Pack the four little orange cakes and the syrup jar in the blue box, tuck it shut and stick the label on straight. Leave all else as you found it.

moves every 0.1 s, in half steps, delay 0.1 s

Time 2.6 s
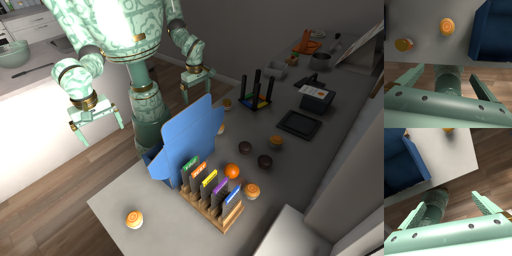C543 R419613367501600499421500439110e399575435 L496628434500600500420500440110e476578504

hold
R500502500 L500502500
R500512500e500514500 L500512500e500514500
R499526502e500528500 L500526500e500528500
R499538502e500540500 L500538503e500540500
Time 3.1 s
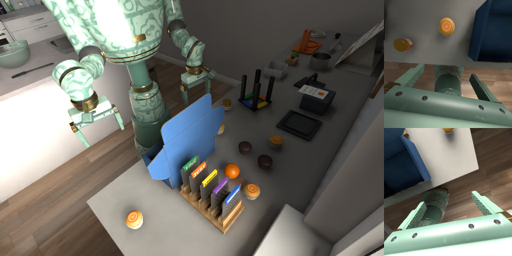C543 R419615367501600499421500439110e399575435 L496631434500600500420500440110e476578504

R500546500e502542501 L500546500e502542501
R502554501e503544502 L500552500e503544502
R500548500e502544501 L500546500e502544501
R500544500e500544500 L499544502e500544500
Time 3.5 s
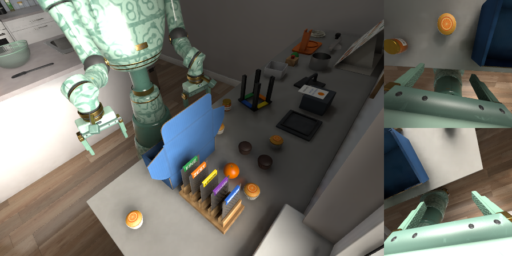C543 R419626367500600500421500439110e399584436 L496641434500600500420500440110e476587504

R500538500e500544500 L499540502e498544499
R499538502e500544500 L500540500e498544499
R499540502e500544500 L498540499e498544499
R500542500e500544500 L500542500e500544500
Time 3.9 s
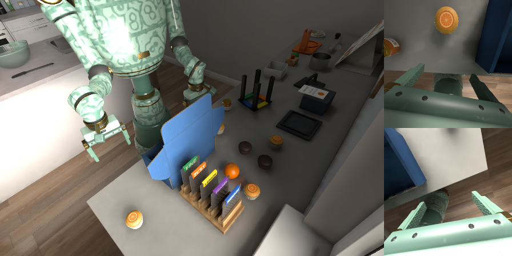C543 R419635367501600499421500439110e399594436 L496650435500600500420500440110e476597504

R500544500e501544498 L499544502e500544500
R500542500e501544498 L499542502e500544500
R499540502e500544500 L500540500e501544498
R499540502e500544500 L500540500e501544498
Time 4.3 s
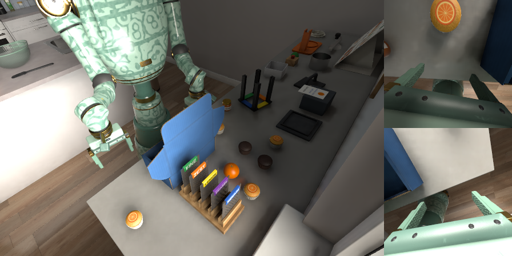C543 R419644367501600500421500439110e399603436 L496659435500600500420500440110e476606504

R500540500e501544498 L500538500e500544500
R500536500e500544497 L500536500e498544499
R500526500e496544495 L500528500e495544496
R500500500e500498500 L500500500
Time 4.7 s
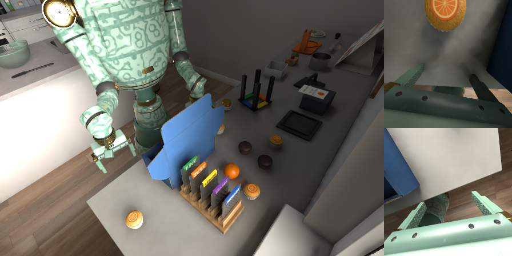C543 R419650367501600499421500439110e399613435 L496665434500600500420500440110e476615504

Re505502504 L500504503
hold
hold
hold
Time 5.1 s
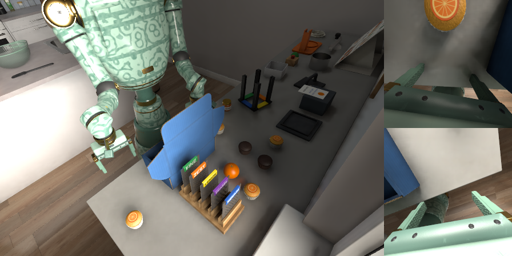C543 R419651367501600500421500439110e400612436 L496666435500600500420500440110e476615504

L500478500
L500454500e495498494
L500442500e505496494
L500438500e510496493
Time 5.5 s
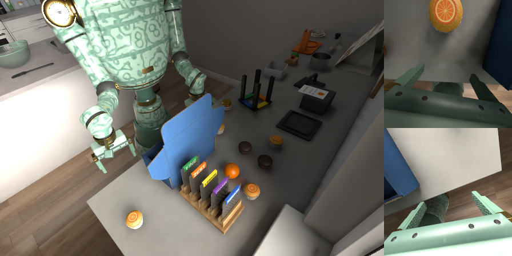C543 R419651367501600499421500439110e400612436 L496660435500600499420500440110e475615504

L500436500e510494487
L504440495500500500484e509492484
L521454468490496493500e532490481
L545470444482492484482e556486482
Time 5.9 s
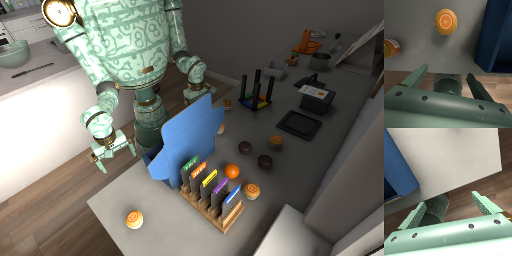C543 R419651367501600499421500439110e400612436 L496646433501600498420500439094e477614501

L571494438480486483500e571480488
L588510443480482483491e573476492
L580518460484482485500
L558520476487484490500
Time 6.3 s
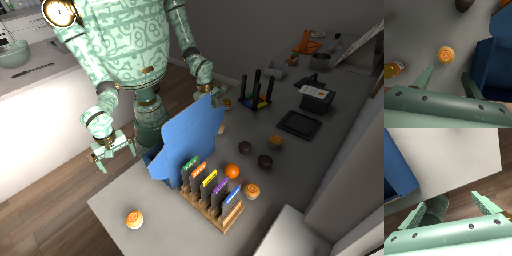C543 R419651367501600499421500439110e400612436 L512646421515598486427501431067e491610498

L528512489492490494500
L510504497
hold
hold
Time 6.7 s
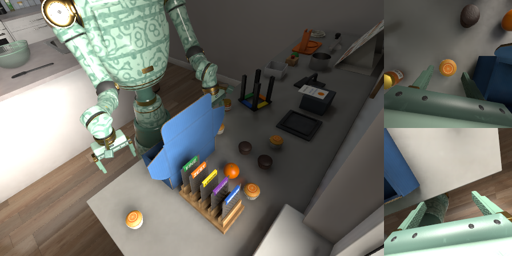C543 R419651367501600499421500439110e400612436 L517648418519597482432500427067e495608498

hold
hold
L500524497500500500497
L501548496500500500496
L502552497
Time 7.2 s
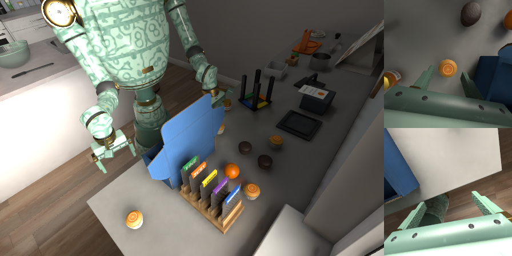C543 R419651367501600499421500439110e400612436 L517652418519597483432500427063e495608498

L504546498499500502497
L504540498
L504534498498500499497
L501520498
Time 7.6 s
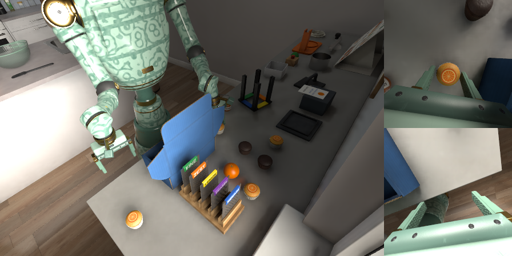C543 R419651367501600499421500439110e400612436 L518661417518597482432500427057e496608498

L500506500500500500497
hold
L500498500500500500497
hold
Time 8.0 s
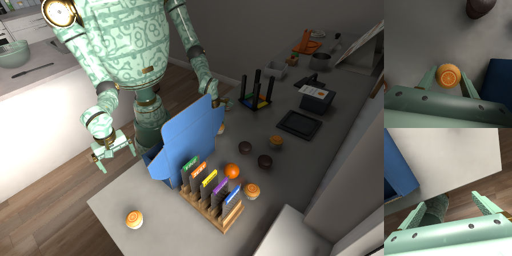C543 R419651367501600499421500439110e400612436 L518663417519597482432500427053e496608498

hold
L499500502
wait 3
L500500500500500500497
L500500500500500500496
L500500500500500500509
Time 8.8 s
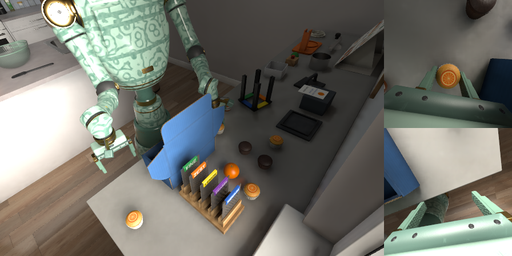C543 R419651367501600499421500439110e400612436 L518663417519597482432500427051e496608498

L500500500500500500497
hold
L500492500
L500476500500500500496
L494460498498504503509
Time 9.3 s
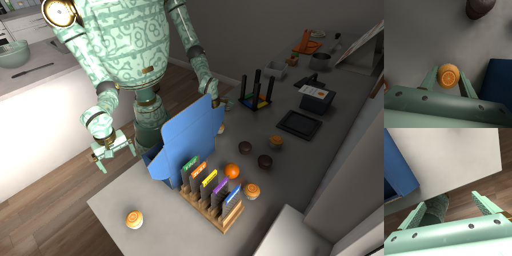C543 R419651367501600499421500439110e400612436 L518662417519597482432500427047e496608498

L485452494495508506497
L470444483490516513500e504500501
L447432470486526522500e505496496
L434424465487534528496
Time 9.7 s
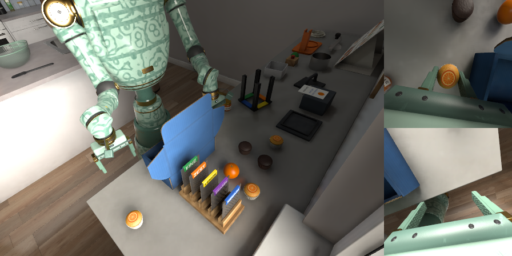C543 R419651367501600500421500439110e400612436 L513651414510596476426491434046e496608499

L425422464495536526509
L420428463507530518497
L419440462520514500496
L420462457522500484509
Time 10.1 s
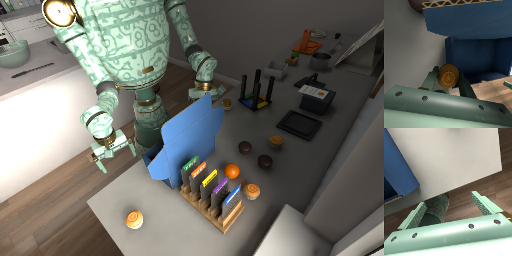C543 R419651367501600499421500439110e400612436 L498636407490596476415479451044e495605491

L424488448509488472497
L436508449497486468500
L453518460491490476509
L472518474491494486500
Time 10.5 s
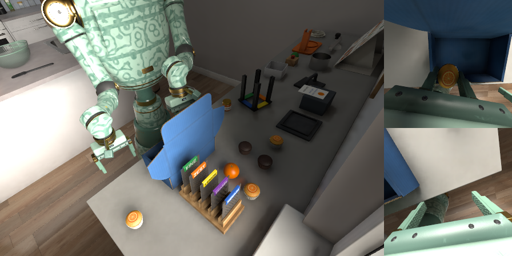C543 R419651367501600499421500439110e400612436 L482634396511598481417498444044e484598478

L488510489
hold
hold
L500500503500500500509
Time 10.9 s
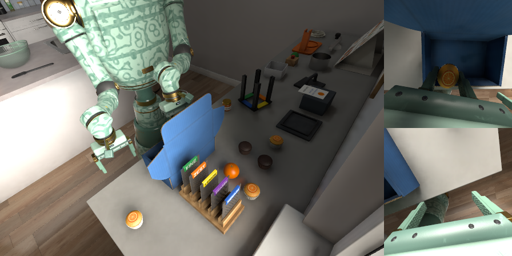C543 R419651367501600499421500439110e400612436 L480636394515597478418500443045e482597476

hold
hold
L500524503
L502552504500500500509
L504572505
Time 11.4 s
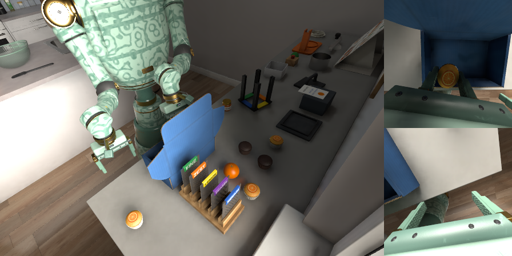C543 R419651367501600499421500439110e400612436 L480640394515597479418500443045e482597477

L501578506500500500500
L501574506
L500562503
L502544501
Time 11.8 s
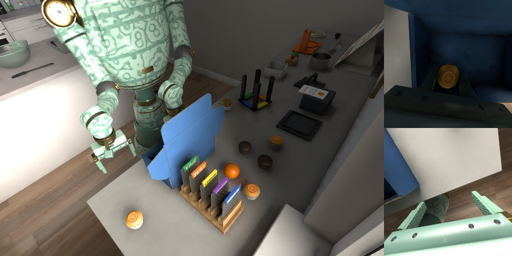C543 R419651367501600499421500439110e400612436 L481656395515597479418501443045e483599478

L500530500
L500516500
L500504500500500500516
hold
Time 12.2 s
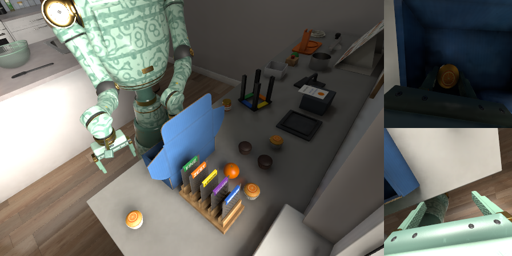C543 R419651367501600499421500439110e400612436 L481662395515597479418500443050e482598478

hold
hold
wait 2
L499496502e507500500
L497474500e510500503
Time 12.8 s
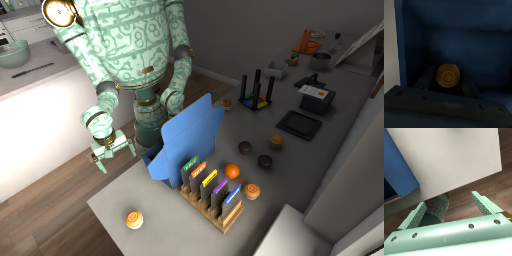C543 R419651367501600500421500439110e400612436 L481662395515597479418500443061e482598478

L498450499
L498432499
L497424498
L497430498
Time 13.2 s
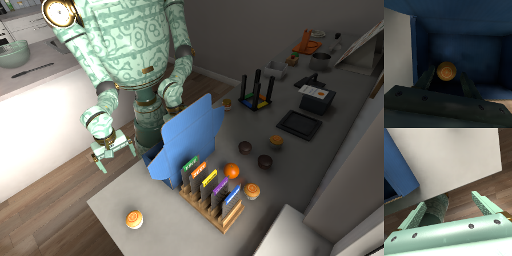C543 R419651367501600500421500439110e400612436 L480650395515597479418500443061e484599478

L498444499
L500468500
hold
hold
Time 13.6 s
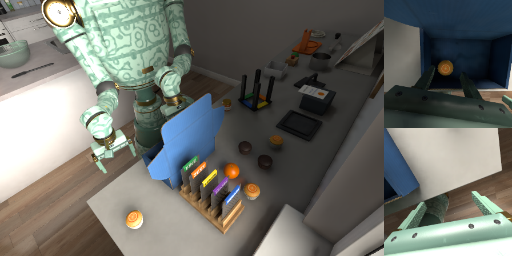C543 R419651367501600499421500439110e400612436 L480641395515597479418500443061e483598477

hold
B501499499
B504498496
B508496491
L498500499 B512493486
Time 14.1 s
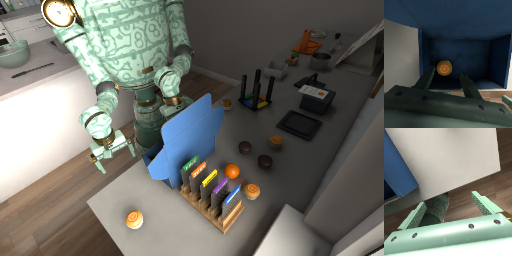C543 R418651366501600499420500440110e399612435 L479640393515597479418500443061e483598476

B515490482
B518488478
B522487474
L500500500 B525486472
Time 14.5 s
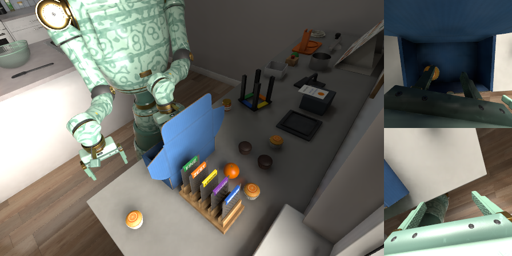C543 R410651357501600499416500445110e396612426 L472640379513597478414500449061e481598461

B526484470
B527482467
B528482466
B529482466
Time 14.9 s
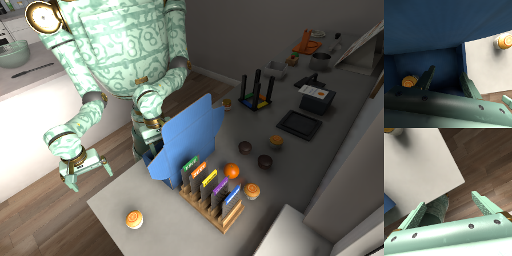C543 R399651346500600499412500453110e391612418 L463641363511597477410500457061e479598447

B529482467
B528483468
B526484469
B524485471
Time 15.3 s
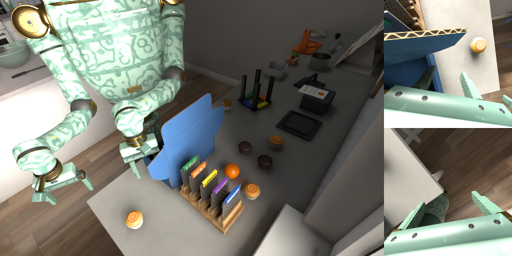C543 R385651334500600499408500461110e384612406 L451641344509597476406500466061e475598426

B522487474
B519488478
B516490482
B512493486
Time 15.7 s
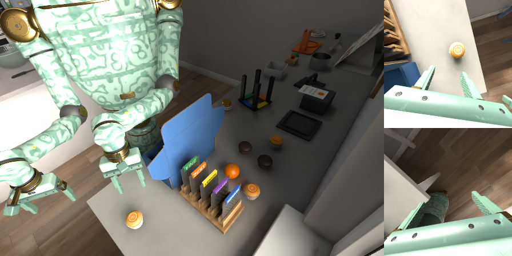C543 R373651326500600499405500468110e378612398 L440641332507597475404500473061e470598410

B508496491
B504498496
hold
hold
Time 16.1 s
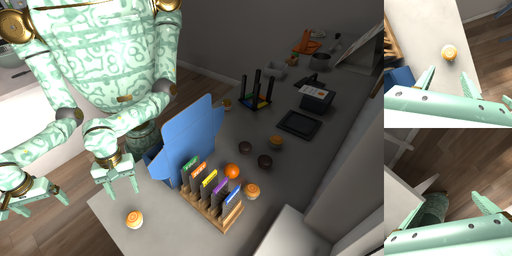C543 R370651324500600499404500471110e375612395 L437641328507597475403500475061e468598404

hold
hold
L517498520499498502500
L536498545498496506500
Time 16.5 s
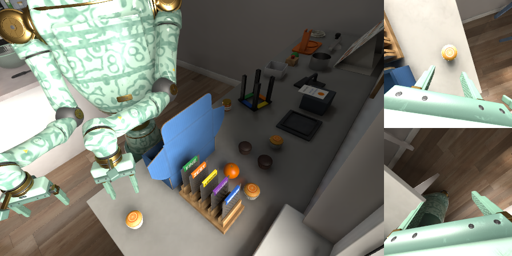C543 R370651324500600499404500470110e376612395 L437641328507597475403500475061e468598405

L557498568497492508500
L570496583497492508500
L577496590497490508500
L579498592498490509500e551542596
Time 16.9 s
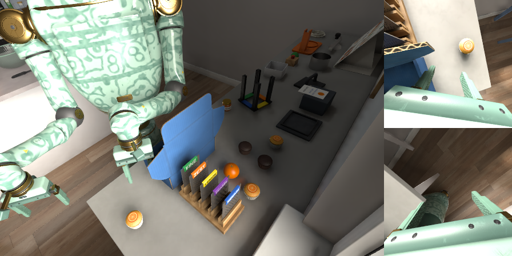C543 R370651324500600499404500470110e376612395 L450640343502596473405494470061e475609418

L580498593500490507500e554532595
L582498591500490507500e551524596
L582500591500490507500
L582500591498490506503
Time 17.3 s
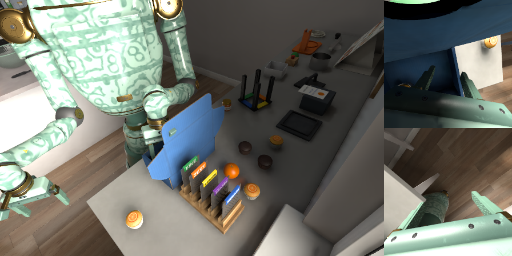C543 R370651324500600499404500470110e376612395 L467639363498596471408487463061e486616439

L584500591499490504500
L586500589501490506500
L587500588501490506500
L588500586500490503500
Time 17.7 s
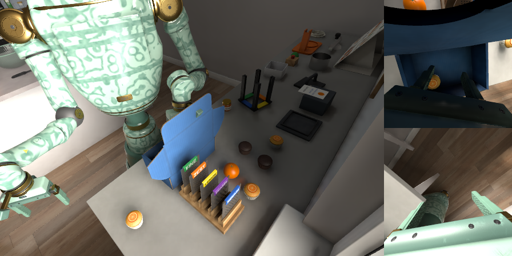C543 R370651324500600499404500470110e376612395 L484639382496595470411483457064e498616461

L591502586500490503500
L593502582502490501500e536454602
L593502580502490501500e520454593
L594504575503490500500e511454586
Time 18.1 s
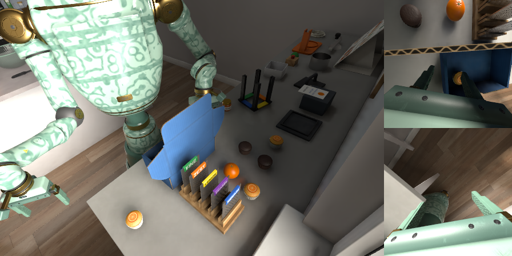C543 R370651324500600499404500470110e376612395 L504640400496595470415481451064e509607484

L598506573501490498500e505454574
L601506568502490497500e500460560
L606506562502490497500e499470542
L611508556504490495500e504476525
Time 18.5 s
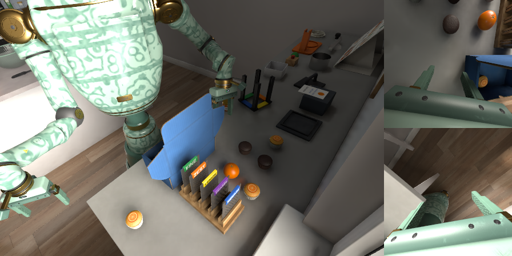C543 R370651324500600499404500470110e375612395 L525641415499596471418482445064e510597500

L615510544504490495500e514484508
L617510528505488494500e527492488
L619512502506488492500e542498464
L614514475506488492503e553502442
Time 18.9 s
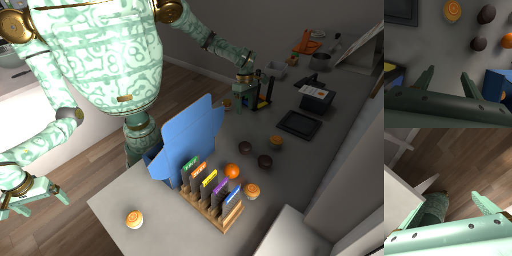C543 R370651324500600499404500470110e376612395 L550643423504596473422486438064e513593502

L599514442507488490500e559504422
L578514416506488489500e558506403
L558508399506488489500e546508395
L539506394506490489500e534510391
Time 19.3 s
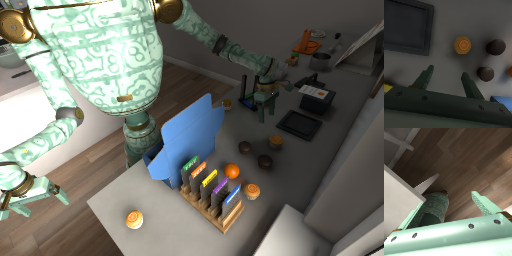C543 R370651324500600499404500470110e376612395 L569646409512597478427493432067e525594486

L525506414506492489500e518510409
L517508438503492492500
L508504466
L501500488500498497500
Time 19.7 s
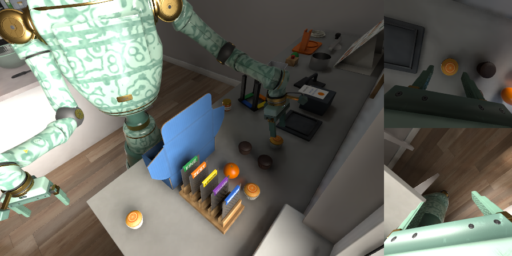C543 R370651324500600499404500470110e376612395 L575648393518597482432499427067e530596467

hold
L498500499
L498504499500500500497
L499524494
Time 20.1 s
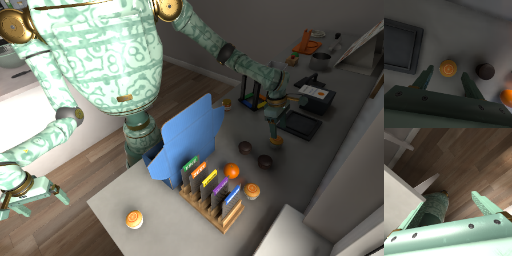C543 R370651324500600499404500470110e376612395 L575648392519597482432500427067e530596466

L500544493500502500497
L500552493
L500548493500500497497
L502540494
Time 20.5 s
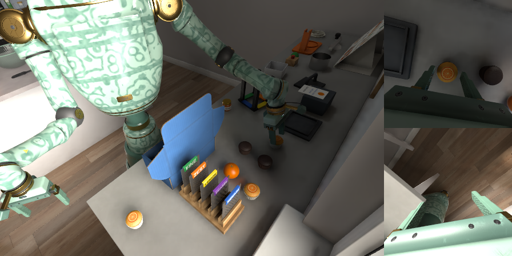C543 R370651324500600499404500470110e376612395 L575657391518597482431500427058e528598463

L502534497500500500497
L502520501
L500506500500500500497
hold
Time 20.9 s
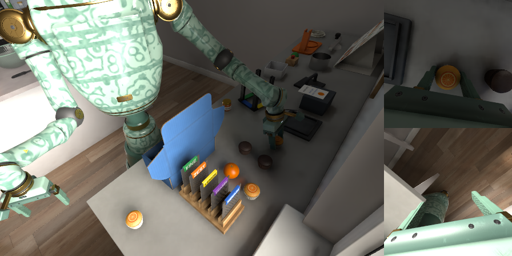C543 R370651324500600499404500470110e376612395 L575663390519597482431500427053e526600460

hold
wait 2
L500500500500500500497
L500500500500500500496
hold
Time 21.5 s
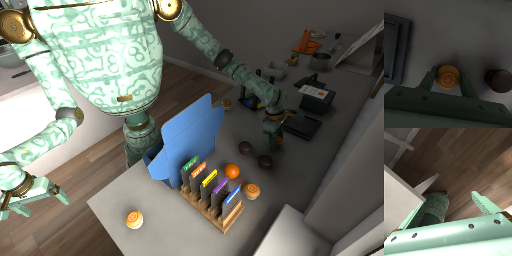C543 R370651324500600499404500470110e376612395 L575663390519597482431500427051e526600460

hold
hold
L499482502
L498464503
L494450511505502504500
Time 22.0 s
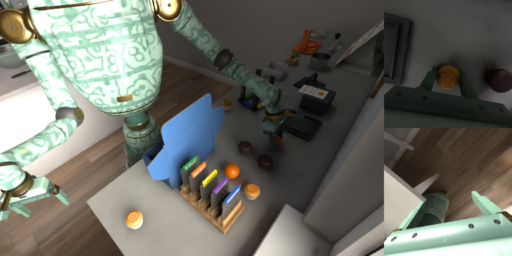C543 R370651324500600499404500470110e376612395 L575662390519597482431500427049e527599461

L488444523512506507500
L474436548520508510500
L462430571523510512500
L451434586525510514500
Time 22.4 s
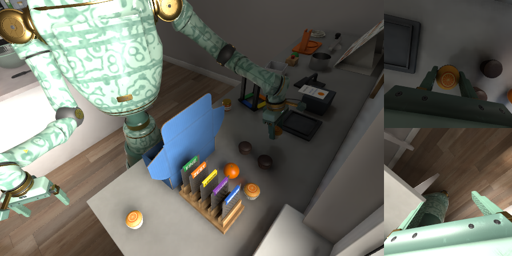C543 R370651324500600499404500470110e376612395 L572650395515598489429503430049e530596465

L441440588525510514500
L428448583525508514500e520450563
L416456575520506513500
L404466561517506510500
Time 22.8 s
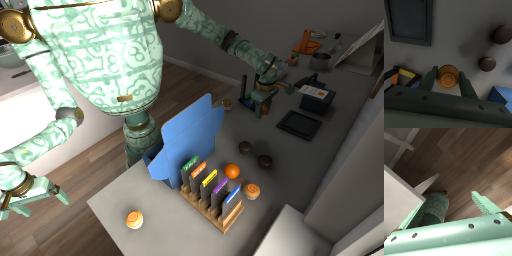C543 R370651324500600499404500470110e376612395 L558636415505600507423509437049e536583483

L395474544514504508500
L387482520e513468512
L384490501e512486491
L387498478499498502500e512502467
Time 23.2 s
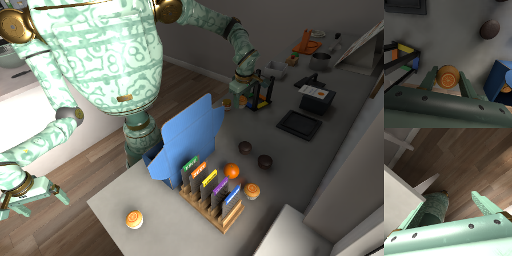C543 R370651324500600499404500470110e376612395 L535631422502599514421510439049e538577486

L391504458496496499500e510522447
L398508443490494497500e495546434
L406512432485494494500e477566428
L413512420479492492500e463576422
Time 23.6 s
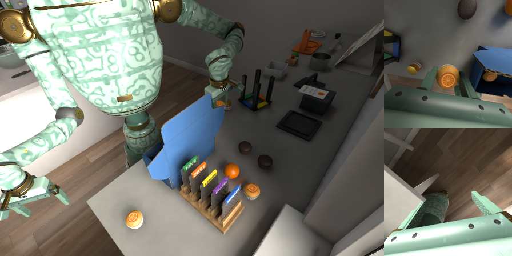C543 R370651324500600499404500470110e376612395 L516632415504599510423510437049e539581477

L419510412476490489500e451576418
L424510408474490488500e441572418
L431510408472490487500e434564428
L446508425475492486500e440552447
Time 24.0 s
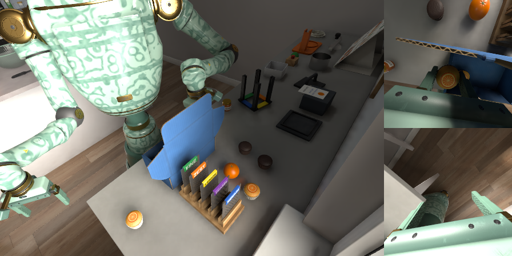C543 R370651324500600499404500470110e376612395 L499635397512599495428505431049e529597460

L464506448482494491500
L480504473489496494500
hold
L498498499
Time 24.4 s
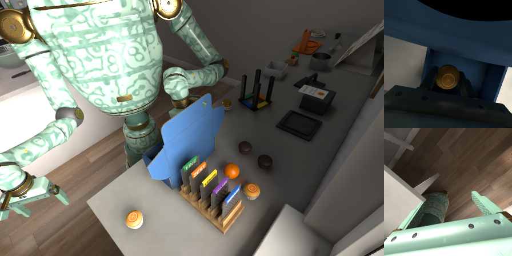C543 R370651324500600499404500470110e376612395 L490636385519597483432501427049e519605451

L500498500499500502500
hold
hold
L507524498
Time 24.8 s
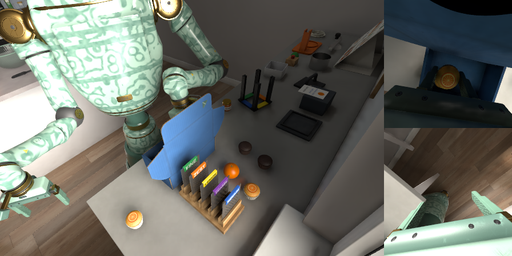C543 R370651324500600499404500470110e376612395 L490636385519597482432500427049e519605451

L515552494
L518572493
L516578495
L508574499500502500500
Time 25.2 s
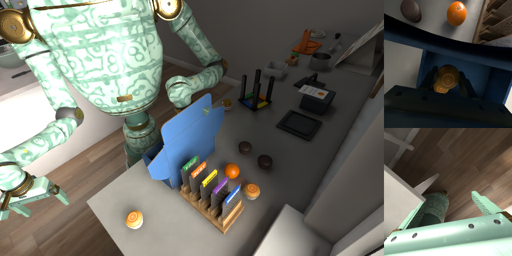C543 R370651324500600499404500470110e376612395 L493646384519597483432500427049e519606454

L504564501
L499548502
L499532502
L500516500
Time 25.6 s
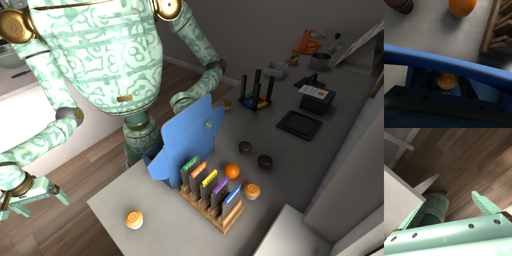C543 R370651324500600499404500470110e376612395 L494660383519597483431500427049e518606457

L500504500500500500512
hold
hold
hold
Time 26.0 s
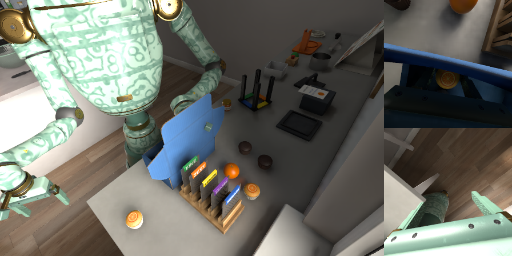C543 R370651324500600499404500470110e376612395 L494662383519597483431500427061e517607457

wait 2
L498472503
L494442505
L489422504e506496492
L491416508499502502500
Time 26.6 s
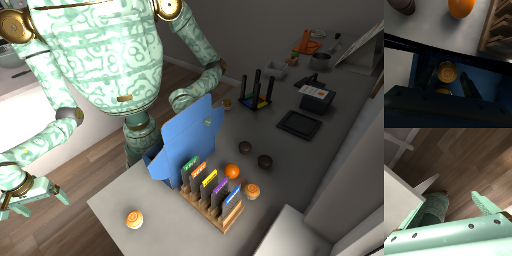C543 R370651324500600499404500470110e376612395 L493654384519597482431500427061e518606457

L508426523497508508500
L526448545496518515500
L551474568492526521500
L567492580488530523500e585378634
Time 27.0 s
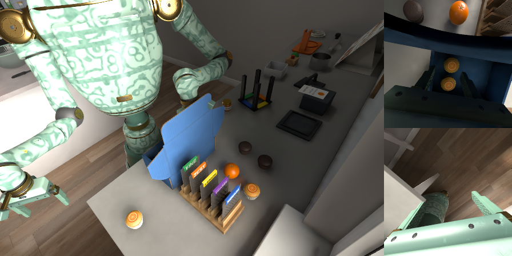C543 R370651324500600499404500470110e376612395 L496640391510597478425493434061e525601461

L564498565487526518500
L552498541489520512500
L546500529488516509500
L544500528488516509503
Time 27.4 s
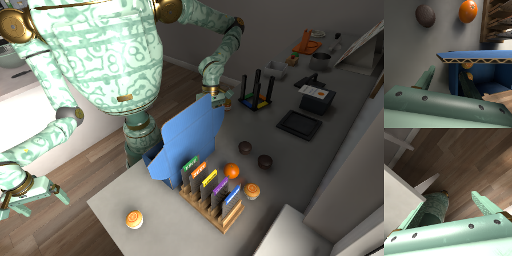C543 R370651324500600499404500470110e376612395 L508640403493595470416478450061e540576484

L552500524486518509500e509428542
L566500519483518510500e484470555
L580500517478518509500e472492557
L594502498475522506500e475514536
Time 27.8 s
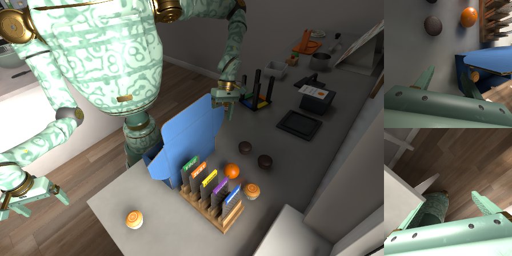C543 R370651324500600499404500471110e375612395 L521640408482590461413467464064e542561493

L606504472473524502500e490530500
L596506445476522502500e510530463
L577508430482518501500e524528435
L560508420485516496500e521534426
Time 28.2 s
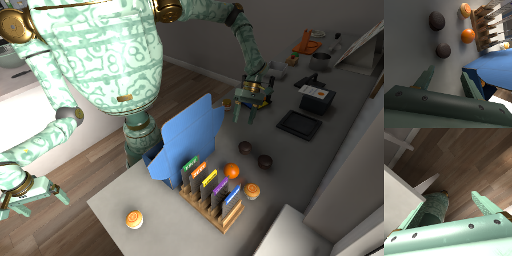C543 R370651324500600499404500470110e375612395 L541642400471581449410459485064e540565493

L542506414490516493500e505556426
L527506410494514491500e489574424
L511510398497516488500e485572406
L496510385502518481503e486556389
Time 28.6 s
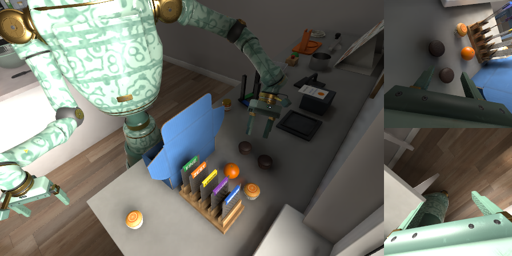C543 R370651324500600499404500470110e375612395 L550644382469579447407462498064e541577477

L484508378506518475500e485542384
L473506380507520470500
L464506385510520467500
L459506392512520464500
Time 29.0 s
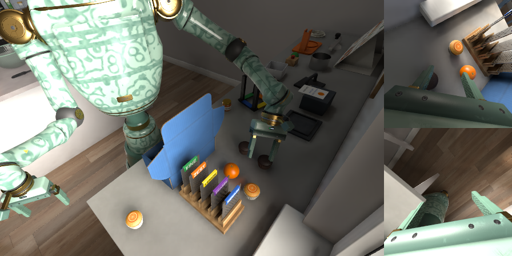C543 R370651324500600499404500471110e375613395 L547645356476586454403479511067e538587453

L463508410511518466500
L472510434509516472500
L484508465506510482500
hold
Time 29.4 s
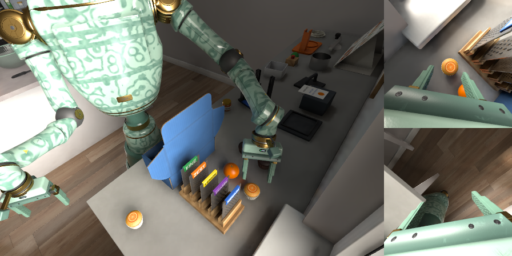C543 R370651324500600499404500470110e375613395 L540647339490592462403499523067e531588431

hold
L499498502
hold
hold
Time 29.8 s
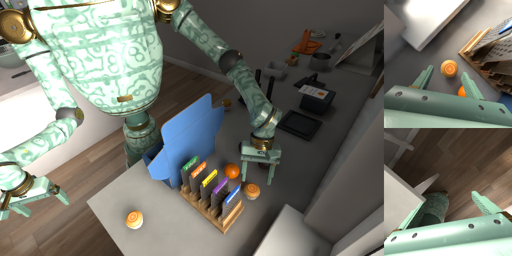C543 R370651324500600499404500470110e375613395 L540648338492592463403500523067e530588429

L494524498500500500497
L491546496502500501496
L489552494
L492546494500498500497
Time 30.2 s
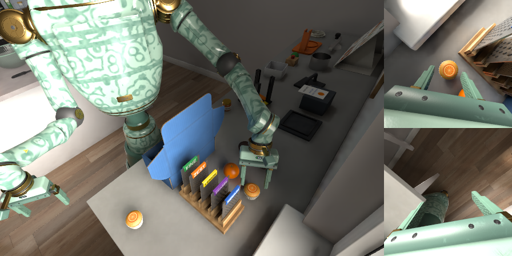C543 R370651324500600499404500470110e375613395 L538654337491593464403499523063e528590427

L496542495
L498536496500500497497
L498520496
L500506500500500500497
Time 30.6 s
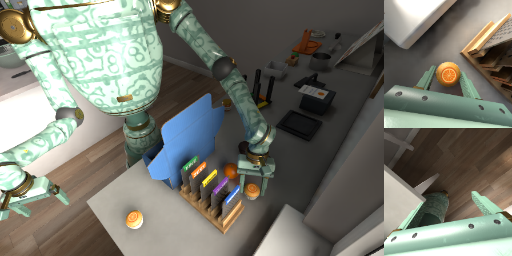C543 R370651324500600499404500470110e375613395 L537663336492593464403500523057e523592424

hold
L499498502500500500497
L500498500
hold
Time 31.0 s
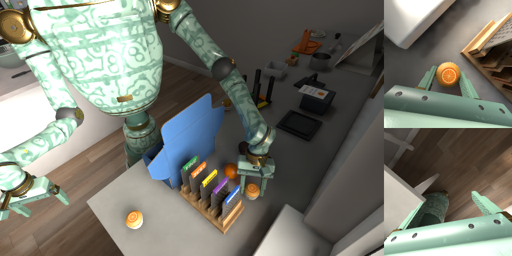C543 R370651324500600499404500470110e375613395 L537663336491593464403500523053e523592423

hold
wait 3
L499500502500500500497
L499500502500500500496
L500498500500500500509
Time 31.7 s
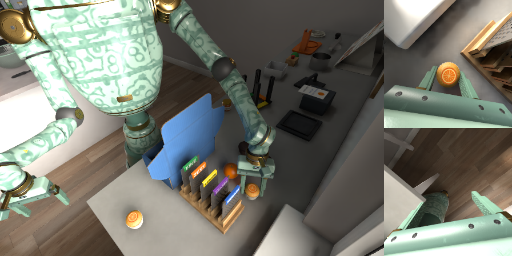C543 R370651324500600499404500470110e375613395 L537663336491593464403500523050e523592423

L500498500500500500497
hold
hold
L500484500500500500496
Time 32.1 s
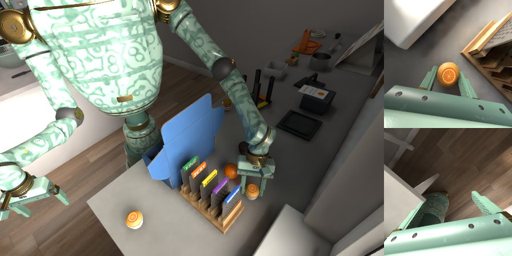C543 R370651324500600499404500470110e375613395 L537663336491593464403500523048e523592423

L499466502500500500509
L498450503503498502497
L495438504505494504500
L489416502509490504500
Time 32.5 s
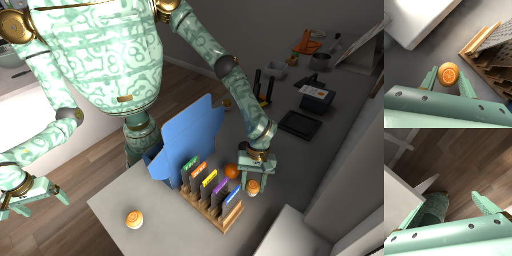C543 R370651324500600499404500470110e375613395 L537655336491593465402499521047e525591425

L485398504514488508496
L478388503514488508509
L473386502515488506497
L469388502514490505496
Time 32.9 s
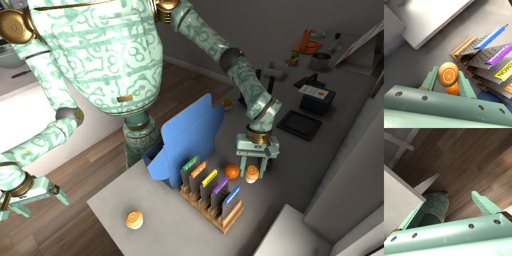C543 R370651324500600499404500470110e375613395 L533633337490595472401493512045e530585425

L466386499509492504509
L463388500507494500497
L461388498506494499500
L458388496502496497509
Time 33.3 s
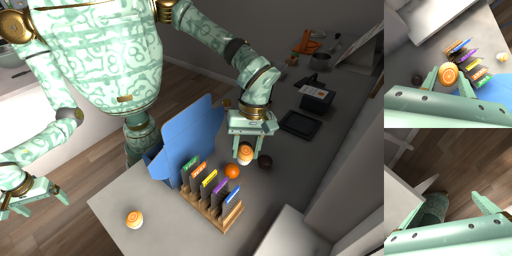C543 R370651324500600499404500470110e375613395 L526610337491597477400492506044e534576420

L458390493499498494500
L458390493496500492497
L459396494496500492509
L465416496496502495500
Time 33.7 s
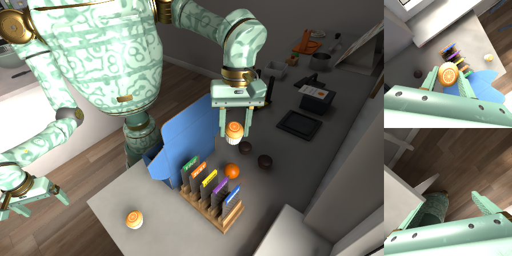C543 R370651324500600499404500470110e375613395 L517587336496597476400497504044e535564415

L475438496498502496500
L488466499497500498497
L497488500498500499496
L500498500500500500509
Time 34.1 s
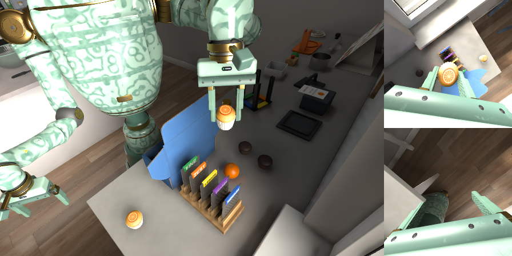C543 R370651324500600499404500470110e375613395 L513576335499596474400500505043e535555411

L500498500
L499498502500500500497
hold
hold
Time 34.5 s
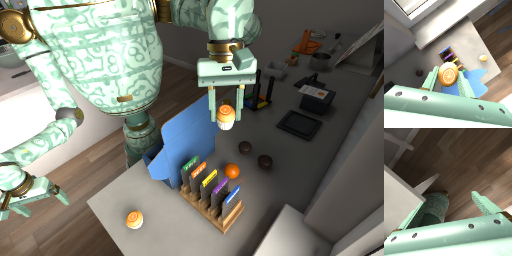C543 R370651324500600499404500470110e375613395 L513576335499597474400500505043e535555411

L500500500500500500510
L500500500500500500504
hold
hold
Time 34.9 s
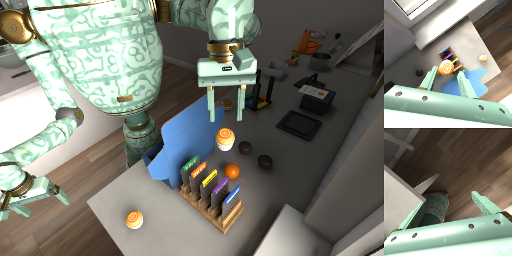C543 R370651324500600499404500470110e375613395 L513576335499597474400500505046e535555411

hold
hold
B499500502
B496498511
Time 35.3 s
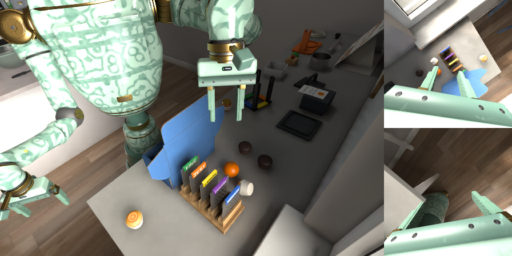C543 R370651324500600499404500470110e375613395 L513576335499597474400500505046e535555411

B491494525
B485491540
B480488552
B477486562
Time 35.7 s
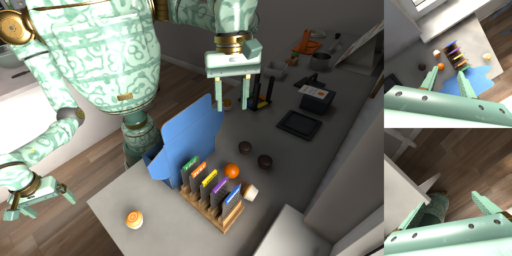C543 R377651324500600500407500462110e376613395 L519576348501597474400500496046e534555422

B475484569
B473483573
B473482573
B474483570
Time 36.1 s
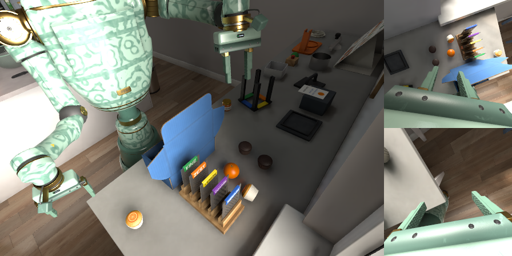C543 R394651327500600500417500444110e378613396 L527576380507597475403500475046e528555454

B476485564
B479488555
B484490544
B489493530
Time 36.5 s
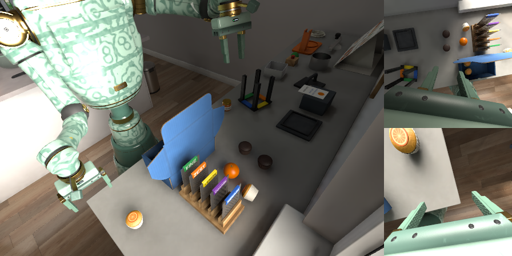C543 R407651333501600499429500430110e379613398 L529576409511597476409500458046e515555484

B495497515
hold
hold
hold
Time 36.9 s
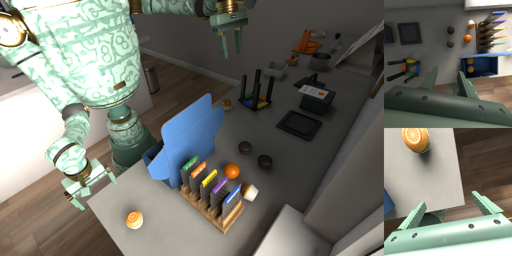C543 R410651334501600500432500427110e380613399 L529576415512597477411500455046e510555492

hold
hold
hold
B501502497
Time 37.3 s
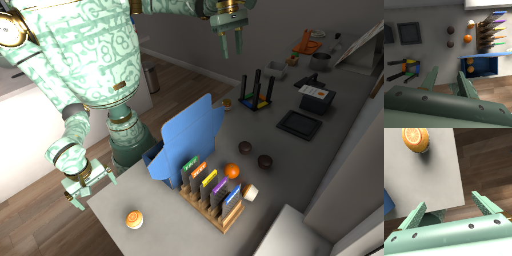C543 R410651334501600500432500427110e380613399 L529576415512597477411500455046e510555492

B502506488
B504512477
B505518466
B507524456
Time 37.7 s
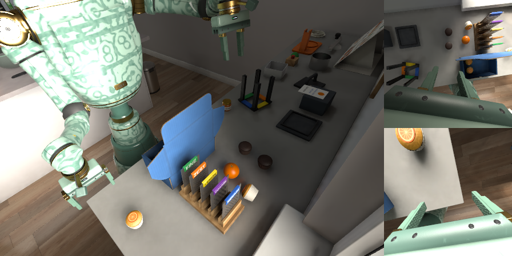C543 R407651335501600500428500430110e380613400 L529576410511597476409500459046e514555489

B509528446
B511532439
B513535432
B514538427
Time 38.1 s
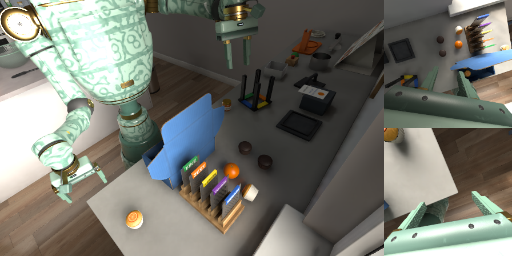C543 R397651339501600499418500443110e381613407 L530576393507597475403500475046e527555474

B514540423
B515542421
B515542420
B515541421
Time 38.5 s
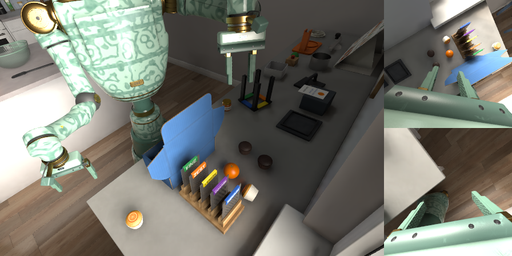C543 R385651348501600499407500464110e384613417 L527576370501597474400500498046e541555450

B514539424
B513537429
B512534434
B511531441
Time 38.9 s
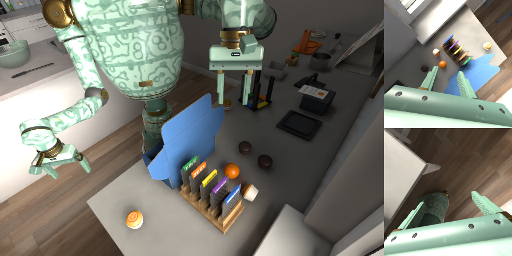C543 R375651358500600499401500485110e390613427 L518576348495597475402500520046e550555422

B509526450
B507521459
B505516470
B503511481
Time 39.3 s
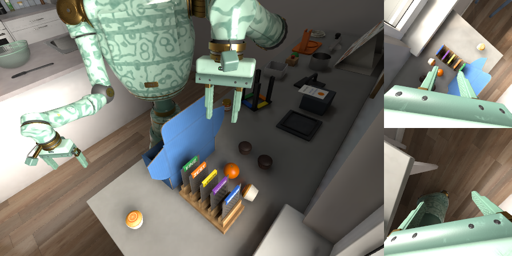C543 R370651366500600499400500499110e395613432 L510576335492597476406500534046e553555403

B501505491
hold
hold
hold
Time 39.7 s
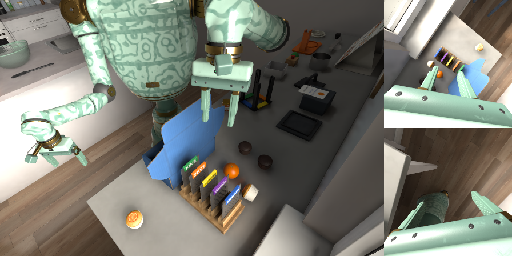C543 R369651367500600499400500502110e396613433 L509576333491597476407500536046e553555398

hold
hold
hold
hold
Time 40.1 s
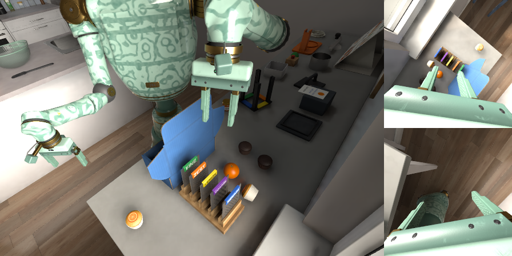C543 R369651367500600499400500502110e396613433 L509576333491597476407500536046e553555398

L508516503500514493500
L516536505500530483504
L524552508500540477500
L530562510500548473500
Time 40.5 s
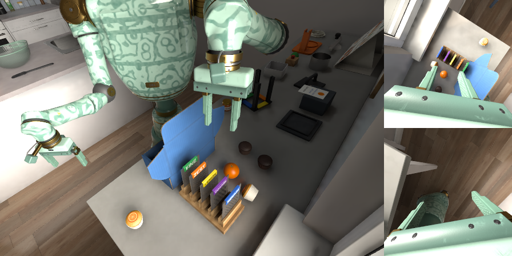C543 R369651367500600499400500502110e396613433 L511581334495597477413508549050e553557399

L534568511502550471500
L536570509500550473504
L536570509500550473500e504554525
L537570510500550470500
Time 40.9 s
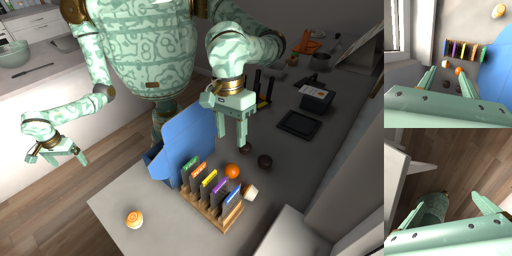C543 R369651367500600499400500502110e396613433 L518596336507597477440523576054e555566403

L534570511500550470500
L536570509500550473504
L536570509500550473500
L534570508500552470500
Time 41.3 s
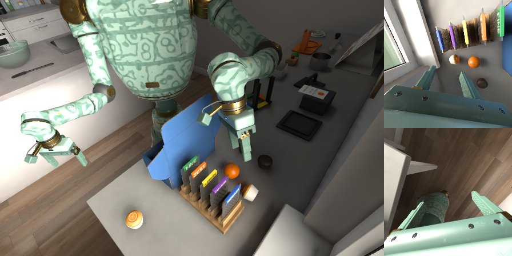C543 R369651367500600499400500502110e396613433 L526611338518594472477531592058e556576409

L532570507500552470500
L532570507500550473504
L531570506500550473500
L528570503499550472500
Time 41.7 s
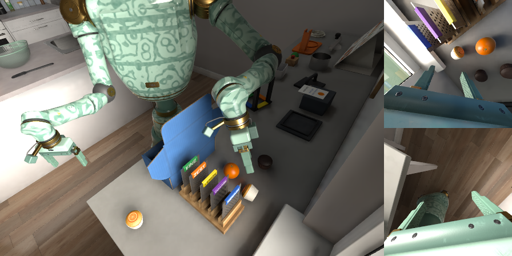C543 R369651367500600499400500502110e396613433 L533626339526590465520531593062e559582417

L523570500499550472500
L517570498500550473504
L511558498501544476500
L505542496500532483500
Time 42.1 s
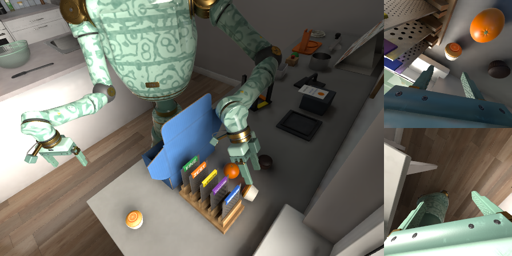C543 R369651367500600499400500502110e396613433 L537642339529584455557523579066e562585423

L501524498500518490500
hold
hold
hold
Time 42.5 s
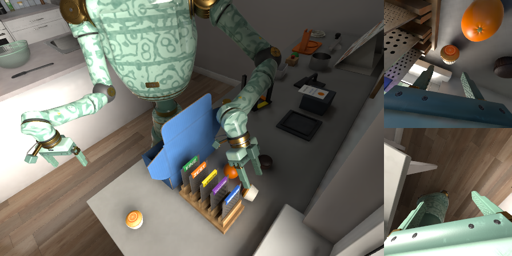C543 R369651367500600499400500502110e396613433 L538646338529582451567519571066e562586424

hold
L493512492499496502500
L489528484495492504500
L489538484495492504500
L492540491498496503497
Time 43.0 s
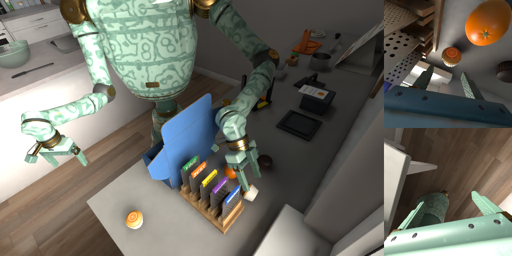C543 R369651367500600499400500502110e396613433 L536649336529582451565521573066e559587422

L494538495499498502496
L498536499
L499532502500500500497
L499526502
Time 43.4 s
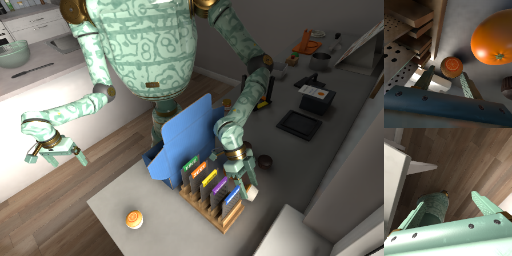C543 R369651367500600499400500502110e396613433 L535658335529582451563522574062e555591421

L499516502500500500497
hold
L500498500500500500497
L500498500
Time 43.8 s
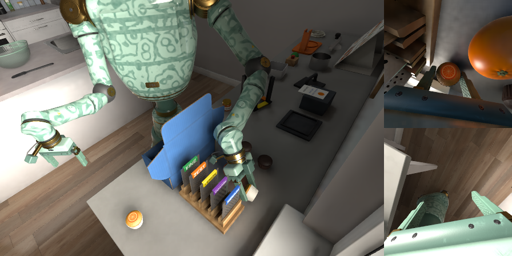C543 R369651367500600499400500502110e396613433 L535661335529582451563522574056e553592421

L500498500500500500497
hold
hold
hold
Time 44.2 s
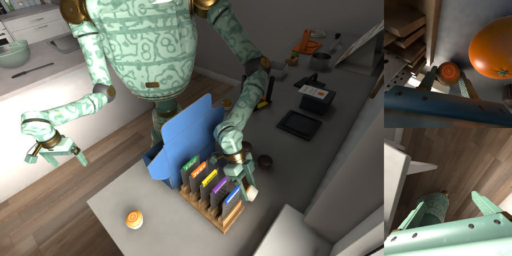C543 R369651367500600499400500502110e396613433 L535661335529582451563522574051e553592421

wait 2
L500498500498500499497
L500500500498500499496
L499500502500500500509
L500500503500500500497
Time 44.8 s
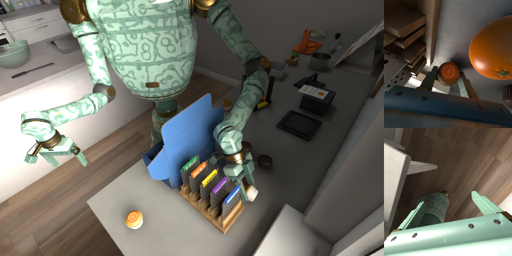C543 R369651367500600499400500502110e396613433 L535661335530582450563522574049e553592421

hold
hold
L500498500500500500496
L500498500500500500509
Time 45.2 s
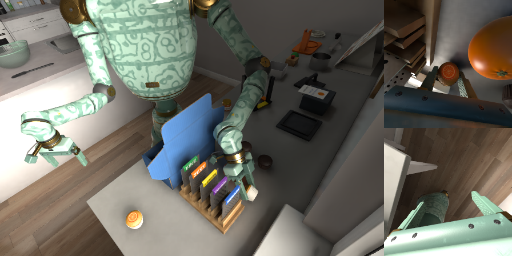C543 R369651367500600499400500502110e396613433 L535661335530582450563522574046e553592421

L500498500500500500497
hold
hold
L502482501500500500496
L503462502500500500509
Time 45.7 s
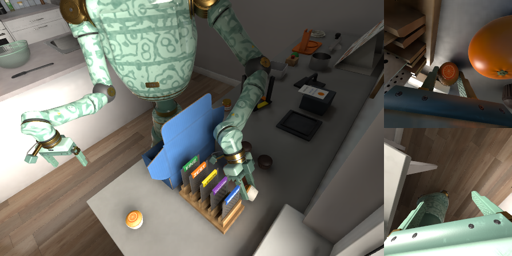C543 R369651367500600499400500502110e396613433 L535661335530582451563522574044e553592421

L508448509500500500497
L512444517502500501496
L514444521503494510509
L516446522506486519497
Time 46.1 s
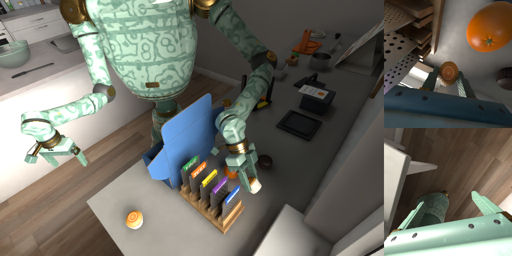C543 R369651367500600499400500502110e396613433 L537650337529582451563523575043e559588423

L513456522509476532500
L509464522513470542500
L506466519515468546496
L504464518515468546509
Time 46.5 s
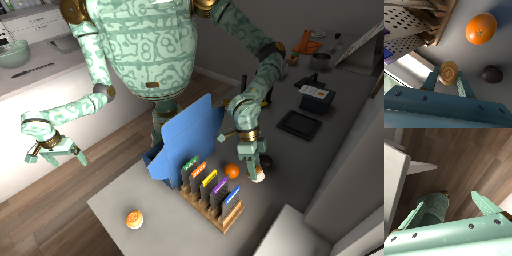C543 R369651367500600499400500502110e396613433 L540641342515591461541530586042e566583426

L501464516514468545500
L499462514514468545497
L498460513515468546509
L498460513515468546500
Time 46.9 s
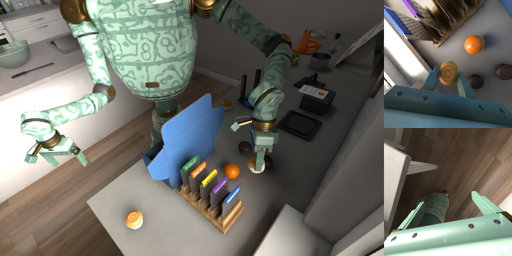C543 R369651367500600499400500502110e396613433 L540633345491596472510529595042e570578428

L496462512514468545500
L496462512512468547509
L497462510512468547500
L498462509514470545509
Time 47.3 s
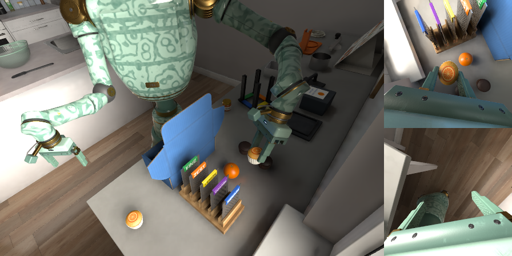C543 R369651367500600499400500502110e396613433 L539625348465591477478516596043e574574431

L497470508512474537500
L498478506508480529500
L498488503505488516509
hold
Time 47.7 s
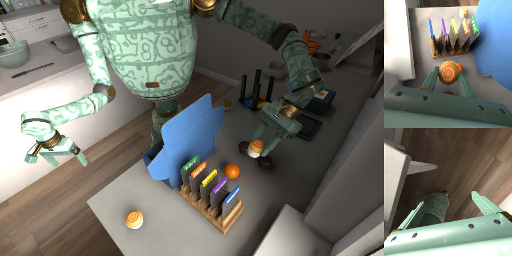C543 R369651367500600499400500502110e396613433 L539620349447581476460501591044e577572434

hold
hold
L502500501500500500509 B500499503
B499495510
L499498502 B497489520
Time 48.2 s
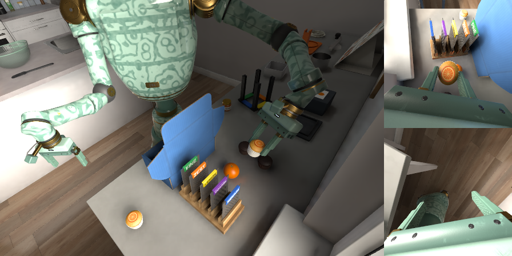C543 R369651367500600499400500502110e396613433 L539619349446581476459500591044e577572435

B495482531
B494477542
B493472552
B493467559
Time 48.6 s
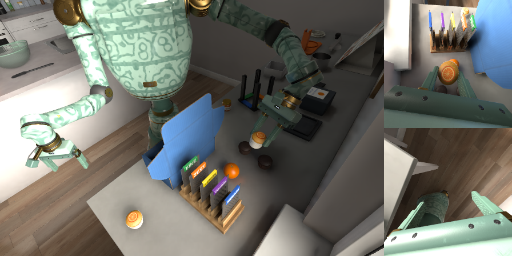C543 R372651362500600499400500493110e393613430 L542619360449581471451500587044e573572448

B492463566
B491460572
B491458576
B491457579
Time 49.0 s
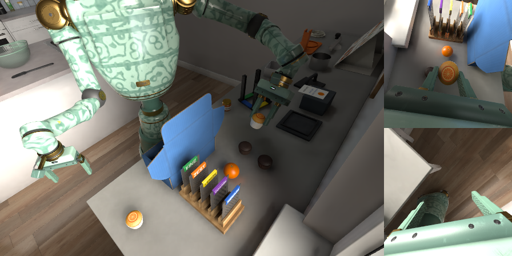C543 R379651352500600499404500474110e387613423 L547619383455581462435500576044e560572475

B491456580
B491457579
B491458577
B491460573
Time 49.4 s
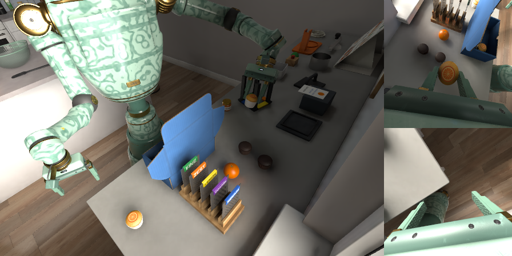C543 R391651343500600499413500452110e382613413 L547619412466581452419500558044e537572505

B492462567
B493466561
B493471554
B494476544
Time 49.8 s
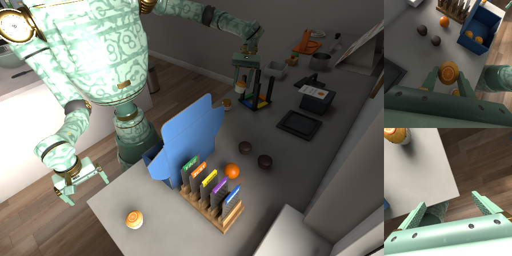C543 R402651337501600500424500435110e379613404 L541619436476581446409500541044e512572525

B495481534
B497487524
B498493513
hold
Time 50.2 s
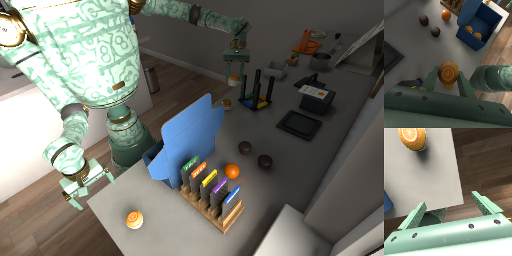C543 R409651334501600500432500427110e379613398 L536619449482581444405500530044e498572534

hold
hold
hold
hold
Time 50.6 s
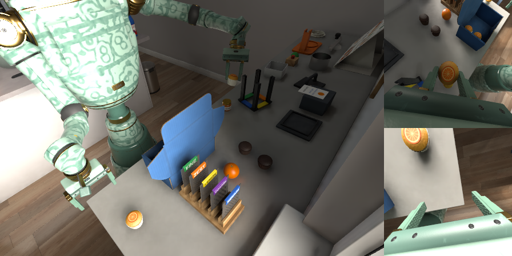C543 R409651334501600500432500426110e378613398 L536619449482581444405500530044e497572534

R485496476490492510500 L483502482502492501500
R473492450480480520497 L463508462504482501500
R460484417470468533500 L443512442507474500500
R451472396462462541500e476496455 L431512428509470502500
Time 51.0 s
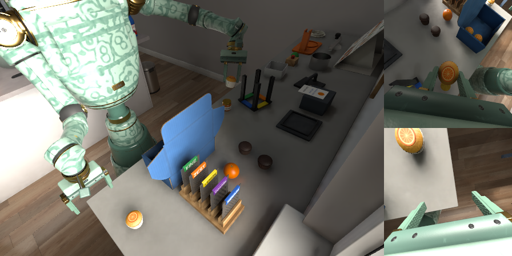C543 R407650329494600492438490422107e378612396 L532620445486582444403499524044e497572534

R454458385458458546500e472494451 L424512421508468503500
R458448383457454550496e472492454 L420512420508468503500
R471434386457454550500e475490456 L419514422508468503500
R483424390459454552500e475488456 L422514421509468504500
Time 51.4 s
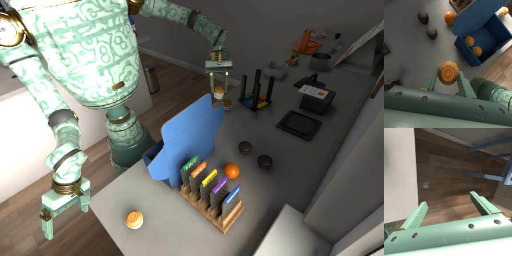C543 R397642306469586459473451417103e373611386 L516623429497585448400497501044e497577528

R492416397460454553500 L422514421510468503500
R503408402460454553496 L422514421509468502500
R519404412460454553500 L422514421509468502500
R529402422461456556500 L420514423508468503500
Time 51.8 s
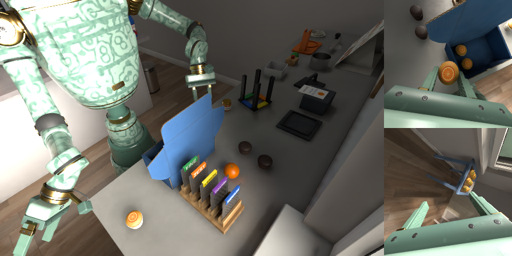C543 R395625283461555426523428435099e368608377 L499627412508588454403496477044e496586510

R542400431462456557500 L420514423508466503500
R553402442464456558496e474478458 L420514423509466502500
R564406455464456558500 L419514424509468502500
R572412467466456559500 L421514426509468502500
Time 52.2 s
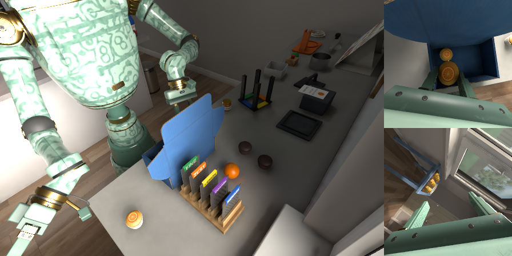C543 R404604268473517405569434469095e364603368 L483630396516591463411497454044e489592486

R581420478466458559500 L421516428508468503500
R590428490466458559496 L426518432506468502500
R593438502467458560500 L441518446506474502500
R596448512466458562500 L458516463504480501500
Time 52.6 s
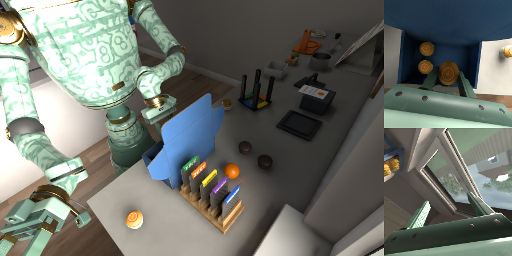C543 R421587263503486401595469507091e361598361 L466634380522594473425499434044e475594463

R598460523466458562500 L479508482
R599474532466460562496
R599488542466460562500e489468472
R594500548468460563500 L500500503
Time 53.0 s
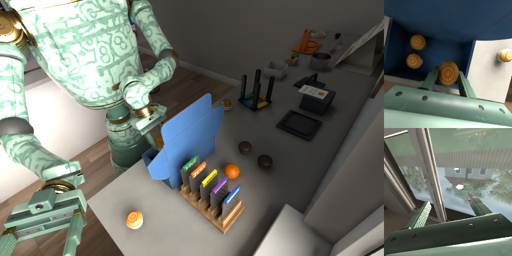C543 R441579267540473413591518536087e358593356 L460636374524594477431500427044e468593456

R585514554468460563500
R578526559468460563496
R570538563467460560500
R562546567467460560500
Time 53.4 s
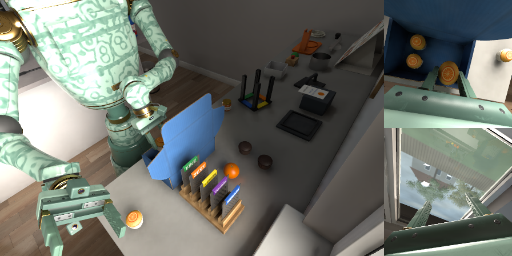C543 R459582278573481435559565548083e357587351 L460636374524594477431500427044e468593456

R550558567468462563500e499486492
R538564569468460563496e502500501
R526572572468458563500e501498498
R514576568467460560500e500484490
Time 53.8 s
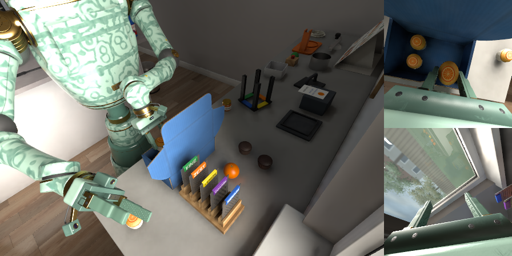C543 R470594291592506460510592537079e357584349 L460636374524594477431500427044e468593456

R499576562467460560500e498476486
R488578559467458560496e501476486
R476578555467458560500
R466576549469458562500
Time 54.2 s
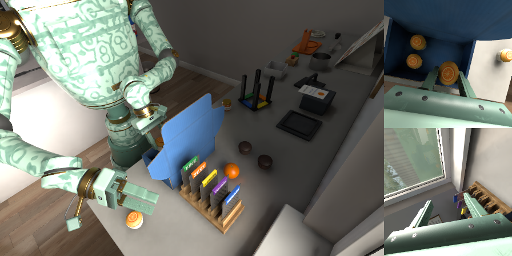C543 R471611305590541482460591509075e357581347 L460636374524594477431500427044e468593456

R453570542469458562500
R444564538467458560495
R437558530468458559500
R433550522470458560500
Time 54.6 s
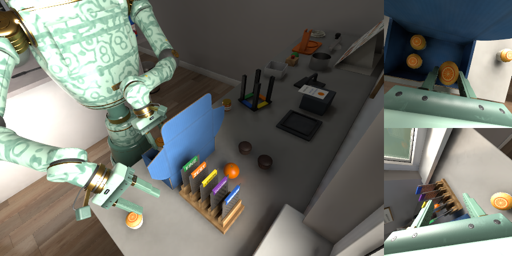C543 R462627314567574492428563471070e357576344 L460636374524594477431500427044e468593456

R429540514468456559500
R430532510470458557497
R438532506474464548500
R455538504481474536500
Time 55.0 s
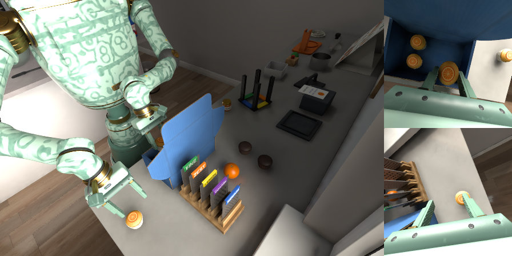C543 R447636317534593488425519437067e359572343 L460636374524594477431500427044e468593456

R476548502490486520500
R492550501
R499532502500500503500
hold
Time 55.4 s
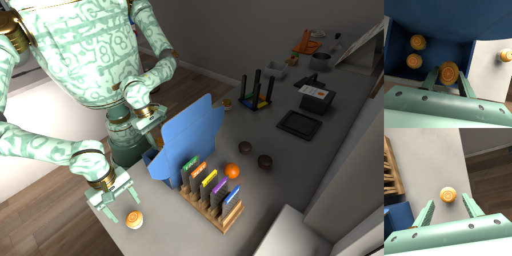C543 R440646317519597483432501427067e361574344 L460636374524594477431500427044e468593456

hold
R499500502
R500504500498500499497 L500504500
R502524501 L497522500502498501500
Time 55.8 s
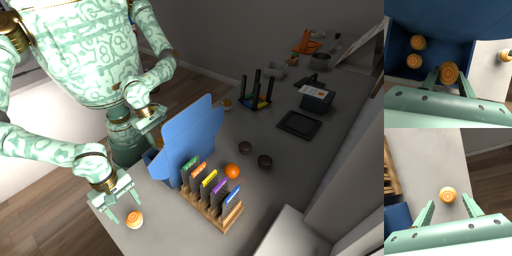C543 R440648317519597483431500427067e362575345 L460636375524594477431500427044e468593456

R503544502 L493544500
R503552502500500500497 L493564500
R504548498 L496572499
R504544498498500499497 L497566500
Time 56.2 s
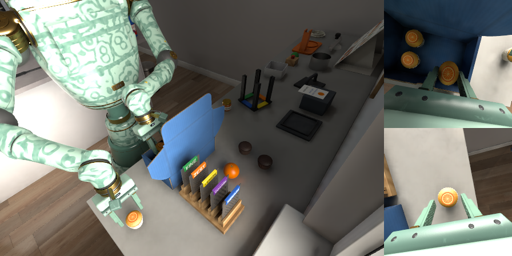C543 R441655317519597482431500427061e365579347 L460645374524595479432501427044e466594456

R501536498 L499552502
R500520500500500500497 L499538502
L499528502
R500500500500500500497 L500514500
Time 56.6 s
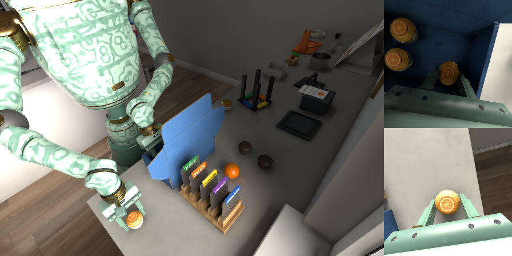C543 R442663317519596482431500427055e368582350 L459657374524595478432500427044e463596456

L500504500500500500517
hold
hold
R500498500500500500497
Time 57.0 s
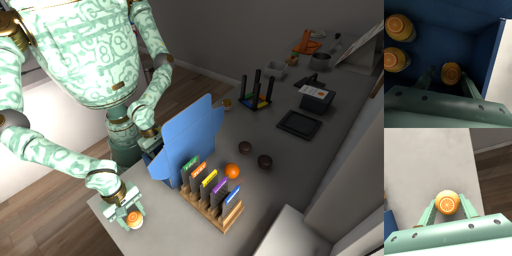C543 R442663317519596482431500427052e368582350 L459659374524595478432500427061e462596456

R500498500500500500496
hold
L499496502
L499478502
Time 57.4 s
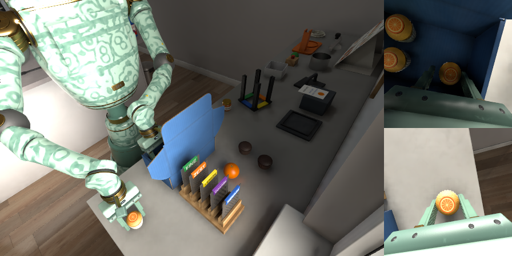C543 R442663317519596482432500427049e368582350 L459659374524595478432500427061e462596456

L500456503
L502438501
L503430502e520488500
L502438501
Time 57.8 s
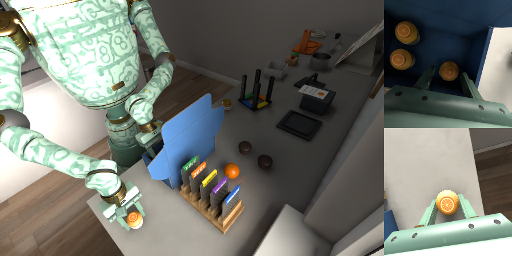C543 R442663317519596482432500427049e368582350 L459651374524595478432500427061e464596457

L502452501
L500474500
L500490500
hold
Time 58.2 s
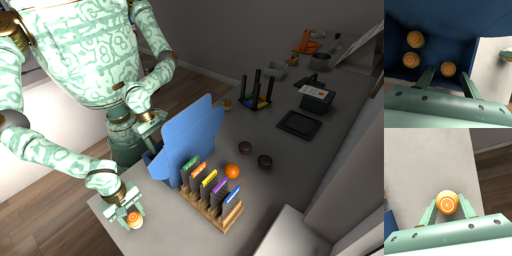C543 R442663317519596482432500427049e368582350 L460640375524595478432500427061e466594456

hold
R499482502e494486491 L514500521499500502500
R499466502 L535500544500502503500
R501452508499498502500 L556500565502506504500
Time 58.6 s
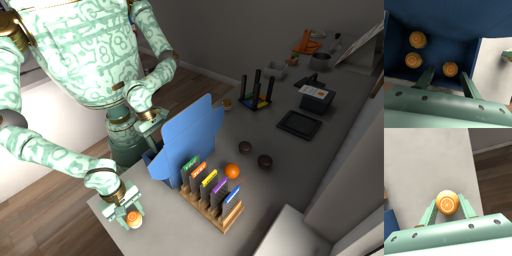C543 R441661317519596482431500427049e368581349 L462640377523595478432500427061e467595458

R504444518501496506500 L568500579502506507500
R508432539501494508500 L574500585502506507500
R512422557503494510500 L574502588504506505500
R518426576503496510500 L576502589504506505500
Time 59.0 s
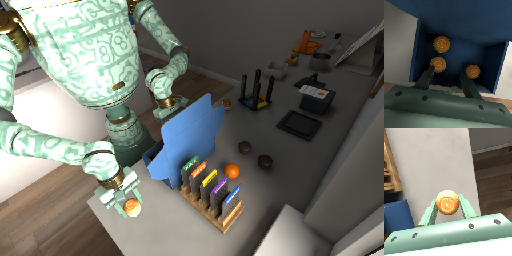C543 R443648323516597483434497425049e365576346 L477641394518596478428498430061e479597474

R526438589501496508500 L576504589504506505500
R536454595 L576504589504504505500
R547468598 L576504589
R557484598501500498500 L576504589
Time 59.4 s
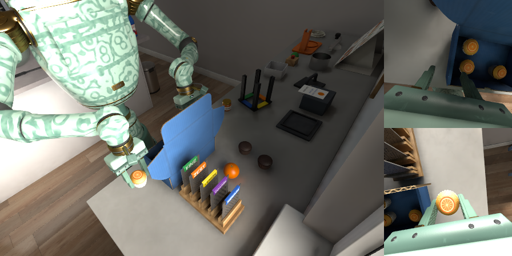C543 R449636341512598483436495424049e369572345 L493641413514597480426497433061e488595493

R564492591501502496500e565502526 L574506588502498501500
R572500584500506493500e569504534 L573506590502496501500
R574504571500506490500 L573508590501496498500
R563506552500504490500 L574508591502494497500
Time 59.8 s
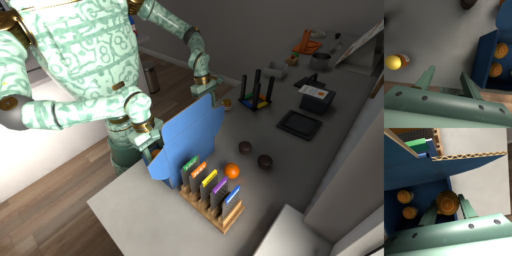C543 R463635360515597483434497425049e383572350 L509643432514597481427497432061e492590512

R548506533499504492500 L574508591500494497500
R525502516 L571510588500494497500
L566512585501494496500
L552514567501494496500
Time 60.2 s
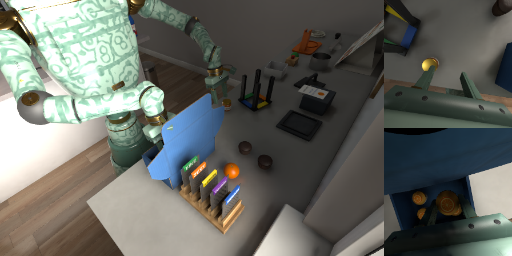C543 R472636366519597482432500427049e392574357 L525645451517597482430499429061e493583528

L538514546500496497500
R498500499 L519508524
hold
hold
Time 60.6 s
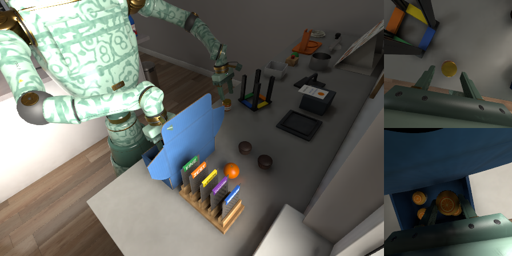C543 R472636366519597482432500427049e391574357 L532648459518597482431499427061e493580534

hold
hold
hold
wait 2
R502524494 L498524496500498500497
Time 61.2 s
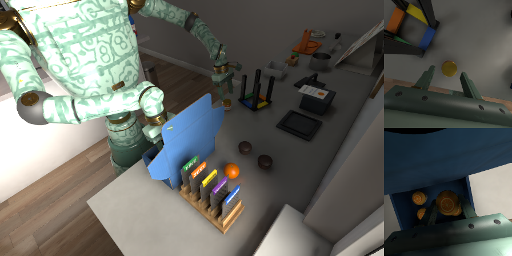C543 R472636366519597482432500427049e391574357 L532647459518597482431500427061e493580534

R507550488 L497548490501498498500
R510572487 L499554492
R507578490500500500500 L502548494501500498497
R502574494 L502542497
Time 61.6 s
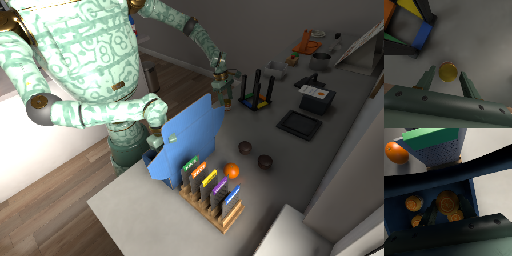C543 R473648363519597482432500427049e393578360 L531657458519597483432500427055e491584531

R500562500 L502536497500500500497
R499546502 L501520498
R498532499 L500506500498500499497
R499516502
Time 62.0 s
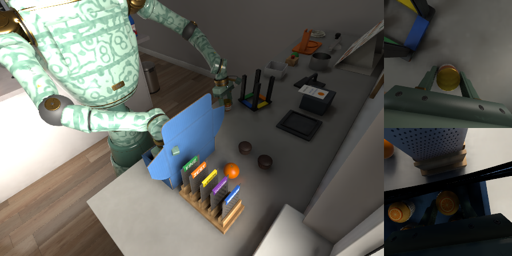C543 R474660363519597482432500427049e394584366 L532663457519597483432500427049e490588528

R499504502500500500512 L499498502500500500497
hold
L500500500500500500497
hold
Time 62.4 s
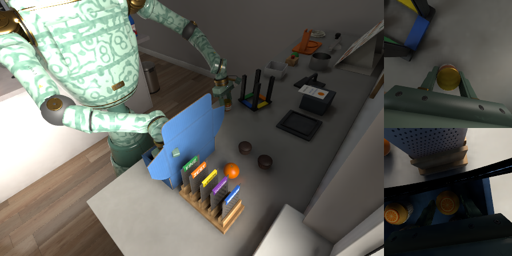C543 R473662363519597483432500427061e395585367 L532663457519597483432500427046e490588528

hold
L500500500500500500496
R500496500 L500500500500500500509
R499476502
R496450505
R496430509e490470467
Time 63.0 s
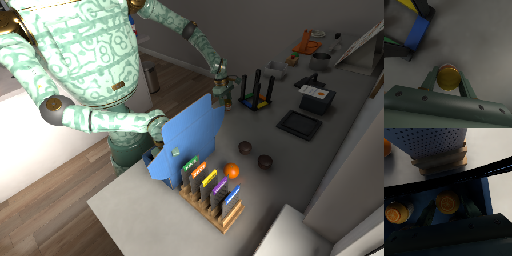C543 R473660363519597482432500427061e394584366 L532663457519597483432500427046e490588528

R496424509e492466467
R497432508e495470474
R497446508
R498468503
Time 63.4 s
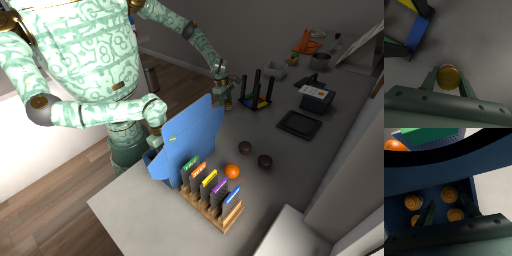C543 R472645365519597482432500427061e392578359 L532663457519597483432500427046e490588528

hold
hold
hold
R480490493500510500497 L500482500
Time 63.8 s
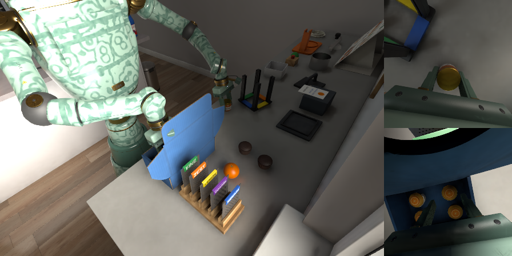C543 R472641365519597483432500427061e392576358 L532663457519597483432500427046e490588528

R457478480500520500500 L498462499
R434464468502528501500 L492446487497500498500
R419458462502532501497 L485438474494500495500
R410454457503536502500 L470432453490502493500
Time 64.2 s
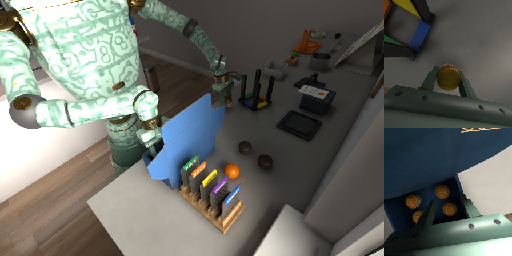C543 R464637361516597480423500436058e386574353 L531657456520596482432500427046e491585530

R408454456503538502497 L454430431486502492500
R408452456503536502500 L441440416486502492500
R408452456503536502497 L434454408490502493500
R408454456503538502500 L431466406492502494500
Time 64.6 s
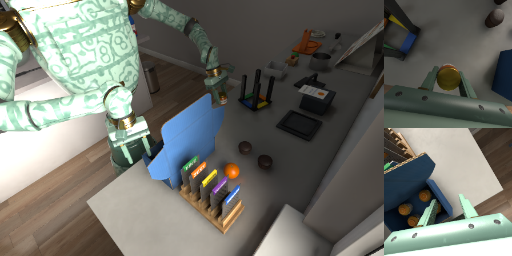C543 R445627352510597479409501459052e370568343 L522643443525593473431498428046e492585528

R413456460503536502497 L429476404494502495500
R430466470502528501500 L428482406
R451476478502522501497 L426486405
R474486488 L426492405502500501500
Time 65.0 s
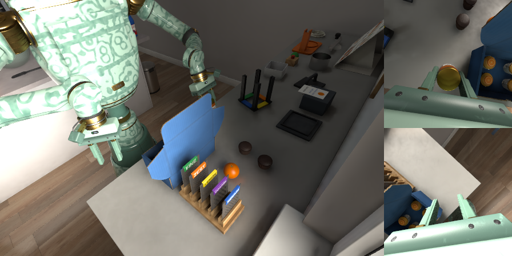C543 R428618344505598479402501482046e354560338 L508637423528591469430497428046e490593512

R492494497502504501497 L428494406505500504500
L430496407508500506500
R500500500 L431496406510500507500
L432498404511500508500
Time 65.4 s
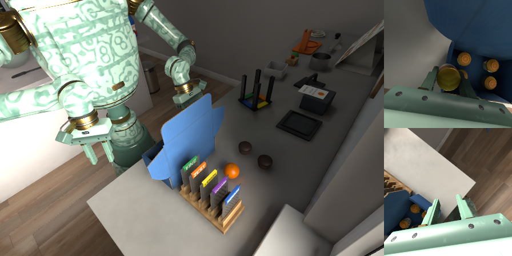C543 R424616343503598479401501487040e352559338 L492636402526593473431498428046e484598488

L436498409511498508500
L451500428508498506500
L466500449505500506500
L484500475502500504500
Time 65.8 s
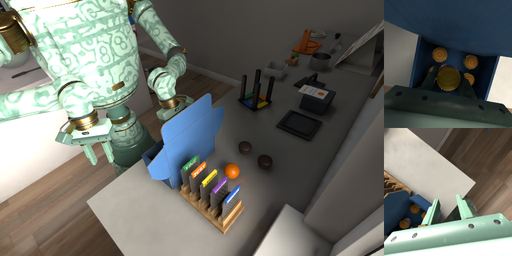C543 R424617342503598479401500487040e352559338 L479636383521596481432500427046e475595465

hold
hold
hold
hold
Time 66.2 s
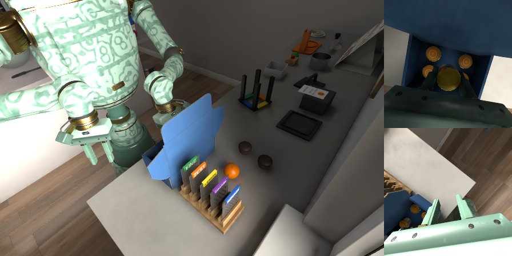C543 R424616343503598479401500487040e352559338 L477636380519596482432500427046e473593461

hold
hold
L502500501
hold
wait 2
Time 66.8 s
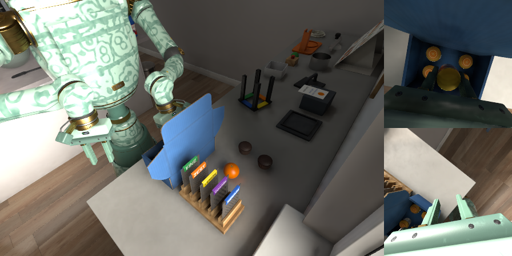C543 R424616343503598479401500487040e352559338 L477636380519597482432500427046e473593461

L498522499e501498498
L498550496
L498570496
L498578496500500500500
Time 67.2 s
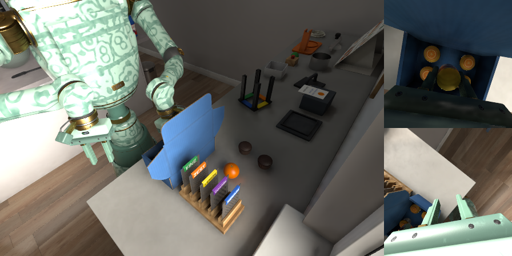C543 R424616343503598479401500487040e352559338 L477644379519597482432500427046e473593461

L498572499
L499560502
L499544502
L499530502
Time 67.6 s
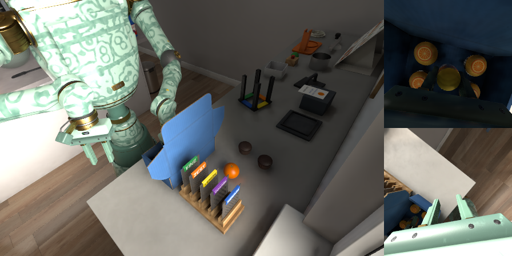C543 R424616343503598479401500487040e352559338 L477658379519597483432500427046e469596460

L499516502
L499506502500500500510
L498500499500500500507
hold
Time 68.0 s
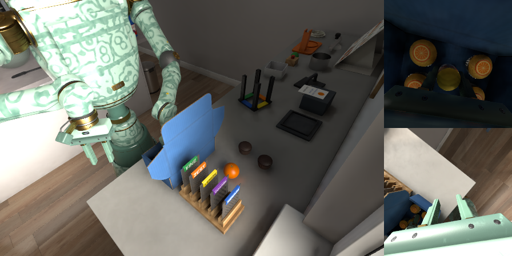C543 R424616343503598479401500487040e352559338 L477662379519597483432500427054e468596460

hold
L500498503
hold
hold
hold
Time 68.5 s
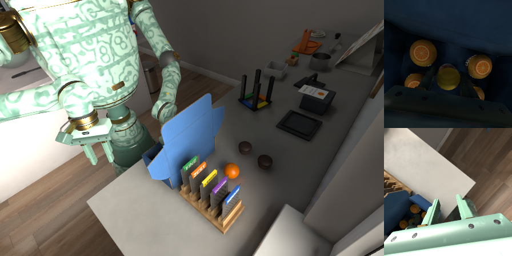C543 R424616343503598479401500487040e352559338 L477661379519597483432500427053e468596460

R516484492500486500500 L498474499
R538466483501468498500 L498444499
R558450476500448497500 L500424500
R568442473500432497497 L503420502500502503500e525484504
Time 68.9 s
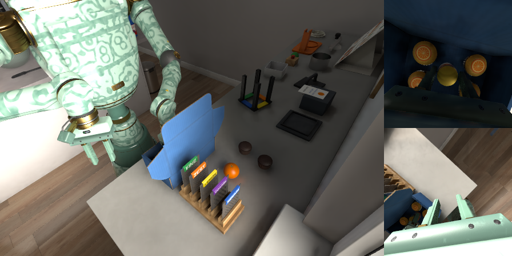C543 R428613341506598480403501476040e354558338 L477656379519597482432500427053e469596460

R566444472500424497500 L517428510498514506500
R564450475500422497500 L534444521494526511496
R557458480500422497500 L549462534491538516500
R552466487500422497497 L558470543490548517496
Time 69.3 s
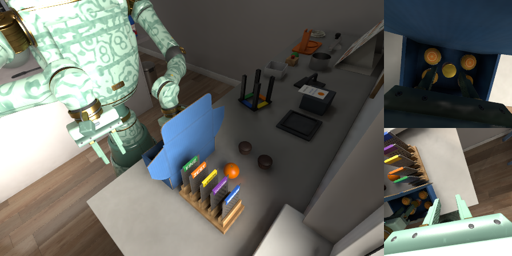C543 R442602335516598487428502430037e361556338 L480641381513597479425496434051e476593465

R544476491497422498500 L558470549485552516497
R538486493497422498500 L557464550484552515495
R534498498497422498500 L556460555484550511500
R532508501497422498500 L558456556481550508497
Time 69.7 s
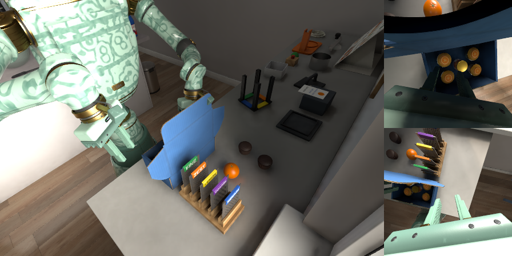C543 R452596332522597498478503402034e369557340 L493634391492594468408481467042e487591480

R526518505497420498500 L560454557478550506500
R521526508498422496497 L561454556476550505497
R517534510498424496500 L561456548474550501500
R512540511498430496500 L558458539471548498497
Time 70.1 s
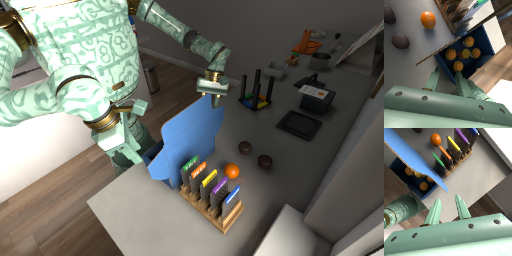C543 R458600333522597510536501407031e376560343 L506625403474588460403475506036e494587492

R507534510500444497500 L555464526470546497500
R501524508500462497500 L552470514468544496500
R499512504500480500500 L548476496466544495500
L545482484466540492497
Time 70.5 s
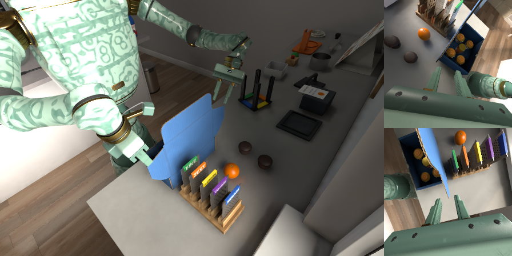C543 R460607335518597518571500429031e381564346 L518617409460579453412482543033e497583493

L531494478469534492500
L516502479476526492500
L504504488
hold
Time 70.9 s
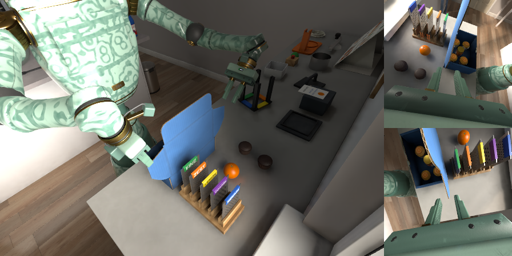C543 R460608335517597519573500431031e382564347 L525615405450569448426498567030e498578482

L500500500500500497500
hold
L500500500500500500500
L499500502
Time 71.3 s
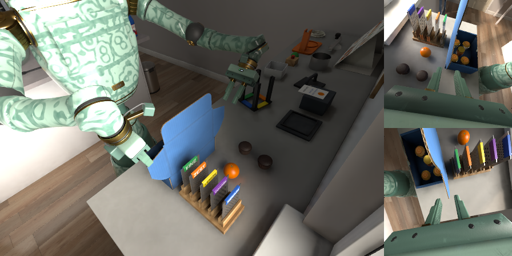C543 R460607335517597518573500431031e382564347 L525615404451569447427500568030e498577481

hold
hold
hold
R499498502 L499498502
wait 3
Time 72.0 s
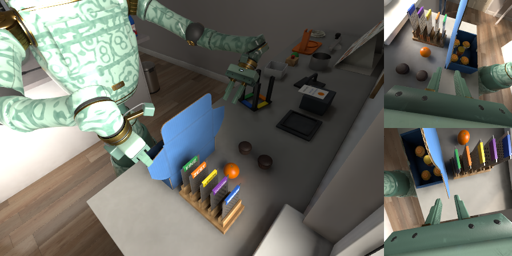C543 R460607335517597518573500431031e382564347 L525615405450569448427500568030e498577481

R505522506 L489512492
R510546513500498497496 L480528480
R512556514 L473536472
R512552511500500500496 L474538471501500498495
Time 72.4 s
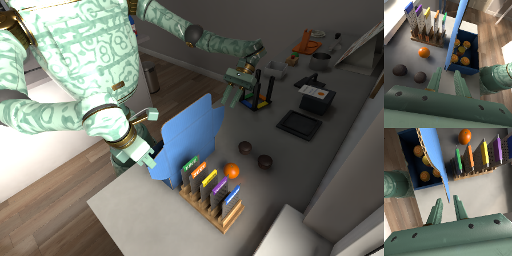C543 R462614337518597519573500432027e383567348 L523619402450569448427500568030e497579480

R509546512500500500500 L475534474
R506538509500500500497 L478530479498500499496
R504522505 L480524483
L484520485
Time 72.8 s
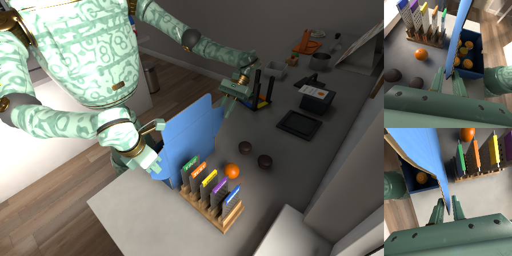C543 R464623339518597519573500432020e385571351 L518626396451569447427500569021e493582476

L490512490
hold
hold
R499498502498500499496 L500498503500500500496
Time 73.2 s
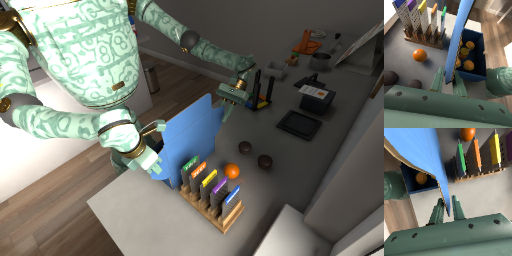C543 R464623339518597519573500432020e385572351 L516629395451569447427500569021e492583474

hold
R497500500500500500496 L499498502500500500496
hold
R500498500500500500497 L500500500500500500496
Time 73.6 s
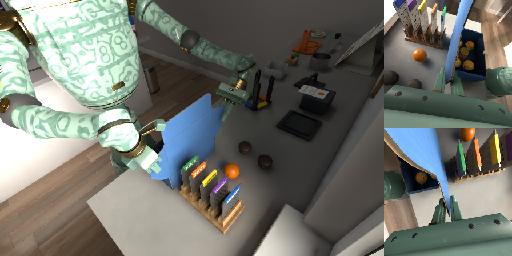C543 R464623339518597519573499432012e385572351 L516629395451569447427500569013e492583475

hold
R500498500500500500497 L500498500500500500497
L499498502
R499500502500500500497 L499498502500500500497
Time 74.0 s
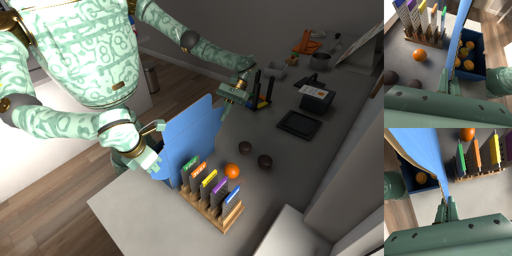C543 R464623339518597519573500432003e385572351 L516629395451569447427500569003e492582474

hold
hold
R498500503500510500505 L498498503500488500505
R495500506500522500500 L495498504501478498500
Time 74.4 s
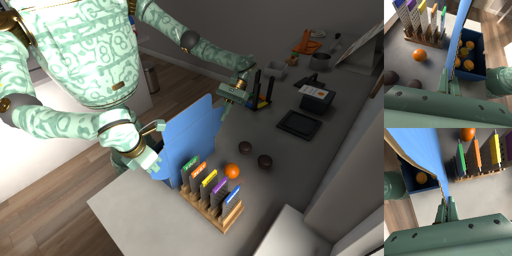C543 R464623339518597519573500431002e385572351 L516629395451569447427500568002e492583474

R492500511498528499500 L492500507500472500500
R490500510498532499500 L490500507500468500500
R490500513500538500500 L487500508502462501500
R490500513502542501500 L487500508502460501500
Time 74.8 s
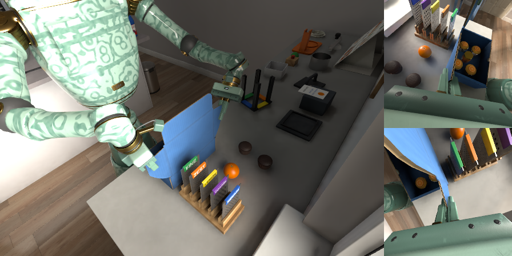C543 R462623341522597514556499417002e380573349 L514629396465570437413501550003e490591486

R491500516500544500500 L485500506502456501500e473538552
R492498517500548500500 L484500505502452501500e468538546
R494498518500552500500 L480500503502450501500
R496498519500554500500 L479502502500448500500
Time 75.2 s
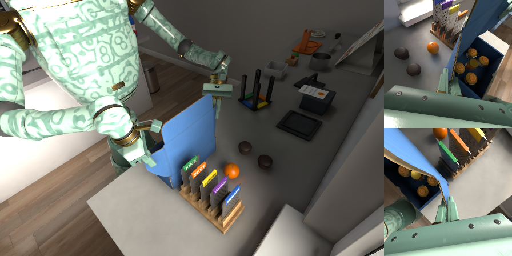C543 R461623344526597506525499403002e375575348 L511629397488570429401501517003e484599498

R499500522500556500500 L479502502500446500505
R499500522500558500500 L478502499500446500500e444540498
R500500523500558497500 L476504495498446499500e429544482
R502502524496558495505 L476504495494444498500
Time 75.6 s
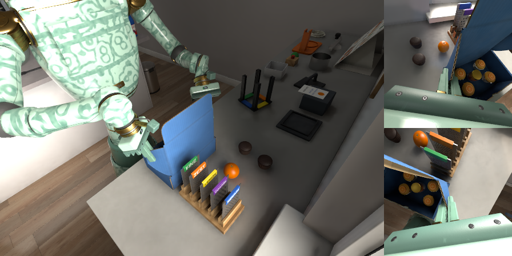C543 R460624349527596495483499401003e373575348 L507628397518569430403501476003e475607502

R501502526494556491500 L476506495491446496500
R500504527494554488500 L476508495488448493500
R498508526492550484500 L477510498484452491500
R496510525488544479500 L477512500481458488500
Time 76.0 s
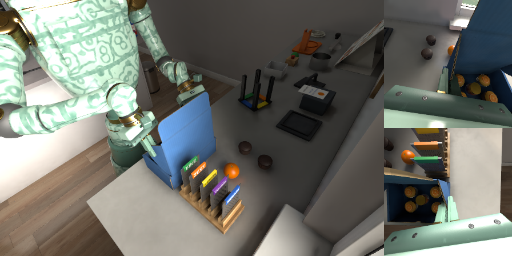C543 R461625355529594479445498416003e374577349 L503629397549562439421502439003e455616496

R492514524486534475500 L478514503479468484500
R490516523485524474500 L481516506476476482500e448508516
R487520518481514476500 L486518509477488480500
R486520515478504476500 L489518512480496477500
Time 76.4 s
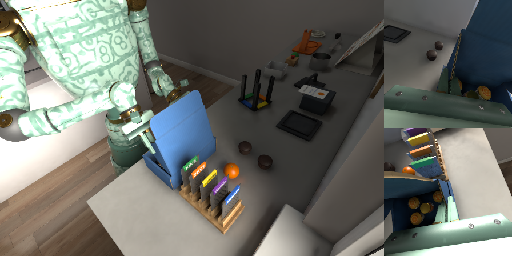C543 R459628359539584462428502431003e371584352 L499632397569544442437498423003e439619496

R484520511478498479500 L490518513481502478500
R486520509480496483500 L492518511486504479500
R486516505482494487500 L496516509490508483500
R490514503486492492500 L497512508495508486500
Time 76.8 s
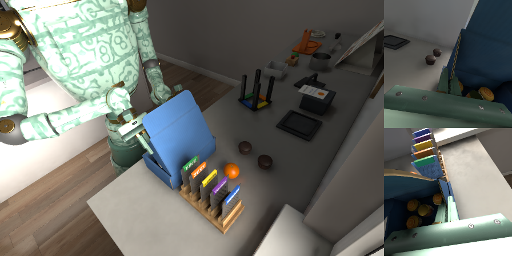C543 R456632362551571451429502429003e365589354 L497635399573524436434498425003e435620503

R494508501491494496500 L498508506499504492500
hold
L500502500502500501500
hold
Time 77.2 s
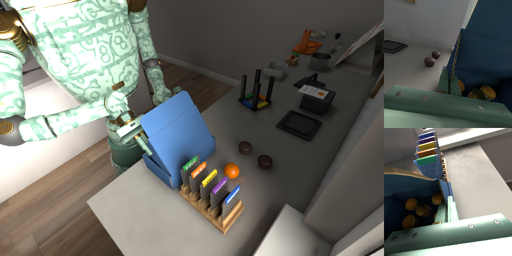C543 R455633362555566449432500426002e362591355 L496636400572518433432500427003e436620506

R500500500502502501522
hold
R500500500500500500500
hold
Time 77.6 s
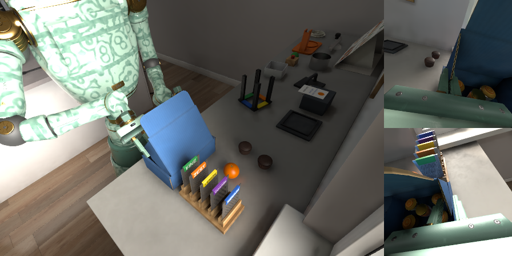C543 R455633362555567449432500427024e362591355 L496636400572518433432500427003e436620506

R496496502
R485480514
R472464524500498500500
R466448519500490507500
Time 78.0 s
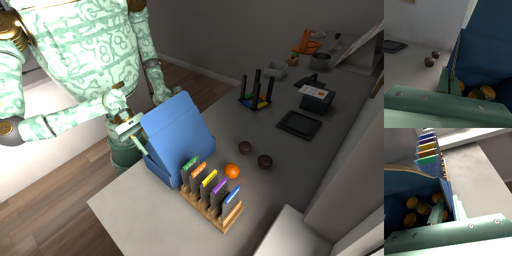C543 R453631364555567449432500427024e361591355 L496636400572518433432500427003e436620506

R464434505499480514500
R468430483500468520500
R474434465499460524500e465414444
R486438459498456529500
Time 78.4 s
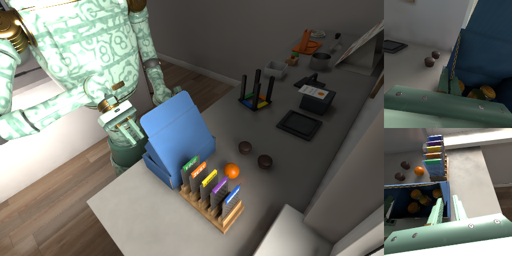C543 R446617363555572459447493416024e355584349 L496636400572518433432500427003e436620506

R496440462499454532505
R512450471500454530500
R524462481501456528508
R535470486500456527500
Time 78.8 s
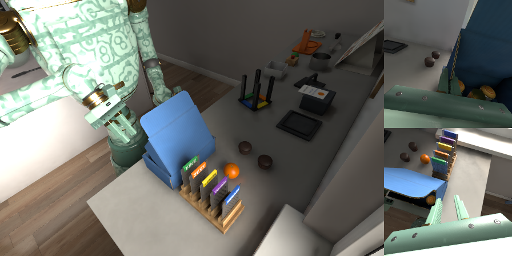C543 R446606356549584476480484403036e352567340 L496636400572518433432500427003e436620506

R542474491498454529506
R547480498498454529500
R549484504498454529506
R554488518500456527500
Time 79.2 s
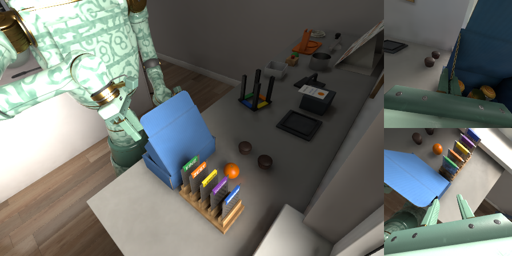C543 R455601355536593490517482403048e364560340 L496636400572518433432500427003e436620506

R558492533500456527507
R561500556498456529500
R563506572498456529505
R564508578498458526500
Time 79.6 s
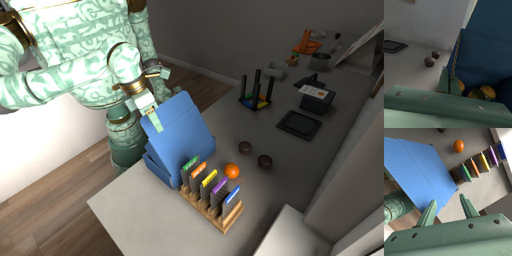C543 R468601364517599498551490415060e385555346 L496636400572518433432500427003e436620506

R558510573498460523500
R533514560500470517500
R506520545500484510500
R487526530
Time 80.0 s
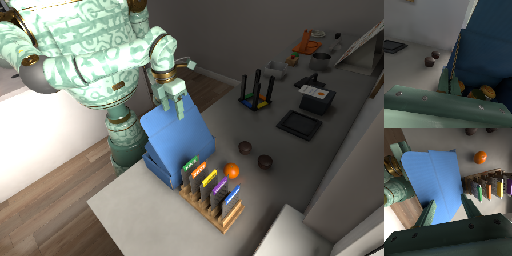C543 R477604379500600500573500431060e406553362 L496636400572518433431500427003e436620506

R480532527500498500503 L500502500
R478540523500500500503
R481544518501502498503
R486550512501502498500
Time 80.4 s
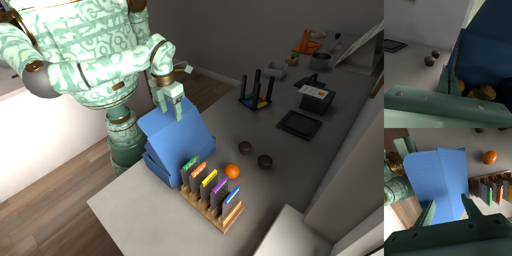C543 R474610383500600499574500432062e405556361 L496637400572518433431500427003e436620506

R492552507
R502550497
R510548490500500500496
R512542487
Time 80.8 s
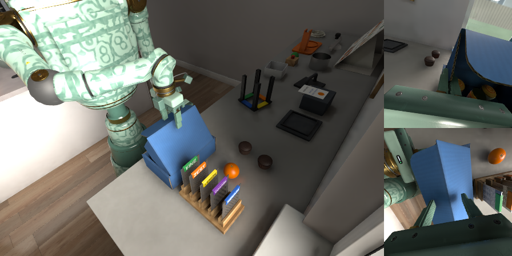C543 R473619384500600500574500432058e404562362 L496637400572519433431500427003e436620506

R511532486498502499496
R507518490
R502508494500502497496
hold
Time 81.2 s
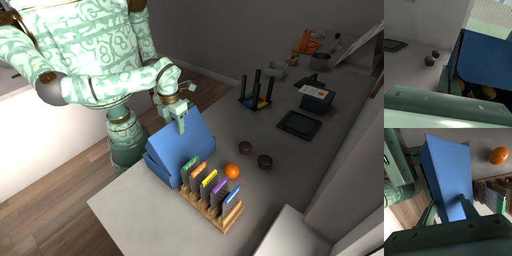C543 R475624382499600500574500432052e405565364 L497637400572520433432500427003e436620506

hold
R500500500500500500500
hold
hold
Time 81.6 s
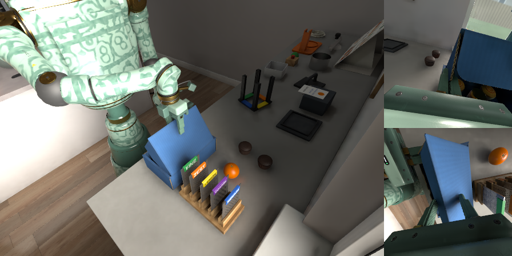C543 R476624382500600500574500432052e405565364 L497637400572520433432500427003e436620506

hold
R500500500500500500500
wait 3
R500500500500500500503 L499498502498500499518
hold
hold
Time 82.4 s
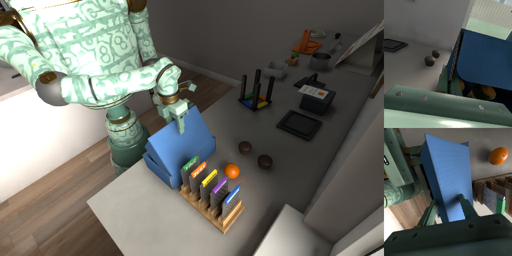C543 R476624382499600500574501432054e405565365 L497637400572520433432500427019e436620506

R500500500 L500500500
L498498503
L482494517
L466490532
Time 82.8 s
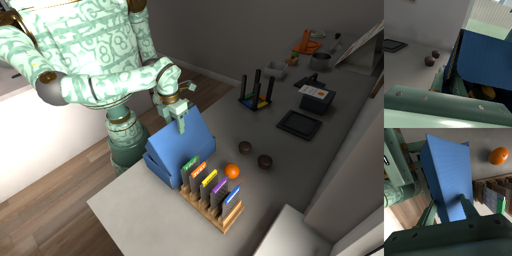C543 R475624382499600500574501432055e405565365 L496636401572519433432500427021e434620508

L457488540
L454488541
L462490537
L480492533
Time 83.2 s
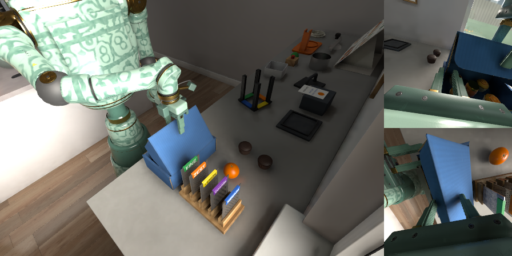C543 R475624382499600500574501432055e405565365 L488635408572519433432500427021e429619515

L510494540e510492540
R500504500498500496500 L534496551e528490549
R493518502488502489500 L551492558e538486553
R487530508480502480500 L562484561500500500503
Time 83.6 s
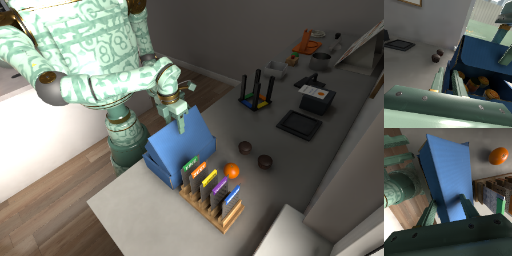C543 R475624382500600500574500432055e405565364 L489633417572519433432500427021e430617523

R484536511476500475497 L567472560
R483538512475500474508 L568466556
R483540512474500475500 L556470545
R486540509475500476500 L539478532e534482528
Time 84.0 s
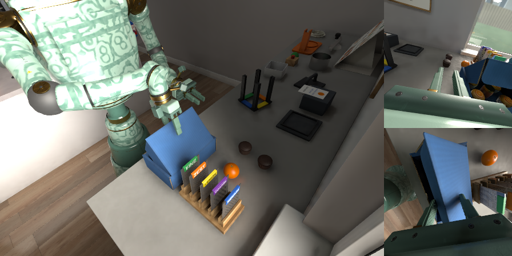C543 R473630385518597484571476434054e399570360 L502628430571519433431500427024e440613535

R487540508475500476500 L521488516e519490514
R490540507475500476500 Le505498504
R491536506477500478500
R492530504483500482510
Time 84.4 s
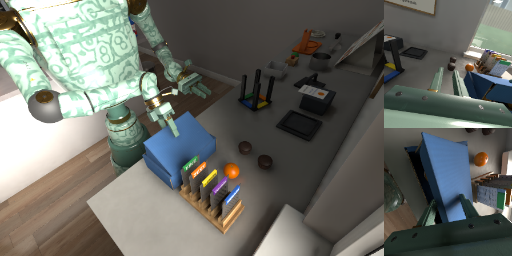C543 R470638387535587466564451440054e395577361 L508625434571519433431500427024e444610539

R492516504500500500500
R494504505515500516504
R494498505524502525500
R494498508528502529500
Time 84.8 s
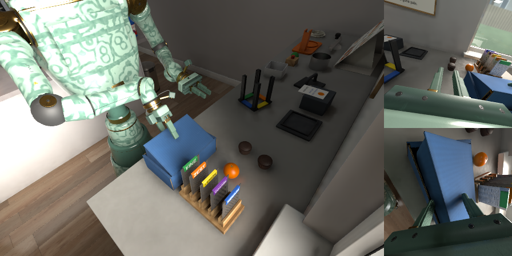C543 R469641388537586465563449441064e394580362 L507625434571519433431500427024e444610539

R491500508530500530505
R491502508530500530510
R491504508530500530500
R493506510527500528500
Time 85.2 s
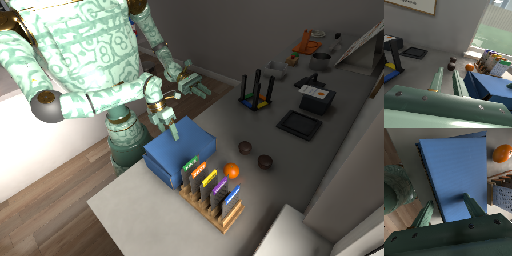C543 R467641389517597484570477433071e396577362 L507625434571519433431500427024e444610539

R493516510520500520500
R492522507513500512500
R495522504
R496518502
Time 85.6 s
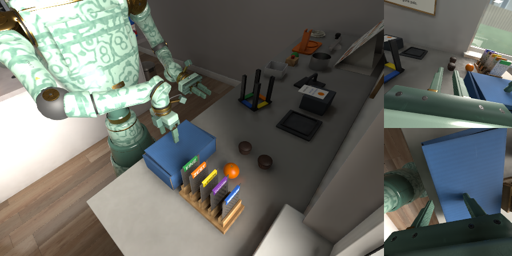C543 R466644391502600499572498431071e399577364 L508625434571519433431500427024e444610539

R497516500
R499514502500500503500
hold
hold
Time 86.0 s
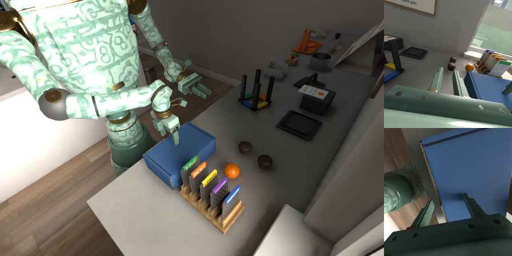C543 R466647391501600499572499431071e399578366 L507625434571519433431500427024e444610539

hold
hold
L500502500
hold
hold
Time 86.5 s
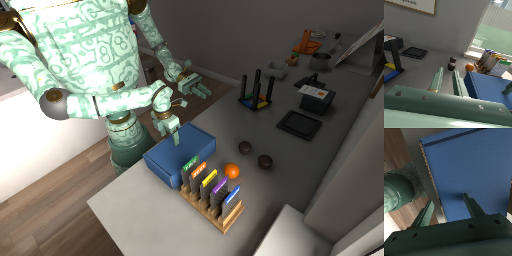C543 R466647391501600499572499431071e399578366 L507626434571519433431500427024e444610539

R499498502 L500496500
R501474498 L500478500
R506446492500500500496 L500460500
R522424477 L500454500
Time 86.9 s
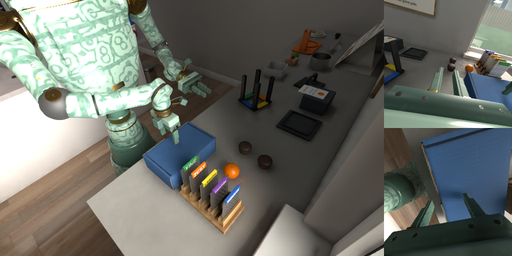C543 R466643391500600499572499431070e399577365 L508623434571519433431500427024e445610539

R539416462500500500496 L500458500e524490505
R550416453 L500474500e516494502
R552420451500500500496 L500490500e506498499
R541434458 Le500500497
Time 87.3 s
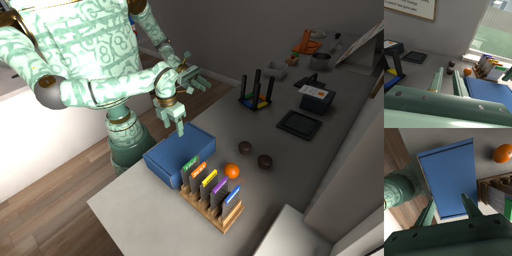C543 R475626382500600499572499431059e404567364 L508616434571519433431500427024e449608541

R530450470500500500496
R515472484
R505490494500500500496
hold
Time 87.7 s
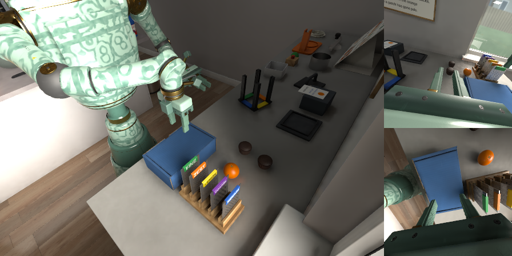C543 R480617377500600500572500431051e408560366 L508616434571519433431500427024e449608541

R500500500500500500496
hold
R499500502498500499496
hold
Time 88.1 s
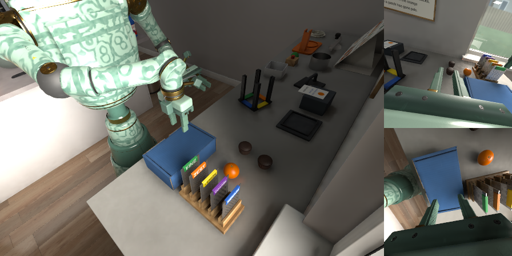C543 R480617377500600500572500431043e408560366 L507616434571519433431500427024e449608541

R500500500500500500496
hold
R499498502500500500496
hold
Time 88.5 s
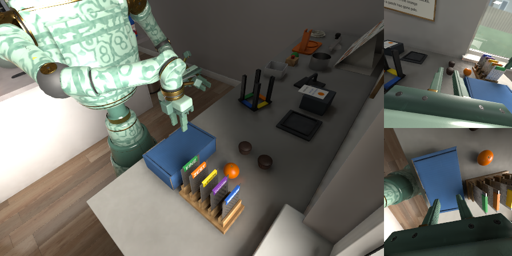C543 R481617377500600499572499431035e408560366 L508616434571519433431500427024e449608541

R498500499500500500496
hold
R500500500500500500496
B500503498
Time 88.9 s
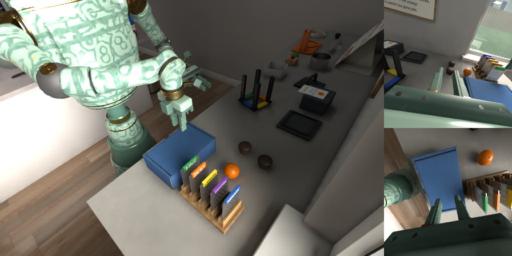C543 R480617377500600499572499431027e408560366 L507616434571519433431500427024e449608541

R499498502500500500496 B501511495
B502520492
R504500505500500500496 B503529488
B504536485
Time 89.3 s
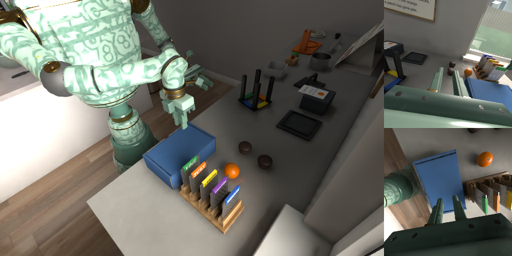C543 R483617379501600500571499430019e410560368 L511615436570519431430500428024e453608543

R502500501500500500496 B505543482
B506548479
R502498501500500500496 B506551477
B506553477
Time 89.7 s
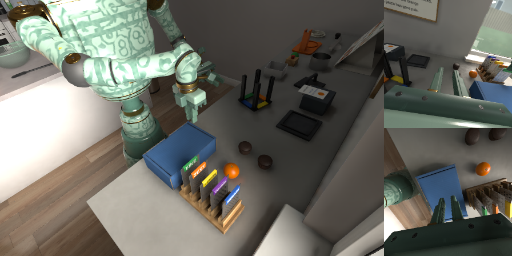C543 R493617386501600500567499426011e419560379 L524615441566519428426500433024e471608551

R498500499500500500497 B506553478
B506551478
R498500499500500500497 B505548479
B505544481
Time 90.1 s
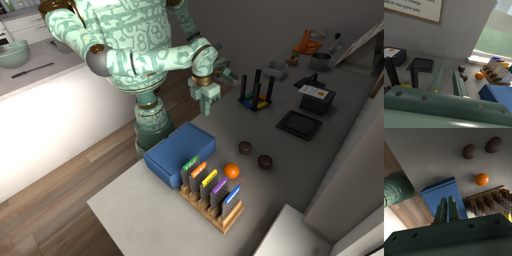C543 R505617393501600500562499421000e430560391 L540616446561519423422500438024e494608559

B504538484
B503531487
B502522490
B502513494
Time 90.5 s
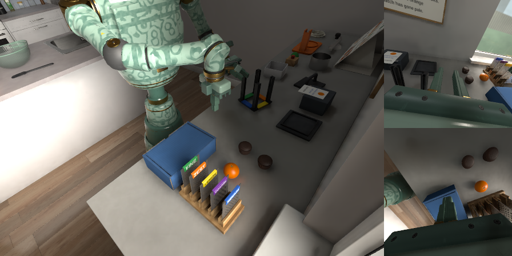C543 R513617398500600500558499419000e439560400 L551616449558519420419500441024e511608564

hold
hold
hold
hold
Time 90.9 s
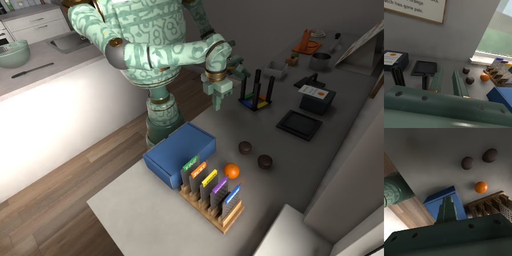C543 R514617398501600500558499418000e441560401 L552616449557519420419500442024e515608565

hold
hold
hold
L524504515512502491503
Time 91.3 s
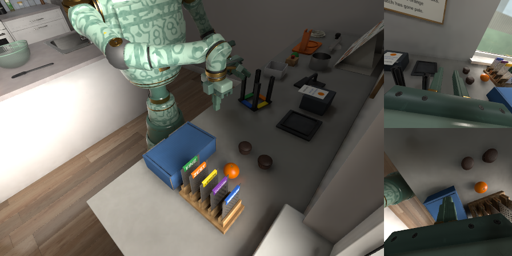C543 R514617398501600500558499418000e441560401 L552616449557519420419500442024e515608565

L554508531525504484506
L585506544536506475500
L604502548544510471503e612404531
L612498547546512469500e615386524
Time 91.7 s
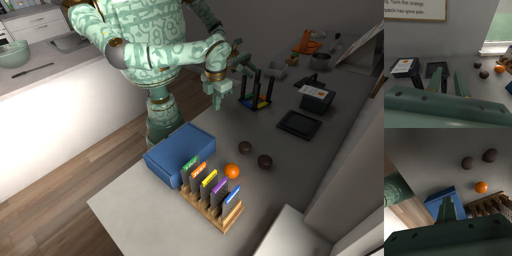C543 R514617398501600500558499418000e441560401 L565617456557527423418523447033e526600570

L615494544545512466500e600384513
L612496541545512466500
L611500538545512466505
L608508536542514467500
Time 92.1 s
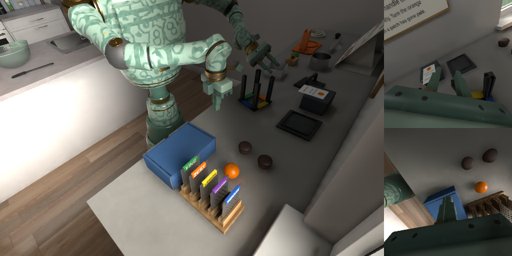C543 R514617398501600500558499418000e441560401 L589617464558538428424557469038e547576573

L603518532541516466500
L592534527539516464500
L579552522540516463504
L562568514540518463500
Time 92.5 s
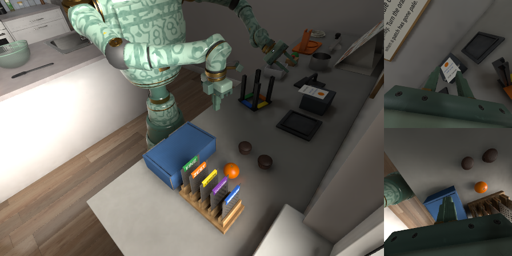C543 R514617398501600500558499418000e441560401 L610623471561543433441580498042e554567569

L548576506538516463500
L534568498531514468500
L522552491525510476500
L509528492515506486500
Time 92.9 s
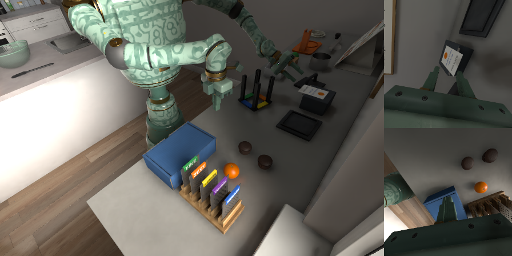C543 R514617398501600500558499418000e441560401 L621637471565544438464590526042e554577562

L500510497
hold
hold
hold
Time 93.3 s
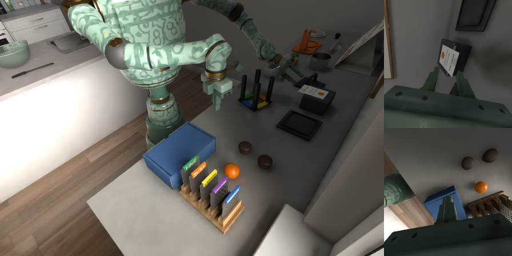C543 R514617398501600500558499418000e441560401 L622639471565544438468590530042e554579559

hold
hold
L497498500
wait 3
L504506491498502499500
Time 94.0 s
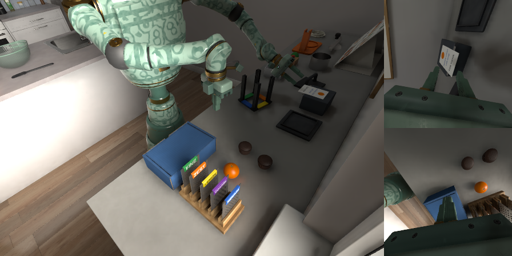C543 R514617398501600500558499418000e441560401 L621639471565544438468590530042e554579559

L509514482
L514518478
L518516479
L520510480
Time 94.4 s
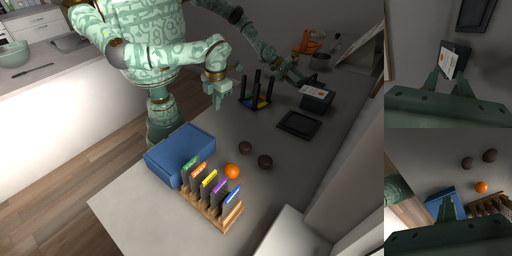C543 R514617398501600500558499418000e441560401 L623642467565543438469590530042e553583555

L519502482
L512498491
hold
hold
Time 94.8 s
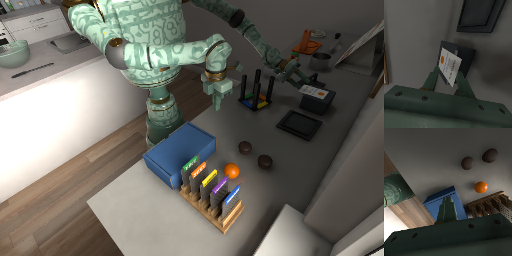C543 R514617398501600500558499418000e441560401 L627643464565544438469590530042e554585549

L500498500500500500460
hold
L498500499
hold
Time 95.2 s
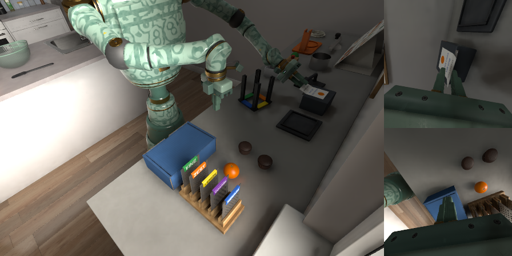C543 R514617398501600500558499418000e441560401 L627643464565544438469590530001e554585549

hold
hold
hold
hold
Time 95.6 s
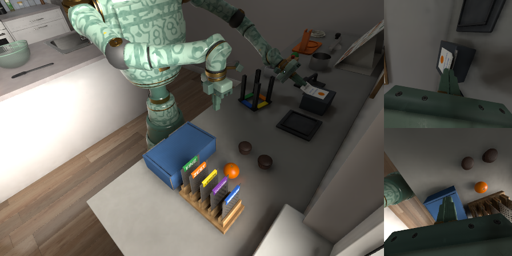C543 R514617398501600500558499418000e441560401 L627643464565544438469590530000e554585549

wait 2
L497486500
L496472502
L496458502
L499444502
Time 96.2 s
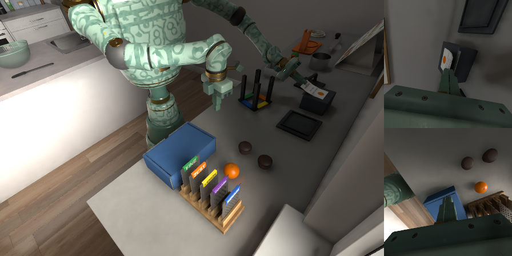C543 R514617398500600500558499418000e441560401 L627640464565544438468590530000e555582551

L494440498500502500500
L482440491498506499500
L447446478498516499500
L411454466498524496500
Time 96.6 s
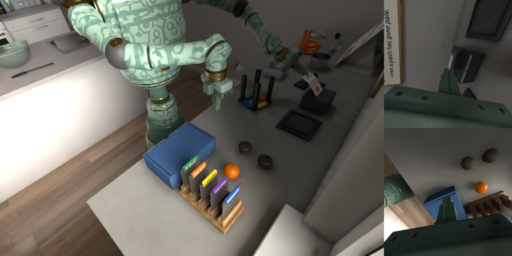C543 R514617398500600500558499418000e441560401 L624627463563543435470590531000e558573556

L392460461495528496500
L386464459495528496500
L384466458495526496500e500486513
L384468455492524497500e501492506
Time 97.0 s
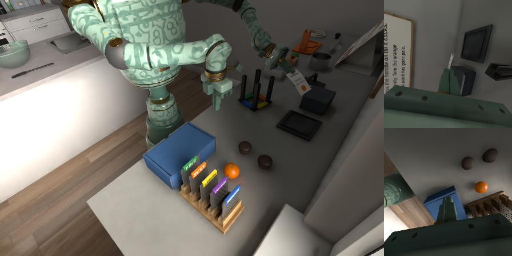C543 R514617398501600500558499418000e441560401 L600619455550540423479592534000e558568561

L385472454492522497500e497510498
L386472452492518497500e494522491
L388474453492512497500e493534482
L389476454492508497500e490544473
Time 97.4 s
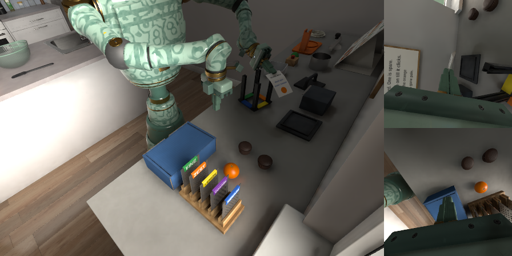C543 R514617398501600500558499418000e441560401 L576613445540534415485594531000e558569561

L389478454492502497500e486558462
L390476453492498497500
L390478453492494497500
L393478452492490497500
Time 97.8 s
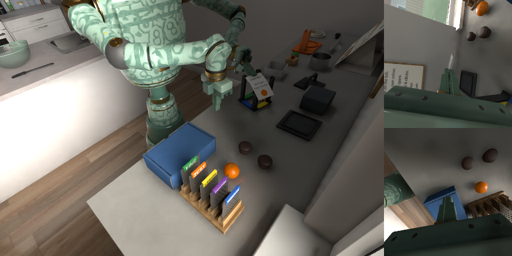C543 R514617398501600500558499418000e441560401 L550607434541528413488596525000e552586549

L393478452494486495500
L394478451495484496500e416594402
L397480450495482496500e403582400
L404484451494482495500e395568404
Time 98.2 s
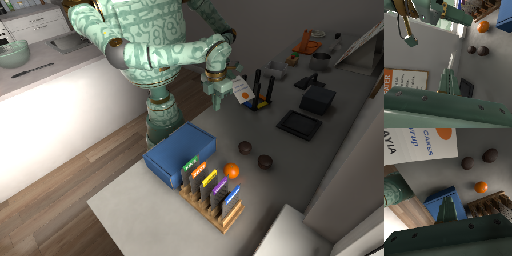C543 R514617398501600500558499418000e441560401 L530603425550524417487597521000e540602535

L422490461495484496500e409546424
L442496474497488498500
L470498487
hold
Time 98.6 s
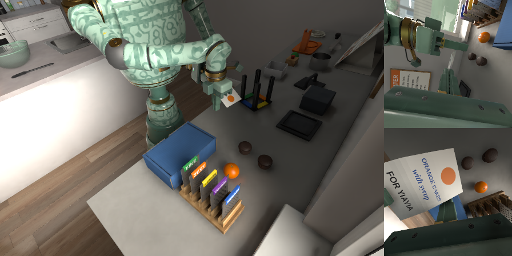C543 R514617398501600500558499418000e441560401 L515602418560521423487598517000e521613519

hold
hold
hold
hold
B500498501
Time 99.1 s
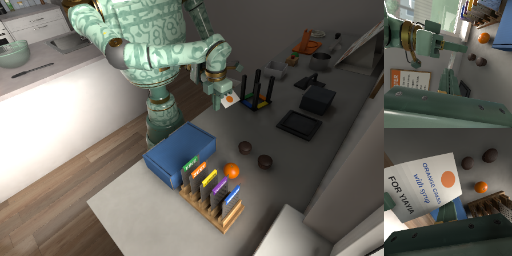C543 R514617398501600500558499418000e441560401 L515602418560521423487598517000e520613518

B499491504
B498480508
B498470512
B497462515
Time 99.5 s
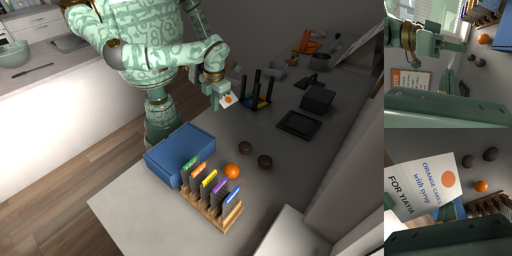C543 R511617397500600499559499419000e439560399 L512602417561521423487598516000e516613517

B497455518
B497451520
B496449521
B496449520
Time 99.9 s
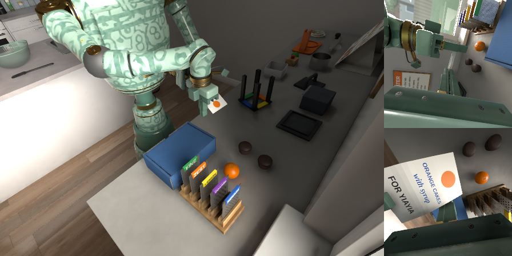C543 R500617390501600500563499423000e429560389 L500602410565521427486598516000e500613511

B497451519
B497456517
B497464515
B498472511
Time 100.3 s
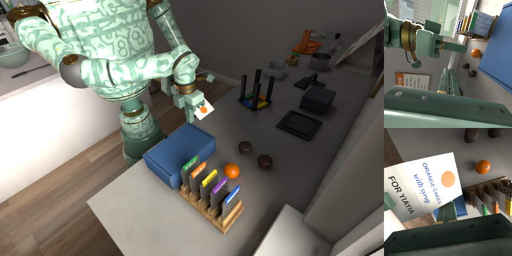C543 R489617382501600500568499426000e417560378 L488602402569521431486598515000e482613503

B498481507
hold
hold
hold
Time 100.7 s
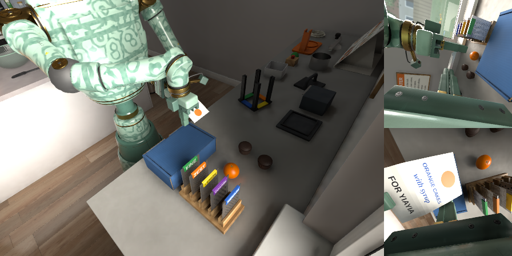C543 R485617380501600500569499427000e413560373 L484602400570521432485598515000e474613500

hold
hold
hold
hold
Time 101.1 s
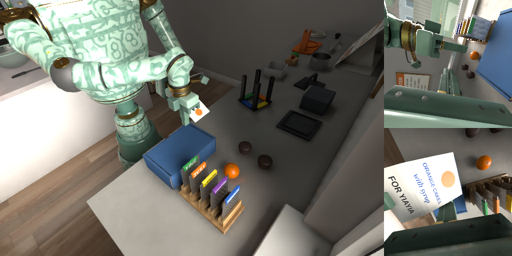C543 R486617380501600500569499427000e413560373 L484602400570521432485598515000e475613500

hold
R496508485500496500500 L499524502
R493518470500494500500 L497552500
R492522467502494501500 L494576495
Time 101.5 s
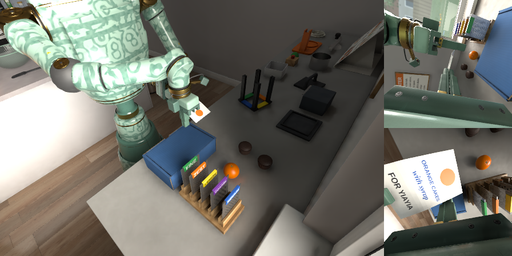C543 R485618378501600500570499429000e413561373 L484605400570521432485598514000e475613501

R494518471499494502500 L487588488
R496510482 L470580470e475508476
R498502493500498500500 L454560455500498500500e463508452
L446544449
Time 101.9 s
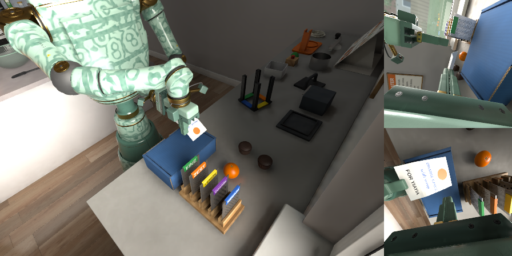C543 R484622373500600500572500431000e412563373 L480622395570520432485598514000e471615500

R499498502 L449538452
L467536468
L484534485
L494522498
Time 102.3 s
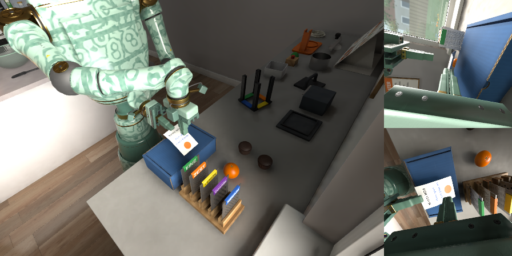C543 R484621373500600500573500431000e412563373 L471631387571520433485598514000e462616490

L497508500
hold
hold
L502508501
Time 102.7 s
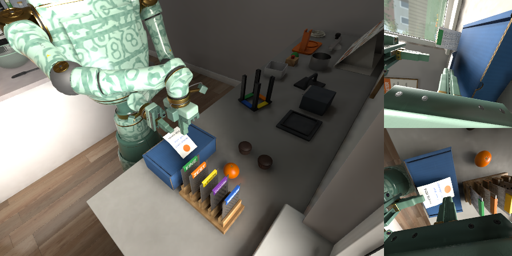C543 R484621373500600500573500431000e412563373 L470633386571521433485598514000e461616489

R500504500 L502518501
R500524500 L499522502
R498548499 L499520502
R498564499 L498520503
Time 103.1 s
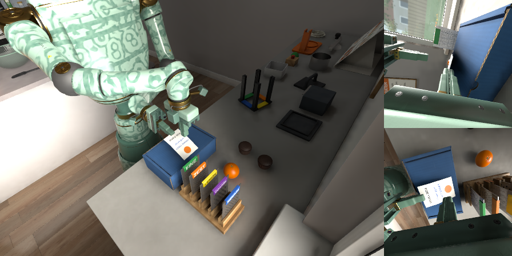C543 R484625373500600500573500431000e412564373 L471636386571521433485598514000e461616489

R498566499 L495518504
R499562502 L495518504
R499556502 L495516504
R500544500 L498510503
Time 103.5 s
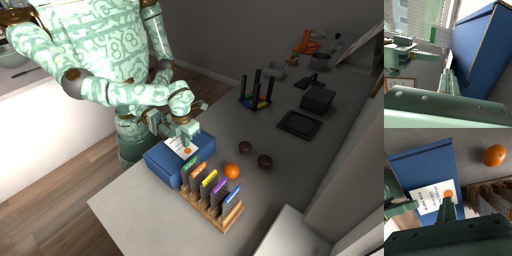C543 R484639373500600500573500431000e413570378 L470640387571521432485598514000e460616489

R500534500
R500524500
R499518502
R500508500
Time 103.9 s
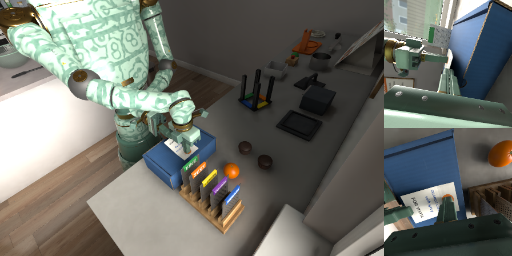C543 R484646373500600500573500431000e415573382 L470641387571521432485598514000e459616489

R500506500
hold
hold
L499498502500500500514
hold
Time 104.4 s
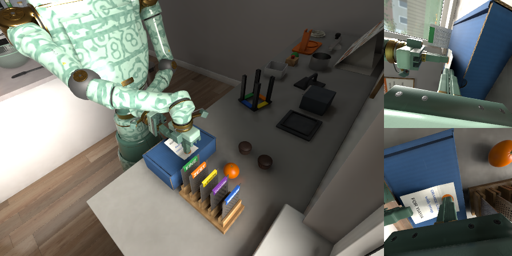C543 R484646373500600500573500431000e415573382 L470641387571521432485598514000e460616489

hold
hold
L495500504
L490498510
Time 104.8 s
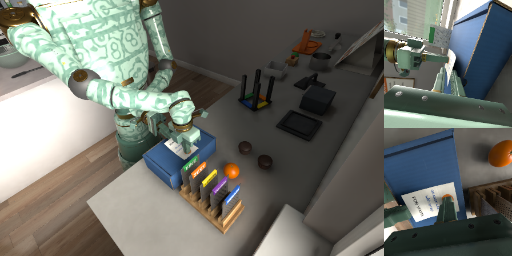C543 R484646373500600500573500431000e415573382 L469641388571521432485598514014e459616490

L482498517
L480498520e493504512
L472498524e491504516
L464500531e483506522
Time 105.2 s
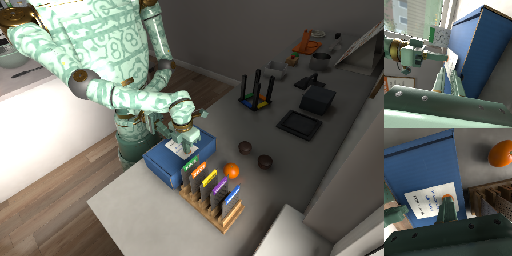C543 R484646373500600500573500431000e415573382 L466641391571521432485598514014e458617492

L467512530e480508520
L481534518e484504508
L494548508e488502496
L500548500
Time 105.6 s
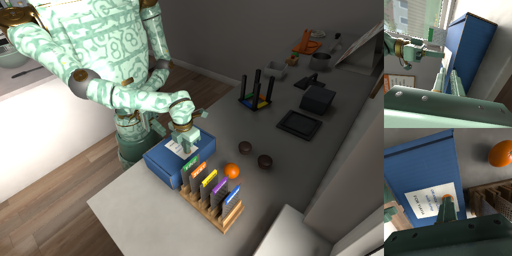C543 R484646373500600500573500431000e415573382 L460644396571521433485598514014e455618496

L506538495502500501500
L512522491
L512510491
hold
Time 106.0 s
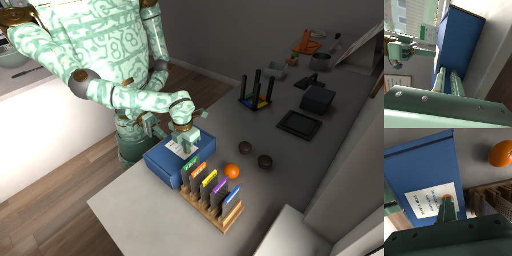C543 R484646373500600500573500431000e415573382 L461652396571521433485598514014e454618494

hold
hold
R494506505
R485504514500502500500
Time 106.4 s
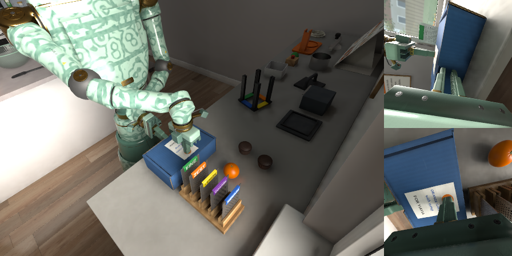C543 R484646373500600500573500431000e415573382 L461652395571521433485598515014e454618493

R476504522
R471504528
R471504528
R472504527
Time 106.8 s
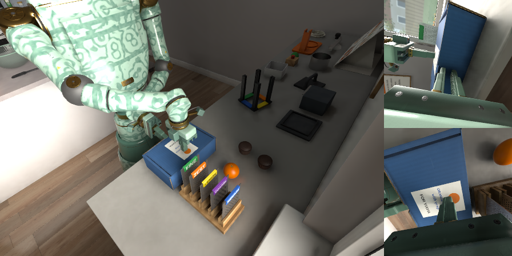C543 R481646377501600499572499431000e409576377 L461652395571521433485598515014e454618493

R474502525
R474504525
R474504525
R472504527
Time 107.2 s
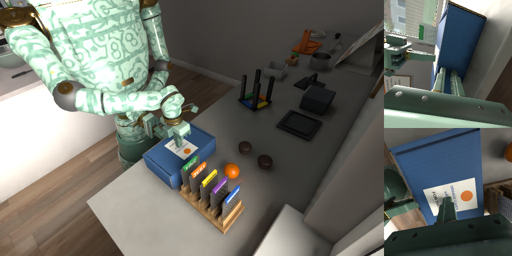C543 R476646382501600499572499431000e404578374 L461652395571521433485598515014e454618493

R474504525
R473504522
R478504519
hold
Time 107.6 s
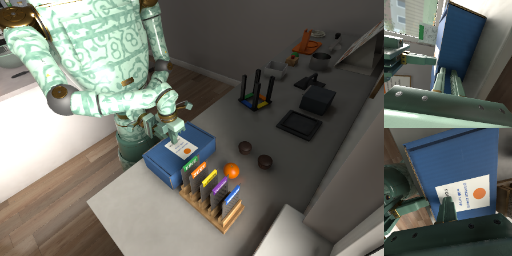C543 R470647387501600499572499431000e400579371 L461652395571521433485598515014e454618493

hold
hold
R499482502 L502494517
R497460498502500501510 L507490538500500500511
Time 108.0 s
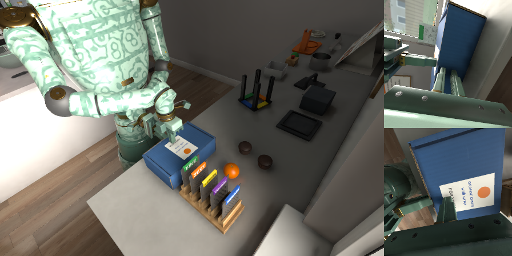C543 R469647388500600500572499431000e399579370 L461652395571521433485598515014e454618493

R494440485 L521486556
R486434472500500500520 L535482564500500500519
R480428460 L544480568
R473426450500500500516 L549480572498498499510e551488568
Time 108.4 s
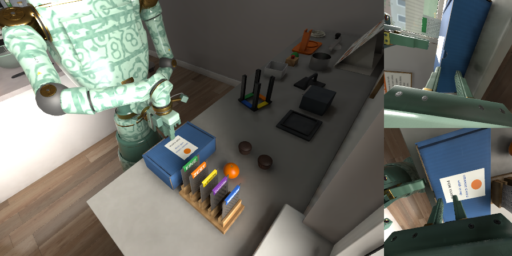C543 R467636385500600500572500431026e397574366 L466650406571522433484598515035e459618504

R470424447 L549480572
R471428448500500500508 L547480568498500499505
R477440458 L538484556
R483458470 L526488539
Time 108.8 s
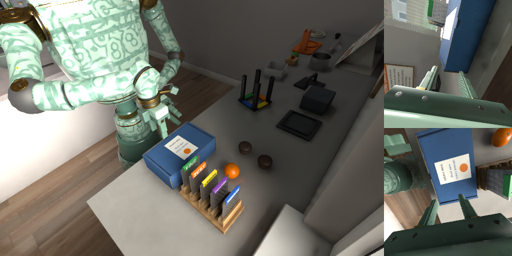C543 R461620374501600500572499431050e390564357 L476645421571521433484598514050e470615520

R492478484 L514494521
R496492495
hold
R500500500
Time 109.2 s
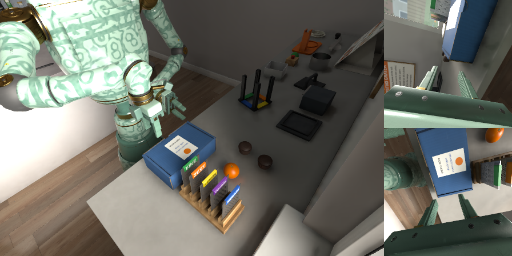C543 R459615370501600500572499431050e387561355 L480644426571521432485598514050e473613525

hold
hold
hold
R500500500
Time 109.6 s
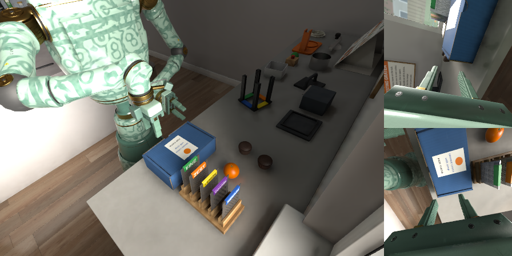C543 R459615370501600500572500431050e387561355 L480644426571521433485598514050e473613525

hold
R500500500
hold
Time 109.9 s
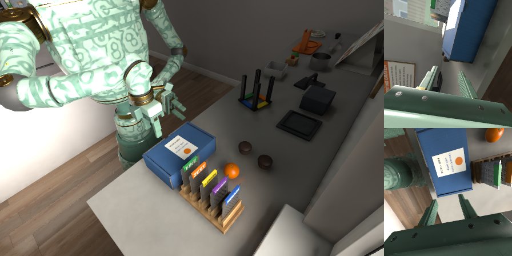C543 R459615370500600500572500431050e388561355 L480644426571521433485598514050e473613525

hold
hold
hold
hold
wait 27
done
